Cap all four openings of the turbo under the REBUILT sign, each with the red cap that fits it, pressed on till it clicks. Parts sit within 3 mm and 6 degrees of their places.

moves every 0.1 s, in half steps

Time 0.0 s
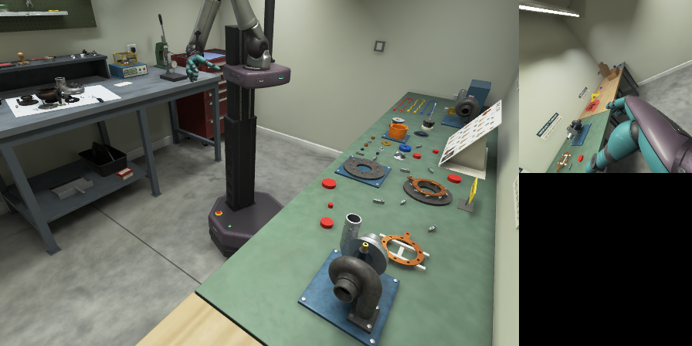C531 R450560552576525440438498421096t515488623i521606624m504606625r487607622l472604602e463471607

hold
Rm500498500
Ri498500500m500481499r500489501l500498501
Ri496500500m500456485r500458494l502476507
Ri495500500m502445462r502437467l506446496
Rm502460457r503450448l507440468
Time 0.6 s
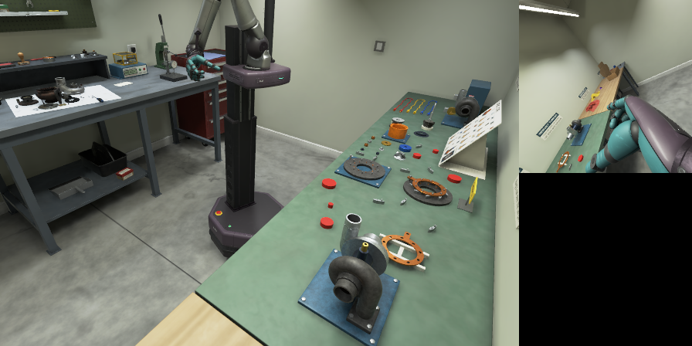C531 R450560552576525440438498421076t515488623i517605624m505552599r489549602l476561605e463471607

Ri498500500m502483470l505463455
Rr501497480l501490465
Rm500499494l500500486
Rm500500495r500501495l500501494
B502499503
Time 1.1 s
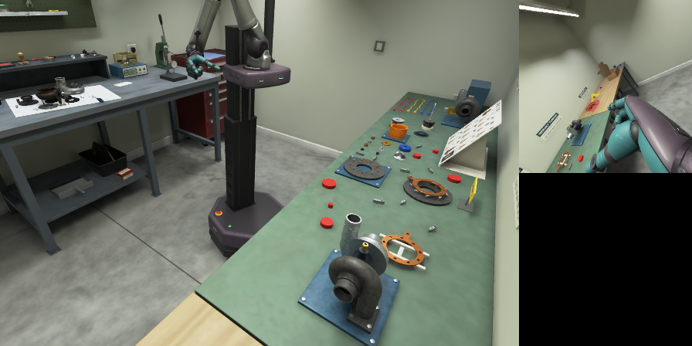C531 R450560552576525440438498421072t515488623i515605624m506543575r490540568l478539561e463471607

Rr500500498 B506495509
R502500500r500500499 B513490519
B521485529
B528480539
B535476548
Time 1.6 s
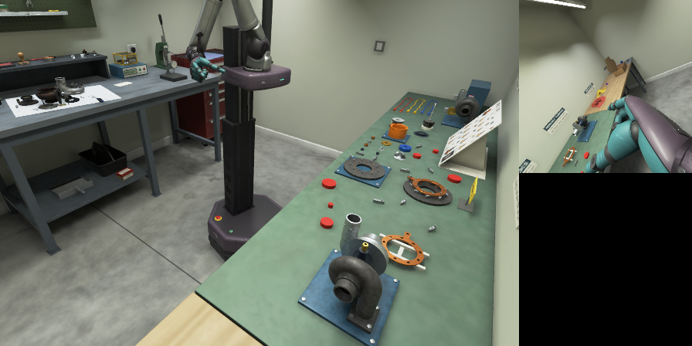C531 R459560537581525447446498416072t515488623i515606624m506543574r490540566l479539560e467471595

B540472557
B546469564
B550466570
B554464575
B557463580
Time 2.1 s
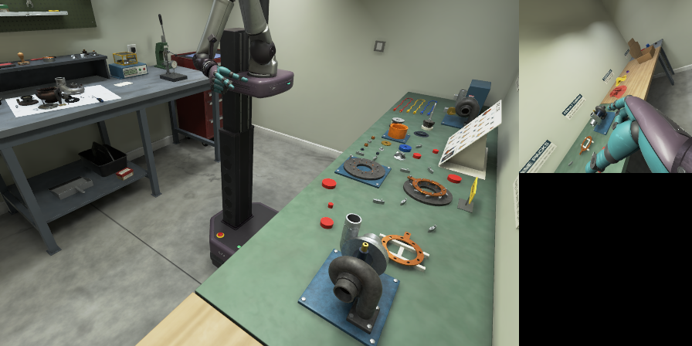C531 R485560506591525466465498406072t515488623i515606624m506543574r490540566l479539560e481471562

B560461583
B562460585
B562460585
B562461585
B561461584
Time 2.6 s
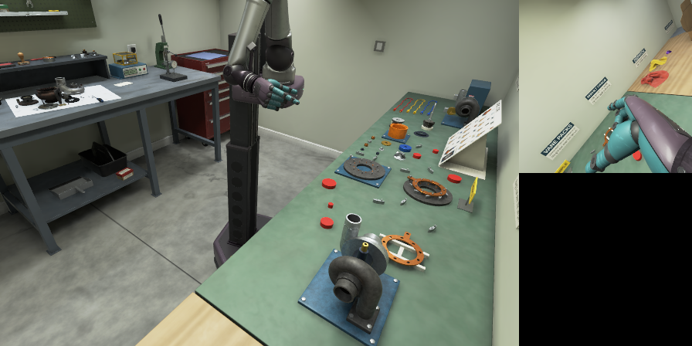C531 R536560471597525498498498400072t515488623i515606624m506543574r490540566l479539560e510471526

B559462581
B555464577
B551466572
B547468566
B542471558
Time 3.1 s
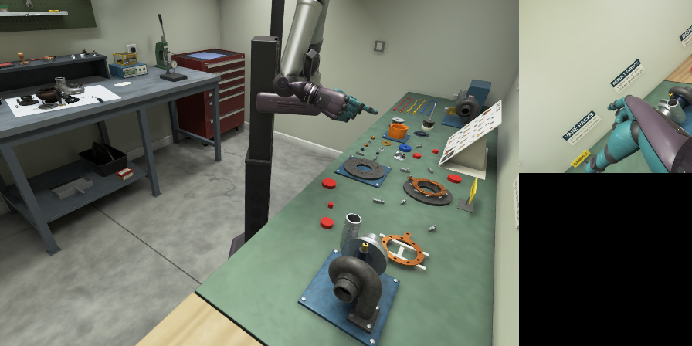C531 R583560457594525523524498403072t515488623i515606624m506543574r490540566l479539560e545471503

B536475550
B529480542
B522484533
B515489523
B509493513
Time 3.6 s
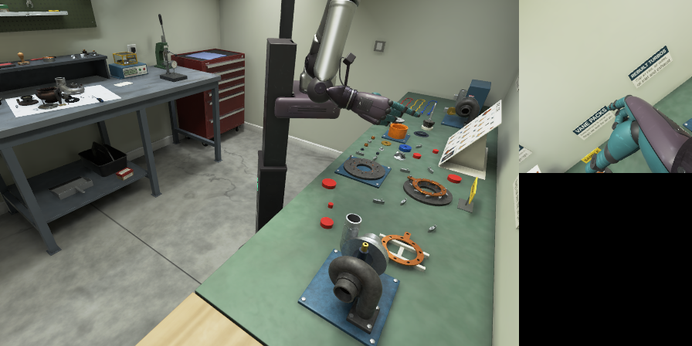C531 R606560455591525534536498407072t515488623i515606624m506543574r490540566l479539560e565471494

hold
hold
hold
hold
hold
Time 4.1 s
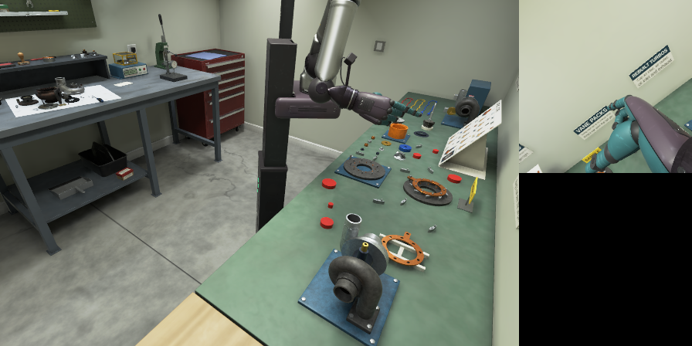C531 R607560455590525535536498407072t515488623i515606624m506543574r490540566l479539560e566471494

hold
R502500502500498500500
R513508508498492502500
R537522517493476509500
R570542534486454516500e525516478
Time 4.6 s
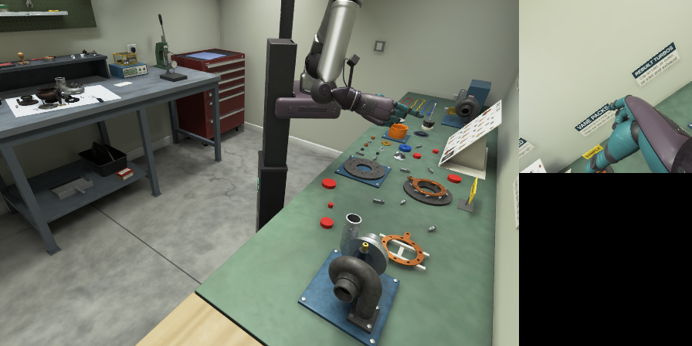C531 R609562456587527540542498409072t515488623i515606624m506543574r490540566l479539560e567472493

R603562551477430524500e540524470
R628580574466408527500e555534461
R647598593454388527500e572544457
R658612610441372523500e591554458
R666622621427360513500e607564462
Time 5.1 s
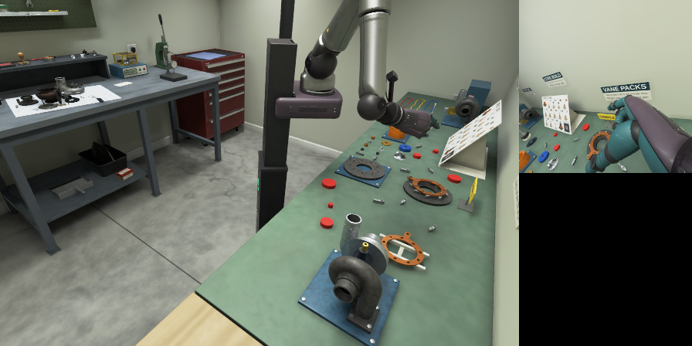C531 R631578470547551572586492450072t515488623i515606624m506543574r490540566l479539560e578479486

R673624628417352498500e621572472
R683622630410348481500e631580484
R698614632408352463500e635584500
R710602634409358449500e636588514
R717584639416370436500e632588529
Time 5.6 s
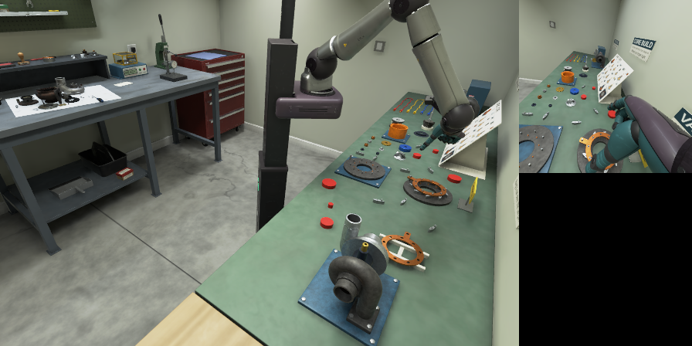C531 R669605496490592538576482562072t515488623i515606624m506543574r490540566l479539560e603494482

R718564643427384430500e623586540
R708544645436400427500e610580548
R689524639447416429500e595572551
R662510625458434438500e576562547
R629502604468450448500e559552542
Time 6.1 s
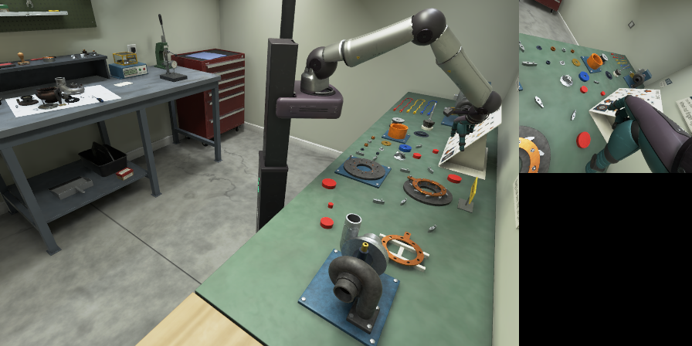C531 R709613522522597502517494598072t515488623i515606624m506543574r490540566l479539560e625510491

R590498575478466461500
R552496547488480475500
R524496523
hold
hold
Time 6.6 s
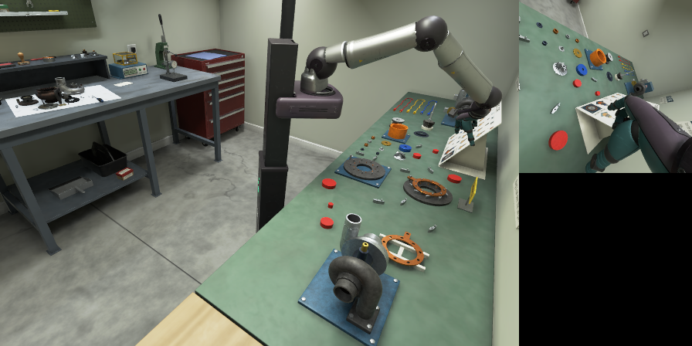C531 R719612529536593499505500600072t515488623i515606624m506543574r490540566l479539560e630514495

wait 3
R494498499
hold
R494498499
hold
hold
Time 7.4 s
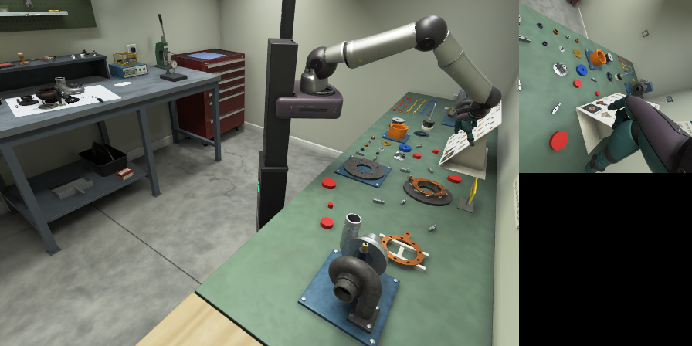C531 R719612529535594499505500600072t515488623i515606624m506543574r490540566l479539560e630514495

hold
R502522498t500510502i500490502
R505550495t500512501i500489501
R511588492t500507501i500493501
R515614490t500504500i500496500
R519630489i500496500
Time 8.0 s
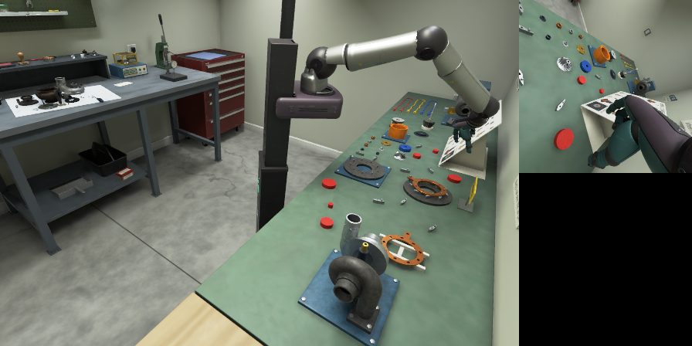C531 R721623528535594499505500600056t515498625i515595626m506543574r490540566l479539560e633523494

R518634487t500511501i500488501m500500498r500500498l500500498
R517630489498500498500t500503500i500497500m501500500r499500500l501500500
R515618490t500499500i500503500m500500501r500500501
R511596492t500496499m500500501r500500501l500500501
R509572493
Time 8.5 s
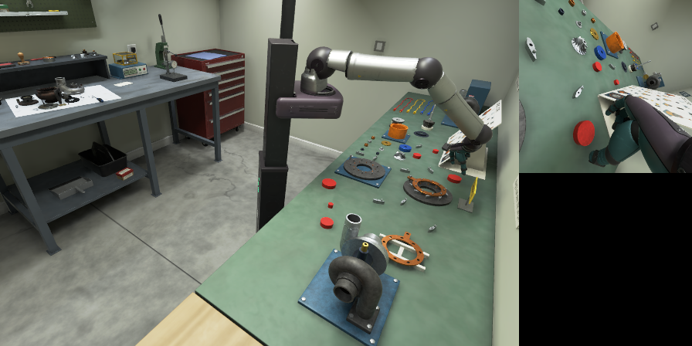C531 R724648526535594498505500600051t515502625i515592626m506543574r490540566l479539560e638545497

R504542497
R502520498
hold
hold
hold
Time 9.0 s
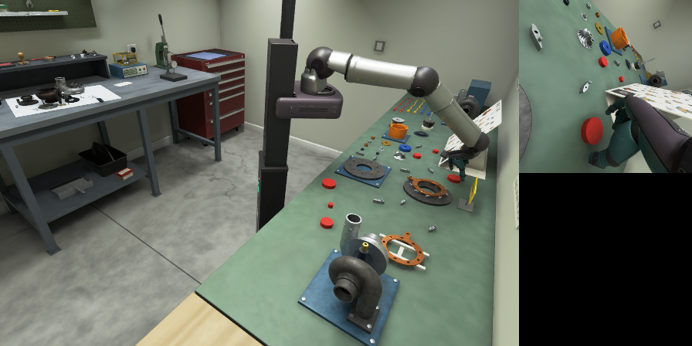C531 R725653525536593498505500600052t515501624i515592626m506543574r490540566l478539560e638551498

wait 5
R498510502t500506500i500497500
R498524502
R499530504t500505500i500497500
R498528502t500505500i500497500
R498518502t500505500i500497500
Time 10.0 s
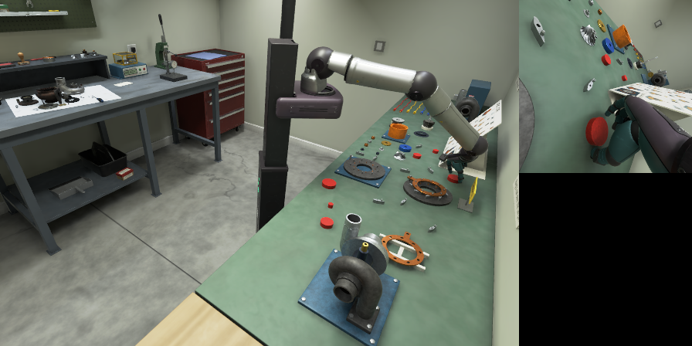C531 R725657526536593498505500600044t515507624i515589626m506543574r490540566l478539560e639555499

R498512500i500497500
Rt500504500i500497500
Rt500504500i500496500
hold
Rt500503500i500496500
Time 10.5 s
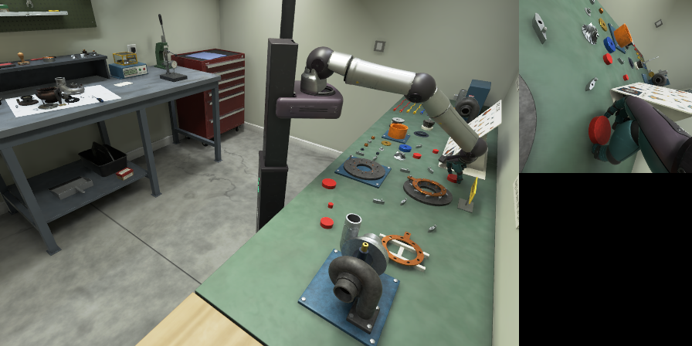C531 R726659526536593498505500600034t515514624i516583626m506543574r490540566l478539560e639556500

Rt500503500i500496500
Rt500503500i500496500
Rt500499500i499500500
R498494500t500505499i500494499m500500499r500500499l501500499
R498480500t501512498i501487498m500500497r500500497l501500497
R496460501502502500500t501517497i502483497
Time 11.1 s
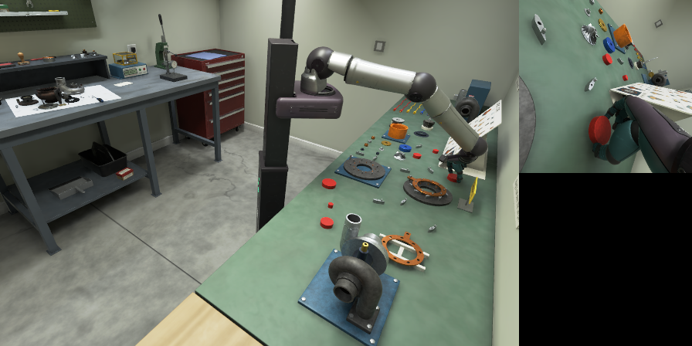C531 R726658526536593498505500600030t515516624i515579625m506543573r490540565l479539559e639556500

R490430500509508507500m500500497r500500497l501500497
R481404497516512514500t501518497i501483497m500500497r500500497
R467388495525518520500m500500497r500500497l500500498
R453380495532522524500m500500497r500500497l500500498
R443378494534524527500
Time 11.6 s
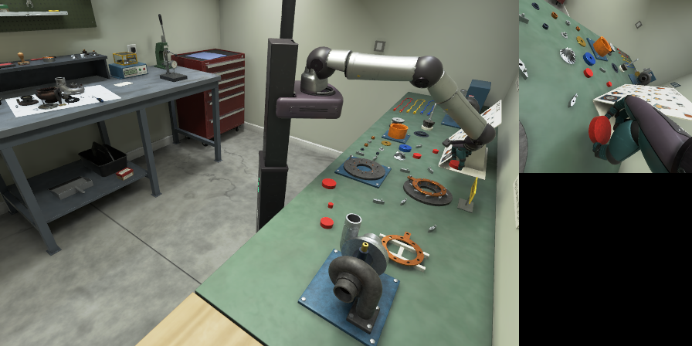C531 R721642525528596506513490599030t515516624i515578625m506544568r490540560l479539555e636542493

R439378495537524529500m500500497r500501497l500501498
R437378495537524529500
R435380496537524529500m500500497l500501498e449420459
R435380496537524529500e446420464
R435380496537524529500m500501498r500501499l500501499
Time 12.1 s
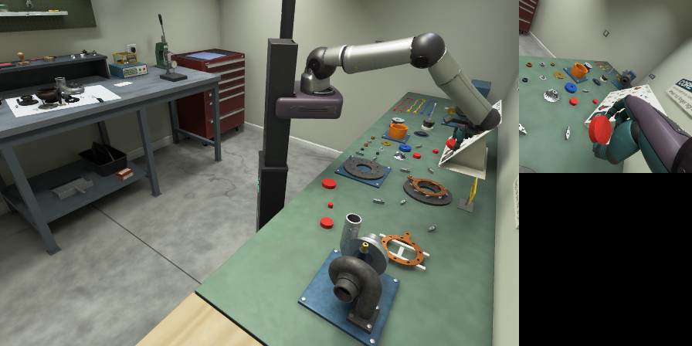C531 R707616525511595528535470589030t515516624i515578625m506544564r490541557l478541552e625525483

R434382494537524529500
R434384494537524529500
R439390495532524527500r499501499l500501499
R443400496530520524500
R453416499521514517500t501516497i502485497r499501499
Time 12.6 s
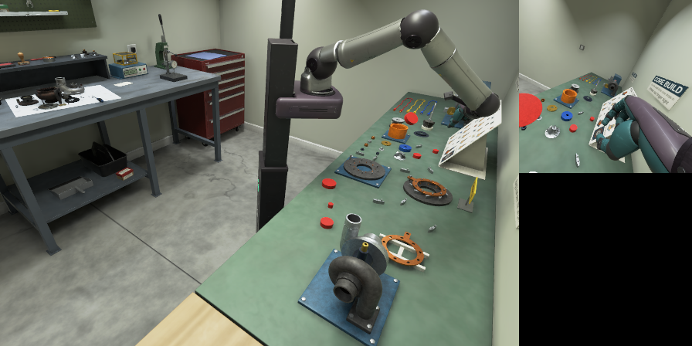C531 R695594525500588548555460573006t516532621i516563622m506545563r490542556l478542551e613511478

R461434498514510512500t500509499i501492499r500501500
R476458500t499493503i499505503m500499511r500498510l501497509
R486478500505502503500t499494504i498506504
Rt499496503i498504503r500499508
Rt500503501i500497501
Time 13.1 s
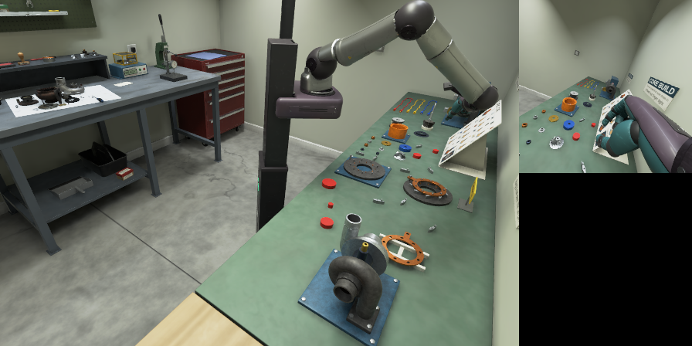C531 R692587525498585552558459570008t515531625i515565626m506543574r490540566l479539559e607505477

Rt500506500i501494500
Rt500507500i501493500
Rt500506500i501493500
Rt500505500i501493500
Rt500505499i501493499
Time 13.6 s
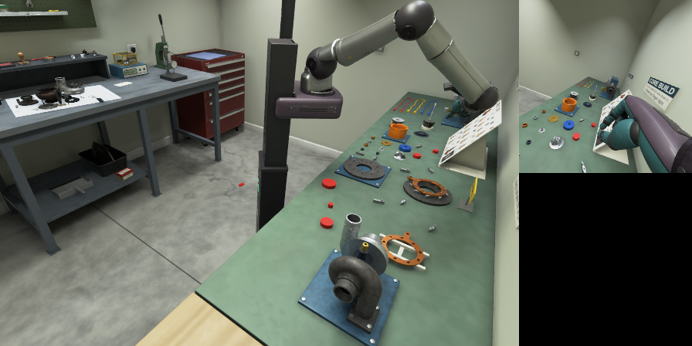C531 R692587525498585552558458570000t515540625i517555626m506544574r490540566l479539560e607505477

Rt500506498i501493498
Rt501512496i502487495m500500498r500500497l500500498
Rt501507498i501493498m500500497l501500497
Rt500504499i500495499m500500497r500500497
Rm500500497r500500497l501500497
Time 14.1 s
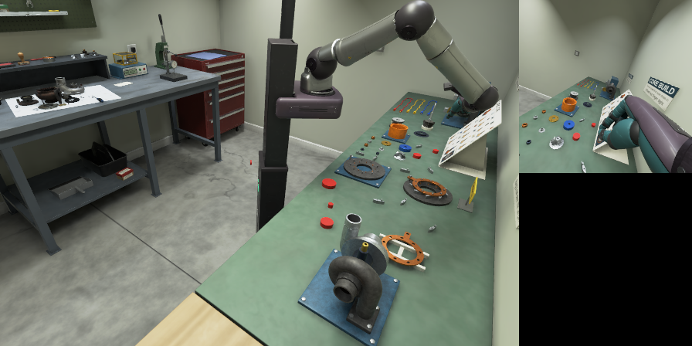C531 R692587525498585552558458570000t515541624i517552626m506544571r490540563l479539557e607505477

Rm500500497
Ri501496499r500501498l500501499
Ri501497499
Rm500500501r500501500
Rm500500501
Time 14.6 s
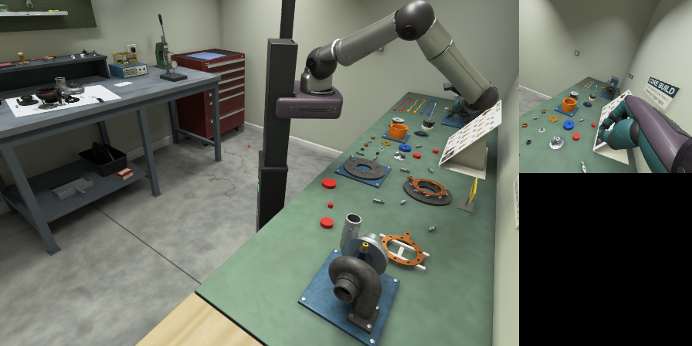C531 R692587525498585552558458570000t515540625i517551625m506544569r490541561l479540555e607505477

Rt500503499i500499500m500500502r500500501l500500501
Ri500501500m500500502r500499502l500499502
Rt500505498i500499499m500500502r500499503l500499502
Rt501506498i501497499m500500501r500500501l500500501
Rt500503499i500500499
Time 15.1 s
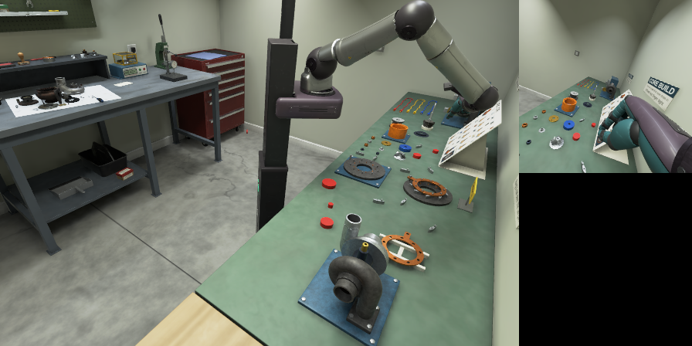C531 R692587525498585552558458570000t515540624i518550625m506544571r490541563l478540557e607505477

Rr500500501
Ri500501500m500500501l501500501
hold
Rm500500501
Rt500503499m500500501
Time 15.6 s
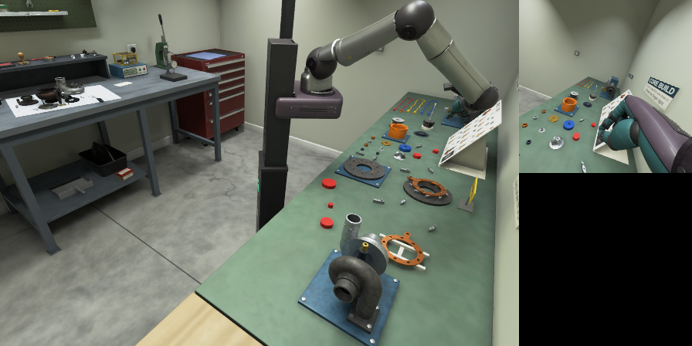C531 R692587525498585552558458570000t514539625i518550625m506543572r490540564l479540558e607505477

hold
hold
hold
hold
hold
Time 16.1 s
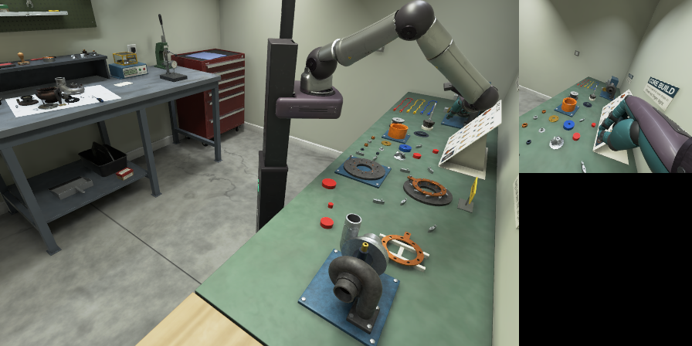C531 R692587525498585552558458570000t514539625i518550625m506543573r490540564l479540558e607505477

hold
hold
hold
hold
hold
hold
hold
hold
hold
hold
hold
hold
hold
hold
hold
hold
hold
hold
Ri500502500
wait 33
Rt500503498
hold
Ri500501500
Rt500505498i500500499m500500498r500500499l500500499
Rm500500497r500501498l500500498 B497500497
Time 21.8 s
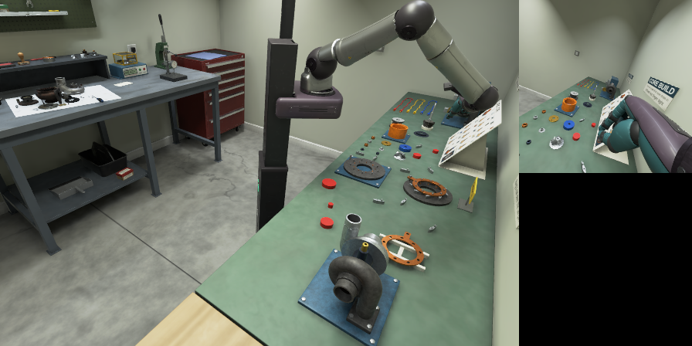C531 R692587525498585552558458570000t514539624i518550625m506544572r490540564l479540558e607505477

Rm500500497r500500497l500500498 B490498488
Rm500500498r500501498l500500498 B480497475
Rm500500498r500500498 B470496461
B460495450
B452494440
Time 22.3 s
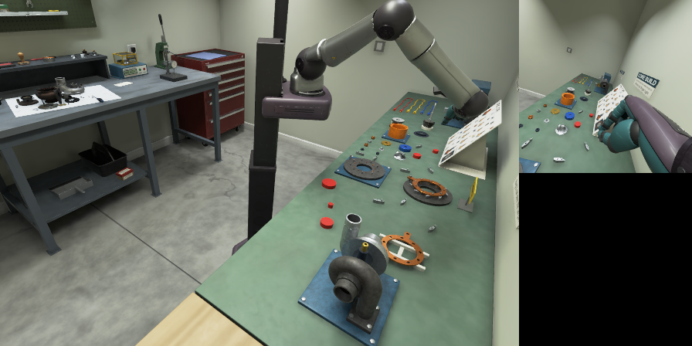C531 R678587508504585552565459563000t514539623i518550625m506544568r490541561l479540555e589505469

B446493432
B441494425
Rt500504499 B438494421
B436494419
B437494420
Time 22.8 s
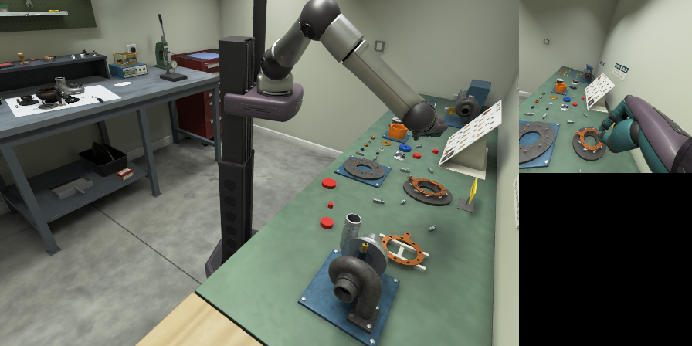C531 R630587467519585549581458542000t514538624i518549625m506544568r490541561l479540555e539505456

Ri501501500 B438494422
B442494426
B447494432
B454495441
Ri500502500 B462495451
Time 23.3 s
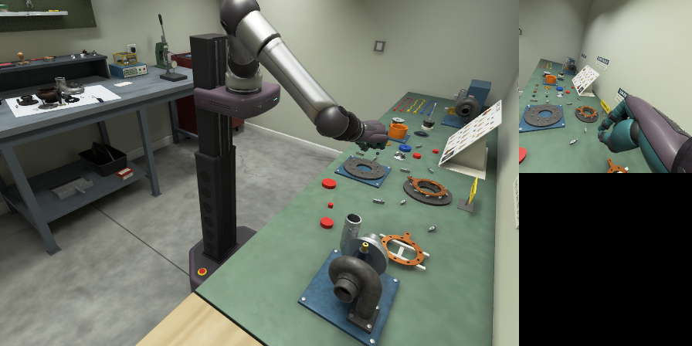C531 R586587446529585543588458522000t514539624i519549625m506544568r490541561l479540555e490505457

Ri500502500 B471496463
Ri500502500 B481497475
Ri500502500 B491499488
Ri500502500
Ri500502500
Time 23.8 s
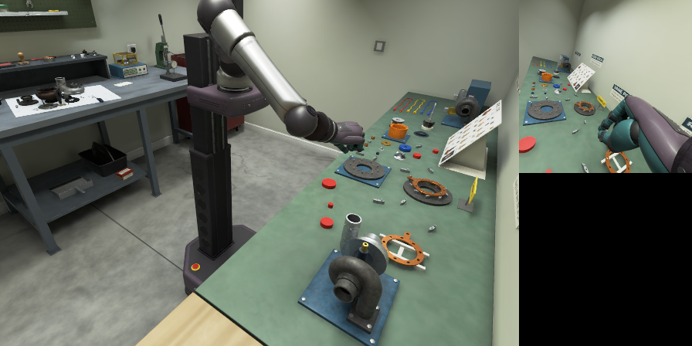C531 R570587442533585541590458515000t514539624i519550625m506544568r490541561l479540555e475505460

hold
hold
hold
R502514526496498501500t500501499i500503500
R507534549492498501500t500486502i499518504m500500502r500500502l500500501
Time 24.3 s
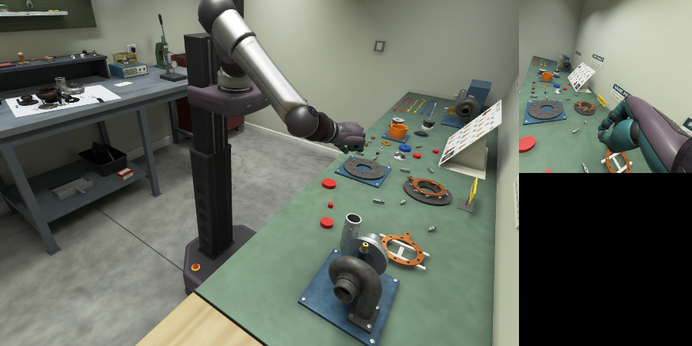C531 R571588443532586540590459516000t514538624i519550625m506544568r490541561l479540555e475505460

R512558581482494503500t500465502i499541503m500500505r500499503l500500503
R515572601474490504500t500458500i497542501m500500506r500498503
R515582615467488507500t500470498i497532497r500500502
R516586623463486508500t500487498i498514497r500500502l500500502
R517590627461486508500i499505498
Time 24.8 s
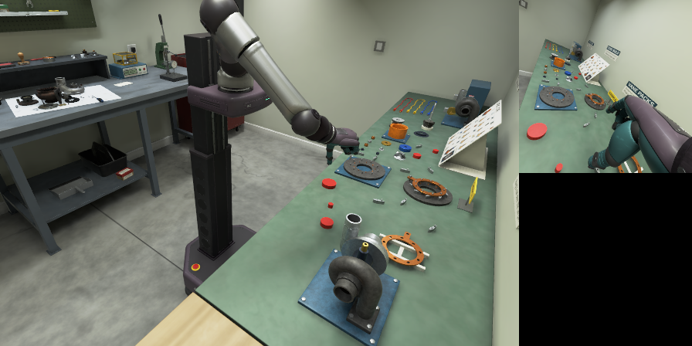C531 R574602459528592528590465527059t514496624i515597626m506543574r490540565l478540558e476505460

R517590627460486506500t501500500i500500499r500500501
R517592627462486506500t501501500
R516594623462486506500
R516596623463486508500i500499500
R516598619461486508500
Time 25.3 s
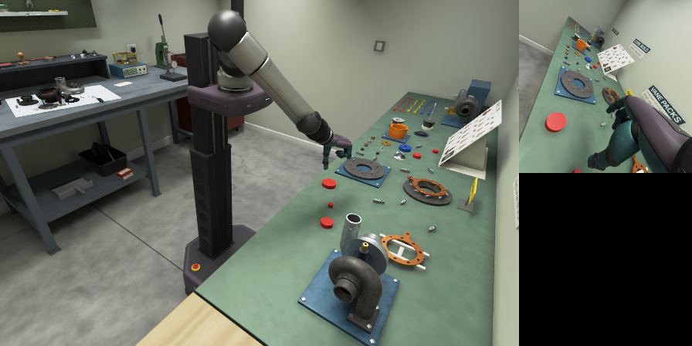C531 R577623485521598504587479544058t515497624i515597625m506543575r490540566l478540560e481514455

R514602617461486508500t500501500
R513606611460486506500e569626475
R513610599462488506500e572638483
R511610585464488505500
R505598562472492504500
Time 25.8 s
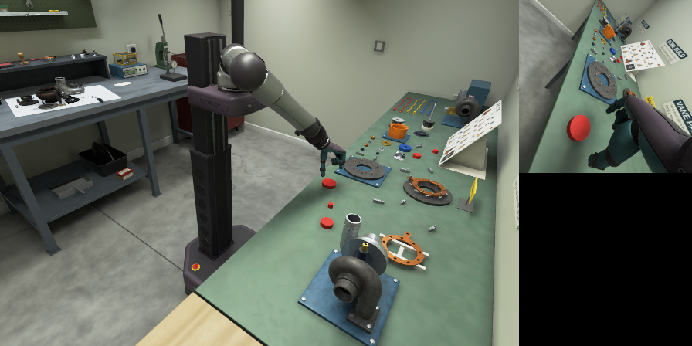C531 R580644504517597481583496555057t515498624i515596625m506543575r490540566l478540560e495538451

R502580540482494503500
R499554520
R499534508496498501500
R498518502
hold
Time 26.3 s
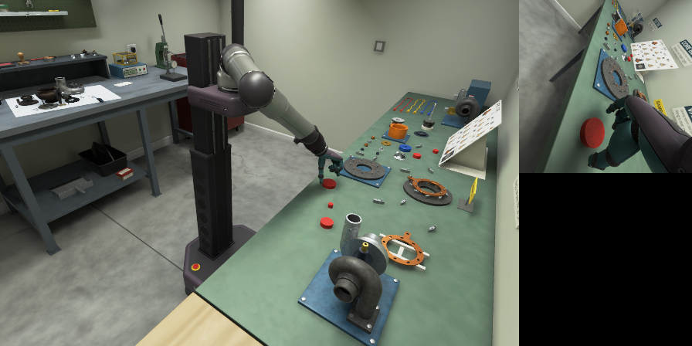C531 R581653507517595476582500557057t515498624i515596625m506543575r490540566l478540560e501550452

R498504500
hold
R498500500
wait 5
R500500500
hold
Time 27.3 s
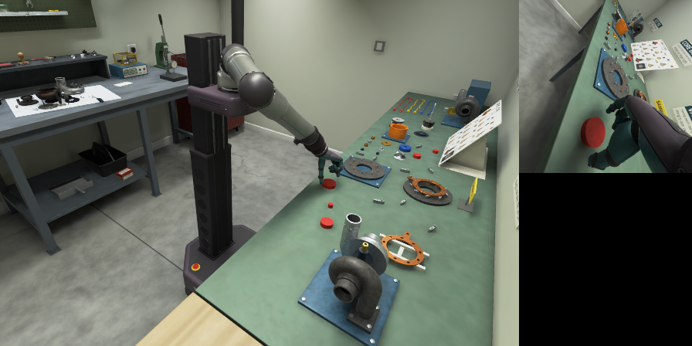C531 R581654507517595476582500557057t515498624i515596625m506543575r490540566l478540560e501550452

hold
hold
hold
Re519482505
Re536460509
Re553446516
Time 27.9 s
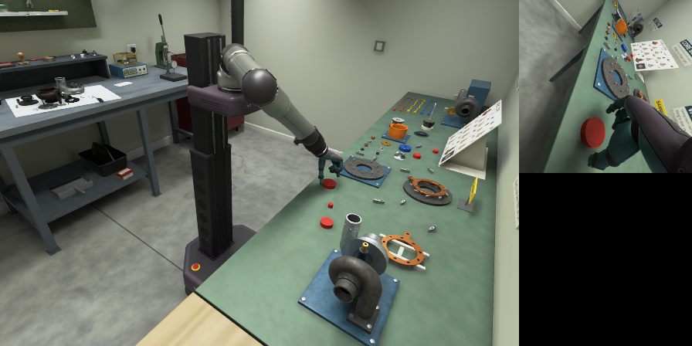C531 R581654507517595476582500557057t515498624i515596625m506543575r490540566l478540560e503548452

Re560440521
R498498500e565434527
Re565436531
Re566442537
Re567444541
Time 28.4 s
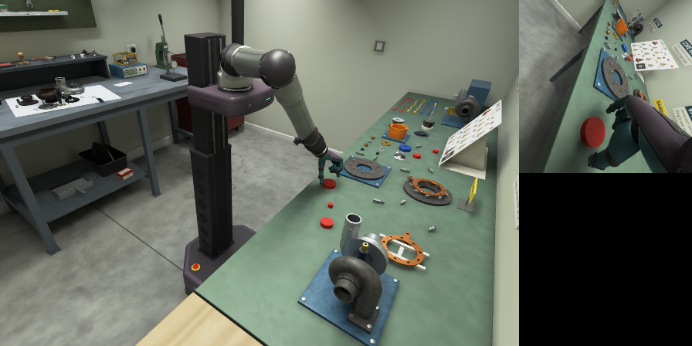C531 R581654507517595476582500557057t515498624i515596625m506543575r490540566l478540560e515536457

Re567446544
R498504500t500506500i500495500e561460541
R500516498
R502526498t500505500i500495500
R500528498t500505500i500495500
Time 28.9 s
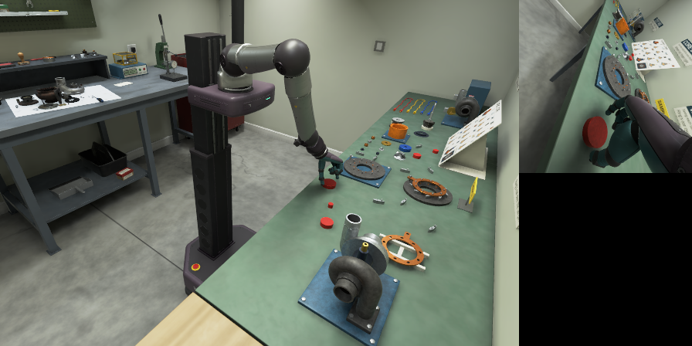C531 R581656507517596476582500557048t515504624i515591625m506543575r490540566l478540560e525530464

R500524498t500505500i500495500
R498516500t500505500i500495500
R498510500t500505500i500495500
Rt500505500i500495500
Rt500504500i500495500
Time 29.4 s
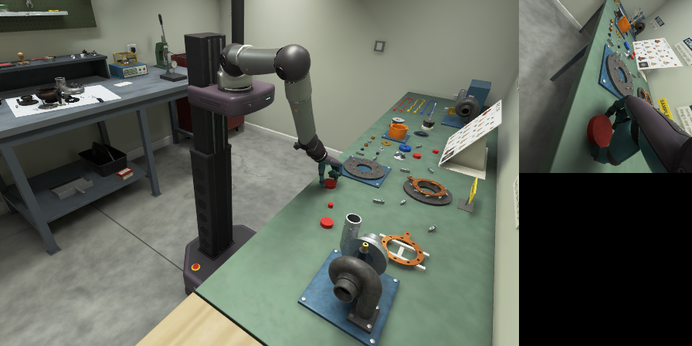C531 R581659507517596476582500557038t515510624i515583625m506543575r490540566l478540560e526533463

Rt500504500i500495500
Ri500495500m500500499
Rt501511499i501489499m500500497r500501498l501500498
Rt501517498i501483498r500500497
Rm500500497l501500497
R498490502t501518498i501481498m500500497r500500497
R498472500m500500497r500500497l500500498
R505446495i502482497m500500497r500500497l500500498
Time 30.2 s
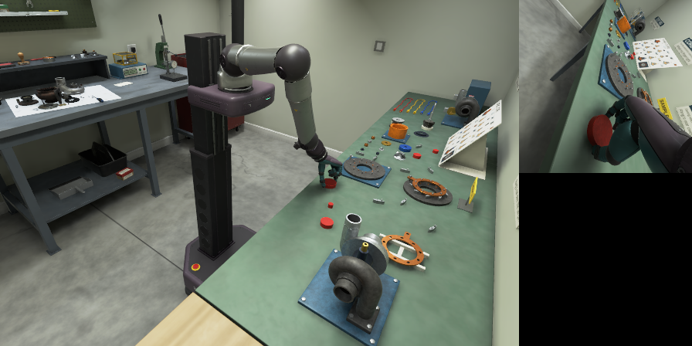C531 R581658507517596476582500557035t515512624i515580626m506544569r491540561l479540556e526533463

R517420479498500500500
R536404460494502503500t502519497m500500497r500500497l500501498
R557402435490502503500
R572412416487502506500m500500497r499501498l500501498
R580424401481504509500
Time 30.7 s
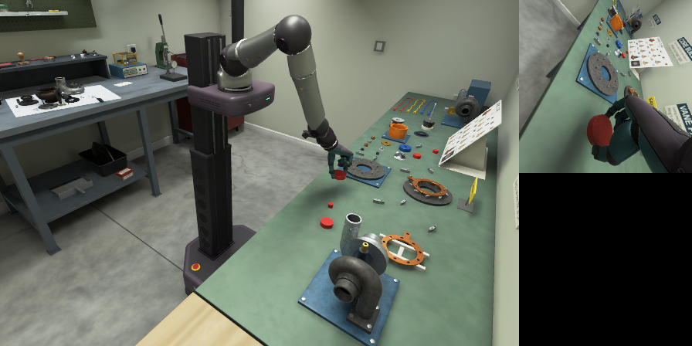C531 R589642498515595472582504556034t515512624i515580625m506544565r490540558l479541553e525514469

R583434392475504512500
R584442388470506515500t500518498m500501498r500501499l500501498
R584448384466506517500
R581454381461508520500
R577458381457508521500t501519498r500502499
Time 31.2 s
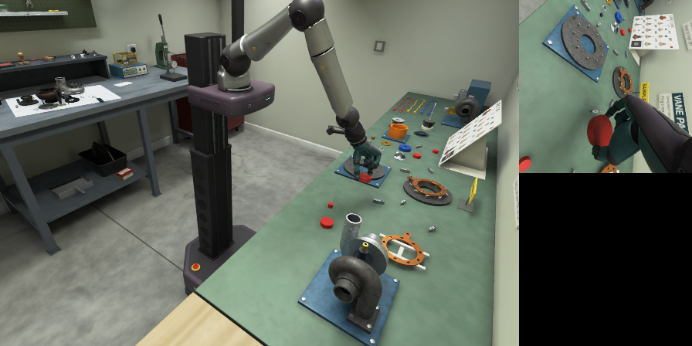C531 R604631475504589454583523551035t514512624i515580625m506545563r490541557l478542551e536502486

R569464382453508521500
R560468386451508522500
R548476390451508524500
R537486393451508524500
R523496395449508524500
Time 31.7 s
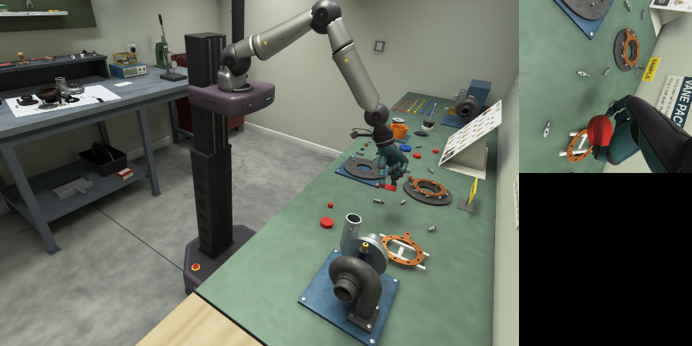C531 R616625452488570430580549535035t514512624i515580625m506545562r490543556l478542551e554508510

R507508400449506524500
R490518404449506524500
R472528409449506524500
R455538416449508524500e542648575
R443544420449508524500e531662570
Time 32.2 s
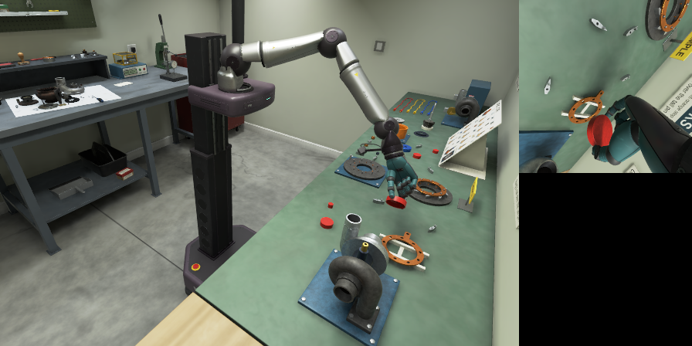C531 R614628433475541412572569512035t514512624i515580625m506545562r490543556l478542551e565529526

R436544425451508524500
R432542425451506524500
R430538426451506524500t502519498
R430532426451506524500
R434526427453506523500
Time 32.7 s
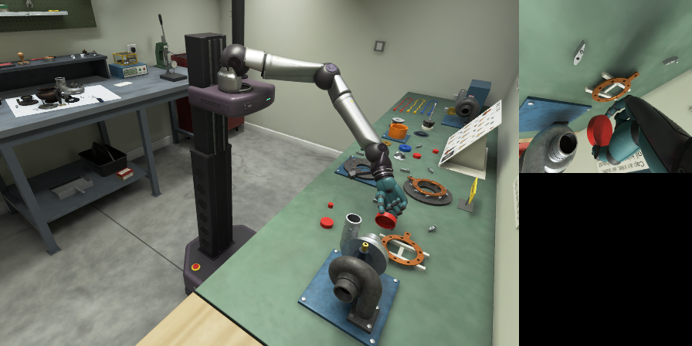C531 R602634418466506406560579484035t515512625i515580625m506545562r490543556l478542551e566560534

R441520430459506520500
R446514437468504517500
R458508450479502511500
R468504464489502506500
R480500477e495508479
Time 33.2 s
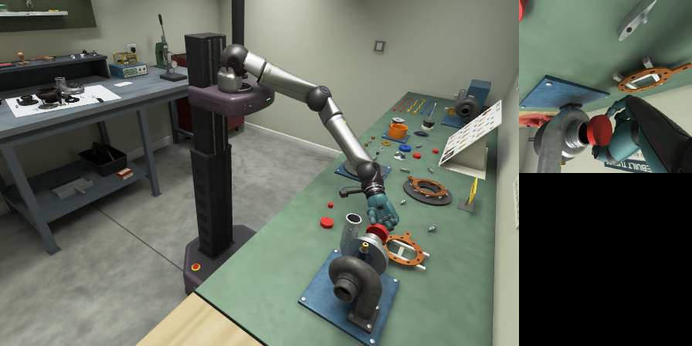C531 R593636407464484408551579466035t515512625i515580625m506545562r490543556l478542551e561578530

hold
R493498493
R495498497
hold
hold
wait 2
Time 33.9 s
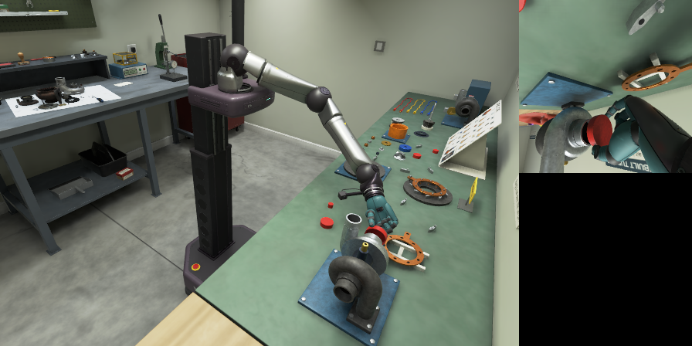C531 R591636405464482408550579465035t515512625i515580625m506545562r490543556l478542551e561578528

R496498499
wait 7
R489498492500502500500
R483498482498504500500
R479496479
R483498478
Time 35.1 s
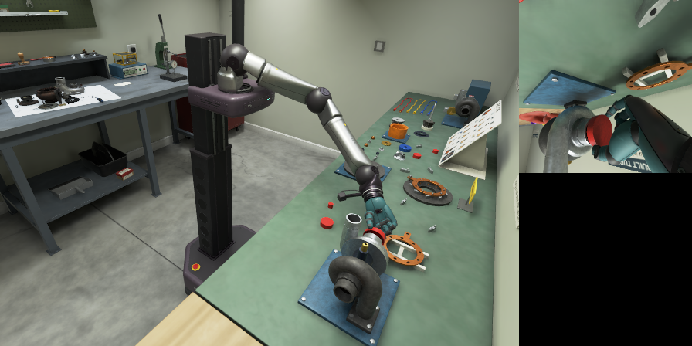C531 R589636402462481409549579464035t515512625i515580625m506545562r490543556l478542551e561578527

R485498482
R485498484
R488498486
R485498484
R485498484
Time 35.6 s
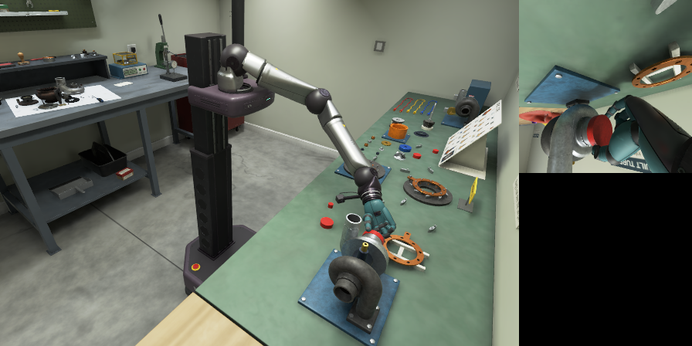C531 R587636399462481409549579463035t515512625i515580625m506545562r490543556l478542551e560579525

R485498484
R488498488
hold
hold
hold
R496500499t501509499i500491499
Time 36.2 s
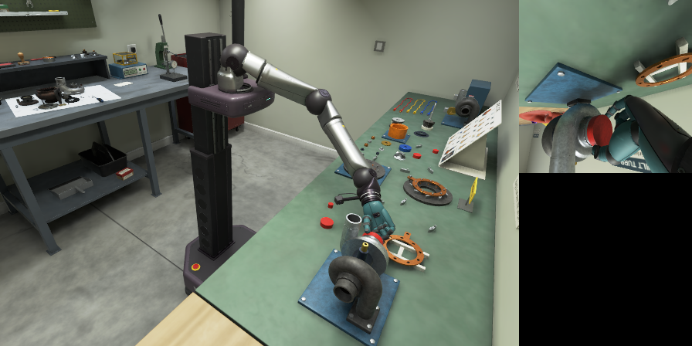C531 R586636398462481409549579463035t515512625i515580625m506545562r490543556l478542551e560579524

R498498500t501500500i500499500
R498498502t500498500i500502500
R501498504t500496500i501504500
R503498510t500494500i500507500m500499503r500499502l500499501
R509498517i500506500m500499507r500497503l501497503
R510496523m500499508r500498506l500499504
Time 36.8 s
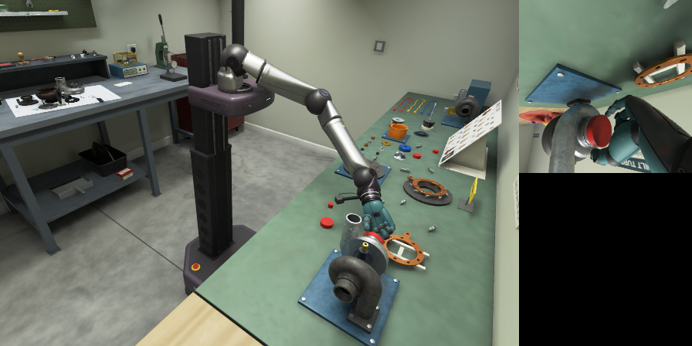C531 R586636399462481409549579463045t515506625i515588625m506544566r490541558l478541552e560579524

R506490525t500499500i500501500m500500506r500499504l500499503
R494476525m500500505l500499506
R482464525t500501500r500500502
R471458523
R466458517r500500502
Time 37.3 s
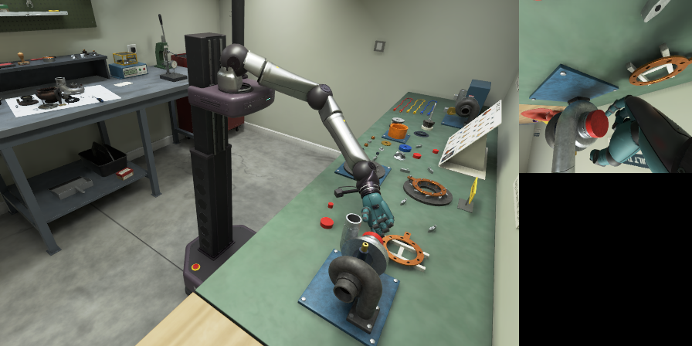C531 R586632404462481409549579463046t515505625i515589625m506543574r490540563l478539559e562576531

R470468502r500500502
R472482488r500500502
R474492476r500500502l501500500
R473496470
R471496468
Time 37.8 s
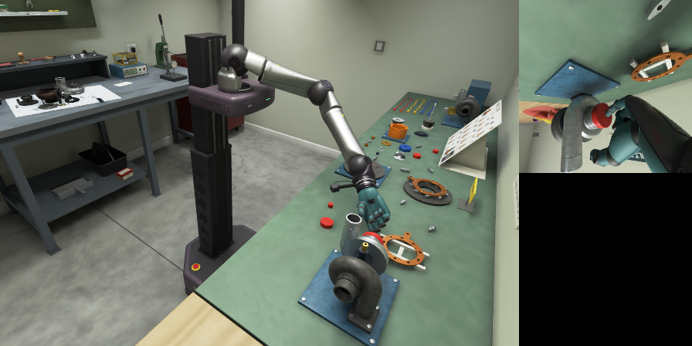C531 R583628404464483408550579465046t515505625i515588625m506543574r490540566l479539559e563573534

R471496468
R473494470
R476494473i501501501
R483494484i501502501
R491492495
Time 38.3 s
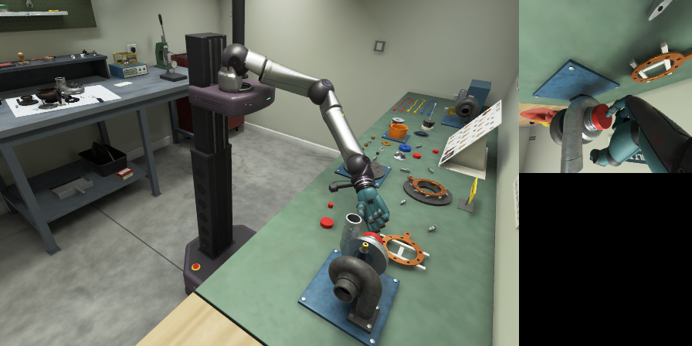C531 R582629404465485408551579468045t515505625i514587625m506543574r490540566l479539559e563572533

R499492506i502503501
R504494512
R504496512
hold
hold
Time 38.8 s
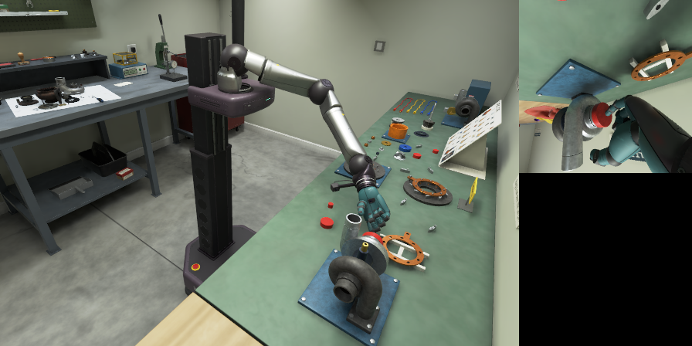C531 R582628404462482409549579464046t515505625i516590626m506543574r490540566l479539559e563572534

Ri500499500
Ri499499500
hold
hold
hold
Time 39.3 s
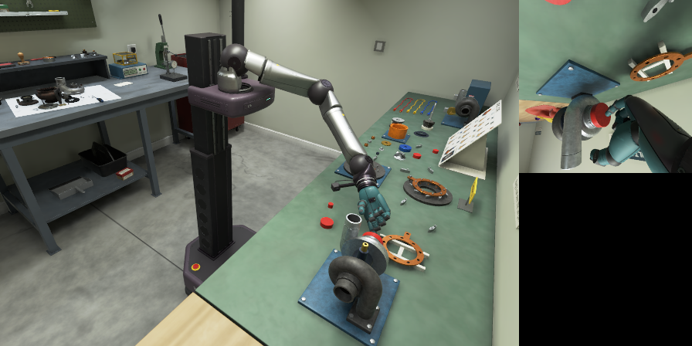C531 R583628405462481409549579463046t515505625i515589626m506543574r490540566l479539559e563573535

R507498517505500495500t500503500i500498500
R517498534511500490500t500499500i500501500
R522496549520502483500t500499500i500501500
R520494554527504476500i500501500
R510496555532504471500
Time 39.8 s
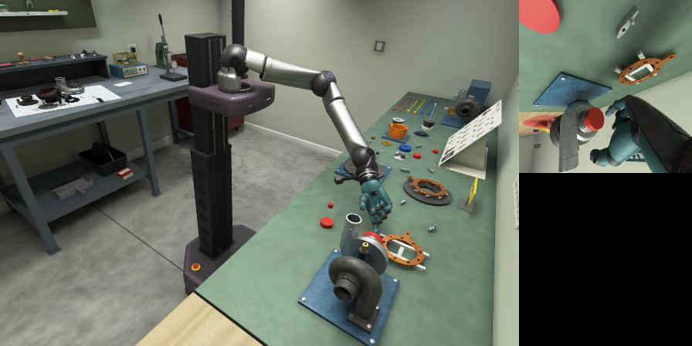C531 R586628413460494408556578471046t515505625i515589626m506543574r490540566l479539559e565565538

R504498556535504466500
R496500555537506466500
R488500554537506466500
R481502551537506466500
R475504550537504466500
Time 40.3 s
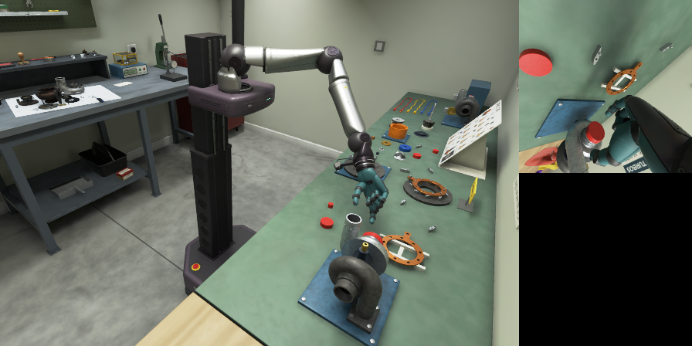C531 R586629422459522411570570485046t515505625i515589626m506543574r490540566l479539559e567543538

R471506547537504466500
R466508546537506466500
R464510542537506466500
R462512540537506466500
R461514538537504466500
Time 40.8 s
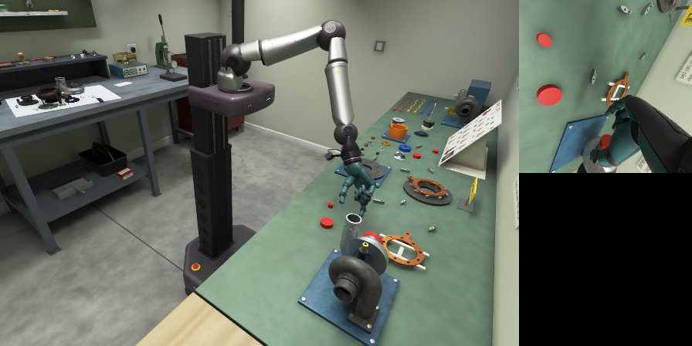C531 R579633432466555423585552499046t515505625i515589626m506543574r490540566l479539559e563521526

R461516536537504464500
R461520534537504466500
R460522530537506466500
R462526528537506466500e407460350
R463530526537506464500e398476347
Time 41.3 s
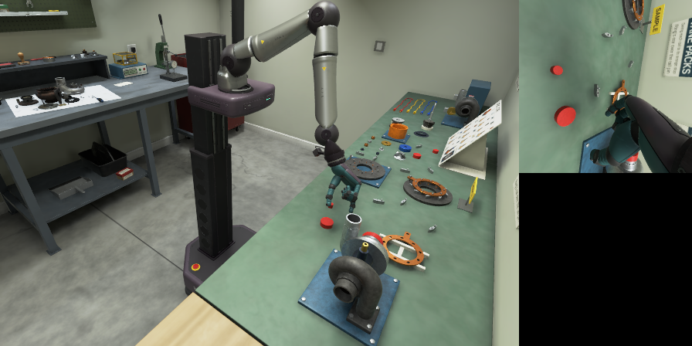C531 R572638439479578441595531506046t515505625i515589626m506543574r490540566l479539559e550508502

R465536521537504464500e392496348
R468538519537504464500
R472542514537504466500
R477544511536504468500
R481546507529504475500
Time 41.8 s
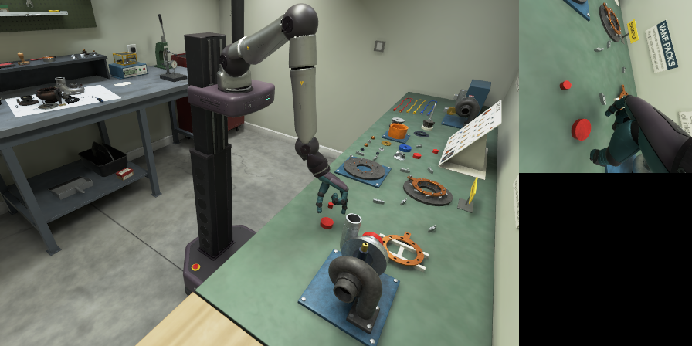C531 R568647443497592462599507508046t515505625i515589626m506543574r490540566l479539559e529510475

R487544506519502481500
R491536505512502488500
R495528505
R496516503
R498510500500500500500
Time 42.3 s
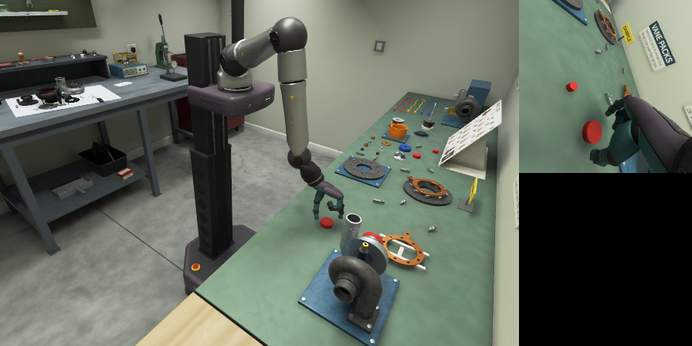C531 R567653444503595468600499507046t515505625i515589626m506543574r490540566l479539559e522517466

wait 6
R498500502
hold
hold
hold
R498510502t500504500i500497500
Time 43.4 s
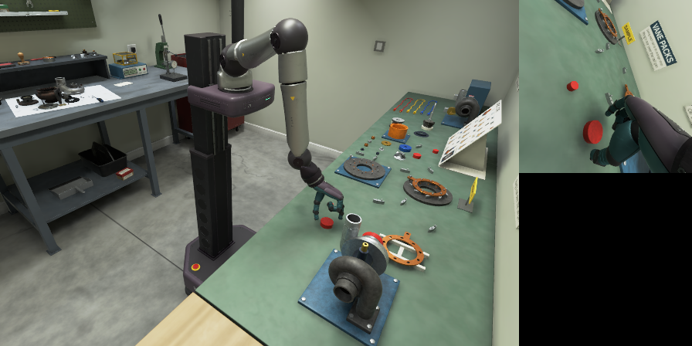C531 R567654444503595468600500508046t515505625i515589626m506543574r490540566l479539559e522518466

R498522500
R498528500i500497500
R498526500t500503500i500497500
R498518500t500503500i500496500
R498512502t500503500
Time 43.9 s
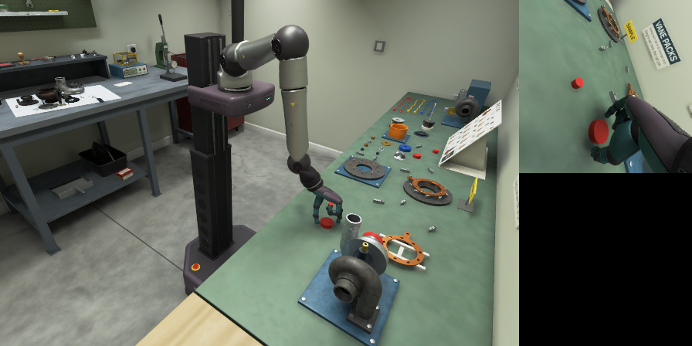C531 R567658444503595468600500508038t515510625i515584626m506543574r490540566l479539559e523522465

Rt500503500i500496500
Rt500503500i500496500
Rt500503500i500496500
Rt500503500i500495500
Rt500504500i500495500
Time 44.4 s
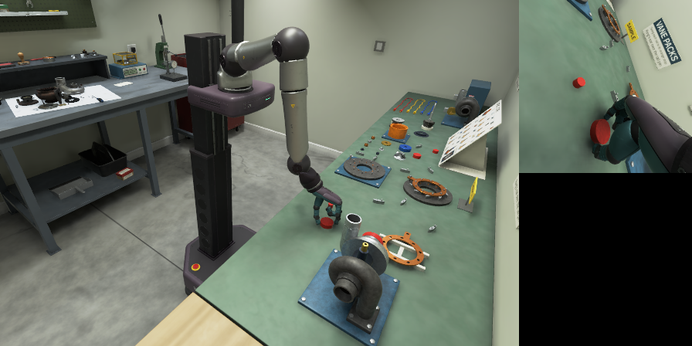C531 R567659444503595468600500508031t515515625i515578626m506543574r490540566l479539559e524523465

Rt500504500i500494500
Rt500504500i500494500
R498496500t500501500i500498500
R498480500t501507499i501492498m500500499r500500499
R500458498t501514498i501486497m500500497r500500497l500500498
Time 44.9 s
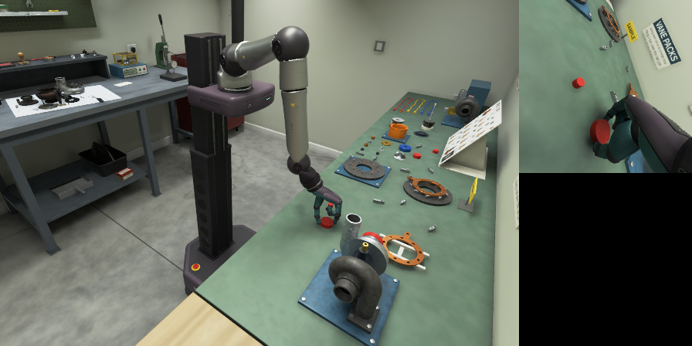C531 R567659444503595468600500508026t515517625i515573626m506543574r490540566l479539559e523523465

R499424492t501518497i502483496l501500497
R499396480t501518496m500500497r500500497
R497374466500502500500t501519496i502482496m500500497r500500497l501501497
R495362454502502500500m500500497
R496360446t501516497i502484496m500500497r500500497l500500498
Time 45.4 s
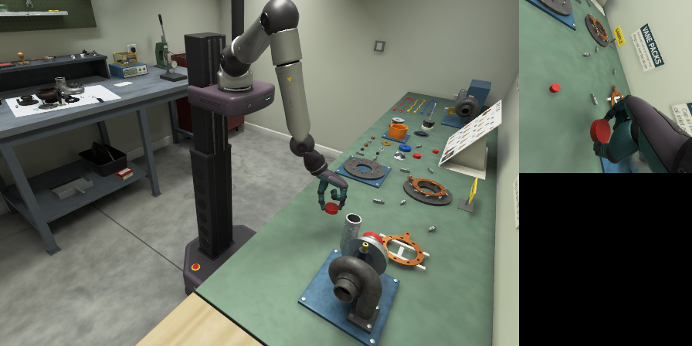C531 R567637439503595468600500507024t515518624i515572625m506543568r491540561l479540555e515506467

R497364440502502500500t501509499i501490498m500500497r500500497l500500498
R496376436500502500500t501508499i501491499m500500497l500500498e398442505
R496388432m500500497r499501498l500501498e449444524
R496398432498502500500m500501498e503444546
R497398426500502500500t500509499l500501499
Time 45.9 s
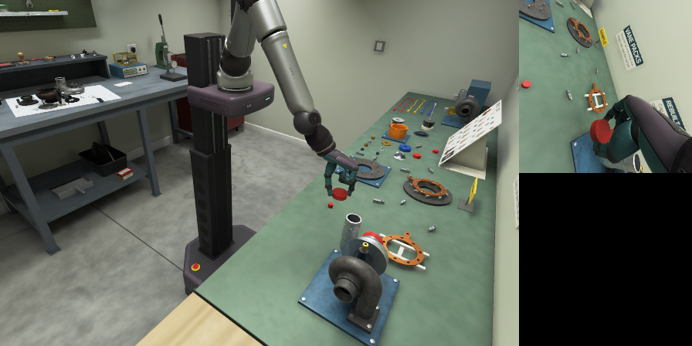C531 R566614426503595468600499506026t515518624i515573626m506544564r490541557l479540552e499493470

R499394415r500502499l500501499
R499396397502502500500
R501412385
R502448376500504500500
R502486380
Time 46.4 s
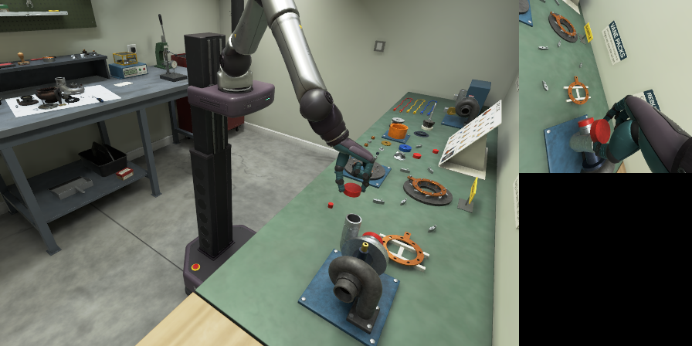C531 R567598405502595469600499504026t515518624i515573626m506544564r490542557l478541551e508489477

R502520407t500511499i501489498
R501536439t501513498i502487497m500501499
R500536472500500500500t501515498i502486497r500501499e503542469
R498526488t501516497i502485497l500501500
R500514498
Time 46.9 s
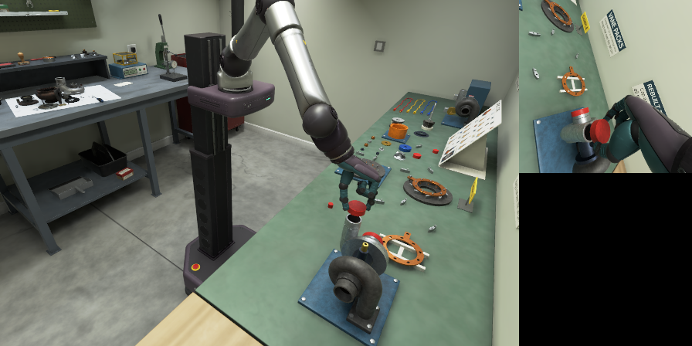C531 R567603394502595469600499504026t514518625i515572626m506545563r490543556l478542551e511499470

R498508500t501510498i501491498
Rt501509498i501491498
hold
Rm500500501
Rr500500501
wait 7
R500508502
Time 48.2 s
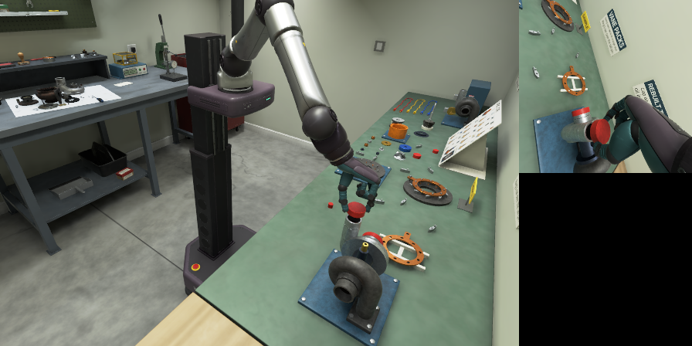C531 R567604394502595469600499504026t515517624i515572625m506545564r490543557l478542551e511500470

R500518502500500502500
R500524502
R498522502
R498518502
R498516502
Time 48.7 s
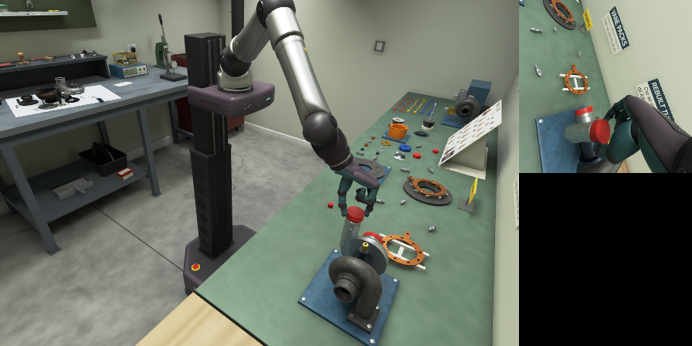C531 R567608394501595469600500504026t515517624i515572625m506545564r490543557l478542551e512502469

R498516502
R498518502
R498518502
R498518502
R500512502
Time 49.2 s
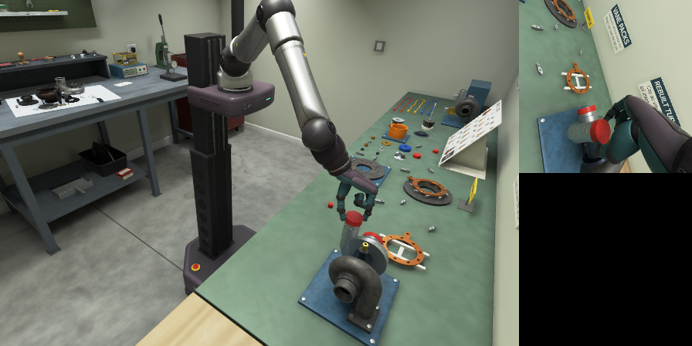C531 R567612394501595469600500504026t515517624i515572625m506545564r490543557l478542551e512504467

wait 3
R498500502t500505500i500496500
R498498502t500501500i500501500
R498496502t500498500i500502500
R498494502t500496500i500504500
R498486502t500494500i500508500m500499503r500499502l500499501
R498480502m500498506r500500503l501497503
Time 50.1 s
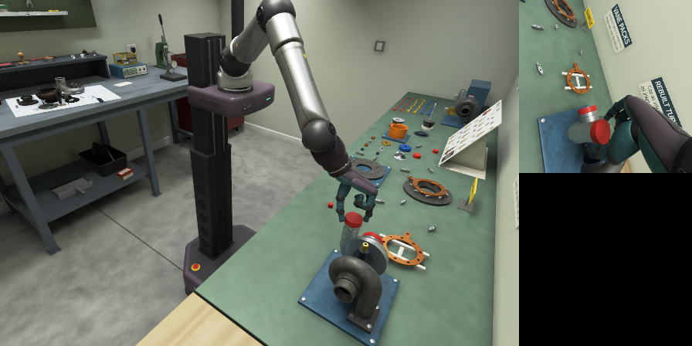C531 R567612394501595469600500504031t514514624i515576626m506545564r490543557l478542551e512505467

R494474501t501499500m500499507r500498505l500499503
R488474502m500500506r500500504l501499505
R474480500m500500504r500497504
R460488500m500500503r500498504l501499504
R451494499r500499503
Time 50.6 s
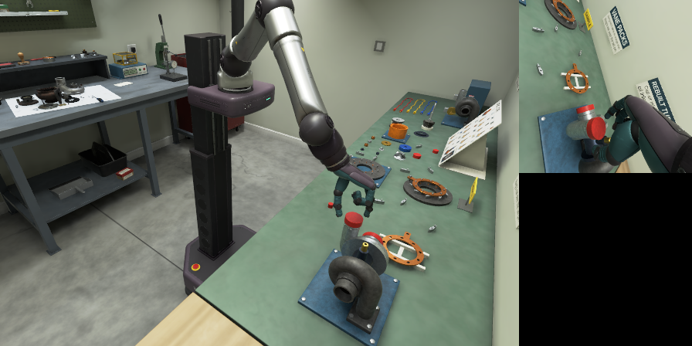C531 R565608394501595469600500504036t515512624i515582625m506544573r490540564l479539558e511502468

R453500499e468492491
R465510499l500500501
R480522501
R492532503
R496538503i501499500
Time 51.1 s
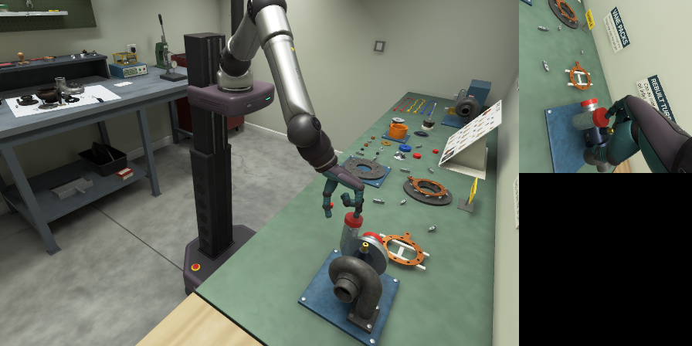C531 R559609394502595469600499504036t515512624i514582625m506544574r490540566l479539560e506501467

R496540503
R496540501
R494540501
R496536501i503500501
R496524501i504500502
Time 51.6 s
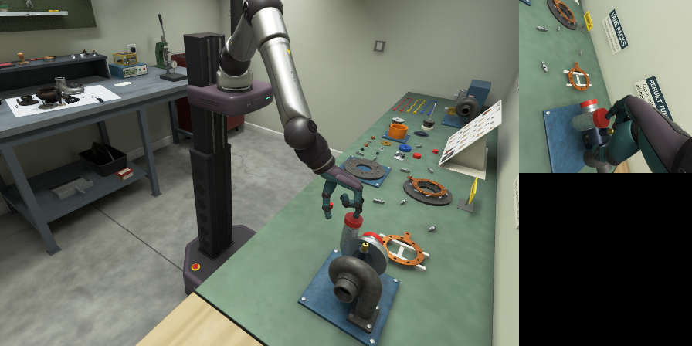C531 R559610394505595468600496504036t515512624i513581624m506544574r490540566l479539560e504502465

R496510501i504500502
R496496501
R498486502i504499502
R498486502
hold
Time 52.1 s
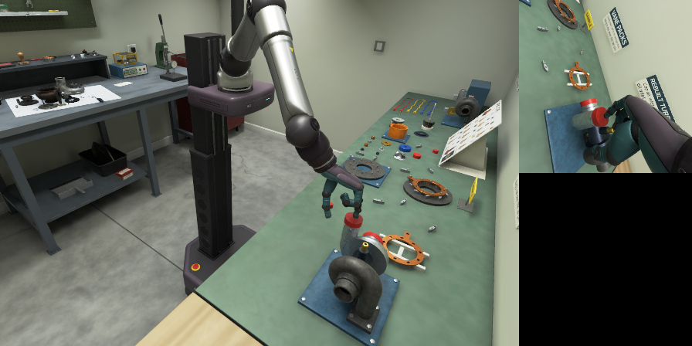C531 R558609394502595469600499504036t515512624i517582627m506544574r490540566l479539560e506501467

Ri501499500
Ri498500499
hold
hold
R502474512500502500500t500505500i499496499
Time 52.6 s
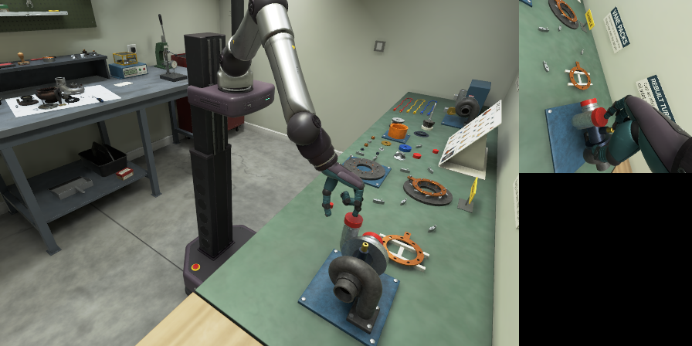C531 R558608394501595469600500504036t515512624i516581626m506544574r490540566l479539560e507500468

R504450526502504500500
R513440561504510499500t500505500i500496500e499438549
R520450596508516499500t500504500i500496500
R527478623510518499500t500501500i500499500
R531508637510520499500t500505499i500494499m500500499l500500499
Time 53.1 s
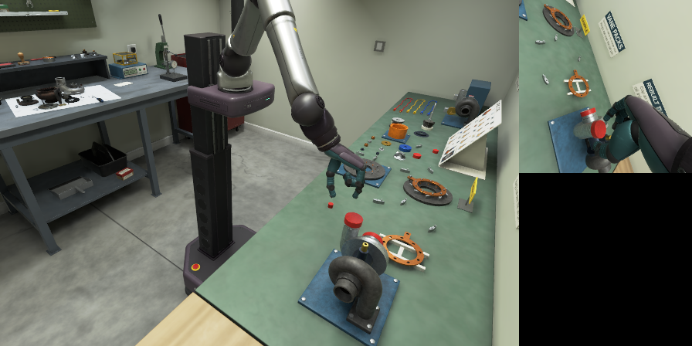C531 R560600403500596471600500498027t515518624i515575625m506544574r490540566l479539560e507489476

R529536637510522499500t499500500i500501500m500500501l500499500
R528554633510522499500t500499500m500500501l500500501e474488500
R523556612510518499500l500500501e462504477
R516552593508514499500e459516468
R512546577508512499500
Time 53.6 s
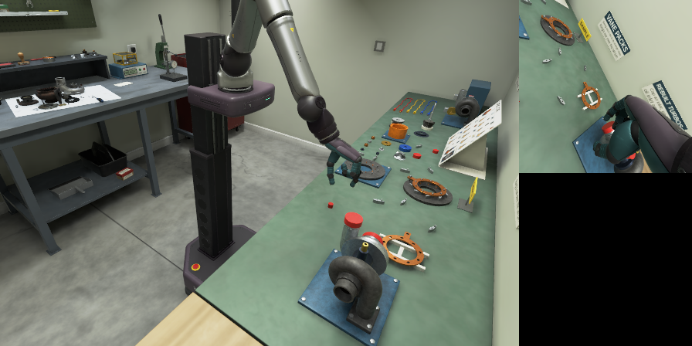C531 R567608429498598478599498484027t515518624i515576625m506544575r490540566l479539560e502486477

R511546573508510499500
R517558584508514499500
R520574596508518499500
R524586604508520499500
R523594602508522499500
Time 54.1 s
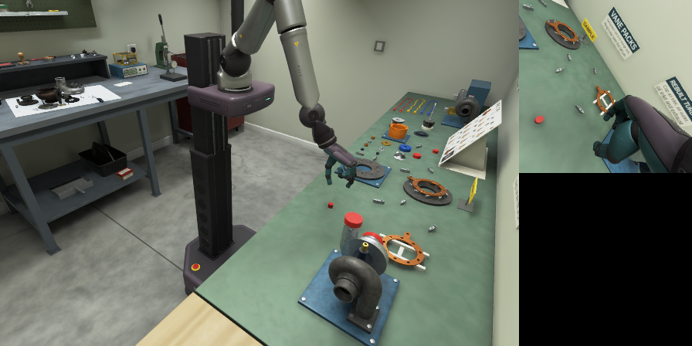C531 R571621447497599485597499474027t515518624i515576625m506544575r490540566l479539560e519489483

R521600600508522497500
R519606596510522497500
R515610587510522497500
R513610573508520499500
R508598551506516499500
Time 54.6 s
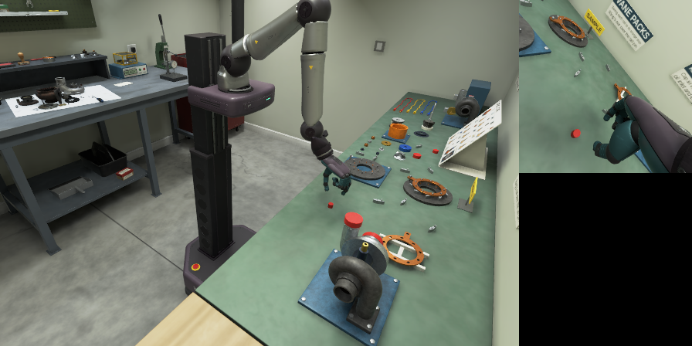C531 R575639464497600491593499462027t515518624i515576625m506544575r490540566l479539560e542504492

R505580532504510499500
R500554514
R499534506
R498518502
hold
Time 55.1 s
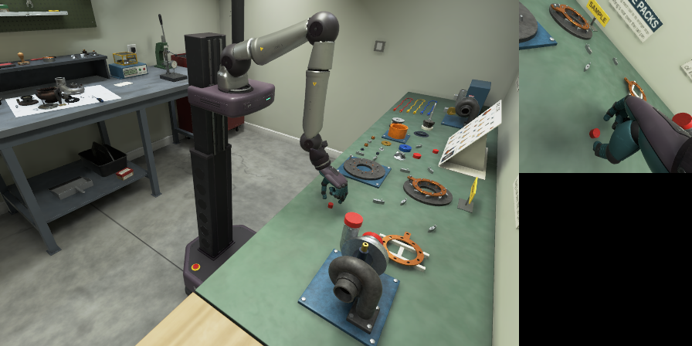C531 R576653469497600494590500457027t515518624i515576625m506544575r490540566l479539560e549515493

R498504500
hold
hold
hold
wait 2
R496510499t500505500i500495500
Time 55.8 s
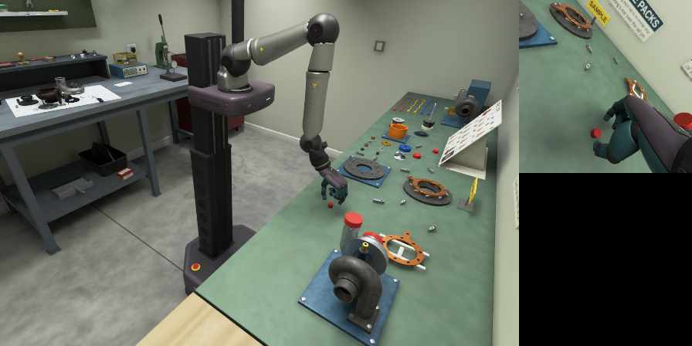C531 R576654469497600494590500457027t515518624i515576625m506544575r490540566l479539560e549515493

R496520499
R495528497
R496526499t500503500i500496500
R498518498t500503500i500496500
R496512501t500503500i500496500
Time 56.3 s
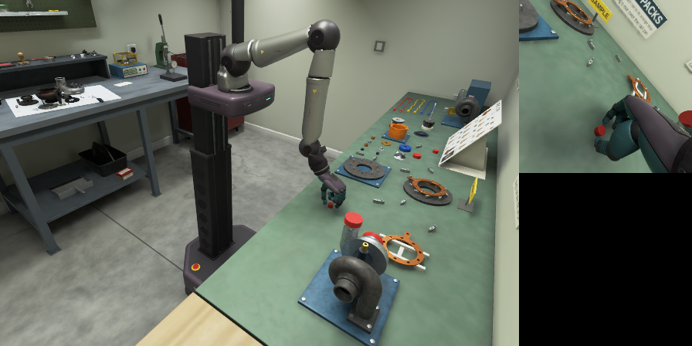C531 R575658469497600494590500457017t515524624i515569625m506544575r490540566l479539560e550520492

Rt500503500i500496500
R498502500t500503500i500496500
Rt500503500i500495500
Rt500504500i500495500
Ri500495500
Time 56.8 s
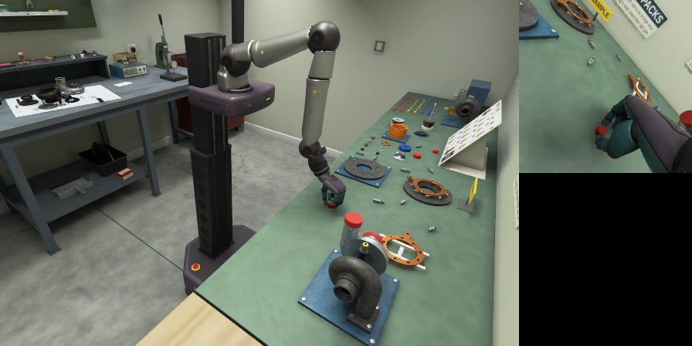C531 R575659469497600494590500457009t516529624i516562626m506544575r490540566l479539560e550520492

Rt499504500i500495500
Rt499500500i500499500
R498496500t500504499i501495498m500500499l500500499
R498482500t501509498i501491497m500500497r500500497l501500497
R497462496t502512497i502490497
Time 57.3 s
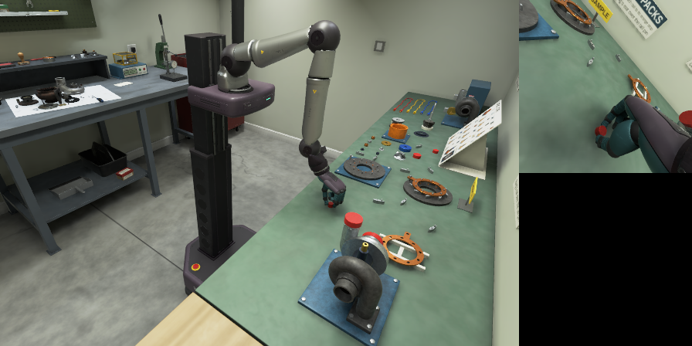C531 R575659469497600494590500457007t515530624i516559625m506544574r490540565l479539559e550520492

R496432484500502500500m500500497r500500497l501501497
R495408466500504500500t502512497i502489497m500500497r500500497l501500497
R495394440t501511497m500500497l500500498
R492390420500506500500m500500497r500500497l500500498
R489392402500506500500
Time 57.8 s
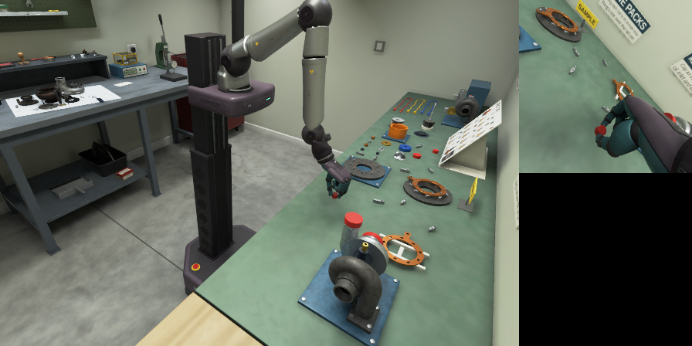C531 R575640460497600494589500455006t515531624i516559626m507544568r491540560l479539554e541505490

R490396392500506500500m500500497r500500497l500501498
R491400386502506500500
R490404382502506500500m500500497r499501498l500501498
R490408380500506500500
R489410376500506500500i501489496m500500497
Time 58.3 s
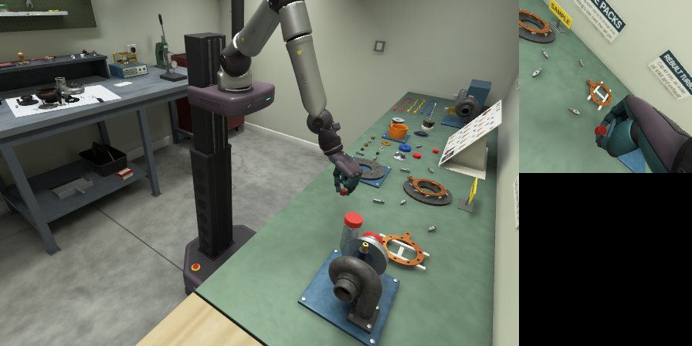C531 R573622438496600495587501451006t515531624i516559626m507544565r490541557l478541552e519493480

R489414374500508498500m500501498r500501499l500501499
R489416372500508498500
R489420370t501510497i501491497r500502499
R490424368500506498500t501506498i501494498
R490430366500506498500t501505499i501495499m500499502r500500501l501500501
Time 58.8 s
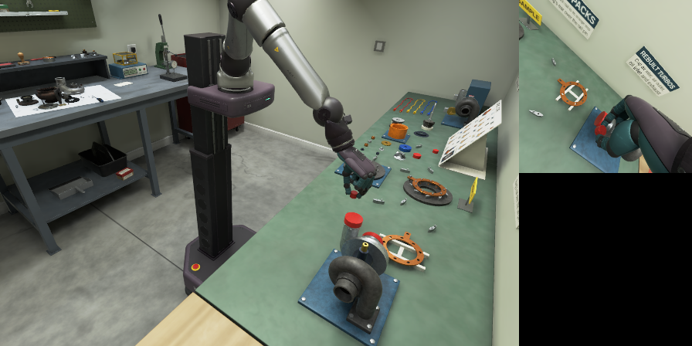C531 R572606413496600495585500447007t515530624i516560625m507545563r490543556l478542551e493497466

R490438364500508498500r500499502l501499502
R491452362m500499503r500499502
R493468359500506500500r500500502
R494498365498506500500i501494498l500500501
R494524382498506500500t501507498i501493497
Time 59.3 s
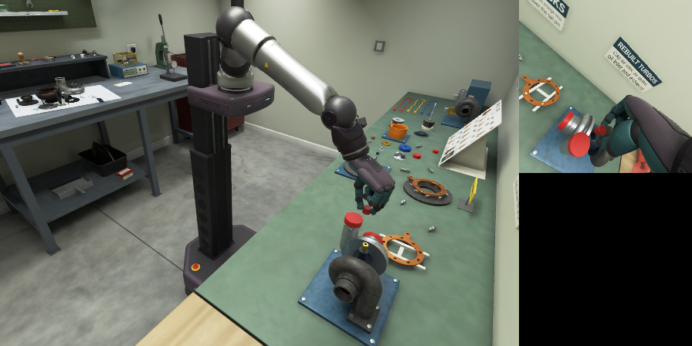C531 R571600385496600495583500444007t516530624i516560626m507544566r490542559l479541553e487512457

R495544414t501509498i501492497m500501499r500500499l500500499
R498548446t501510497i501491497m500501498r500501498l500501498
R498540474t501511497i501490497
R499528492500502498500t501512497i501489497m500500498r500501498
R500516498t501507498i501492498l500500499
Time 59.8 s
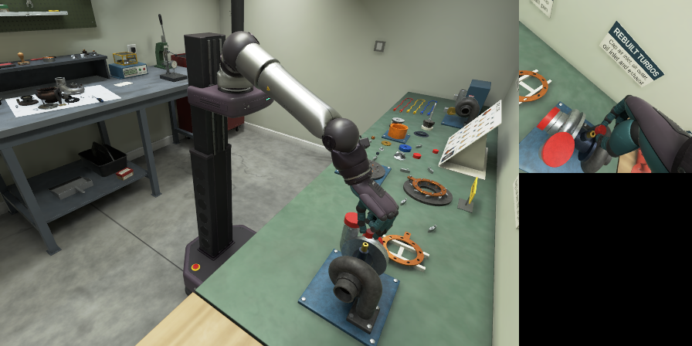C531 R570608376496600495582500442006t516531624i516560626m507545564r490543557l478542552e491526453

R498508502500502500500t501504499i501495499r499500500l501500500
R498504502m500500502r500499501l501499501
Rr500499502l501499502
Rt500505499m500499502
hold
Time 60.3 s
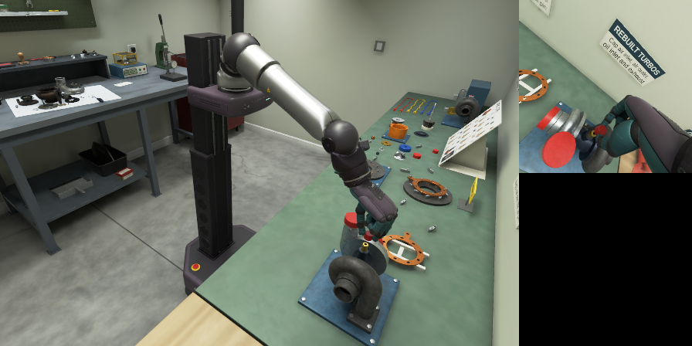C531 R570609376496600495581500442007t516530624i516560626m507544566r490542558l479541553e491526452

hold
hold
hold
R501496504
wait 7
R498504502
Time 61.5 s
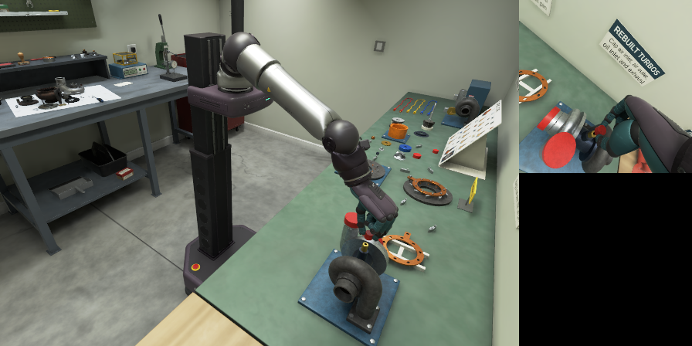C531 R570609376496600495581500442007t516530624i516560626m507544566r490542558l479541553e491526452

R498508500498500500500
R496514501
R496514499
R496514501
R498514500
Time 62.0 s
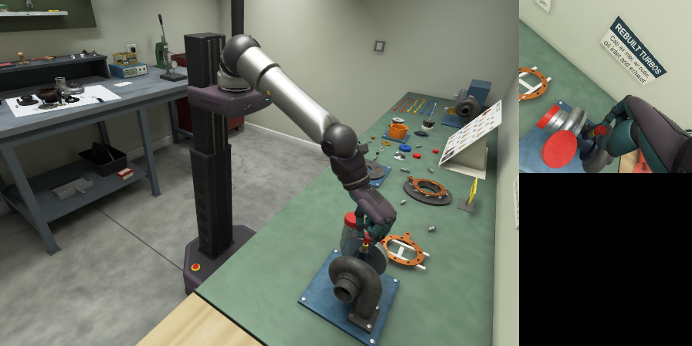C531 R570611375496600494581500442007t516530624i516560626m507544566r490542558l479541553e491528452

R498514502
R501516504
R501516504
R501518504
R498518502
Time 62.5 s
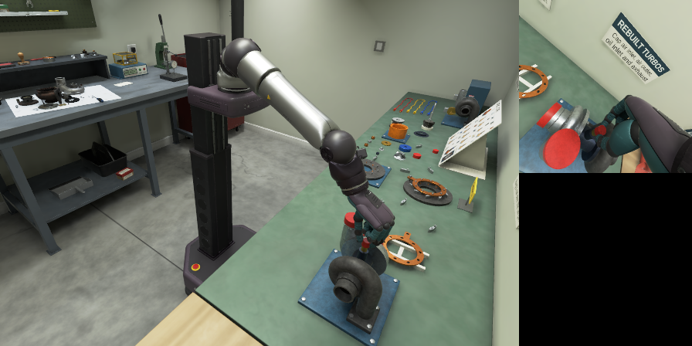C531 R570615375496600494581500442007t516530624i516560626m507544566r490542558l479541553e492530452

R498518502
hold
hold
hold
Rt500504499i500496499m500500501r500500501
R500498502t500501500i500499500r500500501e496506501
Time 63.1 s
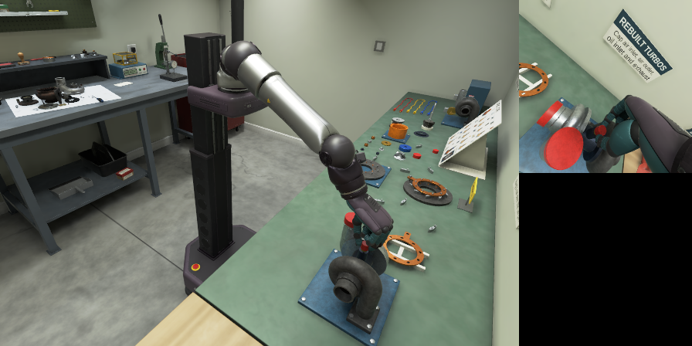C531 R570617375496600494581500442007t516530624i516560626m507544566r490542559l479541553e492531452

R500496502t500499500i500501500m500500499r500500499
R498494502t500497500i500503500m500500499r500500499
R498488502t500495500i499505500
R499480504t500494500i499508500m500499503r500499503l500499502
R497472505t500498500m500498504r500499505l500498503
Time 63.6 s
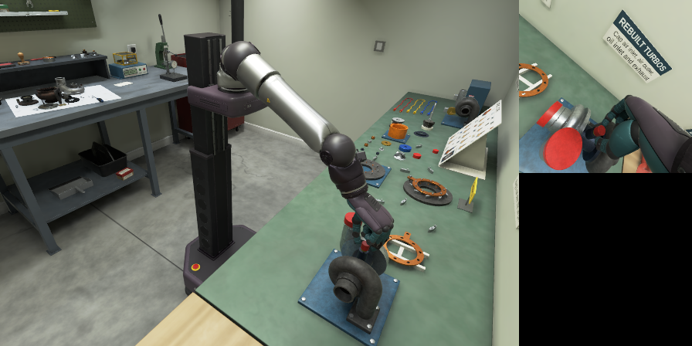C531 R570616375496600494581500442015t516525625i515565626m507543566r490542559l479540554e491531451

R493472507m499500506
R488478512i500501500m499501505r500499504l501499503
R480486517r500500502
R477494522m500500502r500500502
R477500522m500500502l500500501
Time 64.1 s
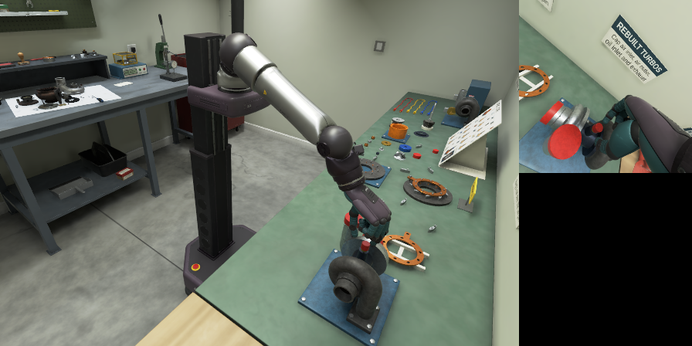C531 R568612377496600494581500442017t516525625i515569626m506543573r490540565l479538558e488526452

R482510517t499501500
R490520512l500500501
R497530507l500501501
R499538504
R497542505i500499500
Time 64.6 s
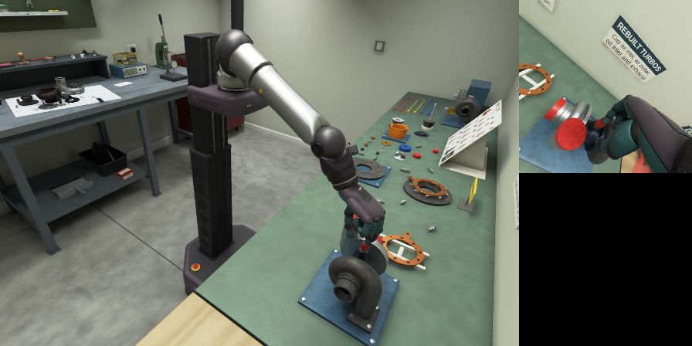C531 R566613378497600493581498442015t515526625i515568625m506543574r490541565l479539559e487525452

R497544507
hold
R493538509i500502501
R493526509i500503501
R493510509
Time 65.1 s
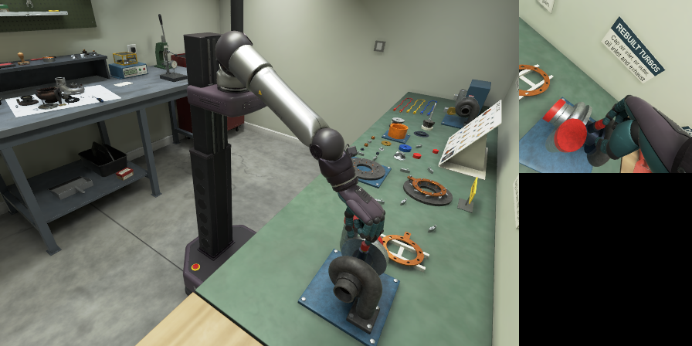C531 R566614378499600492581496442014t515525625i515567624m506543574r490541566l479539559e486526452

R495498507i500503502
R495488507
R497486507
hold
hold
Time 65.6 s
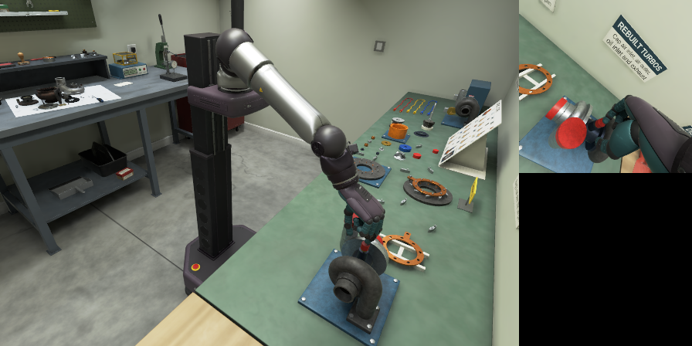C531 R566613379496600494581500442016t515525625i515570626m506543574r490541566l479539559e486524453

Ri500499499
hold
Ri500499499
R500494502
R499472504
R500448512500500498500
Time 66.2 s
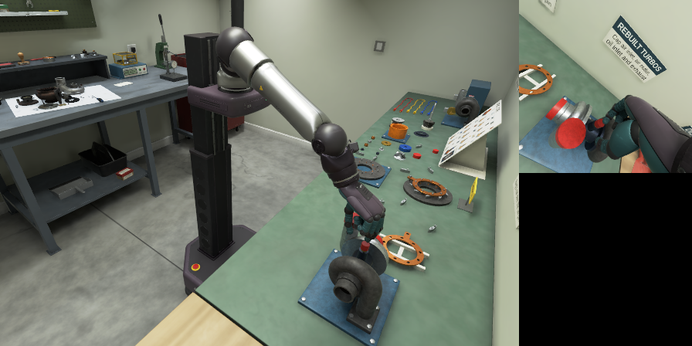C531 R566612379496600494581500442015t515525625i515568625m506543574r490541566l479539559e487523453

R502426540503502495500e476442518
R504420570506504489500
R508434604512506484500
R509456624515508478500
R511482638517510475500
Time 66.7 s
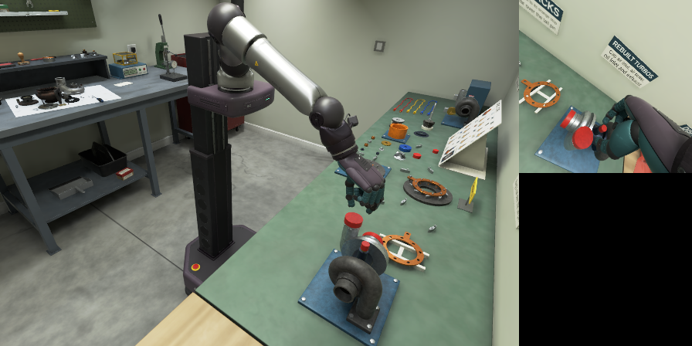C531 R567599392503600499580496440015t515526625i515568625m506543574r490541566l479539559e480509458

R511500642518510473500
R512516644520510471500
R511526642520510471500
R509536640520510471500
R509542638520510473500
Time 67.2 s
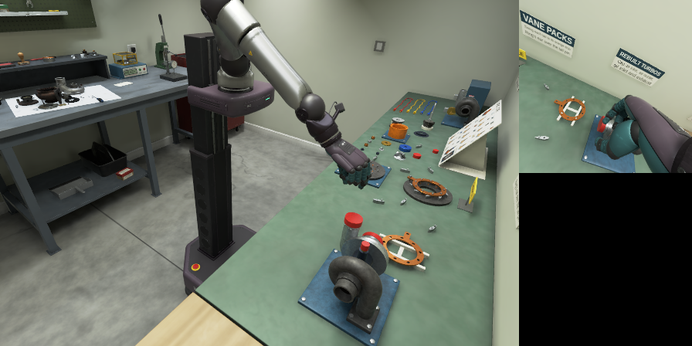C531 R570601417521597509574490434015t515526625i515568625m506543574r490541566l479539559e477499464

R511548638520510473500
R510552636518510473500
R510556634518510473500
R508558634518510471500
R508562632520510471500
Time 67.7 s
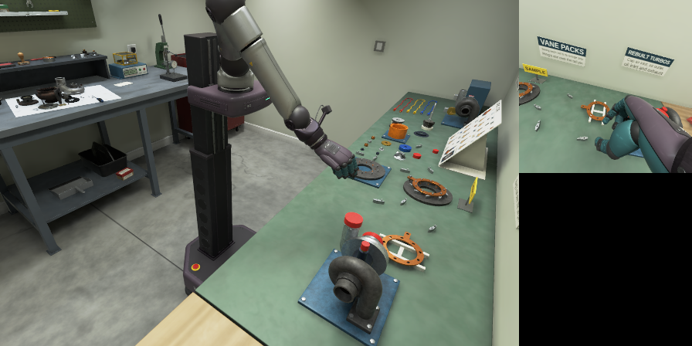C531 R573611446541589519567485427015t515526625i515568625m506543574r490541566l479539559e480500462

R507562628518512473500e527574462
R508558620517510475500e529582461
R508554608515508480500e531584465
R507544588510506484500
R504534568506504489500
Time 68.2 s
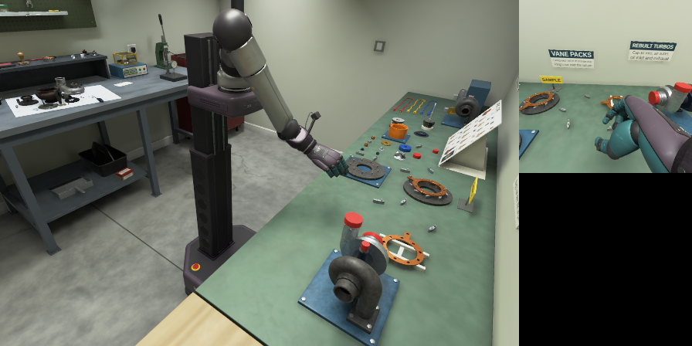C531 R576622469556579526559483421015t515526625i515568625m506543574r490541566l479539559e485515455

R503522544
hold
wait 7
R498500500
hold
hold
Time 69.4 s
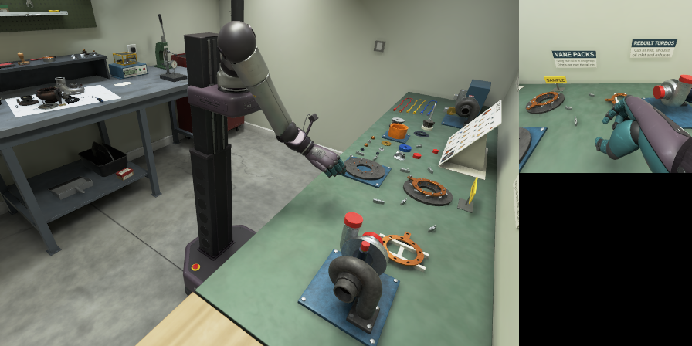C531 R577625474558577526558483421015t515526625i515568625m506543574r490541566l479539559e488520454

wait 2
B500500498
B499500495
B498499491
B497498487
B496498482
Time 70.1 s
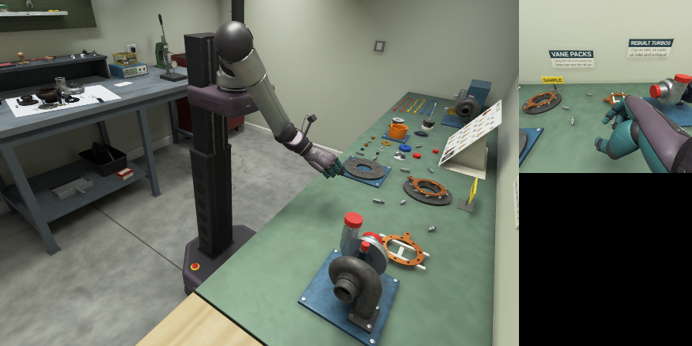C531 R574625472559577525556483419015t515526625i515568625m506543574r490541566l479539559e485520453

R498498500 B495498478
B494497474
B493497471
B492496467
B491496464
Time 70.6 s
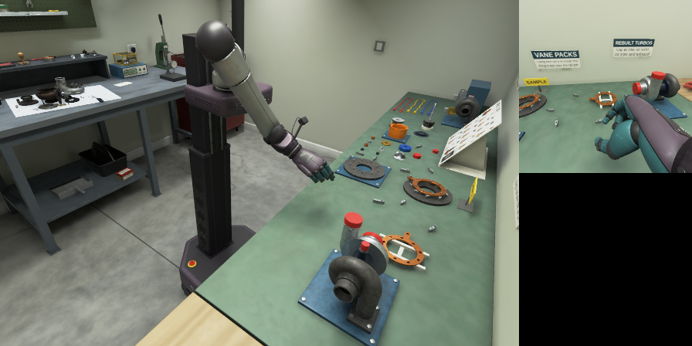C531 R563625463561577519548483414015t515526625i515568625m506543574r490541566l479539559e472520453

B490496460
B489496456
B489495452
B488495449
B487494446
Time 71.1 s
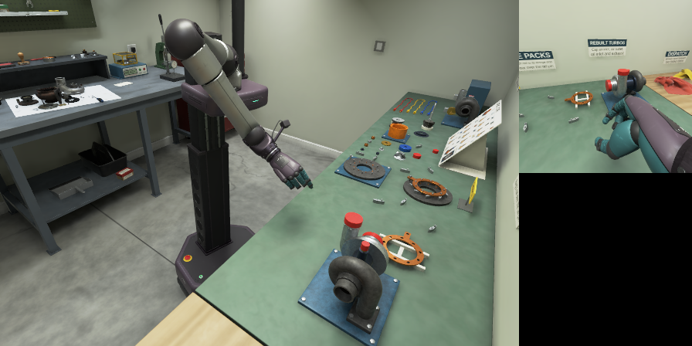C531 R545625452563577510536483408015t515526625i515568625m506543574r490541566l479539559e451520455

B486494442
B485494439
B484494436
B484494434
B484493431
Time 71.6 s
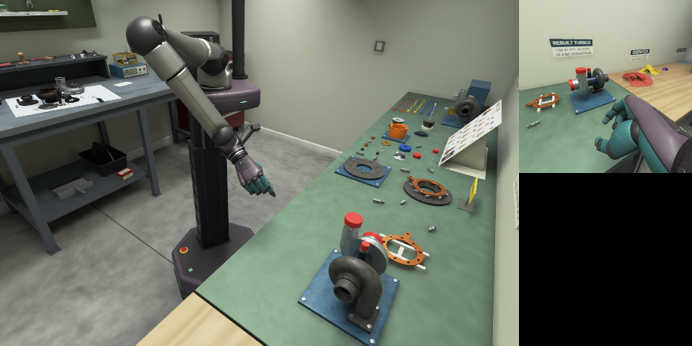C531 R512625439564577495513483402015t515526625i515568625m506543574r490541566l479539559e424520464

B483493428
B482493425
B481493423
B480492421
B480492419
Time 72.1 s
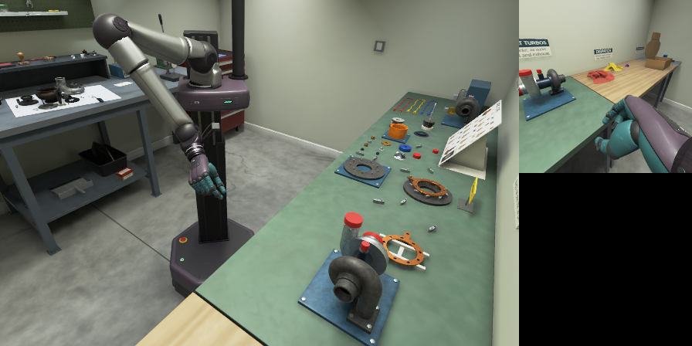C531 R476625434561577479489483402015t515526625i515568625m506543574r490541566l479539559e394520482

B480492417
B480492416
B479492414
B478492413
B478492411
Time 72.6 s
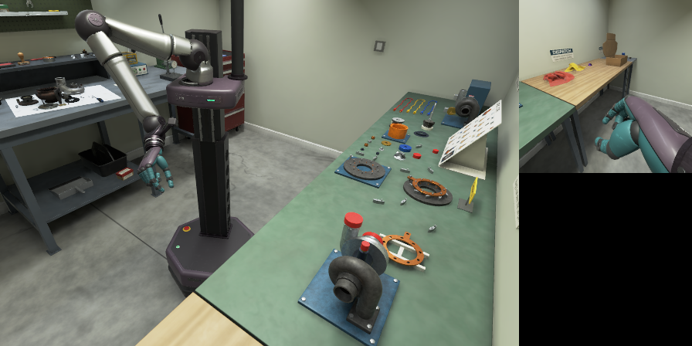C531 R427625442550577461457483411015t515526625i515568625m506543574r490541566l479539559e367520511

B478492410
B478492409
B478491409
B478491408
B477491407
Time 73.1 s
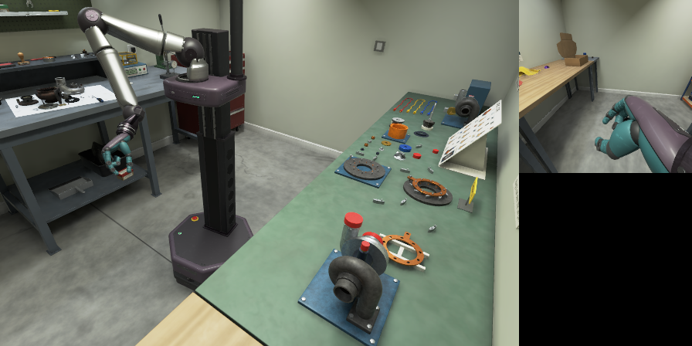C531 R384625464535577447431483430015t515526625i515568625m506543574r490541566l479539559e350520549

B477492407
B477492407
B478492408
B478491408
B478491408
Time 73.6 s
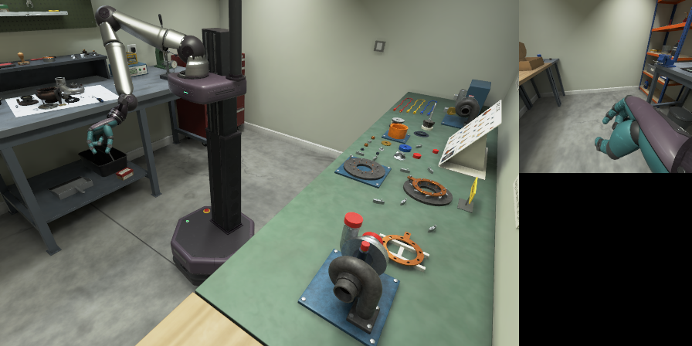C531 R351625501516577438412483456015t515526625i515568625m506543574r490541566l479539559e346520592

B477491409
B478492410
B478492411
B479492412
B479492413
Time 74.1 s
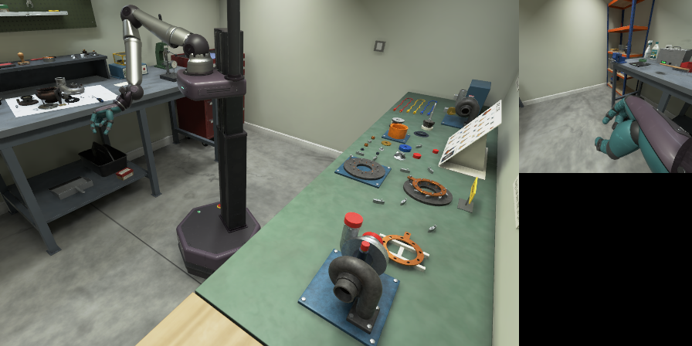C531 R331625545495577436402483487015t515526625i515568625m506543574r490541566l479539559e356520633

B479492415
B479492416
B480492419
B481493420
B481493423
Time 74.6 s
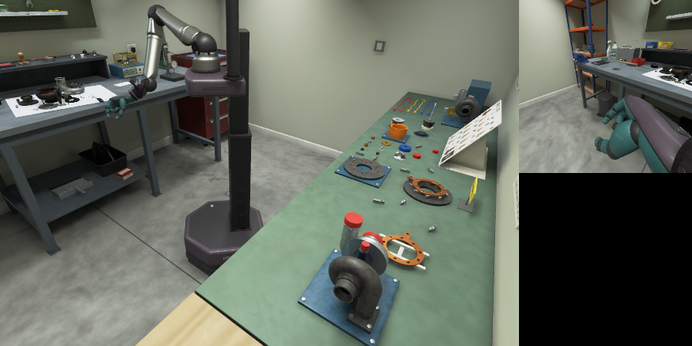C531 R326625585478577440402483513015t515526625i515568625m506543574r490541566l479539559e376520666

B482493425
B482493427
B483493429
B484493433
B485493436
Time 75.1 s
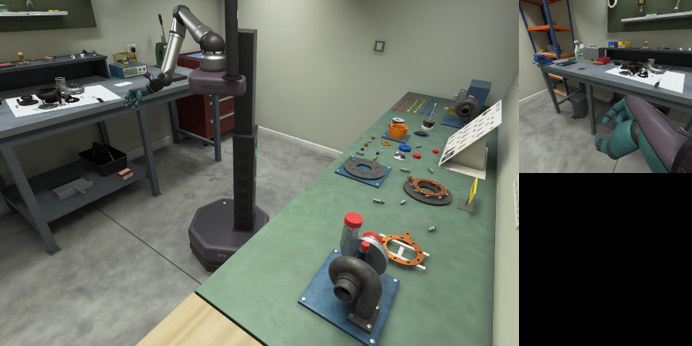C531 R332625624463577448409483539015t515526625i515568625m506543574r490541566l479539559e401520688

B485494439
B486494441
B487495444
B487495448
B488495452
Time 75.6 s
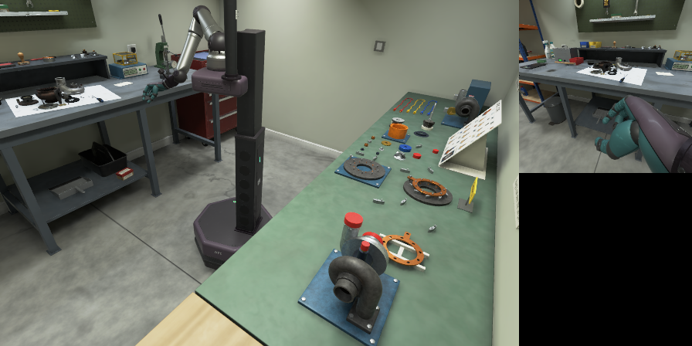C531 R345625655452577458421483558015t515526625i515568625m506543574r490541566l479539559e424520701

B489495455
B490496458
B491496462
B492496466
B493497470
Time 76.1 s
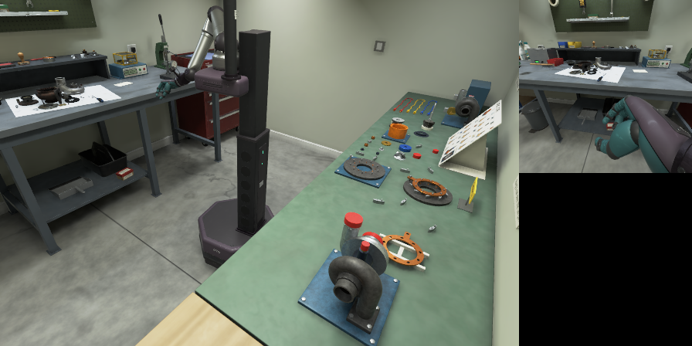C531 R356625672447577465429483568015t515526625i515568625m506543574r490541566l479539559e442520708

B493497473
B494498477
B496498481
B497499485
B498499489
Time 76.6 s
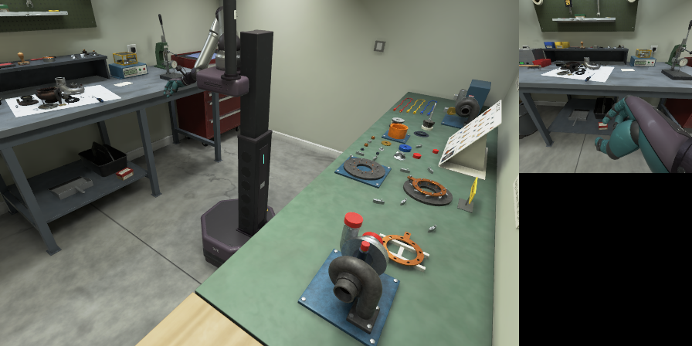C531 R365625682444577470436483575015t515526625i515568625m506543574r490541566l479539559e452520710

B498499494
hold
hold
hold
hold
R502500498
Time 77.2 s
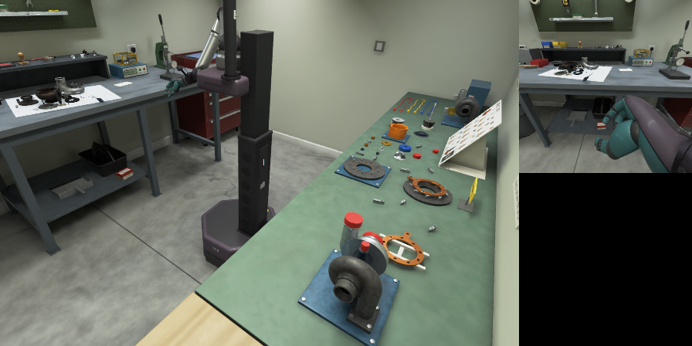C531 R366625684443577470437483575015t515526625i515568625m506543574r490541566l479539559e454520710

R502504498
R502512498e500514500
R502522500e500522500
R502530500e502532500
R502538500e500538500
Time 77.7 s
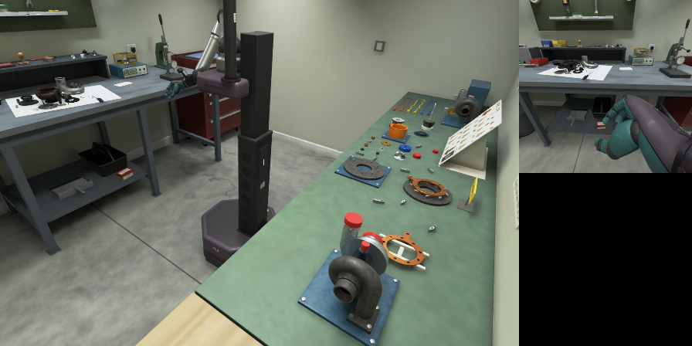C531 R366629684443577470437483575015t515526625i515568625m506543574r490541566l479539559e453523710

R502546498e500548500
R502556498e498556500
R502562498e498564502
R502564498e498566502
R502564500e498564502
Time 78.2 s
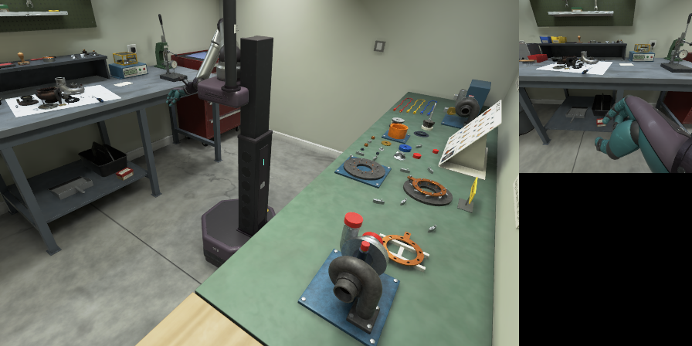C531 R366640683443577470437483575015t515526625i515568625m506543574r490541566l479539559e453534710

R502562500e498564502
R500552500e500554500
R500550500e500552500
R502550500e500552500
R502548498e500550498
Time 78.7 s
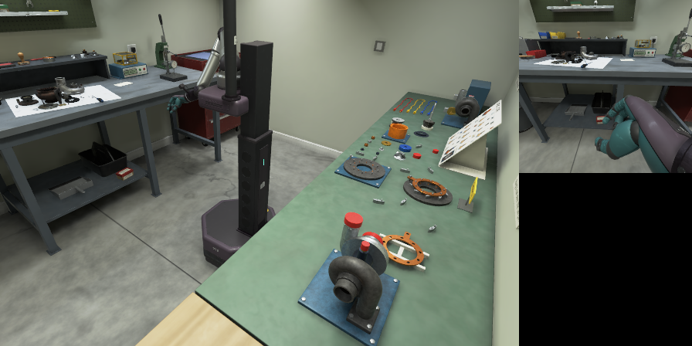C531 R366651684443577470437483575015t515526625i515568625m506543574r490541566l479539559e453545711

R502554498e498556500
R502552498e500552498
R502556498e500556500
R502558500e500558500
R502556500e500558500
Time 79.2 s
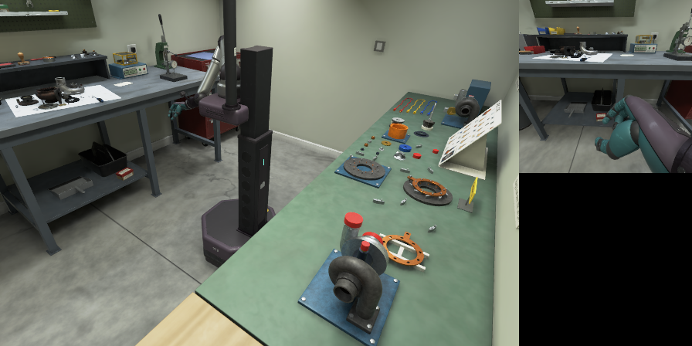C531 R366662683443577470437483575015t515526625i515568625m506543574r490541566l479539559e453556710

R502556500e500556500
R500554500e500556500
R500554498e500556500
R500552498e500554500
R502554498e500554500
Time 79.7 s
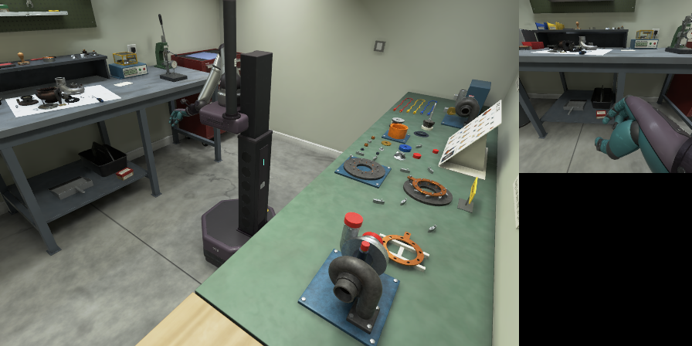C531 R366673683443577470437483575015t515526625i515568625m506543574r490541566l479539559e453567711

R502558500e498558500
R502554500e500554500
R502554500e500554500
R502552498e500552500
R502552498e500554500
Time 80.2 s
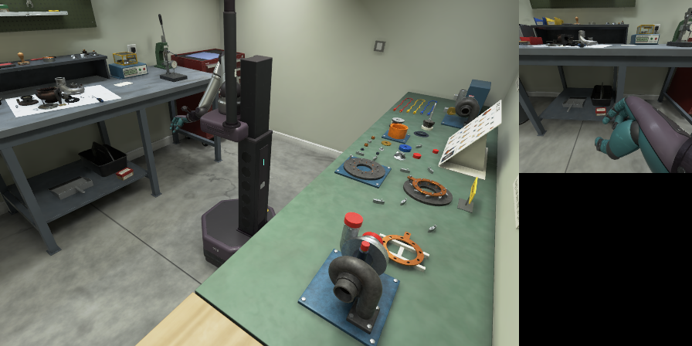C531 R366684683443577470437483575015t515526625i515568625m506543574r490541566l479539559e453578710

R502552498e500554500
R500552500e500554500
R500554500e500556500
R500554500e500554500
R502556500e500556500
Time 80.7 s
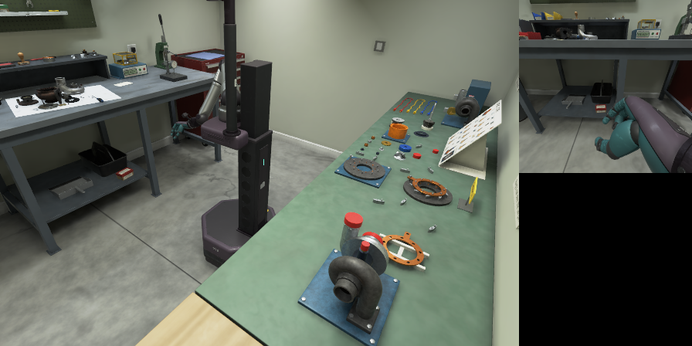C531 R366694683443577470437483575015t515526625i515568625m506543574r490541566l479539559e453589711

R502556498e500556500
R502556498e500556500
R502558498e500558500
R500558500e500560500
R502558500e500560500
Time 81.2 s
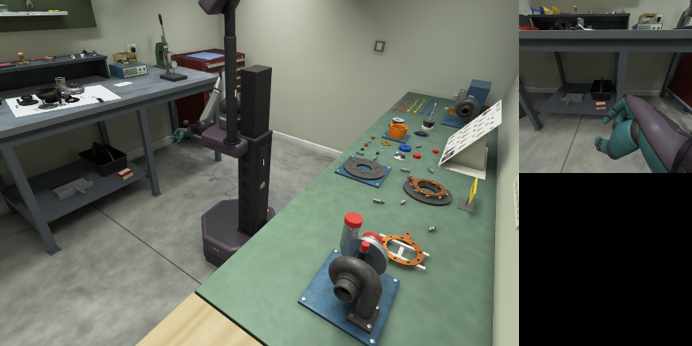C531 R366706683443577470437483575015t515526625i515568625m506543574r490541566l479539559e453600710

R502556500e500558500
R502556500e500556500
R502556498e500558500
R500558498e498558500
R500554498e500556500
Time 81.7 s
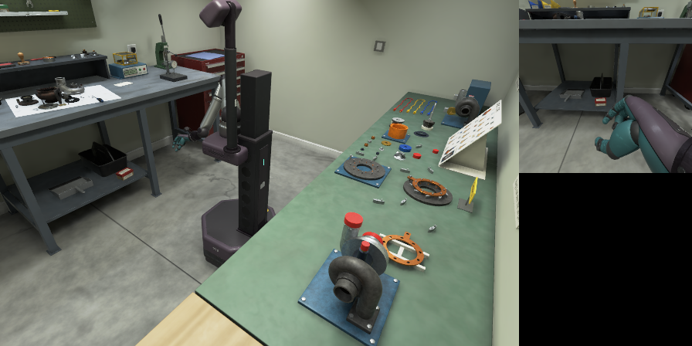C531 R366716683443577470437483575015t515526625i515568625m506543574r490541566l479539559e453611711

R500548500e500550498
R502540500e501542496
R502532500e501534496
R502524500e502526498
hold
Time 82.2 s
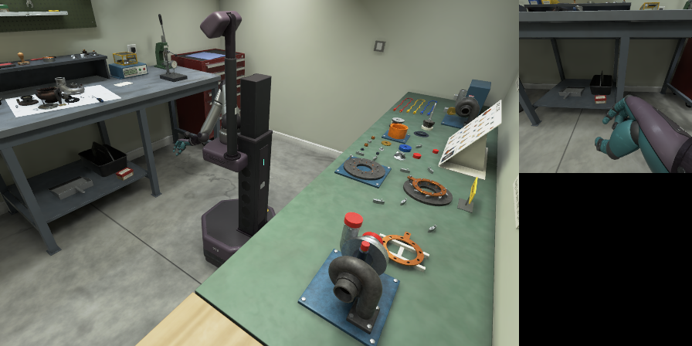C531 R366725684443577470437483575015t515526625i515568625m506543574r490541566l479539559e454619710

R500508498
hold
R500502498
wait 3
R502504500e500504500
R502510500e500512500
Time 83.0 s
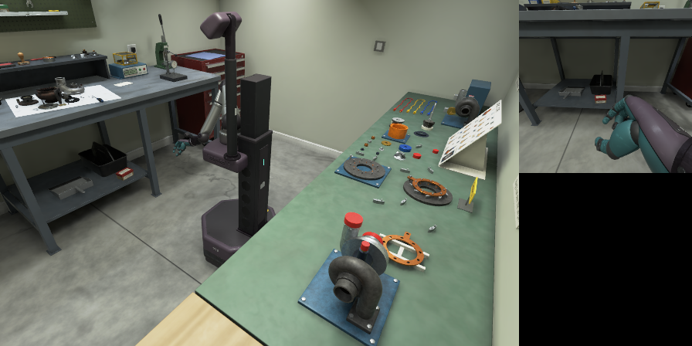C531 R366725683443577470437483575015t515526625i515568625m506543574r490541566l479539559e453620710

R502518500e500520500
R500526500e500528500
R500534500e500536500
R500544498e500546500
R502552498e500554500
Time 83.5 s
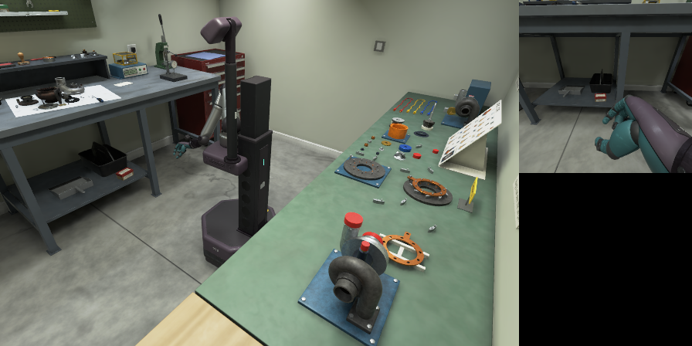C531 R366731684443577470437483575015t515526625i515568625m506543574r490541566l479539559e453626710

R502560498e498562502
R502562500e498564502
R500562500e498562502
R500560500e498562500
R500560500e498562500
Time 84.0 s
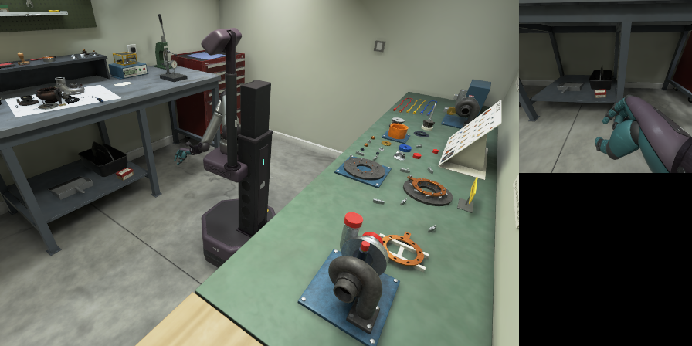C531 R366742683443577470437483575015t515526625i515568625m506543574r490541566l479539559e453638710

R502558500e500560500
R502558500e500560500
R502558500e500558500
R502558500e500560500
R500556500e500558500
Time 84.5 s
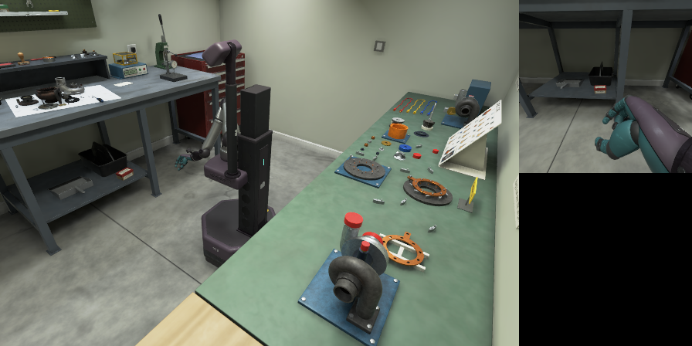C531 R366755683443577470437483575015t515526625i515568625m506543574r490541566l479539559e453649710

R500554500e500556500
R500552500e500554500
R500552498e500554500
R502556498e498556500
R502554498e500554500
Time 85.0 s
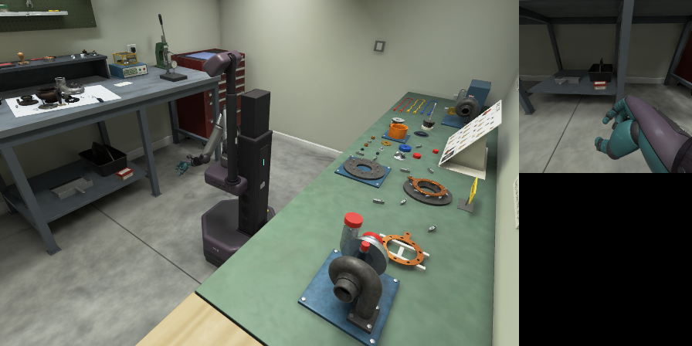C531 R366765683443577470437483575015t515526625i515568625m506543574r490541566l479539559e453660711

R502556500e498556500
R500552500e500552500
R500552500e500554500
R500552500e500554500
R500552500e500554500
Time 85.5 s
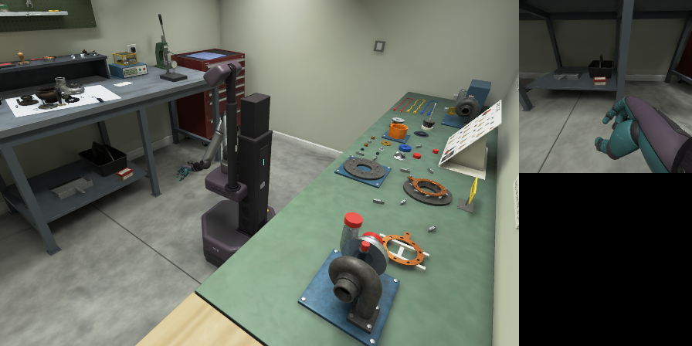C531 R366776683443577470437483575015t515526625i515568625m506543574r490541566l479539559e453671711

R502554500e500554500
R502554500e500556500
R502554500e500556500
R500552500e500554500
R500552498e500554500
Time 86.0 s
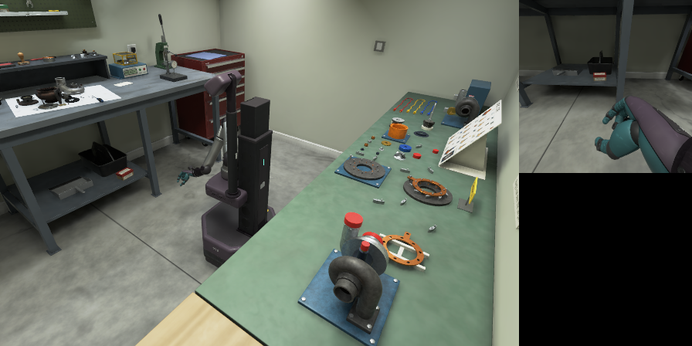C531 R366787683443577470437483575015t515526625i515568625m506543574r490541566l479539559e453682711

R500552498e500554498
R500554498e500556498
R500560500e500560500
R500560500e500562500
R500560500e500560500
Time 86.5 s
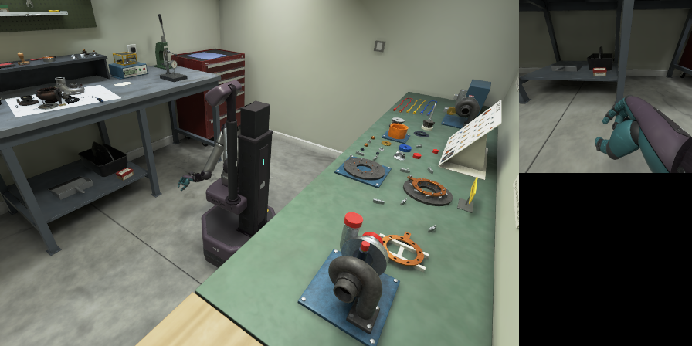C531 R366797683443577470437483575015t515526625i515568625m506543574r490541566l479539559e453693710

R502560500e500560500
R502560500e500560500
R502560500e498562500
R500556500e500558500
R500554500e500556500
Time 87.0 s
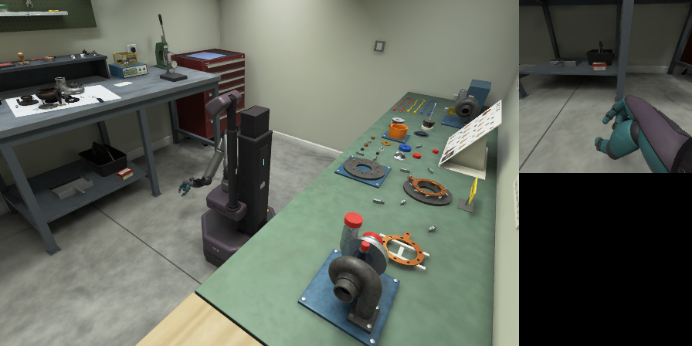C531 R366810683443577470437483575015t515526625i515568625m506543574r490541566l479539559e453704711

R500554500e500554500
R500554500e500556500
R500554500e500554500
R500550500e500550498
R500542500e501544496
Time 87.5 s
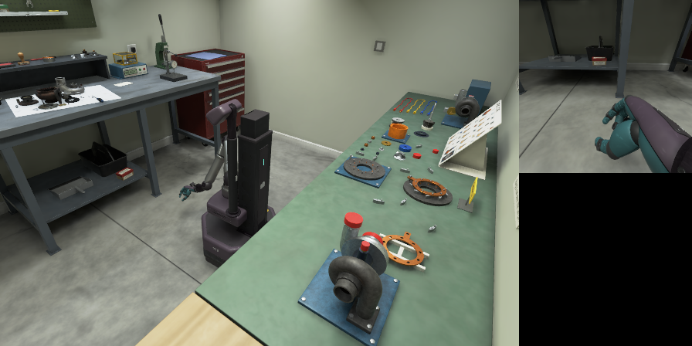C531 R366820683443577470437483575015t515526625i515568625m506543574r490541566l479539559e453715710

R500534498e502534498
R500524498e502526498
R502514498
hold
hold
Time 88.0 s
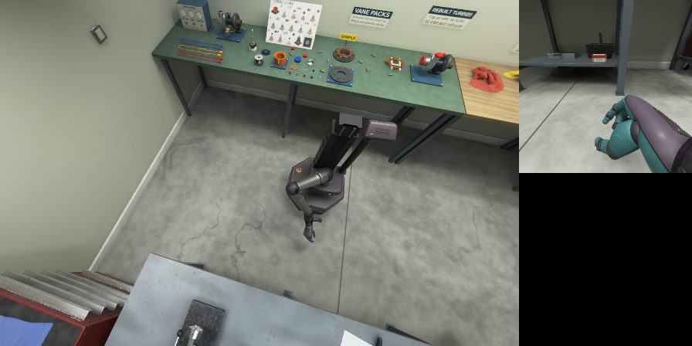C564 R609931308547577457451483415015t515526625i515568625m506543574r490541566l479539559e554826381

R500502500
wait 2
R500500500
hold
B500500497
B500500489
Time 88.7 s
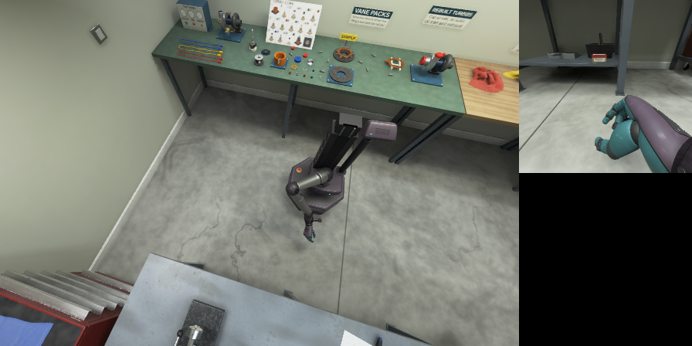C564 R609932308547577457450483415015t515526625i515568625m506543574r490541566l479539559e554827381

B500500477
B500500464
B500500453
B500500443
B500500435
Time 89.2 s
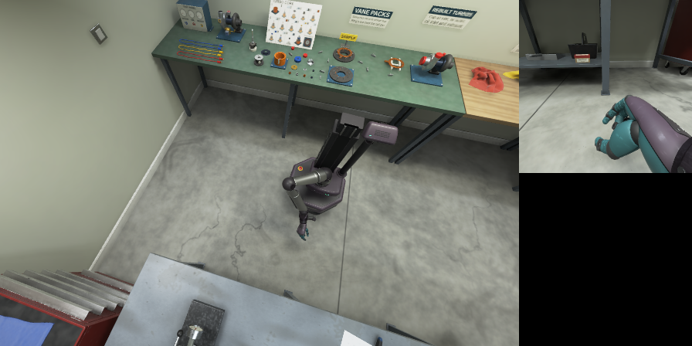C564 R592932312541577451439483422015t515526625i515568625m506543574r490541566l479539559e547826392

B500500427
B500500422
B500500419
B500500419
B500500420
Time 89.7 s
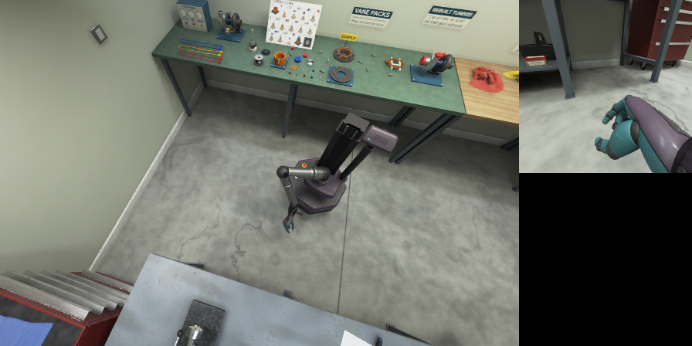C564 R559932328526577442420483442015t515526625i515568625m506543574r490541566l479539559e539827417

B500500423
B500500427
B500500434
B500500443
B500500453
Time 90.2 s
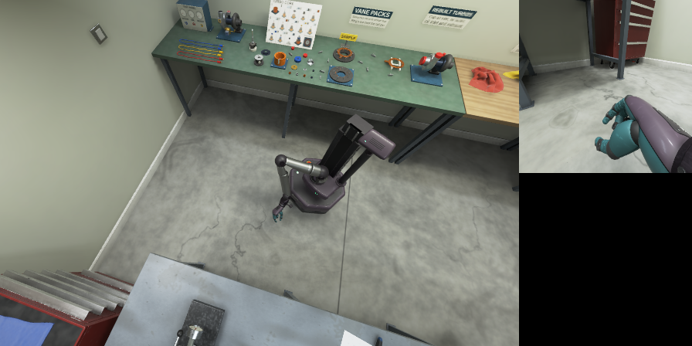C564 R536932347512577437409483462015t515526625i515568625m506543574r490541566l479539559e537827440

B500500464
B500500476
B500500489
hold
hold
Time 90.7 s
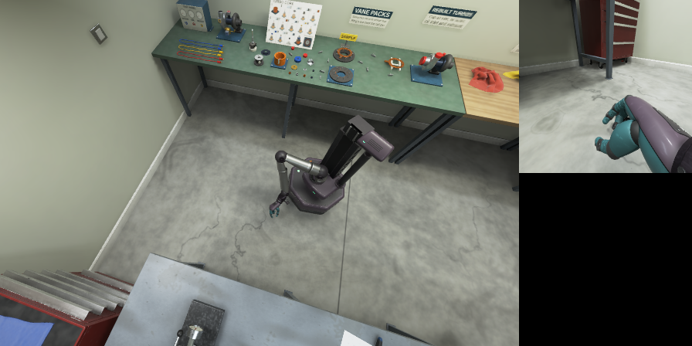C564 R528932357506577436406483471015t515526625i515568625m506543574r490541566l479539559e537827448

B500500500
B502498500
B505495500
B509492501
B512489502
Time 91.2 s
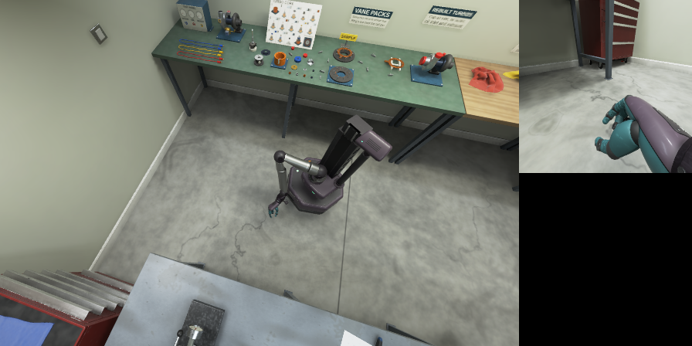C564 R526932357506577436406483471015t515526625i515568625m506543574r490541566l479539559e535827448

B514486503
B517483504
B520480505
B523477505
B526475506
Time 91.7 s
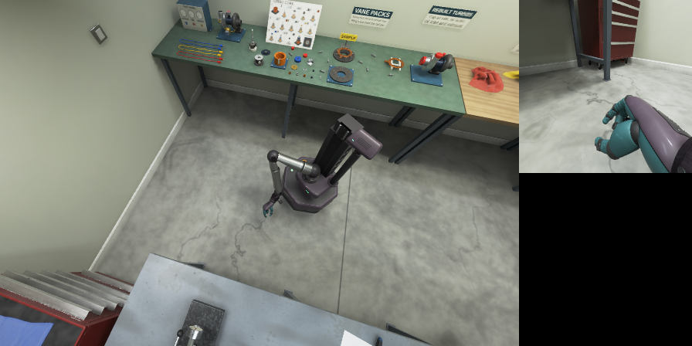C564 R514932358507577436406483469015t515526625i515568625m506543574r490541566l479539559e522827448

B529472506
B532470507
B534467507
B536465508
B538463508
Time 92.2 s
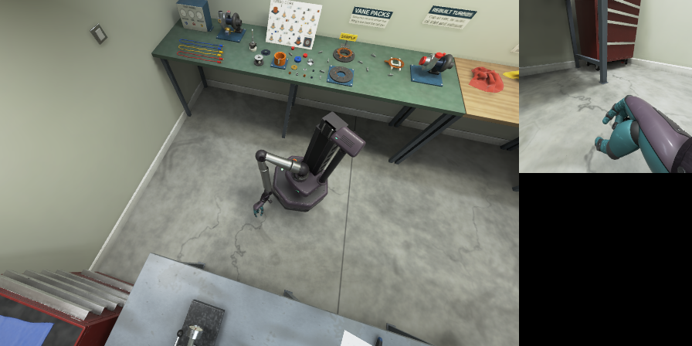C564 R491932358508577437407483467015t515526625i515568625m506543574r490541566l479539559e499827449

B541461509
B543458509
B545456510
B547454510
B549453510
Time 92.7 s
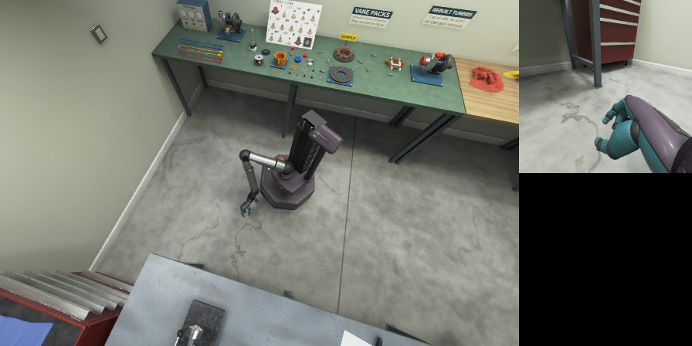C564 R465932359510577437408483464015t515526625i515568625m506543574r490541566l479539559e467827450

B551452511
B552451511
B553449512
B554448511
B555447512
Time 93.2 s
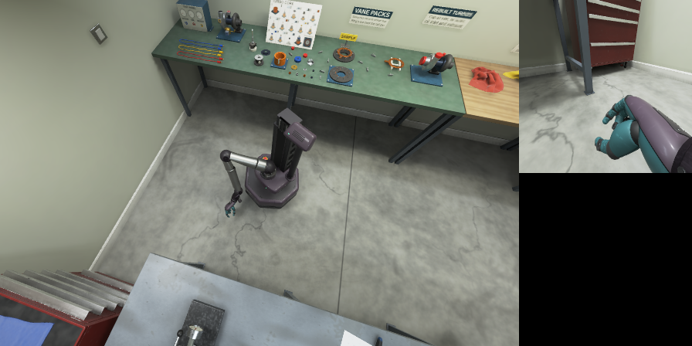C564 R428932357513577437410483460015t515526625i515568625m506543574r490541566l479539559e430827449

B556446512
B557445512
B558445512
B558445512
B558445513
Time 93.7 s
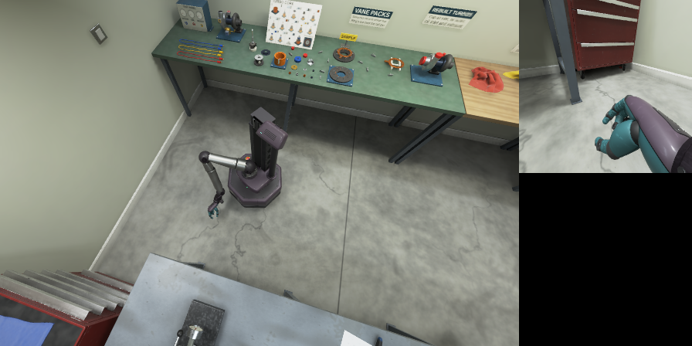C564 R391932354516577438412483456015t515526625i515568625m506543574r490541566l479539559e389827446

B557445513
B557445513
B557445512
B557445512
B556446512
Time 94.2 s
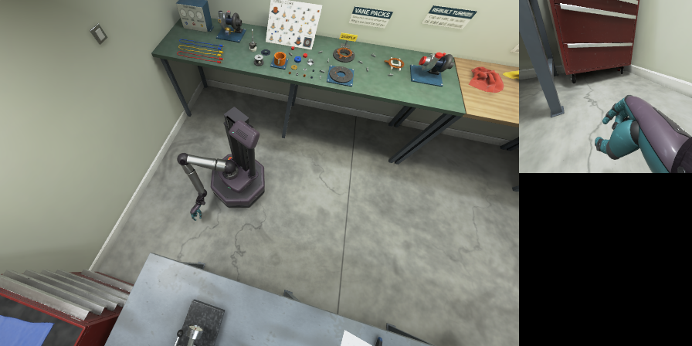C564 R358932351518577439414483452015t515526625i515568625m506543574r490541566l479539559e348827441

B555447512
B554448511
B553449511
B552451511
B550452511
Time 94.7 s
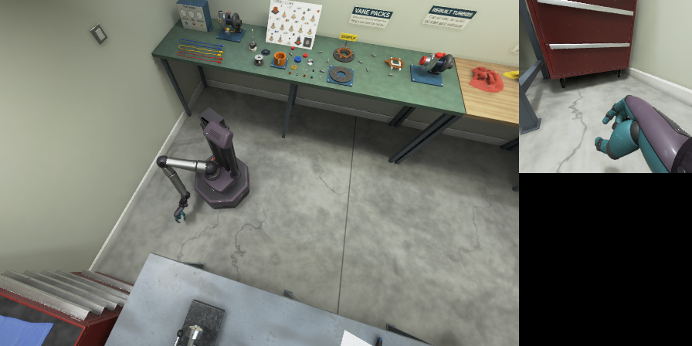C564 R320932344521577440416483448015t515526625i515568625m506543574r490541566l479539559e310827436

B549454510
B547455510
B545457510
B542459510
B540461509
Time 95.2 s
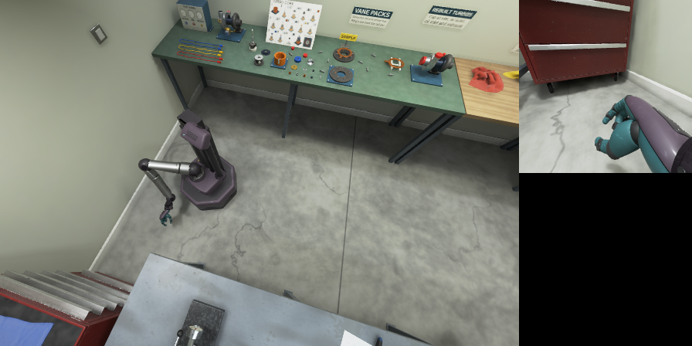C564 R294932339523577440418483446015t515526625i515568625m506543574r490541566l479539559e278827429

B538463508
B536465507
B534467507
B531470507
B528473506
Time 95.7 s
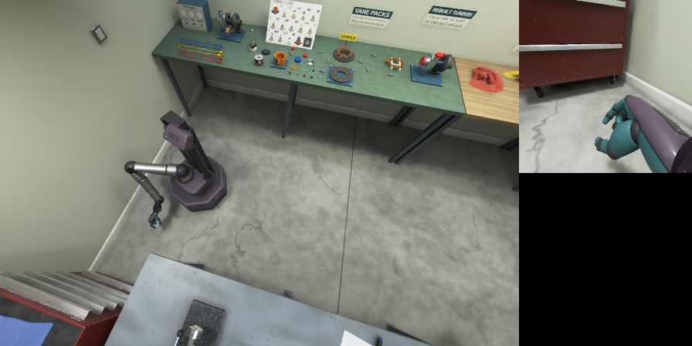C564 R270932333525577441419483443015t515526625i515568625m506543574r490541566l479539559e253827423

B525476505
B523478505
B520481505
B517484504
B513487503
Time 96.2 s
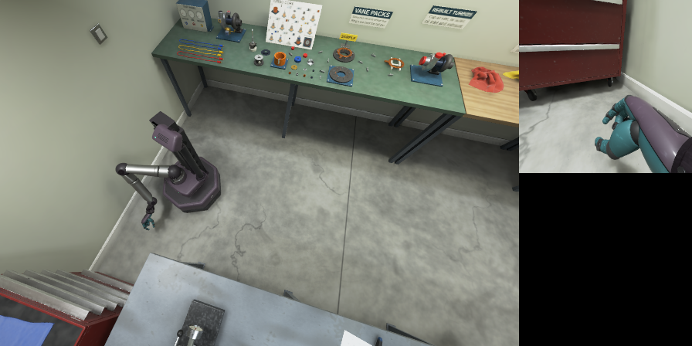C564 R257932330526577441420483442015t515526625i515568625m506543574r490541566l479539559e238827419

B510489502
B507492501
B505495501
hold
hold
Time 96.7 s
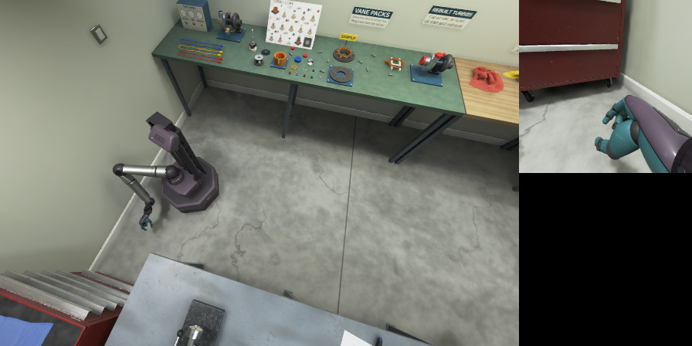C564 R254932329526577442421483442015t515526625i515568625m506543574r490541566l479539559e233827418

hold
Rt504492500i501503500m500498500r499499501l501500501
Rt504488501i501506501m500501503r499500503l501500502
Rt502486501m499501503l499500502
Rt502486501i501506501m499501503r499500503l500500502
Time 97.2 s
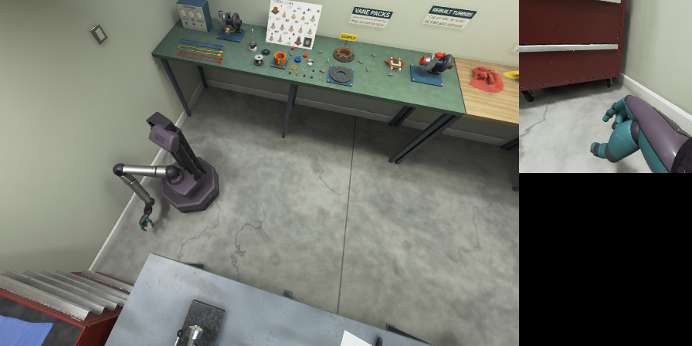C564 R254932329526577442421483442031t518513626i516574626m506544577r490540568l478539561e233827418

Rt502486500i501506501m499501503r499500503l500500502
Rt503486499i502506501m500501503r499500503l500500502
Rt503486498i502506500m500501503r499501503l500500502
Rt503487497i502506500m500501503r499501503l500500503
Rt503488497i502506500m500501503r500501503
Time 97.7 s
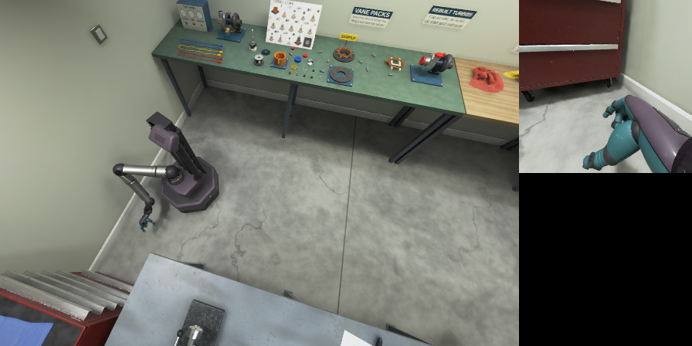C564 R254932329526577442421483442058t523491624i519584627m505545582r488541573l478539565e233827418

Rt503490497i502506500m500501503r500501503l500500503
Rt502493498i501506500m500501503r500501503l500501503
Rt502493498i500506500m500502503r500501503
Rt502494497i500506499m500502503r500501503l500501503
Rt503493497i500506499m500502503r500501503
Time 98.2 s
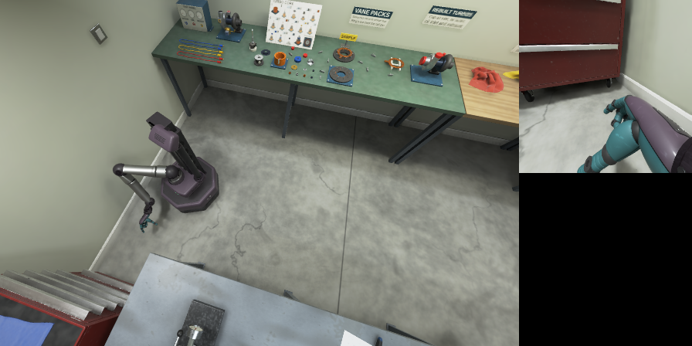C564 R254932329526577442421483442075t526479620i520593627m505547586r488542577l478540569e233827418

R498500498t502492496i501506499m500502503r500501503l500501503
R487506485502502509500m500502503r500501503l500501503
R471516470505506515500t503496497i500504499m500502503r500501503
R453528450509510526500t505496497i500503499m500502503r500502503l500501503
R440538435511512535500m500502503r500502503
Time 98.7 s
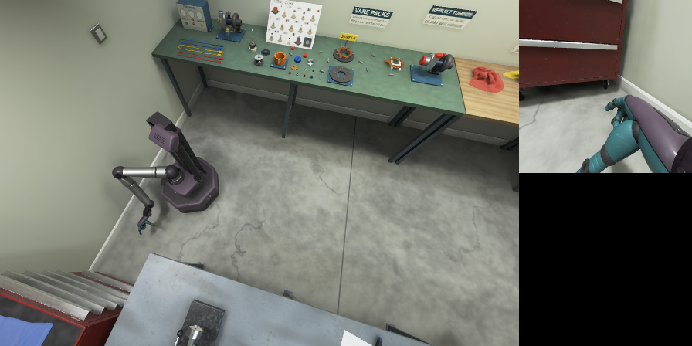C564 R249935324518580443420478444089t532471615i521601625m505550592r488544583l477541574e234827412

R430542423513514539500t502499500m500502503r500502503l500501503
R425544418514516544500t502500500m500502503r500502503l500501503
R423546417514518544500m499502503r500502503l500502503
R423548415513518545500t503497498m500503503r500502503l500502503e534554391
R423548415513516545500t505499498m500503503r500502503
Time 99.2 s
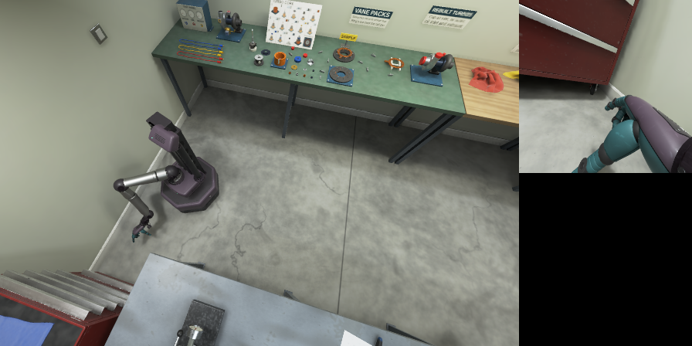C564 R234943310492586449423462448091t535472615i521601625m505554596r488546587l477543578e239833390

R423550415513516545500t505499498i500499500m500503503r500502503l500502502
R423550415514516544500t504499498m500503503r500502503l500502502
R423550415514518544500t502500500m500503503r500502503l499502502
R421550415514518544500t502500500i500499501m500503503r500502503l499502502
R423548415514516544500m500503503r500503503l499502502
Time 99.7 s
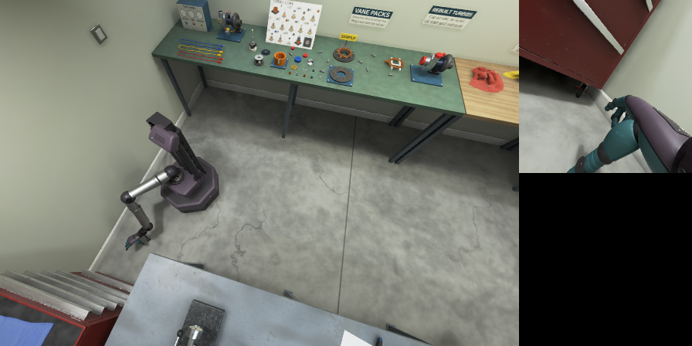C564 R216954292459582461432444452094t541471614i521600625m505559602r488550592l477547582e248848371

R428546422512516541500t503500499i500500501m500503503r500503503l500502502
R438540431511514537500t503500499i500503499m500503502r500503503l500502502
R450532445510512531500i500506498m500503502r500503503
R460524457507508524500t501500500i500503499m500504502r500503503l500501502
R474514475t501500499i500503499m500504502r500503503
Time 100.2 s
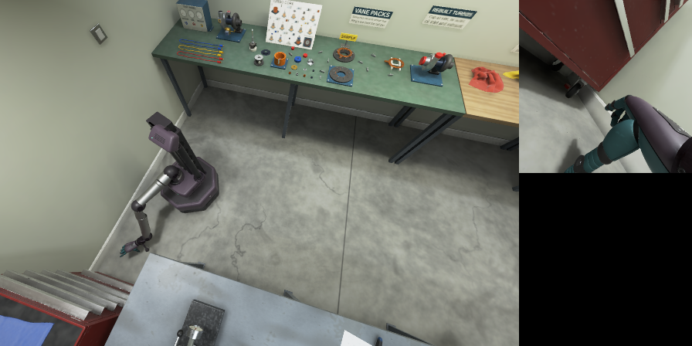C564 R204961281439574471442434453096t544471613i521602625m505564605r488555597l476549585e259868361

R486508487502502509500i500502499m500504502r500503502
Rt501500500i500503499m500504502r500503502l500501501
Rt502500500i500502499m500504502r500503502
Rm500504502r500503502l500500501
R500498500t502500499i500502499m500504502r500503502
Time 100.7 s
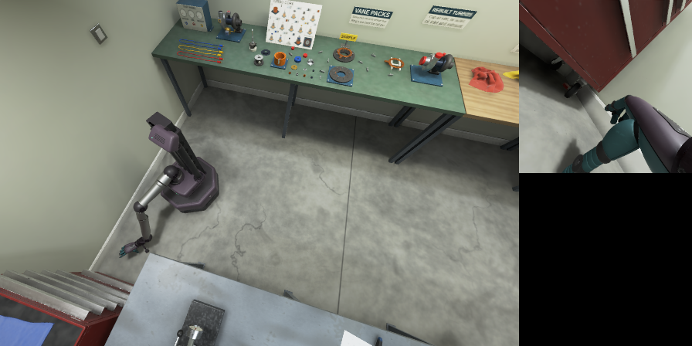C564 R203962280437572472443433453096t547471612i521599626m505571609r488560600l476550586e261872360

Ri500503499m500504502r500503502l500500501
Rt501500499i500503499m500504502r500504502
R498498500t501501500m500504502r500504502l500501501
Rt502501501m500504502r500504502
Rt502501501m500504501r500504502l500500501
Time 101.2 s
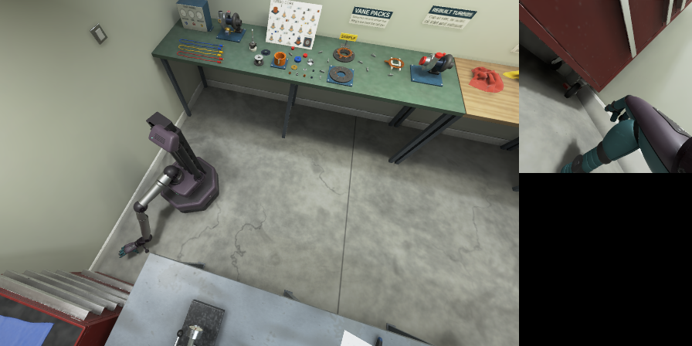C564 R203962279437572472443432453096t549473612i521599626m505576612r488565603l476550587e261872360

Rt501499499m500504501r500504502
Rt503496496m500504501r500504502
Rm500504501r500504502l500500501
Rt501499499m500504501r500504502
Rt501501500m500504501l500501501
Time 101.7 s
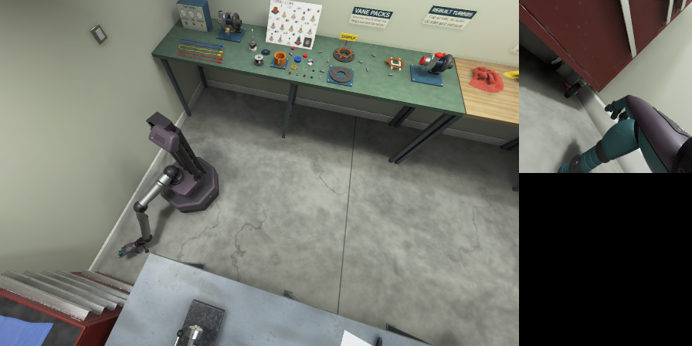C564 R203962280437572472443432453096t553472610i521599626m505583613r488572607l476550589e261872360

Rt502502501r500502501l500501501e487512512
Rm500502501r500502501e479516522
Rm500501501e466528540
Rt504498497m500501501r500501501l501500501e465534544
Rm500501501r500501501e466540548
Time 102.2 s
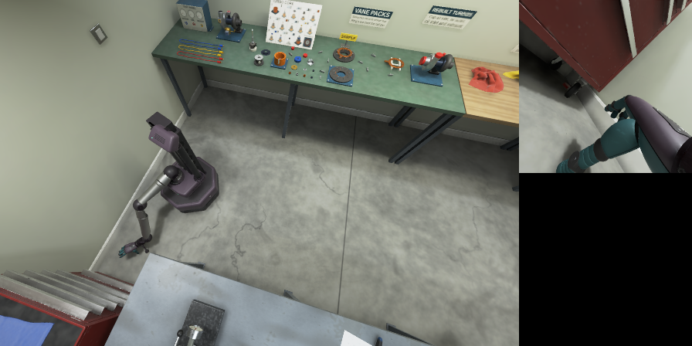C564 R203962280437573472443433453096t556474611i521599626m505586615r488574608l476551590e257875365

Rt504498497m500501501r500501501e470544547
R498498500t503500499m500501501r500501501l500501501e476546548
Rt503501499m500501501r500501501l500501501e480548549
Rt504499497m500501501r500501501e485546544
Rm500501501r500501501l500501501
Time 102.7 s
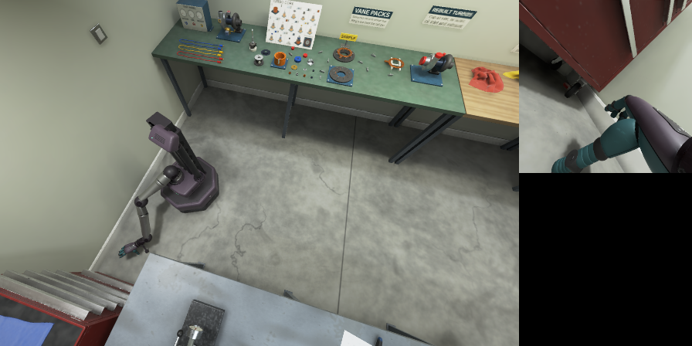C564 R203962279437573472443433453096t562473607i521600626m505588616r488576610l477552592e252883374

Rt501499499m500501501r500501501
Rt501501500m500501501r500501501
Rt502502500m500501501r500501501l500500501
Rt503501499m500501501r500501501
Rt501501500m500502501r500501501
Rt501501500r500501501l501501501
R503498496498498500500t513501492i500509497m500505503r500504503l501502503
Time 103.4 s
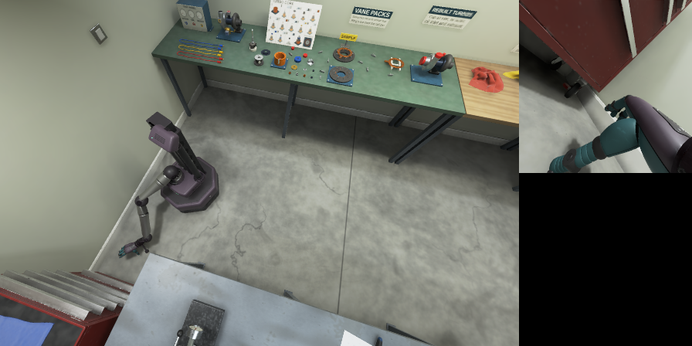C564 R203962279437572472443433453096t565474606i521600626m505591618r488578612l477552593e252885376

R507496483494494501500i501509497r500504503l500502503
R511496474490488500500t513501492m500505502r500504503l500502503
R513496468488486500500t512502491m500505502r500504503l500503503
R511498474490488500500t513502490m500505502r500505503l500503503
Rt513501488m500505502r500505502l500503503
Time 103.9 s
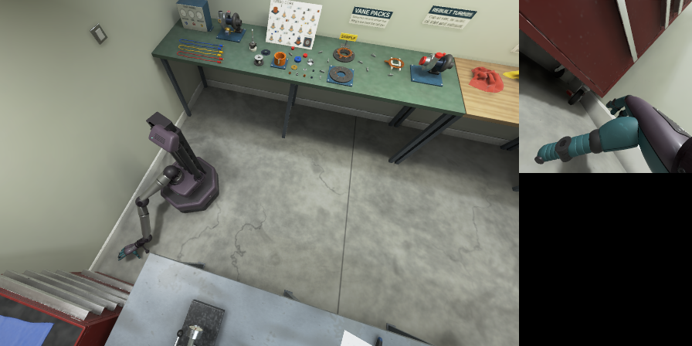C564 R205961275439571464446430453096t588480593i522609623m504600623r488586618l477557599e253886375

Rt512502487m500505502r500505502l500503503
R502498498t513499483m500505501r500505502l500503503
Rt512499482m500506501r500505502l500503503
Rt511502482m500505501r500505501l500503503
Rt510501479r500506501l500503502
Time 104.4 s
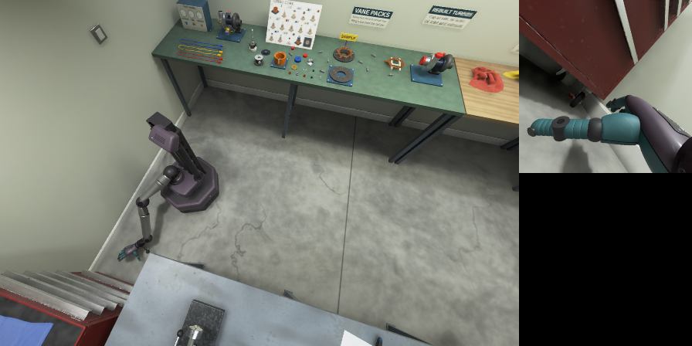C564 R205961274439570463447429453096t608492574i522609623m504609625r488594621l477562604e254886375

Rt509502479r500506501l500504502
Rt507504483r500505501l500504502
Rt506505486r500505500l499504502
Rt505506483r500506500l501504502
Rt504504481r499505500l502505502
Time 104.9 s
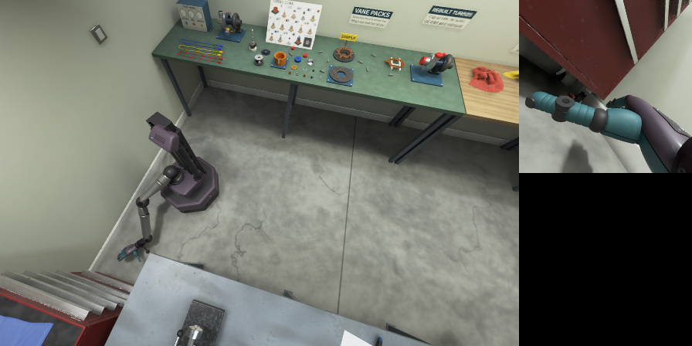C564 R205961274439570463447429453089t621506549i522609623m504610625r488604622l474569608e254886375

Rl502505501
R500500500r500501500l502506501
R500510500l502506501e502518502
R500528500l502506500e502534502
R500548500l501507500e504552501
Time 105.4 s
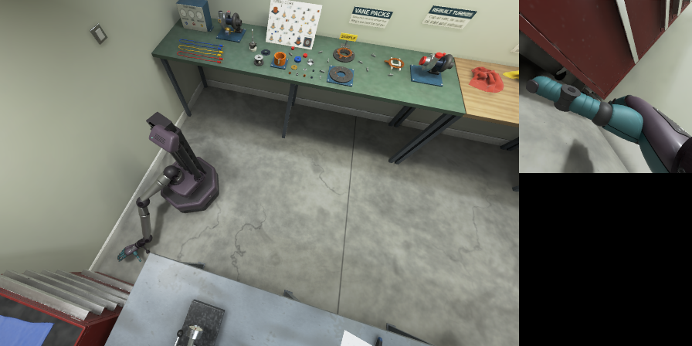C564 R205963274439570463447429453087t623508535i522609623m504610625r488607622l473578610e254888375

R500564500l501507500e509564496
R500562500l501506499e507564497
R500560500l500509498e505562497
R500556500e500558500
R500556500l500507498e500560500
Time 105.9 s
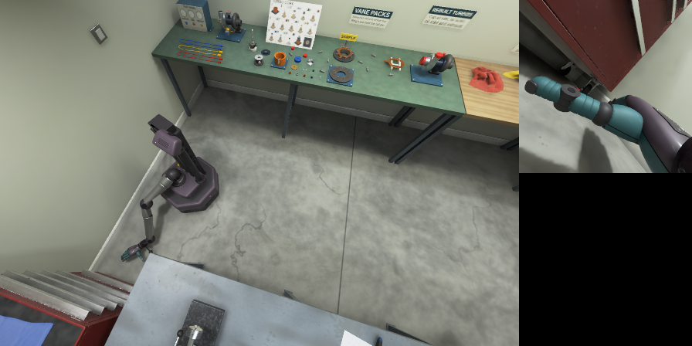C564 R205974274439570463447429453088t623507534i522609623m504610625r488607622l472588609e255900374

R500556500e500558500
R500550500e496554501
R500538500e491544502
hold
hold
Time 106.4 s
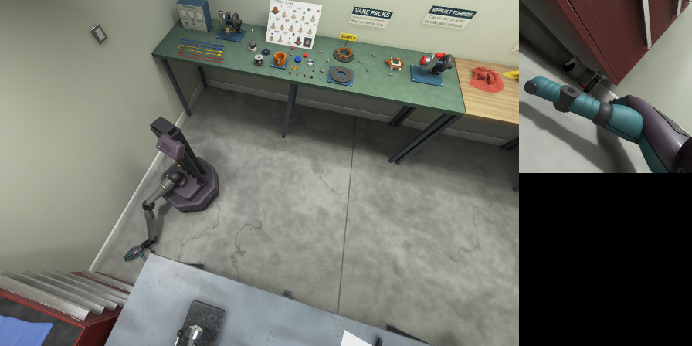C564 R205984274439570463447429453088t623506534i522609623m504610625r488607622l472592608e254910375

hold
hold
hold
B504502500
R500500500 B514508500
B527516500
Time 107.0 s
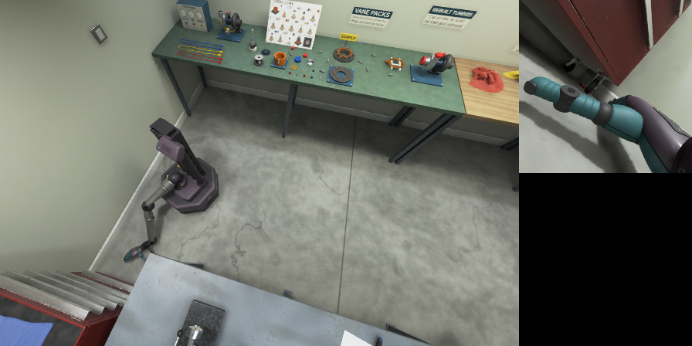C564 R205984270439570462447429453088t623506534i522609623m504610625r488607622l472592608e253910373

B539523500
B547528500
B553532500
B555533500
B554532500
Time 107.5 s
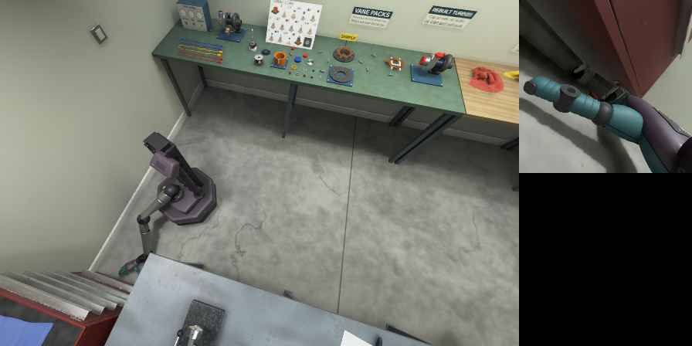C564 R202985243439570463447429453089t623506534i522609623m504610625r488607622l472592608e251910344

B548529501
B540524501
B530518500
B518511499
B509503500
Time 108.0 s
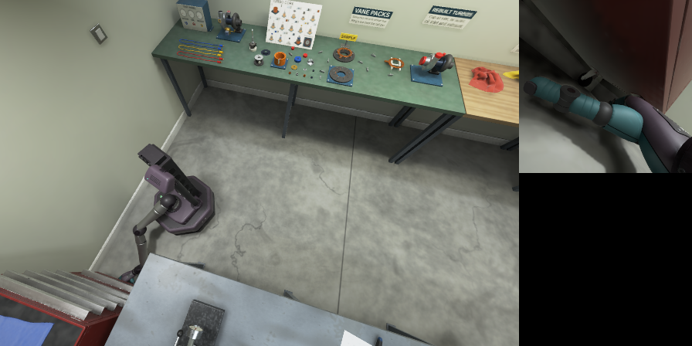C564 R200985221439570463447429453089t623506534i522609623m504610625r488607622l472592608e249910322

B512497500
B525492500
B542489500
B553486500
B558485500
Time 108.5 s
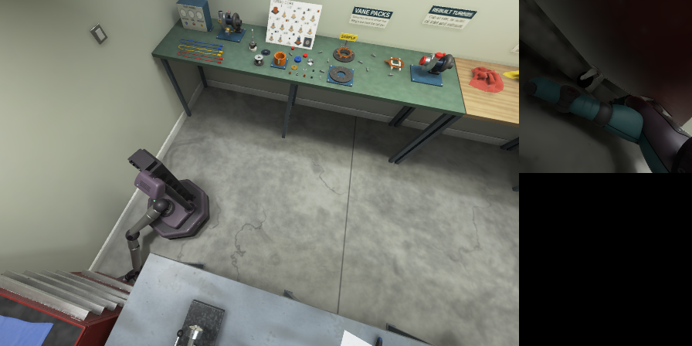C564 R186985210439570463447429453089t623505534i522609623m504610625r488607622l472592608e237910313

B557486500
B550488500
B538490500
B523494500
hold
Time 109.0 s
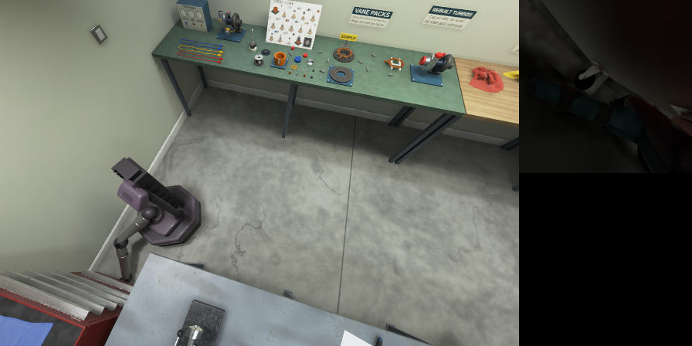C564 R169985196439570463447429453089t623505534i522609623m504610625r488607622l472592608e218910298

hold
hold
hold
hold
hold
hold
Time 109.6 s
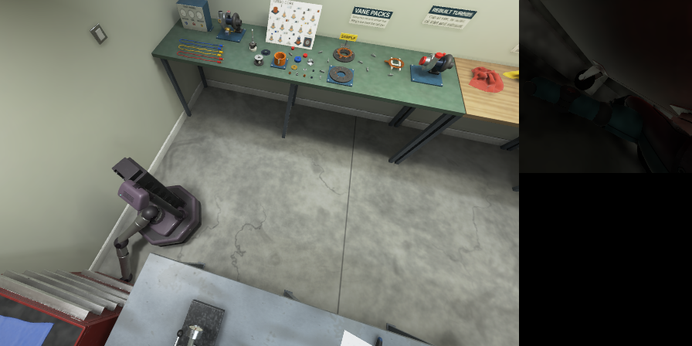C564 R170985196439570463447429453089t623505534i522609623m504610625r488607622l472592608e218910298

hold
Re505486487
Re509476475
Re513468468
Re515468464
R494498499e516474469
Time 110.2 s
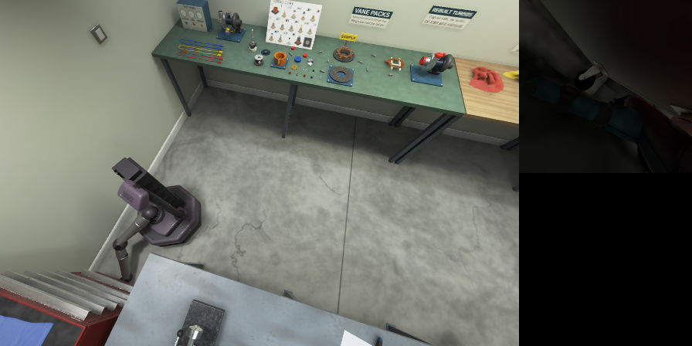C564 R170985196440570462447429453089t623505533i522609623m504610625r488607622l472592608e220906293

R484500497498502498500e517486475
R473502493496502497500e520500483
R467504491495502495500e516514491
R464504489
R463506491495502495500
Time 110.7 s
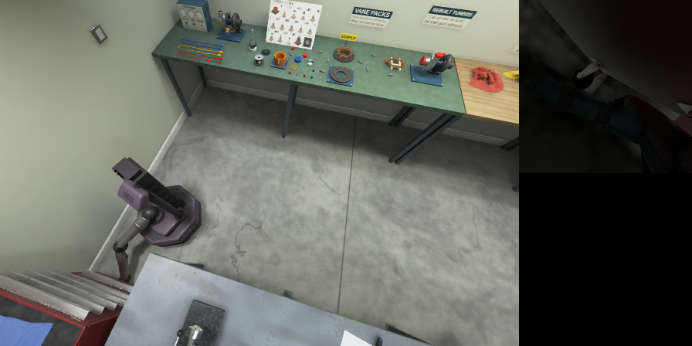C564 R166985195440571462446429455089t623505533i522609623m504610625r488607622l472592608e223906290

R461506490495502495500
R463504491495502495500
R465506491495500495500
R467504491
R473504495496500497500
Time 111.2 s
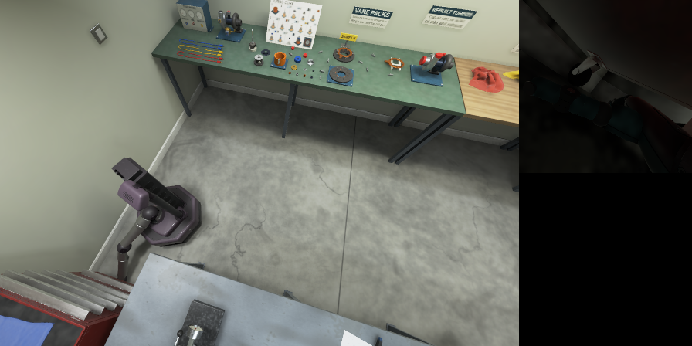C564 R159987193443571460443430457089t623505533i522609623m504610625r488607622l472592608e227912289

hold
hold
hold
hold
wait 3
R500496502
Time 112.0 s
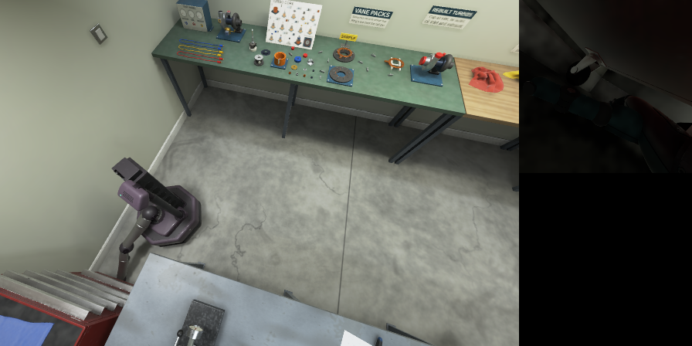C564 R156988193443571459442430458089t623505533i522609623m504610625r488607622l472592608e229914289

hold
hold
hold
hold
Rr499491501
Rr499490501
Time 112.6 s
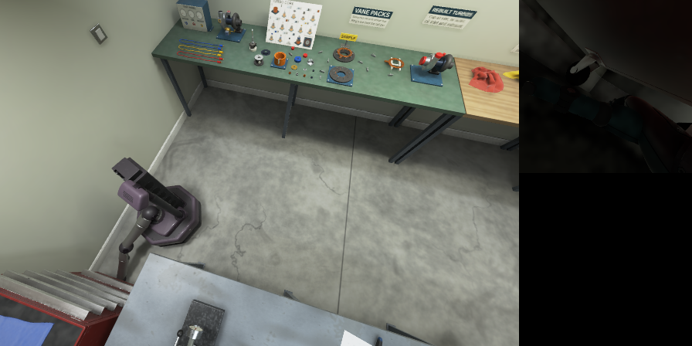C564 R156987193443571459442430458089t623505533i522609623m504610625r487601622l472592608e228914289

Rr500491501
Rr500492500
Rr501491500
R500500502500500498500r501490500
Rr501488500
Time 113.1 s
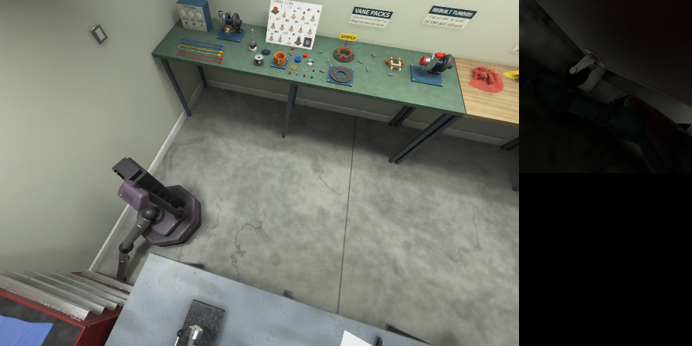C564 R156987193442571460442430458089t623505533i522609623m504610625r488594622l472593608e228914289

Rr501487500
R502502500t500499500r500486499
Rr500486499
Rr499487499
hold
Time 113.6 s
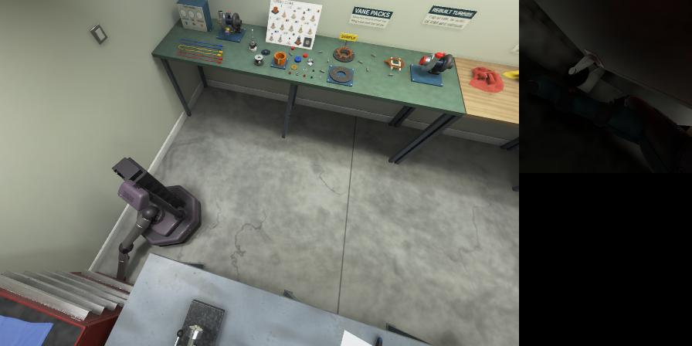C564 R156986193442571460443429459087t623507535i522609623m504610625r487588621l472593608e228913289

Rr500490501
Rr500493502
R504508503r501495503
R513508505r502496502
R525506507r502496501
R535506509r502495499
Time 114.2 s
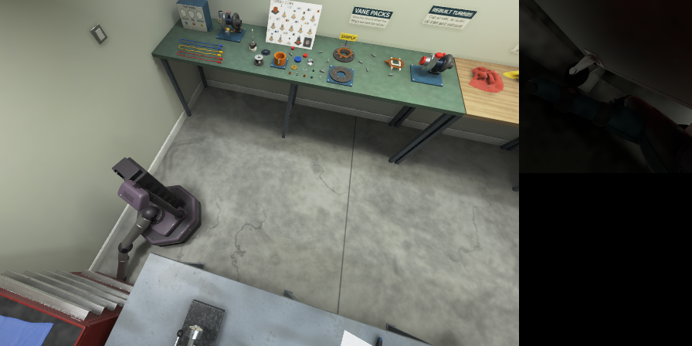C564 R156986193442571460443429458088t623507535i522609623m504610625r488591623l472592608e227912289

R543504509r501496498
R545502509r500497498
R545502511r499496498
R545500511r498493499
R546500513r498492500
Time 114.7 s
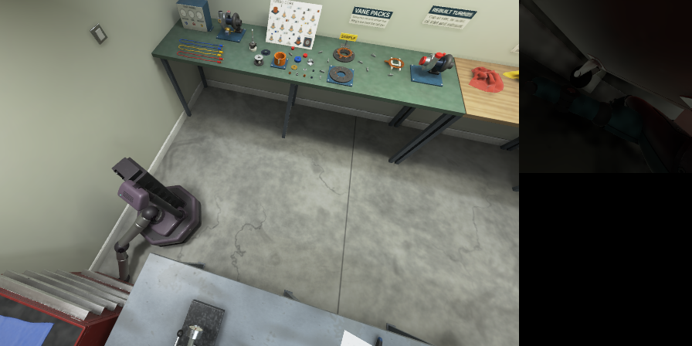C564 R165987195443571460442430458088t623506534i522609623m504610625r487591620l472592608e223907290

R546500515r499492502
R545502519r500492503
R547504522r502493503
R546504523r503494502
R548504524r504493501
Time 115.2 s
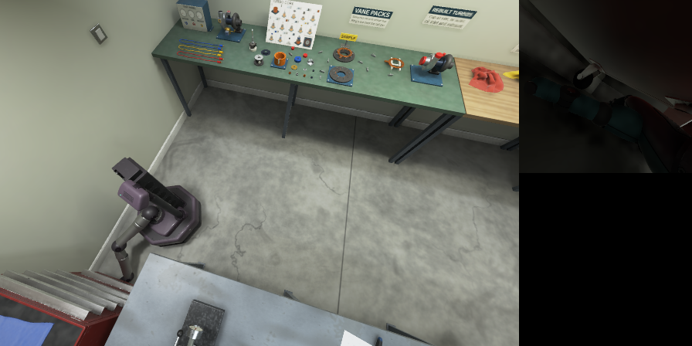C564 R173986198443571459442430458088t623506534i522609623m504610625r487591623l472592608e220903291

R548504526r503492499
R548504526r502496498e488494510
R546504525r499499498
R542504525r496499498
R537502522r494497498
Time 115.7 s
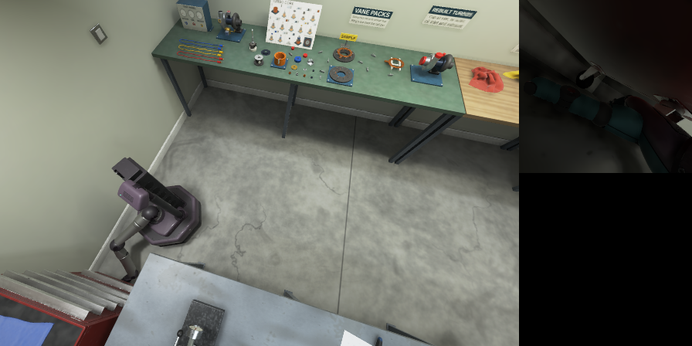C564 R182987203443571460442430458089t623506534i522609623m504610625r488592621l472592608e218900292

R526500515r494495499
Rr497494501
Rr501494503
Rr505493503
Rr508493503
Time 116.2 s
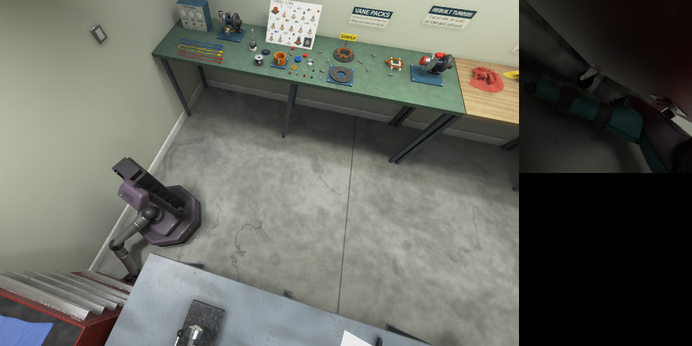C564 R185986205443571460442430458089t623505534i522609623m504610625r485590622l472592608e218899293

Rr508493502
Rr507493501
Rr502493499
Rr496497499
Rr492501498
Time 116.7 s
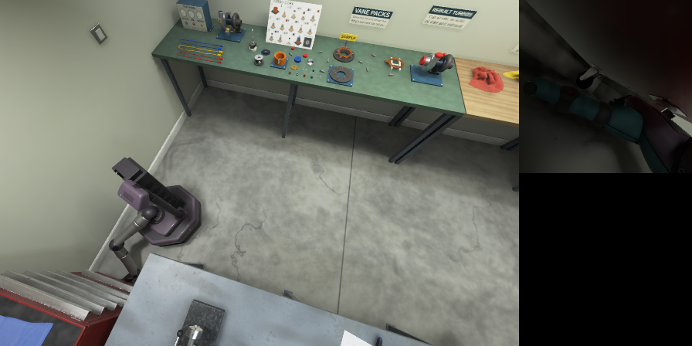C564 R185986205443571460442430458089t623505534i522609623m504610625r493590623l472592608e218899293

Rr492501498
Rr492500498
Rr494496498
Rr498494500
Rr504492502
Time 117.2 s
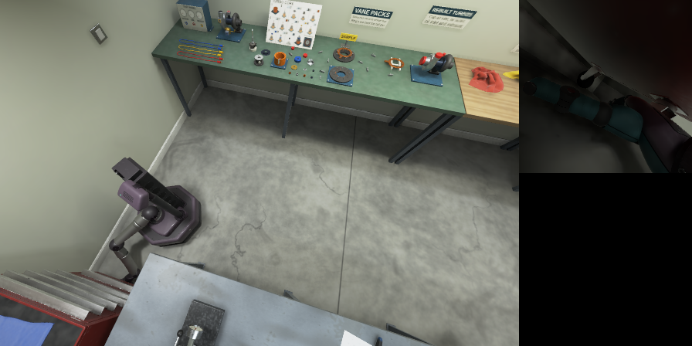C564 R185987205443572460442430458089t623505534i522609623m504610625r482591619l472592608e218900293

Rr508494503
Rr508493503
Rr508493503
hold
Rr501492500
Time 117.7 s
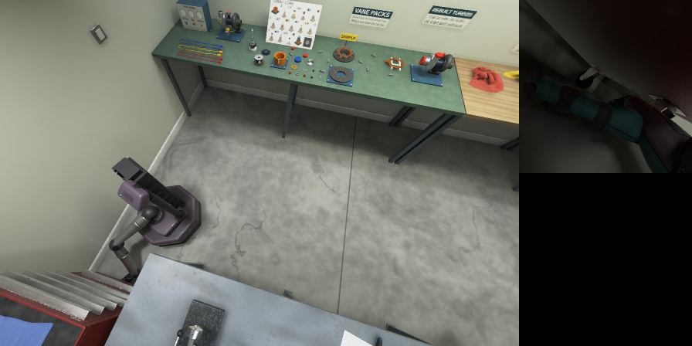C564 R184986205443571460442430458089t623505534i522609623m504610625r493591624l472592608e217899293

Rr495494499
Rr492498498
Rr492500498
Rr492499498
Rr495497498
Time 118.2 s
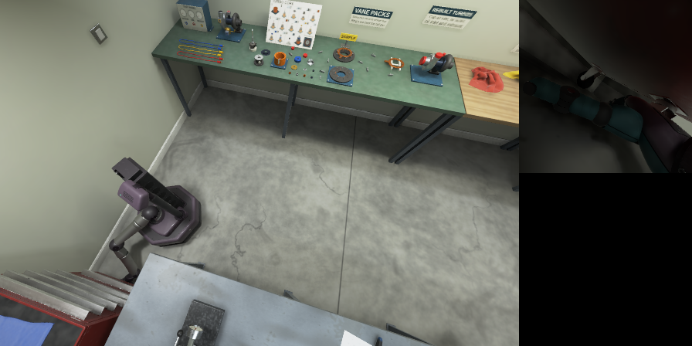C564 R185987205443571460442430458089t623505534i522609623m504610625r485592621l472592608e218900293

Rr500495499
Rr505493501
Rr508493503
Rr508493503
Rr507493503
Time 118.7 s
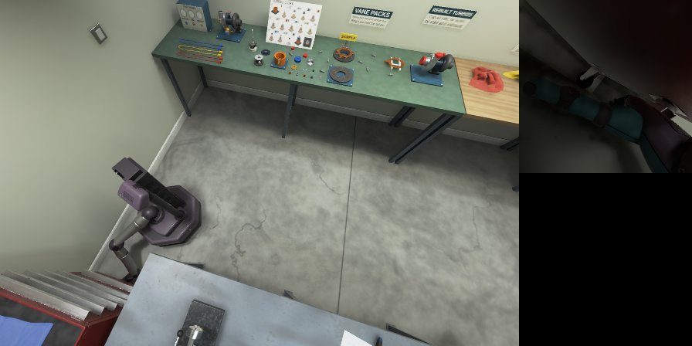C564 R185986205443571460442430458089t623505534i522609623m504610625r490590622l472592608e218899293

hold
Rr499493501
Rr494492499
R504504501r493496499
R515504507r492498498
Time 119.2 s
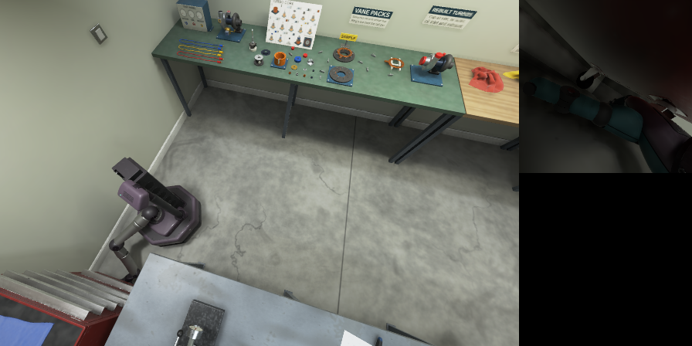C564 R185986205443571459442430458089t623505534i522609623m504610625r488590622l472592608e218900293

R528504514r493498498
R539502520r496497498
R546500523r501495499
R550500526r506493501
R551500529r508492502
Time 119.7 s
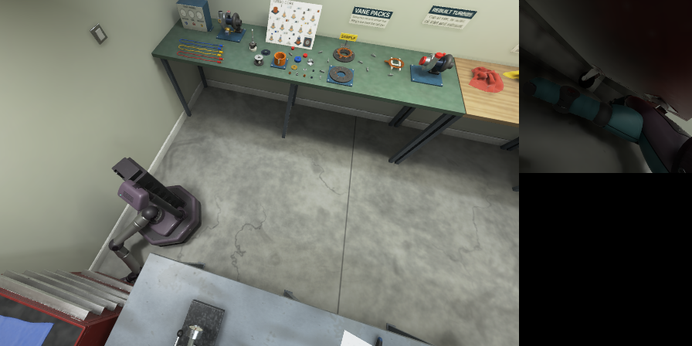C564 R191987209443572460442430458089t623505534i522609623m504610625r485591620l472592608e217899293

R551500532r508493503
R552500535r507493503
R551502539r503492503
R549502540r497490501e495504507
R548502544r493491500e492506511
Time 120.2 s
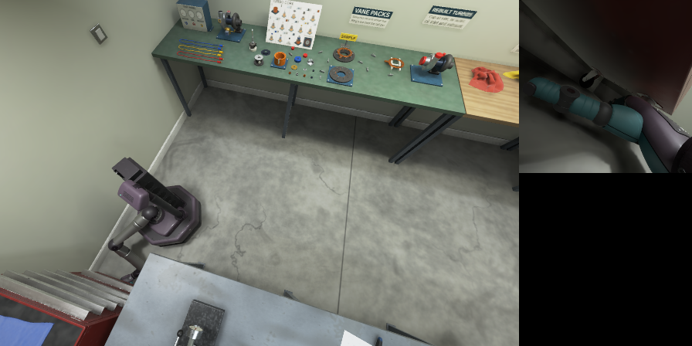C564 R201986215443571459442430458089t623505534i522609623m504610625r493592624l472592608e217898293

R546502546r492495499
R542502543r492498498
R535502538r493498498
R526502525r497497498
Rr503494498
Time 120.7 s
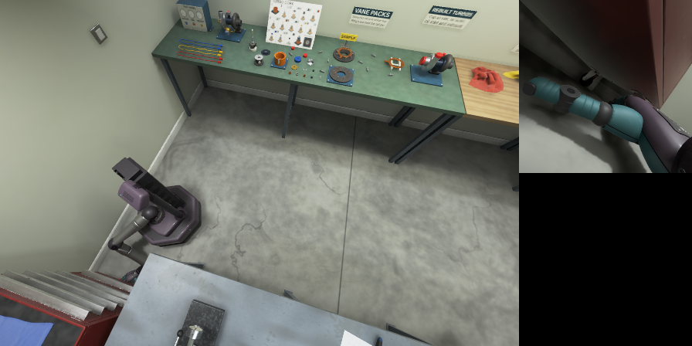C564 R208987222443572459442430458089t623505534i522609623m504610625r482593621l472592608e216899294

Rr508492499
Rr508490501
Rr507491503
R500500500r505493503
Rr502493503
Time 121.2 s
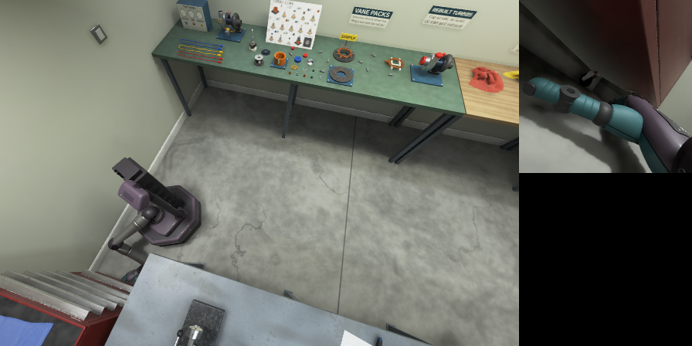C564 R209986224443571459442430458090t623505534i522609623m504610625r492590621l472592608e216899294

Rr497493503
Rr493493501 B499500500
Rr493493499 B492499500
Rr492497498 B480498500
Rr494498498 B465496500
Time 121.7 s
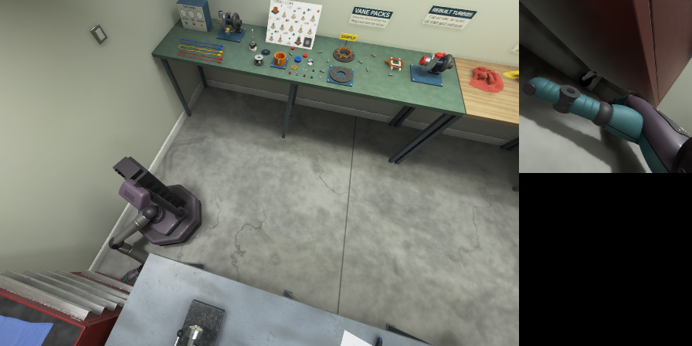C564 R211987226443571459442430458090t623505534i522609623m504610625r484592622l472592608e217899297

Rr498497498 B452494500
Rr503495498 B443492499
Rr508493499 B438492499
Rr508491501 B436492500
Rr507491502 B439492500
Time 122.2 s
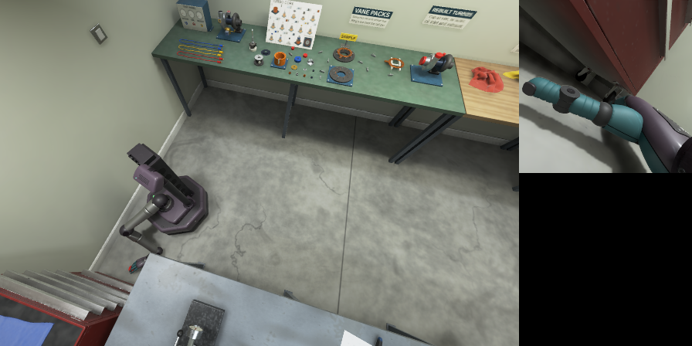C564 R225987252443572460442430458090t623505534i522609623m504610625r490590620l472592608e231899323

Rr504493503 B446493500
Rr499493503 B456494499
Rr493494503 B468496500
Rr493493501 B482498500
Rr493492499
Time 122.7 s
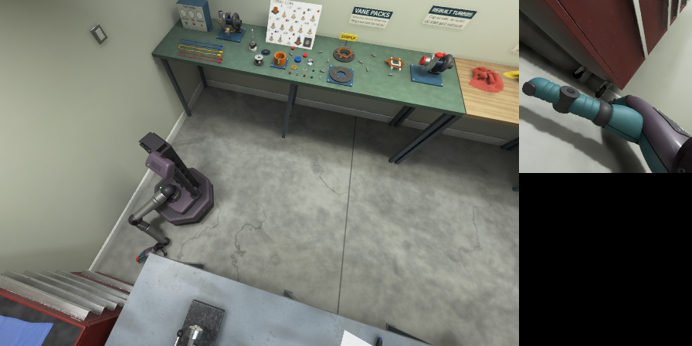C564 R235986270443571459442430458090t623505534i522609623m504610625r488591624l472592608e241899341

Rr493496498
Rr495498498
Rr500498498
Rr505496498
Rr508493499
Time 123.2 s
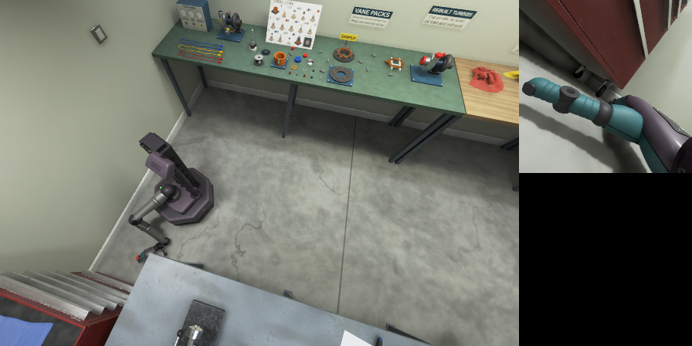C564 R235987270443572460442430458090t623505534i522609623m504610625r484591620l472592608e241899341

Rr508492501
Rr507491503
Rr504493503
Rr499493503
Rr493494502
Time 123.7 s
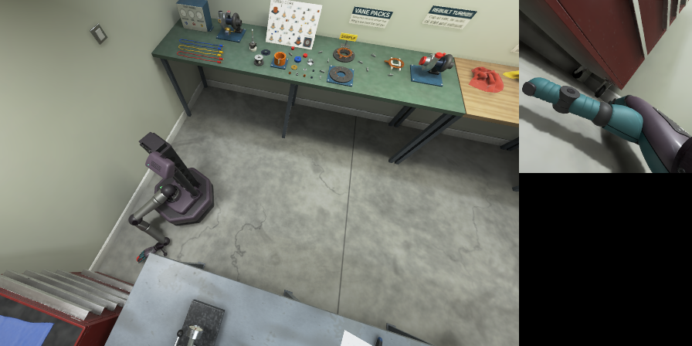C564 R235986270443571460442430459090t623505534i522609623m504610625r493590622l472592608e241899341

Rr493494501
Rr493494499
R500498500500500500500r493496498
Rr495498498
Rr500498498
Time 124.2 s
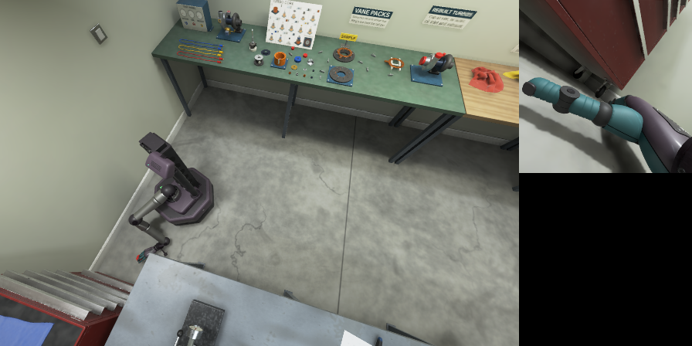C564 R235986270443571460442430458090t623505534i522609623m504610625r483590622l472592608e242898341

R500498500r505498498
Rr508497499
Rr507498501
Rr507498502
Rr503496503
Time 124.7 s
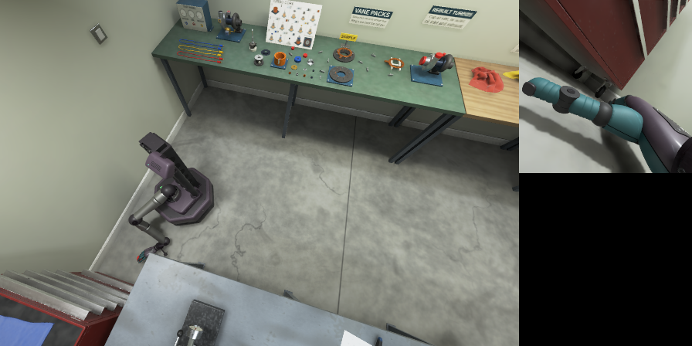C564 R235986270442571460442430458090t623505534i522609623m504610625r492589621l472592608e242898341

Rr498497503
Rr493499502
Rr492500501
Rr492500499
Rr493502497
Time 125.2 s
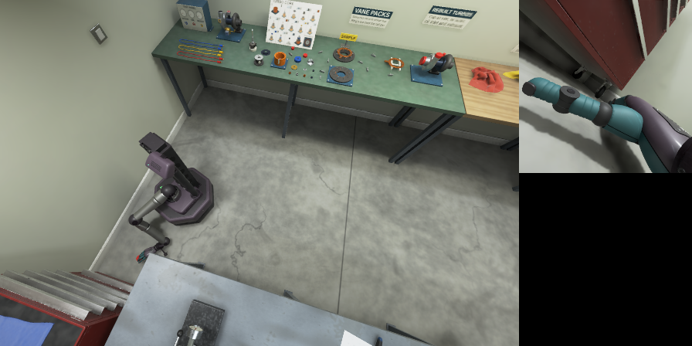C564 R235986270442571460442430458090t623504533i522609623m504610625r485590623l472592608e242898341

Rr497504497
Rr502503497
Rr505499500
R500486500r504497501
R500468500r503497502
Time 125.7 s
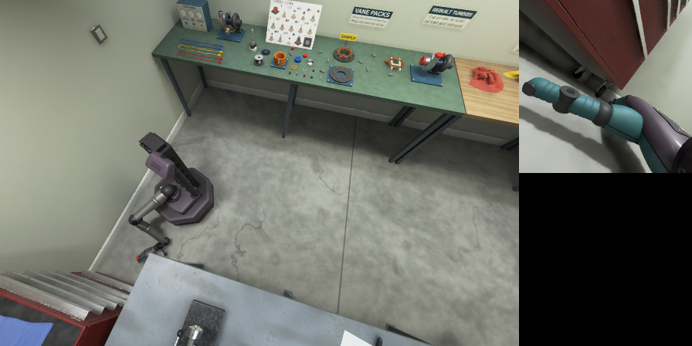C564 R235986270443571460442430458090t623504533i522609623m504610625r486592621l472592608e241898341

R494452499506496499500r501498501
R488444498515492495500
R481446494526486493500
R474454495535480491500
R471462494541478490500
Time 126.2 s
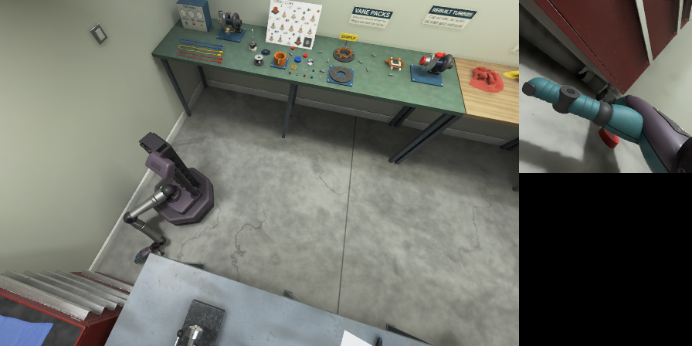C564 R233977270447577464443437448090t623504533i522609623m504610625r487590622l472592608e237885343

R470466496543476488500
R471468494543476488500e485402526
R471468494543476488500e491406525
R471468494543476488500
R471468494543476488500
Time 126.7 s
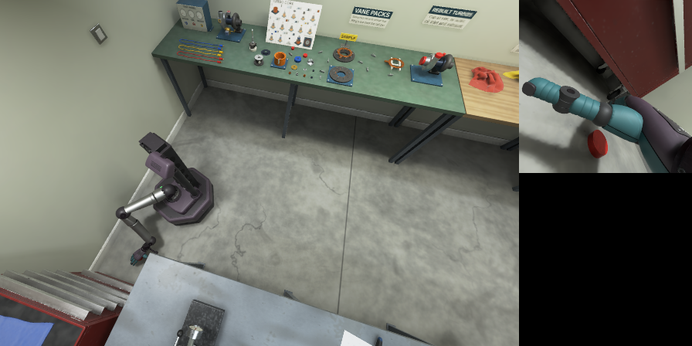C564 R227972269458589482450460423090t623504533i522609623m504610625r487590622l472592608e234866347

R471468494543476488500
R471470492543476488500
R473472493539478487500
R473472491537480489500
R479476492531484490500
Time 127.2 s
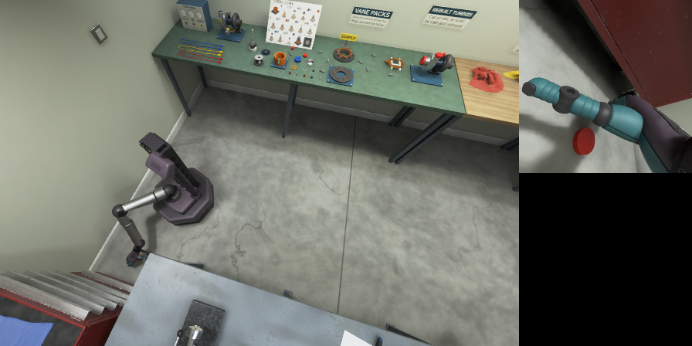C564 R222967269466594502461488409090t623504533i522609623m504610625r487590622l472592608e240849346

R483478493524486493500
R489484496515490495500
R495490497
hold
hold
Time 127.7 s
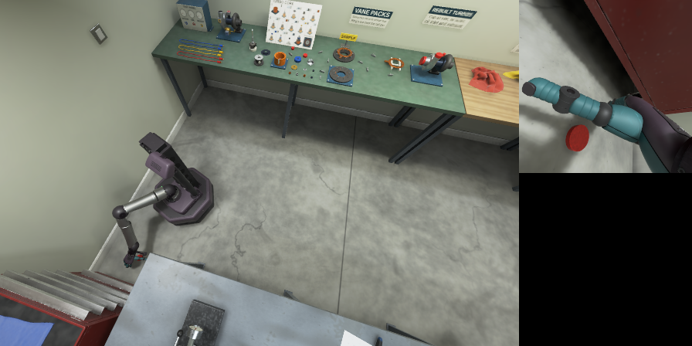C564 R220964268469594511467500406090t623504533i522609623m504610625r487590622l472592608e246843341

hold
Rt500498503i498499500m500495500r500495500l501497501
Rt488487535i494497500m500448484r501457477l505466499
Rt465479560i494497500m502435449r502452448l508446479
Rt436478568r504466451l506455453
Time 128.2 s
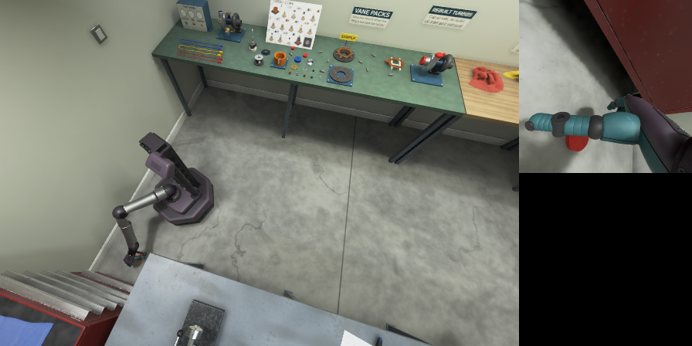C564 R220964268469594511467500406073t601488583i516605623m505547591r490542583l471542596e246843341

Rt413492552l509484455
Rt427503528l503502477
Ri500500501r500500498l499501495
Rt483504502r500501497l500501498
Rl500501498
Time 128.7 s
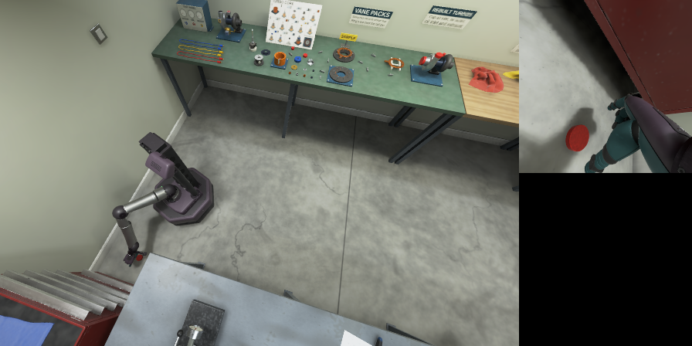C564 R220964268469594511467500406072t515487623i515605624m506543574r490540567l479539561e246843341

Rt499500500
Rt500501501i500498501
R501514504t500512501i500490501
R504536511i500491501e479532504
R507556518t500506501i499494500e473548503
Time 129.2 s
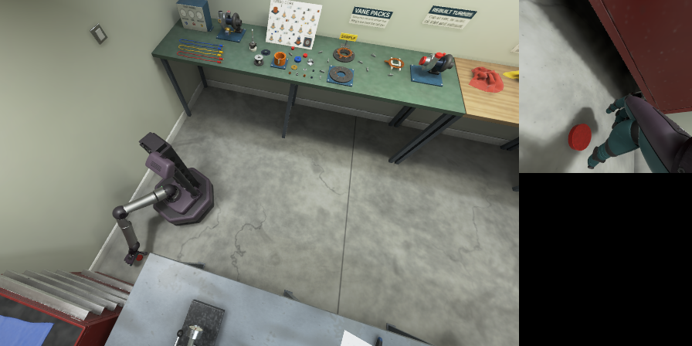C564 R220967269469594511467500406056t515499626i515596625m506543574r490541567l479539560e246845341

R509562518t500500499i499497500e471554504
R507550514500500500500t500500499i500497500e479544502
R504532509t500499500
Rt500507501i500492501m500500499r500500499l500500499
R500506502t500501500i500499500m499500500l501500500
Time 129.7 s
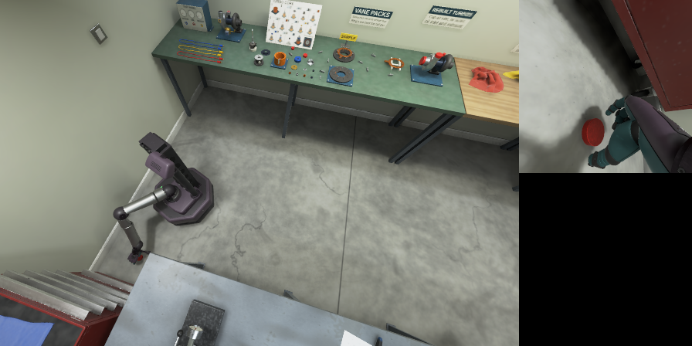C564 R221975271469594511467500406051t515500625i515589626m506544574r490541566l479539559e242852342

Rt500506501i500495501m500500499l500500499
Rt500500499i500504499m500500501l500500501
Ri500503500
hold
Rt500501500i500499500
R500506500t500506500i500496500m500500499
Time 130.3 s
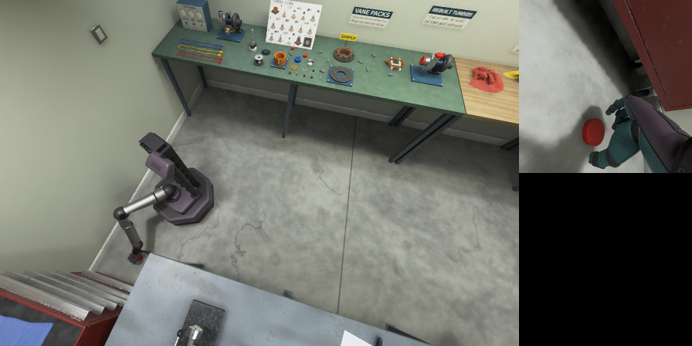C564 R221976271469594511467500406051t515501624i515592626m506543575r490541566l479539560e241853342

R500518502i500496500l500500499
R500526502t500505500i500496500
R500526502t500505500i500496500
R498520500t500505500i500496500
R498514500t500504500i500496500
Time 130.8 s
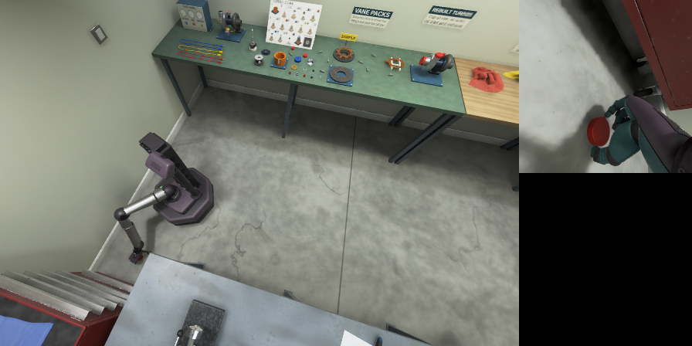C564 R221980272469594511467500406039t515510624i515585625m506543574r490541566l478539559e241856341

Rt500504500i500495500
Rt500503500i500495500
Rt500503500i500495500
Rt500503500i500495500
Rt500504500i500495500
Rt500503500
Rt501510499i501490499m500500498r500500498l501500498
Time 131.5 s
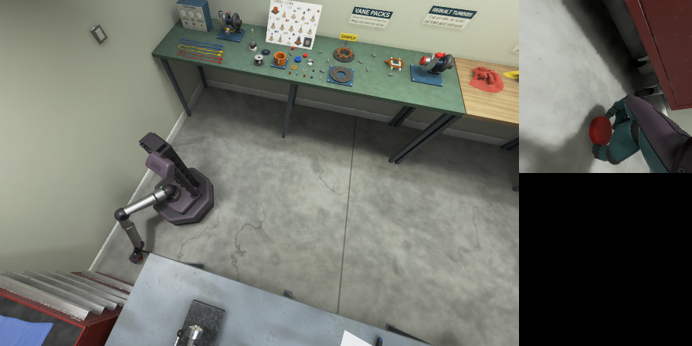C564 R221981271469594511467500406032t515514624i514579626m506543574r490541566l478539559e240857341

Rt501516498i502484497m500500497r500500497
R500488500t501517498i502483497m500500497l501500497
R500470500t501519497i502482497m500500497r500500497
R500440500m500500497l501500498e511450508
R502410500500500498500m500500497r499500497l500500498e520422512
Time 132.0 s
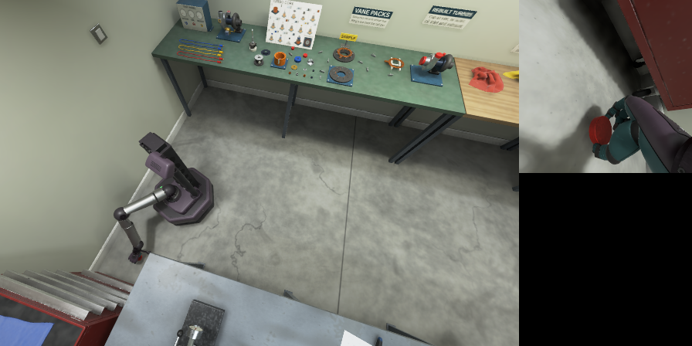C564 R221976272469594511467500406030t515515624i515577625m506544569r491540561l479539555e241854342

R511386498500500492500m500500497r499500497l500500498e531396520
R527372497498498479500
R537382497498498471500i502482497m500500497r500501497l500501498
R541406498498498469500
R539430498496498471500e595418474
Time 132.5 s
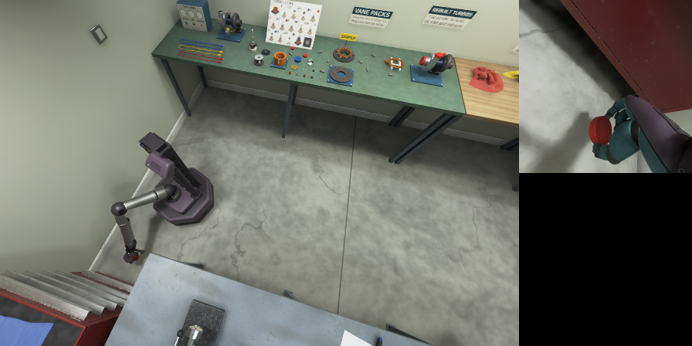C564 R227955271483598510468504405030t515515624i515577625m506544565r490541557l478540552e250833345

R538444493493496472500t502518497m500501498r500501499l500501499e620434448
R542440494494496466500e629442446
R552430494494496460500e614450461
R562422498495496452500r500501499l500501499e584456486
R567422501496496448500e552464504
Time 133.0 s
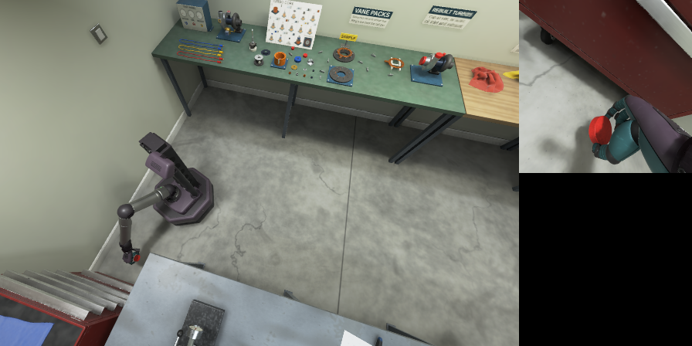C564 R237943270507600505472507404030t515516624i515577625m506545563r490542556l478542551e271821338

R569422500496496446500e528470514
R570422498496496446500
R570422496494494446500
R570422496494494446500
R570422496494494446500
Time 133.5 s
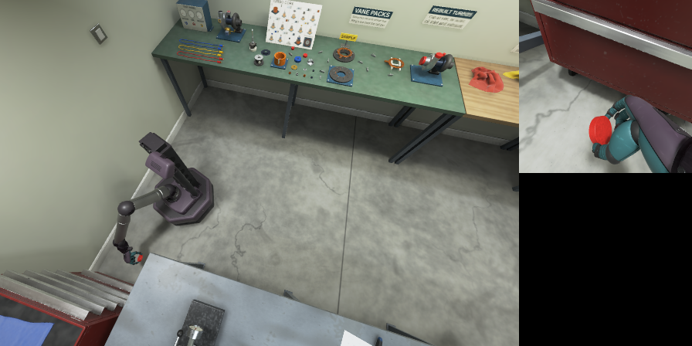C564 R252927269542591503479513403030t515516624i515577625m506545563r490542556l478542551e274816342

R570424496494494446500
R570424496494494446500
R570424496494496446500
R571424494492496445500
R571426494492496445500
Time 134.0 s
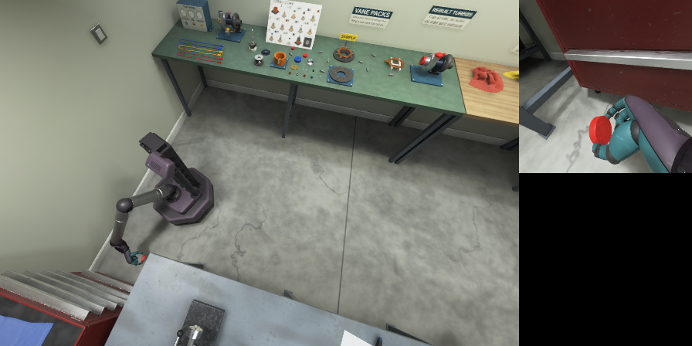C564 R268912268571571501487515402030t515516624i515577625m506545563r490542556l478542551e271814346

R571426494492494445500
R573426494494494446500e489504504
R568430495494494450500
R562438496495496454500
R552448496495496462500
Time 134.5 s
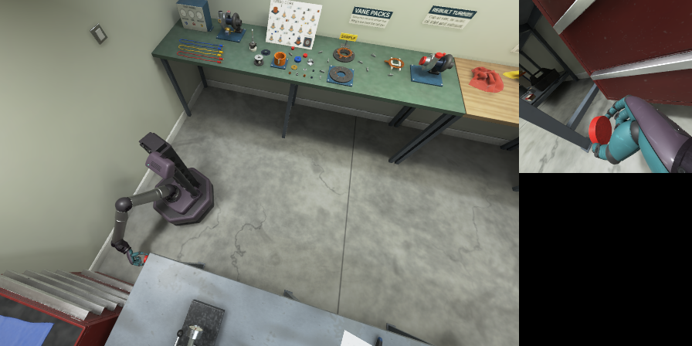C564 R280899267589546502495514401030t515516624i515577625m506545563r490542556l478542551e269814347

R543458498496496469500
R531470498496498477500
R518482500
hold
R502496500500500498500
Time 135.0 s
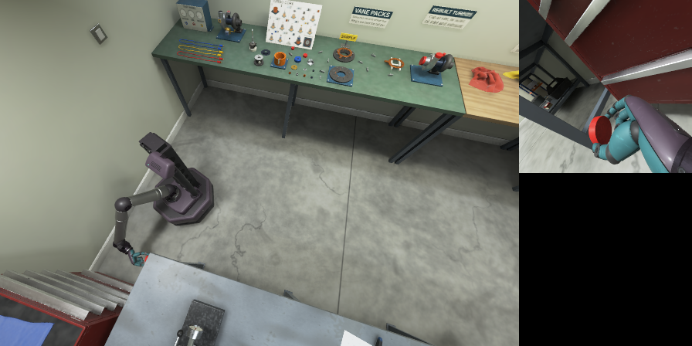C564 R287893266595531502498513401030t515516624i515577625m506545563r490542556l478542551e268814348

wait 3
R500496502
R500492502e502494498
R500484502e502486498
R500474500t500518497e500476498
R500466500e498466498
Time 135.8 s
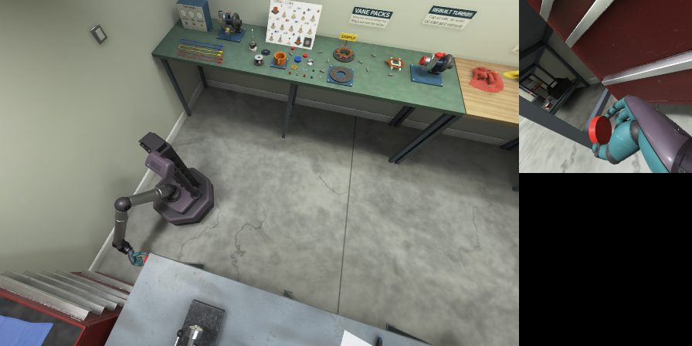C564 R287891266595531502498513401030t515516624i515577625m506545563r490542556l478542551e268813347

R500456500e498458498
R500450502e498450498
R500440502e500444500
R502432502e502438502
R502426500e503434505
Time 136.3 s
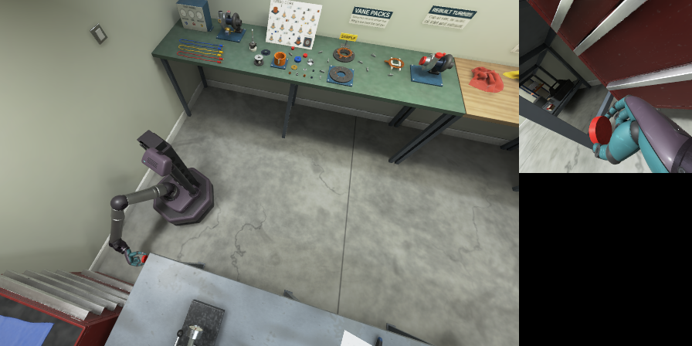C564 R287882266595531502498513401030t514516624i515577625m506545563r490542556l478542551e268803348

R502428500e504436503
R500434500e502440500
R500440502e500442500
R500440502e498444500
R500440502e500444500
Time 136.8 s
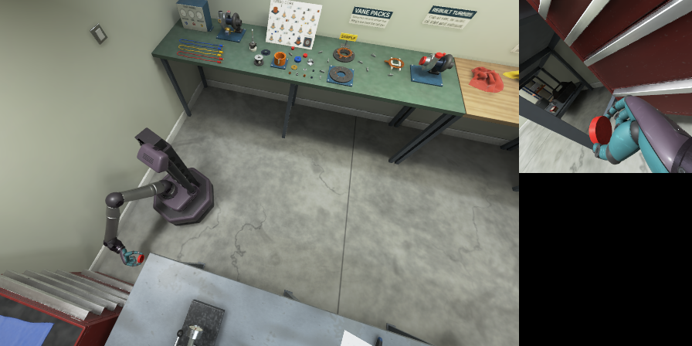C564 R287869266595532502498513401030t514516624i515577625m506545563r490542556l478542551e269791348

R500442502e500446500
R500444500e500448498
R500446500e498448498
R500446500e498446498
R500442502e498444498
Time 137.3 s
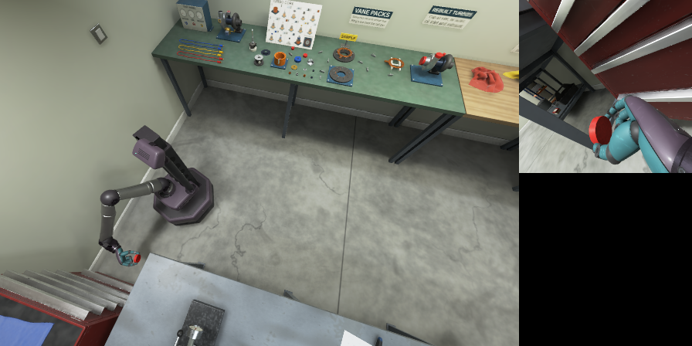C564 R287857266595532502498513401030t514516624i515577625m506545563r490542556l478542551e269780348

R500442502e498442498
R500438502t502518497e500440500
R500440502e498442500
R500440502e498444500
R500442502e498444500
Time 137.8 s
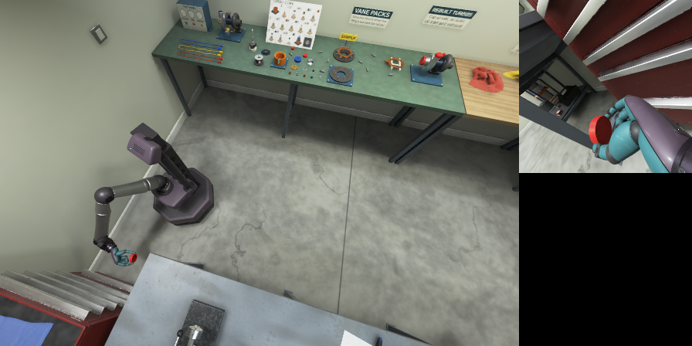C564 R287847266595532502498513401030t515516624i515577625m506545563r490542556l478542551e269769348

R500440502e500442500
R502440500e500442498
R502438500e500442500
R502440500e500442500
R500442502e500444500
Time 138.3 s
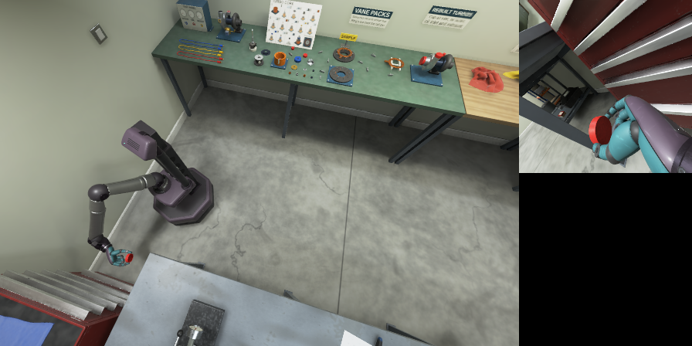C564 R287834266595531503498513401030t515516624i515577625m506545563r490542556l478542551e269757348

R500444502e500446498
R500444502e498446498
R500442502e498444498
R500440502e498442498
R500440502e498442498
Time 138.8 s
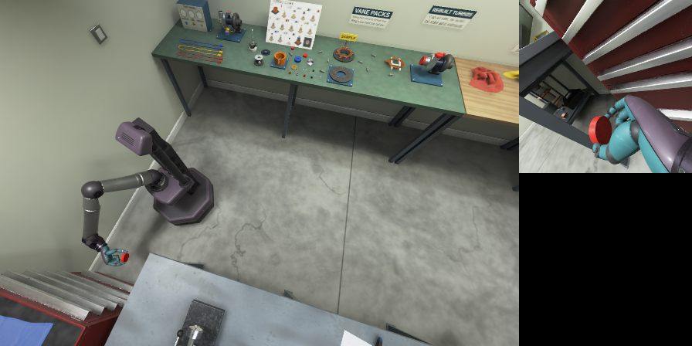C564 R287824266595531502498513401030t515516624i515577625m506545563r490542556l478542551e269746348

R500436502e500440500
R500438502e500442500
R500440502e500444500
R500442502e500444500
R500442502e498444500
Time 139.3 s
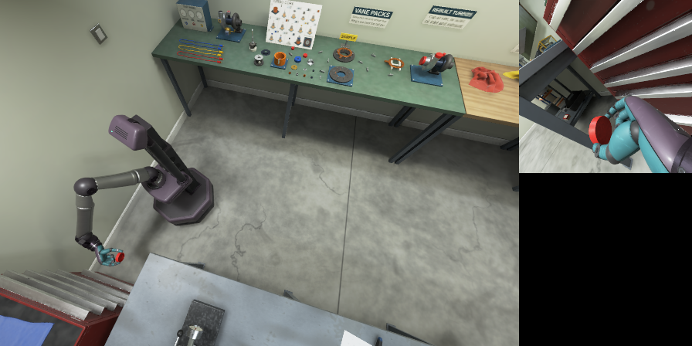C564 R287812266595532502498513401030t515516624i515577625m506545563r490542556l478542551e269735348

R500440502e498442500
R500438502e500442500
R500442502e500444498
R500442502e500446498
R502446502e498448498
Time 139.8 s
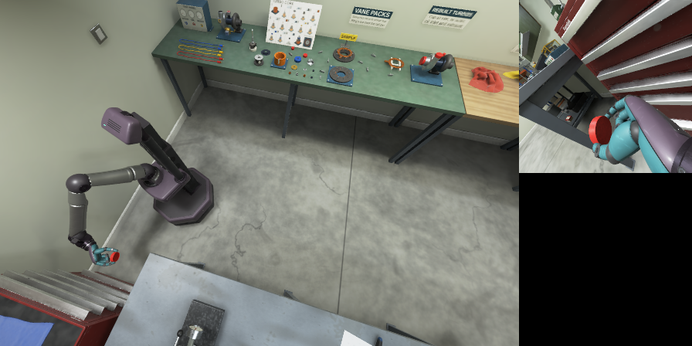C564 R286801266595532502498513401030t515516624i515577625m506545563r490542556l478542551e269723348

R502452502e497450495
R502460502e495456493
R500468502e495466495
R500478500e497478495
hold
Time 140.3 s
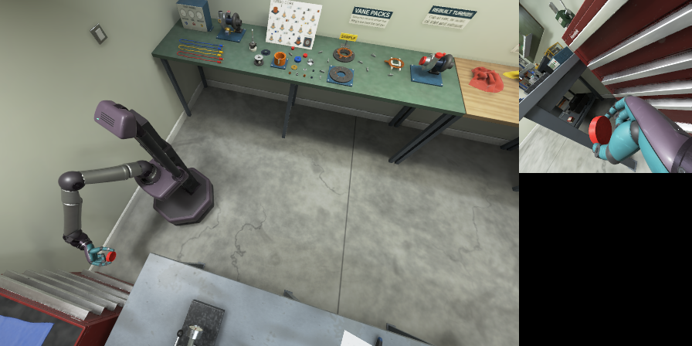C564 R287793266595531503498513401030t515516624i515577625m506545563r490542556l478542551e268715347

hold
hold
hold
R500494502
R500490502e500494500
R499482504e500486500
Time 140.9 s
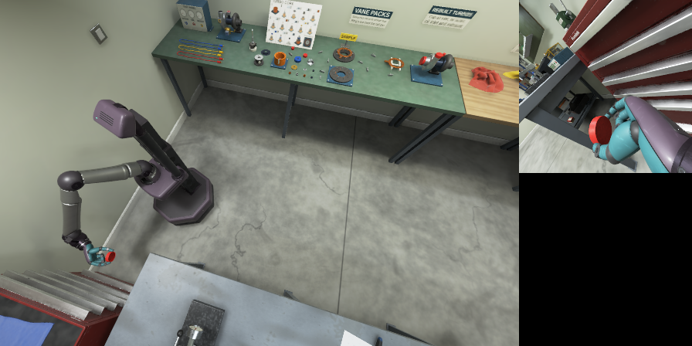C564 R287792266595531502498513401030t515516624i515577625m506545563r490542556l478542551e268714347

R500474502e500476500
R500464502e498466500
R500454502e498458500
R500446502e500450500
R500438502e502444502
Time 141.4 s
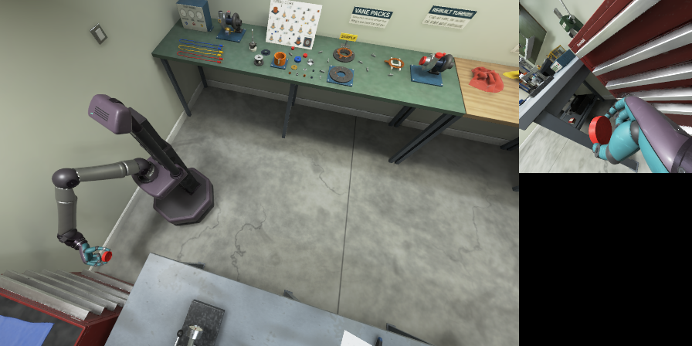C564 R287785266595531502498513401030t515516624i515577625m506545563r490542556l478542551e268708347

R502432502e504440503
R502432502e502440502
R502434502e502440502
R500438502e500442500
R500440502e500444500
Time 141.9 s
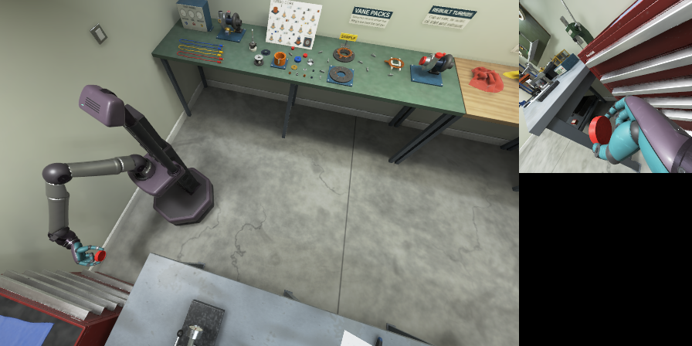C564 R287772266595531502498513401030t515516624i515577625m506545563r490542556l478542551e269696348

R500444502e498446498
R500444502e498446498
R500442502e500444498
R499442504e500444498
R499442504e498444498
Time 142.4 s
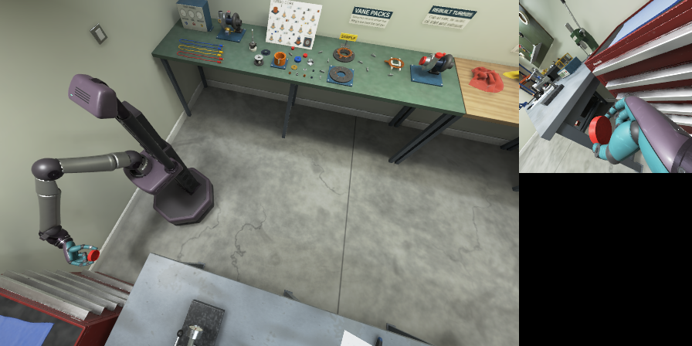C564 R287761266595532502498513401030t515516624i515577625m506545563r490542556l478542551e269685348

R501440504e498442500
R502438502e498442500
R500438502e500442500
R500440502e500444498
R500442502e498444498
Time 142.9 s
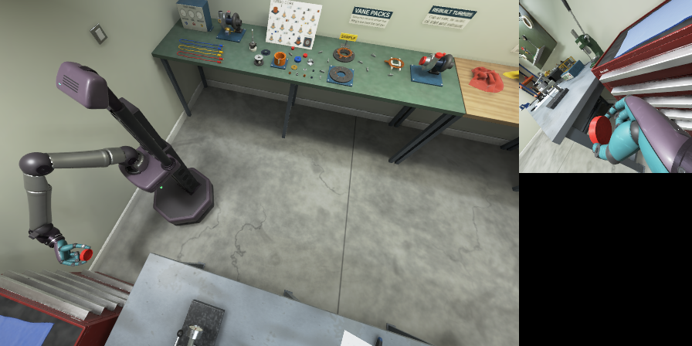C564 R287750266595532502498513401030t515516624i515577625m506545563r490542556l478542551e269673348

R500440502e498442498
R500436502e498440500
R500438502e498442500
R500440502e498444500
R502440502e500444500
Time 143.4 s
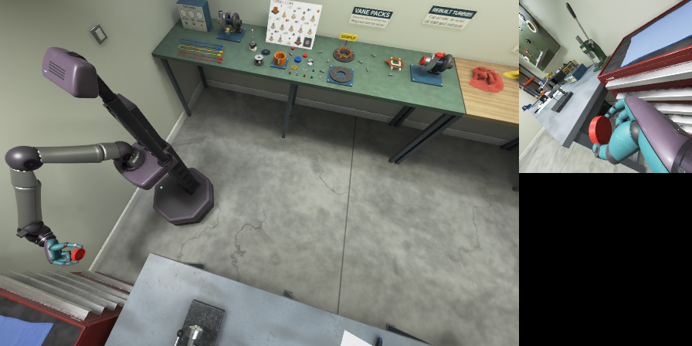C564 R287738266595532502498513401030t515516624i515577625m506545563r490542556l478542551e269662348

R500442502e500444498
R499440504e500444498
R499444504e498444498
R500440502t503518497e498442498
R502438502e500440500
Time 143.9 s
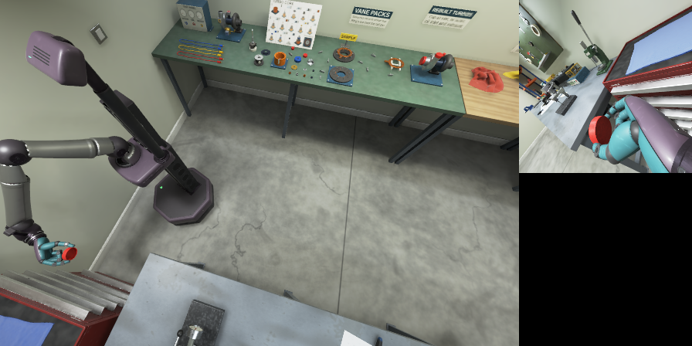C564 R287727266595532502498513401030t516516624i515577625m506545563r490542556l478542551e269651348

R502438502e500442500
R502442502e500444500
R499442504e498446498
R499442504e498444498
R499440504e498444498
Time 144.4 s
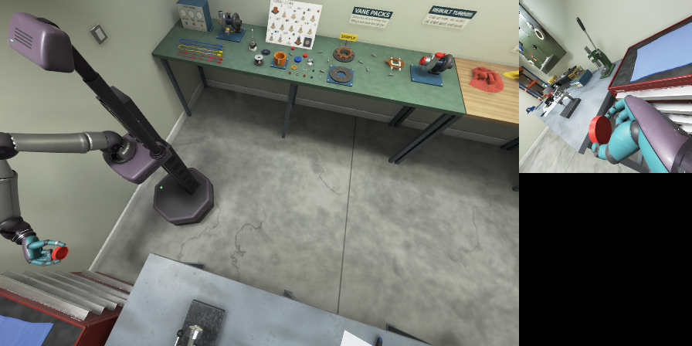C564 R287716266595532502498513401030t517516624i515577625m506545563r490542556l478542551e269639348

R500442502t500518497e498444498
R500442502e498444498
R500446502e497446495
R500454502e495450493
R502462502e497460495
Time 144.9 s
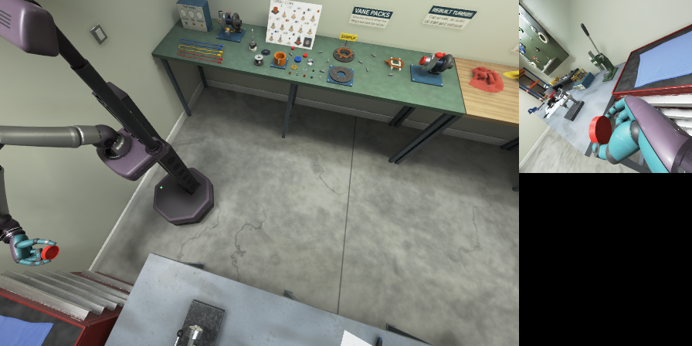C564 R287706266595532502498513401030t516516624i515577625m506545563r490542556l478542551e268628348

R502472502e496472497
Re498484500
R499488504
R499494504
hold
hold
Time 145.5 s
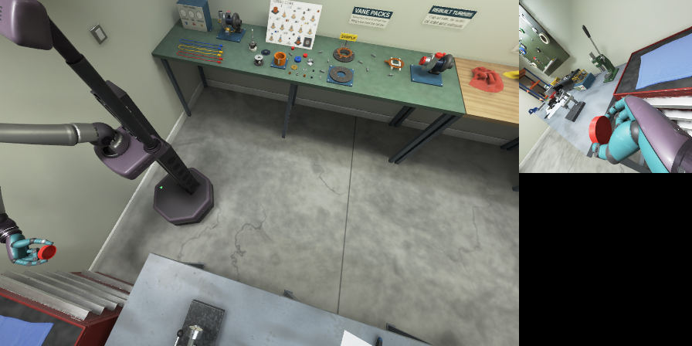C564 R287703266595531503498513401030t516516624i515577625m506545563r490542556l478542551e268624347

B499501501
B495505508
B486512520
B476521535
B466529548
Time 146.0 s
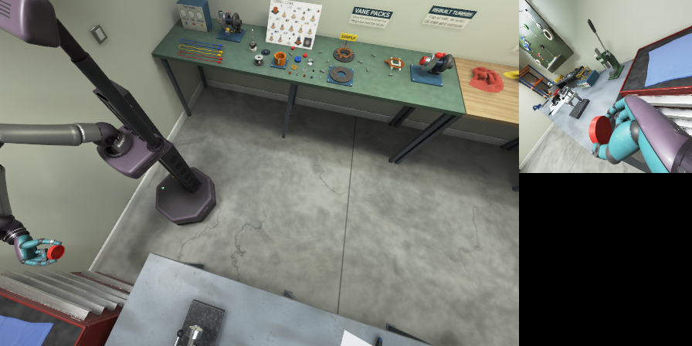C564 R299703266595531507503513401030t516516624i515577625m506545563r490542556l478542551e278624347

B459535559
Rt499518497 B453539567
B450541572
B447542575
B448542575
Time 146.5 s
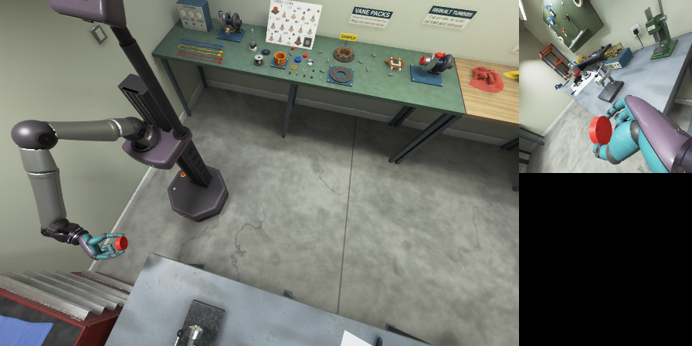C564 R357703274591532527524513404030t514516624i515577625m506545563r490542556l478542551e323624349

B450540571
B455537565
Rt502518497 B461532556
B469527546
B478519533
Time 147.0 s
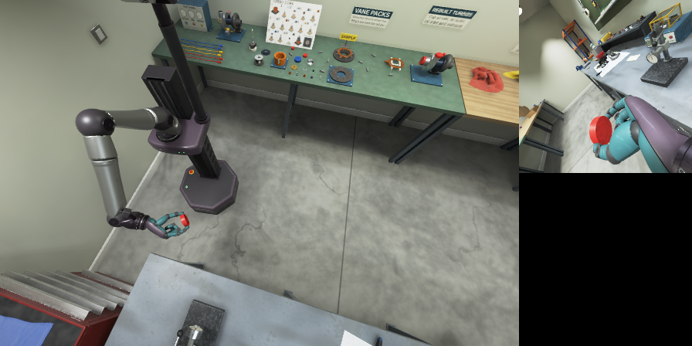C564 R420703298581532549547513413030t514516624i515577625m506545563r490542556l478542551e363625360

B487511519
B496505508
B502507510
B505515520
B507525534
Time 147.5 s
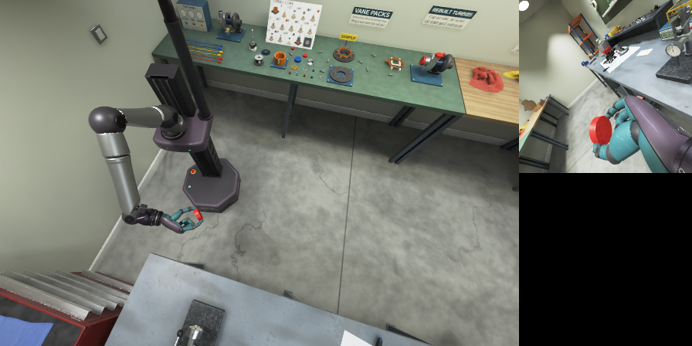C564 R430703303579531553551513415030t514516624i515577625m506545563r490542556l478542551e373625361

B508534546
B509542557
B510548565
B511552572
B511555577
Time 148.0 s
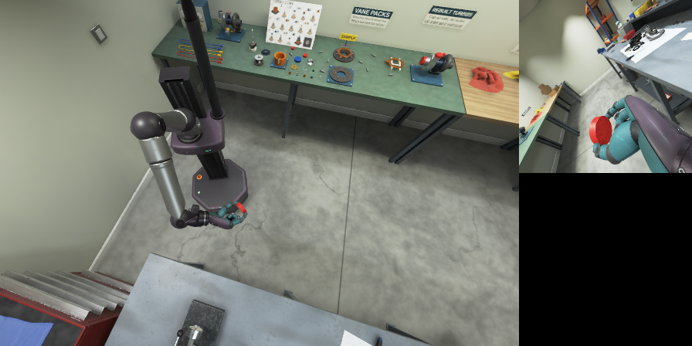C564 R481703311566531569568513428030t514516624i515577625m506545563r490542556l478542551e410624356

B511558580
Rt503518497 B512559581
B512559581
B511556578
B510553573
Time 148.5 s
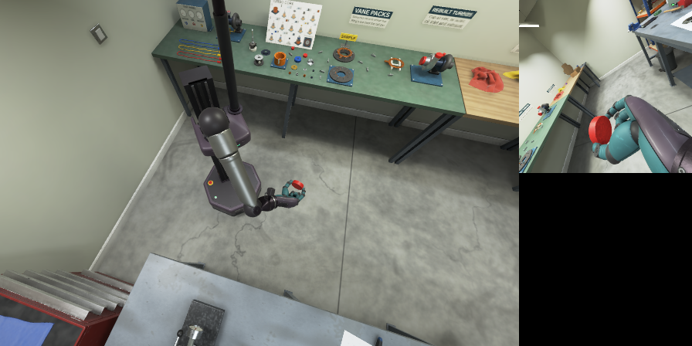C564 R543703339543532584586513451030t516516624i515577625m506545563r490542556l478542551e462624362

B510548566
B509542558
B508534548
B506526537
B505517525
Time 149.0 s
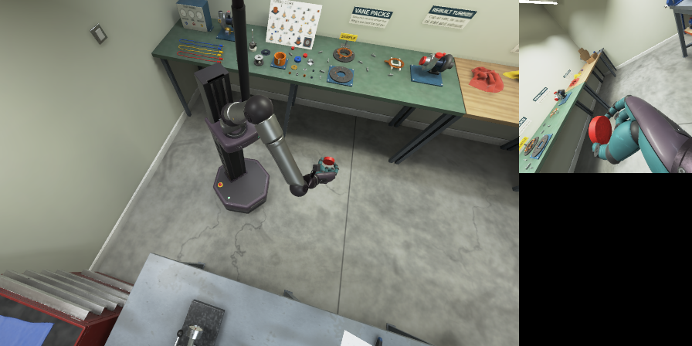C564 R579703369526532591594513469030t516516624i515577625m506545563r490542556l478542551e495624375

B503509513
B504504507
B510505511
B520509522
B531515534
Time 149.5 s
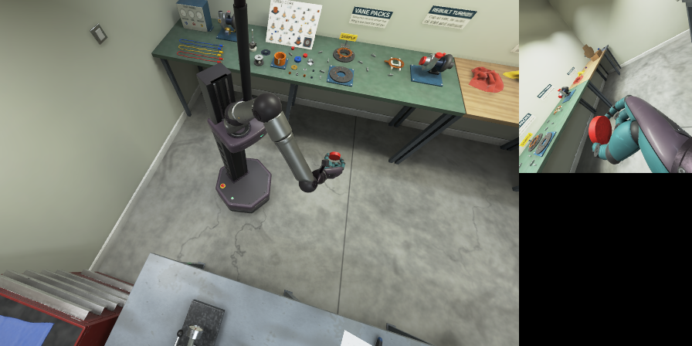C564 R588702374521531592596513473030t516516624i515577625m506545563r490542556l478542551e505625376

B539520544
B547525553
Rt500518497 B552529560
B557531566
B560533570
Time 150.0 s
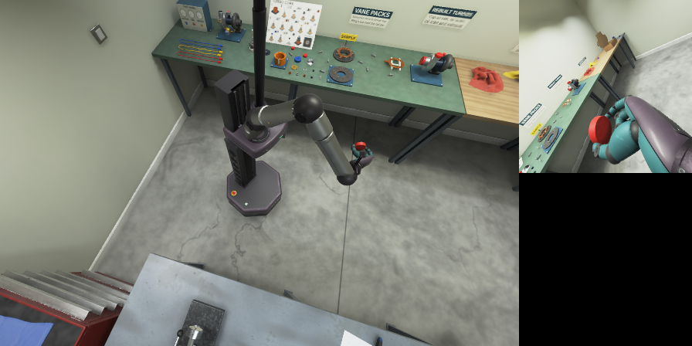C564 R620703388505531595599513490030t515516624i515577625m506545563r490542556l478542551e541625377

B562534572
B562534572
B561533570
B558532567
B553529561
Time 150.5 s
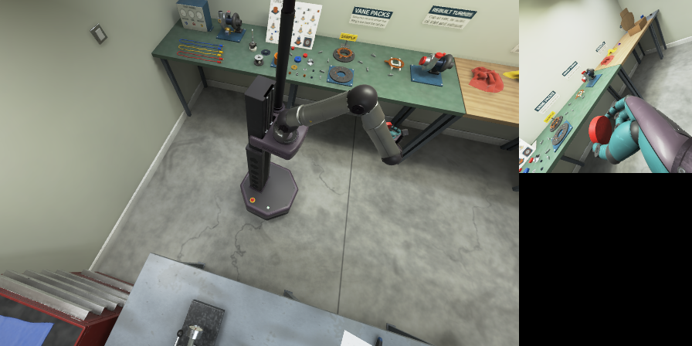C564 R661703419481531593598513515030t515516624i515577625m506545563r490542556l478542551e588624388

B547526555
B540521547
B533517538
B524511527
B514506515
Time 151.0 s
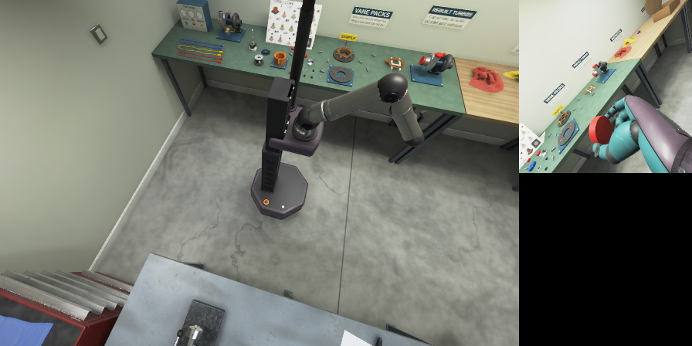C564 R685703447465532588594513533030t515516624i515577625m506545563r490542556l478542551e615624401

B506502506
B506501502
B514500504
B525501508
B535502512
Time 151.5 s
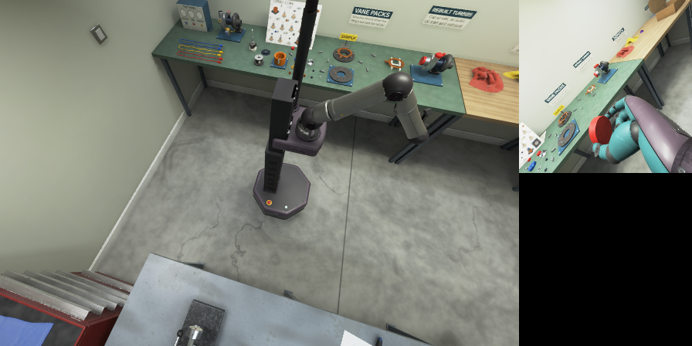C564 R690702449463532587593513535030t515516624i515577625m506545563r490542556l478542551e622625401

B544502515
B550502517
B556503519
B560504521
B564504523
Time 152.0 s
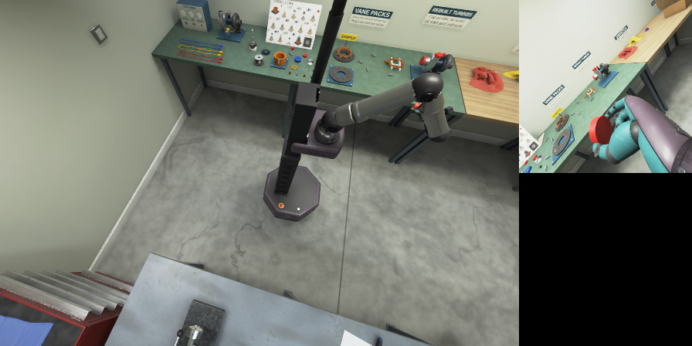C564 R712703452458531585591513540030t515516624i515577625m506545563r490542556l478542551e649625401

B567504523
B568504523
B568503523
B565503523
B563503522
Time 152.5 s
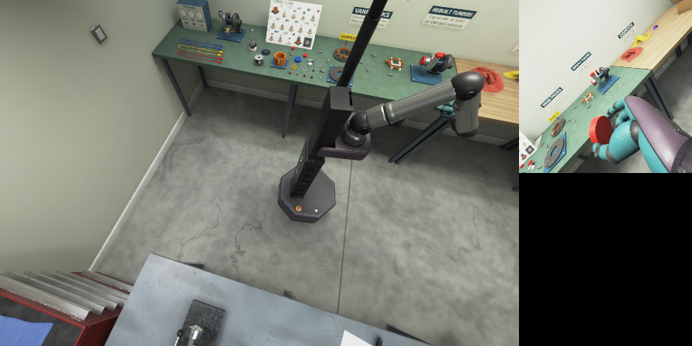C564 R746703460450531581587513548030t515516624i515577625m506545563r490542556l478542551e684624403

B558504520
B553503518
B546502516
B539501514
B530501511
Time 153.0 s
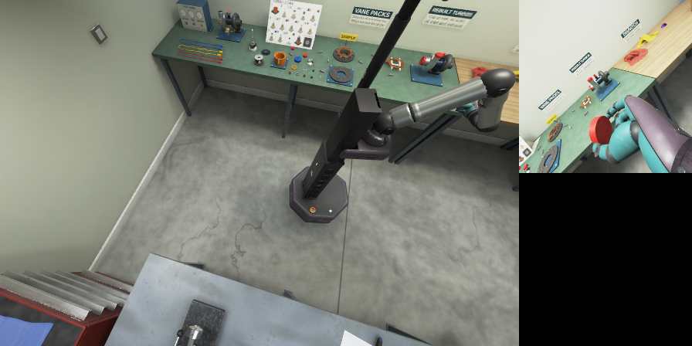C564 R769703468445531578583513553030t515516624i515577625m506545563r490542556l478542551e711624407

B521501507
B512501504
B505500502
B505500503
B510499507
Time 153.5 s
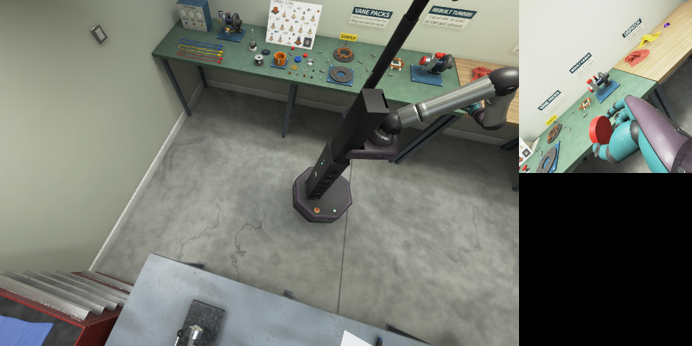C564 R774702470444532577583513555030t515516624i515577625m506545563r490542556l478542551e718624408

B518499512
B525498516
B531498519
B536498523
B540498527
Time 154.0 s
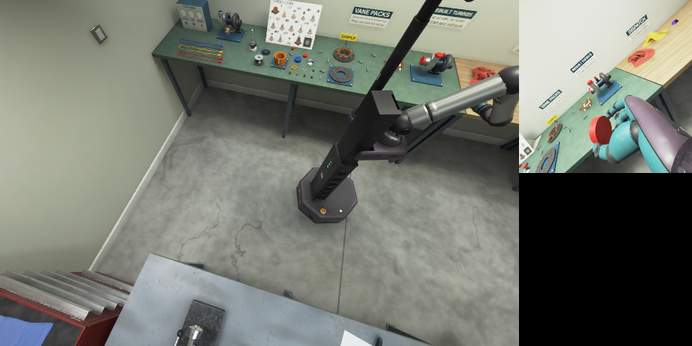C564 R784703476440531573579513560030t515516624i515577625m506545563r490542556l478542551e731625411

B545498531
B550498534
B555498536
B559497539
B563497541
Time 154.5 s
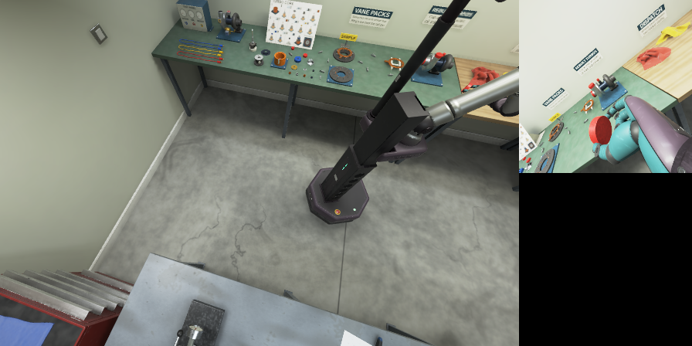C564 R801703492431531565571513569030t515516624i515577625m506545563r490542556l478542551e757625421

B566498543
B568498545
B569498547
B570497547
B572497547
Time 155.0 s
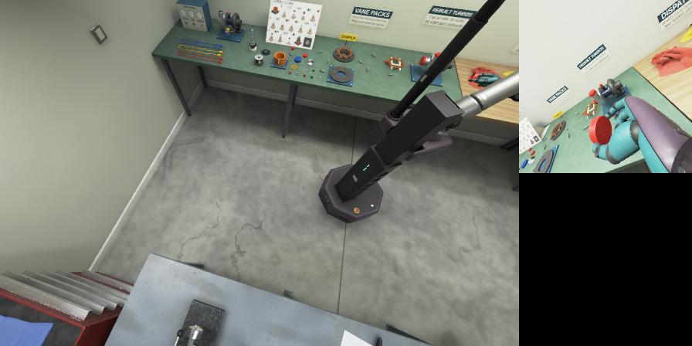C564 R820703513422531555560513579030t515516624i515577625m506545563r490542556l478542551e789624439

B572498548
B572498548
B571498547
B570497546
B567498545
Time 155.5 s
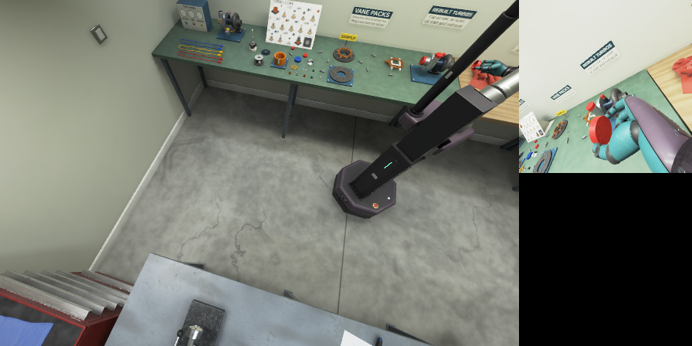C564 R839703544414531539545513588030t515516624i515577625m506545563r490542556l478542551e820624463

B565498543
B562498541
B558497539
B554497536
B550497533
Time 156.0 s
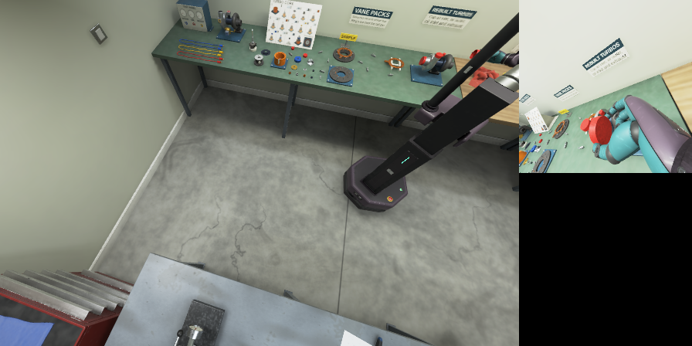C564 R849703570409531526531513594030t515516624i515577625m506545563r490542556l478542551e842624487

B546498530
B540498527
B534498523
B529498519
B523499515
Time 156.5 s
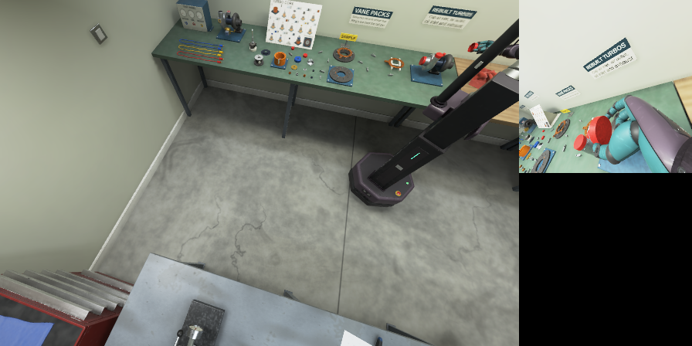C564 R853703586407531518523513596030t515516624i515577625m506545563r490542556l478542551e854624504

B517499512
B510499507
hold
hold
hold
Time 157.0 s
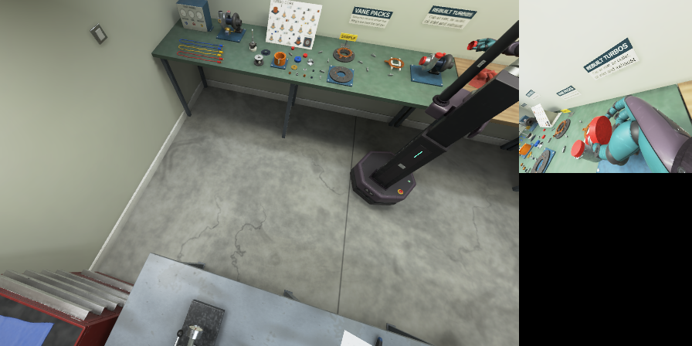C564 R854703592406532515520513597030t515516624i515577625m506545563r490542556l478542551e857624508

hold
hold
R506526499
R515554499500502500500
R529590500500504500500
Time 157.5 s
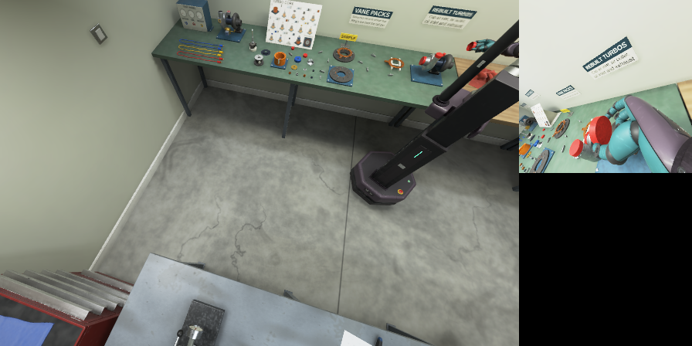C564 R855706592406532516521513597030t515516624i515577625m506545563r490542556l478542551e859626509

R541614498500506500500
R560624494500508500500
R571624490e564600527
R564622494502508500500e558602528
R540618502
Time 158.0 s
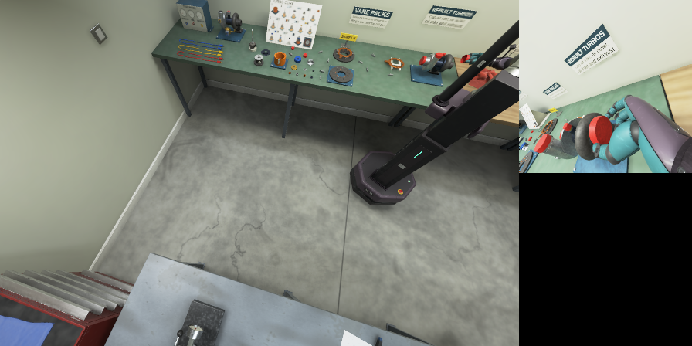C564 R865726592407531519524513596030t515516624i515577625m506545563r490542556l478542551e871643514

R504596511500506500500
R479566514
R469534512
R474514507
R483504503
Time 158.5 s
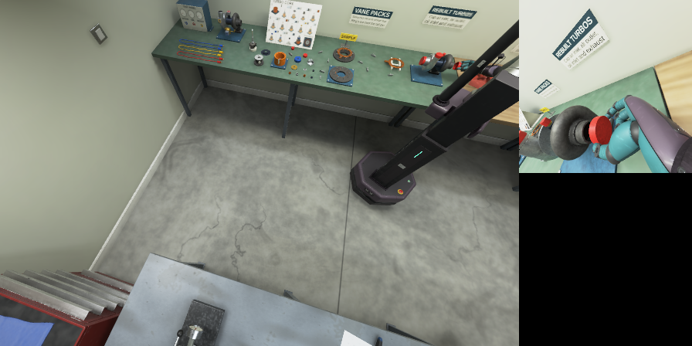C564 R865742594407531521527513595030t515516624i515577625m506545563r490542556l478542551e874652518

R490500500t502518497
hold
hold
hold
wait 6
R488500500
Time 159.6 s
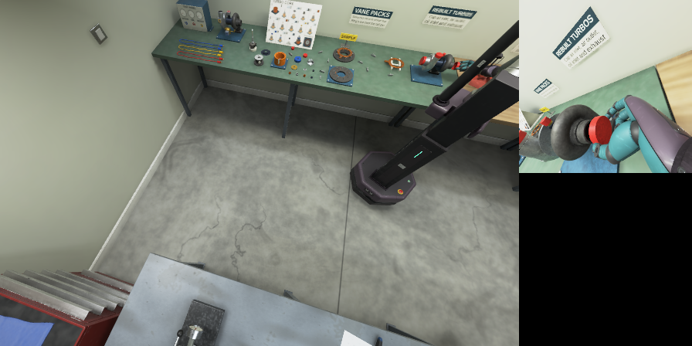C564 R863742594407531522527513595030t515516624i515577625m506545563r490542556l478542551e873652518

R477502502500498500500
R473502503
R475500503
R479498502
R481498502
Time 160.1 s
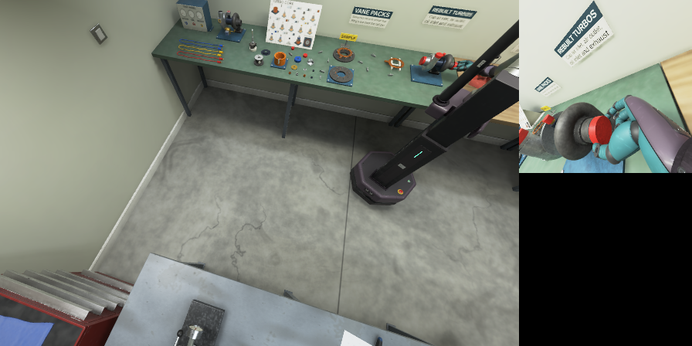C564 R859742595407531521526514596030t515516624i515577625m506545563r490542556l478542551e872652519

R483498503
R481498504
R481498504
R481498502
R485498501
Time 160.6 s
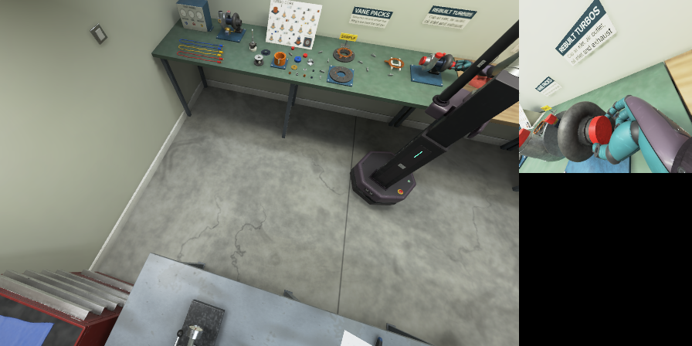C564 R855742596407531521526513596030t515516624i515577625m506545563r490542556l478542551e872651520

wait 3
R498498498t500509499i501491499
Rt501500500i501500500
R501500496t500498500i500502500
R503500496t500496500i500504500
R511500494t500493500i500507500m500499503r500499502l500499501
R520498492m500500506r500497503l501497503
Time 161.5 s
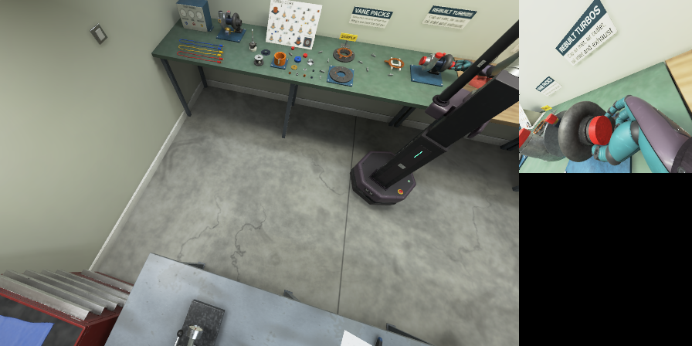C564 R855742596407531521526513596037t515511624i515582625m506544564r490542556l478542551e872651520

R525498485t500497500i500503500m500500506r500498506l500499504
R522496480m500500506l501499503
R513492468m500499505r500500503l500501504
R500490457m500499504r500500502l501499504
R492488449r500500502l501499504e499478484
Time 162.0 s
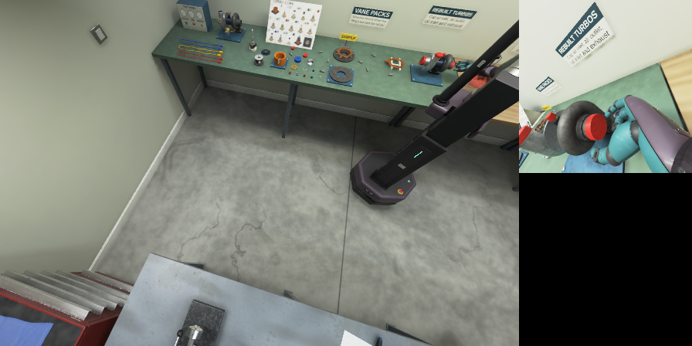C564 R859742592407531521526513596042t515508624i515586625m506543573r490540563l478540557e873650517

R485488452r500500502
R478490467r500500502l500500501
R473494484r500500502
R465498499
R462498505
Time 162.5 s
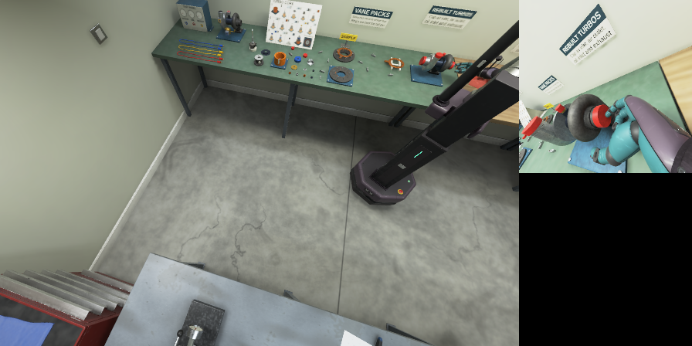C564 R856740587408532522527513595042t515508624i514586625m506543574r490540566l479539560e872646515

R460500506
R460500508i502498501
hold
R466502508i503497501
R479502504
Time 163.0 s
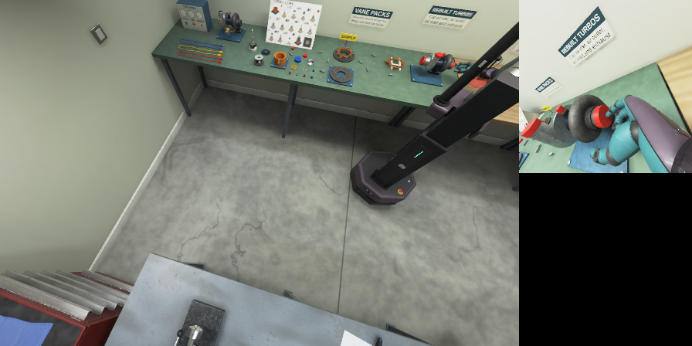C564 R856740587409532525530513594042t515508624i513587625m506543574r490540566l479539560e872645514

R492502498i504497501
R505502497
R513502494i504496501
R513500494
hold
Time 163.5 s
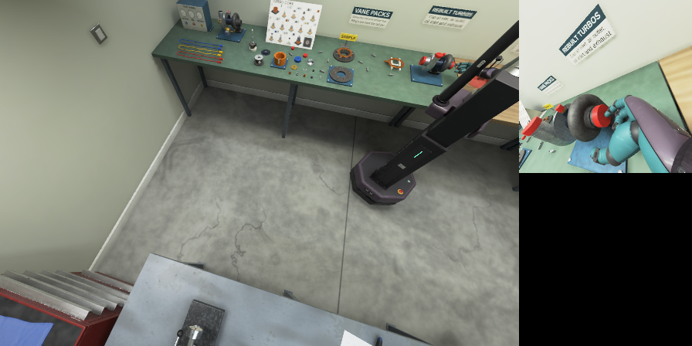C564 R856740586408532522527513595042t515508624i516586626m506543574r490540566l479539560e872646515

hold
Ri499501500
Ri498502499
hold
hold
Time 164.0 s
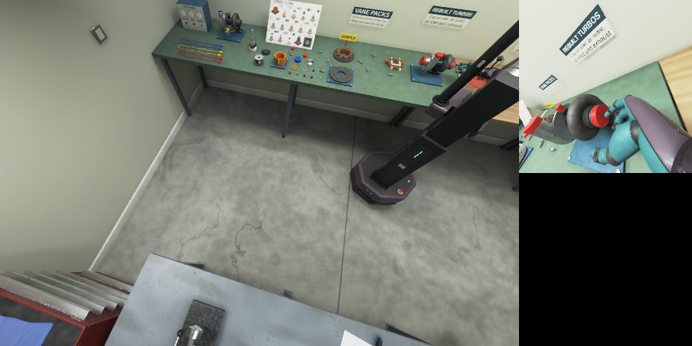C564 R857740586407531521526514596041t515508624i516584625m506543574r490540566l479539560e873647514

hold
R520492492t500496500i500505500
R539482487
R551452480
R543420478e485452475
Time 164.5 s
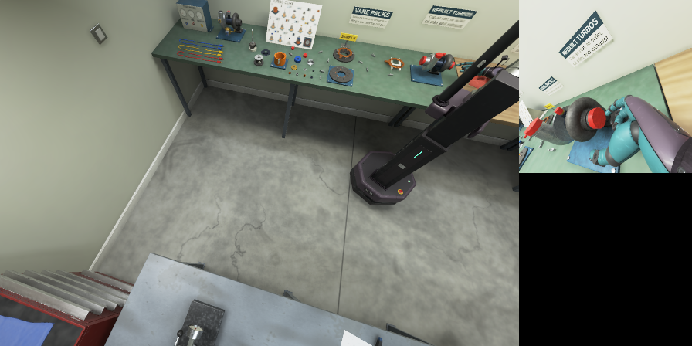C564 R863737584407531521526514596047t515505624i515589625m506543574r490540566l479539560e874646513

R516392479e465426471
R491376482e451412468
R475370481e442406462
R473370474e438406455
R482374458e439412447
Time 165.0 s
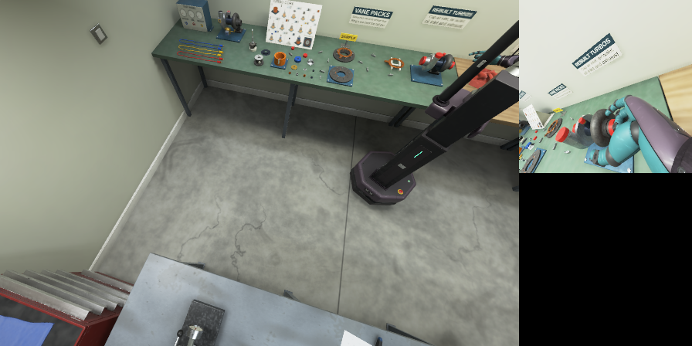C564 R862713580407532521526514596047t515504624i515590625m506543574r490540566l479539560e865629506

R493380442e442422442
R505394432e448434443
R510408431
R512430441
R509450453
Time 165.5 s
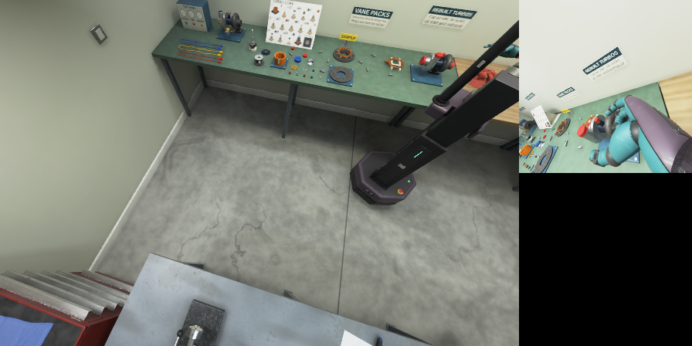C564 R863695569407532521526514595047t515504624i515590625m506543574r490540566l479539560e854616495

R506470471
hold
hold
hold
hold
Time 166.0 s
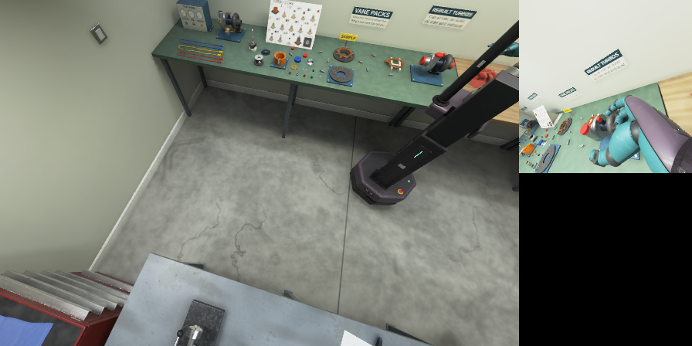C564 R863692566407531521526514596047t515504624i515590625m506543574r490540566l479539560e853614493

hold
hold
hold
R498500498
hold
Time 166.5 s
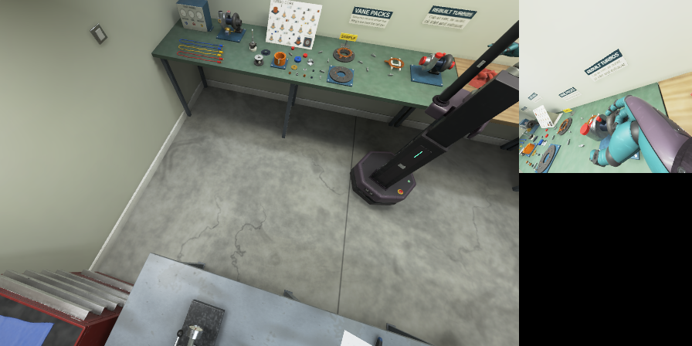C564 R863692566407531521526514596047t515504624i515590625m506543574r490540566l479539560e853614493

hold
hold
hold
hold
hold
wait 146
done
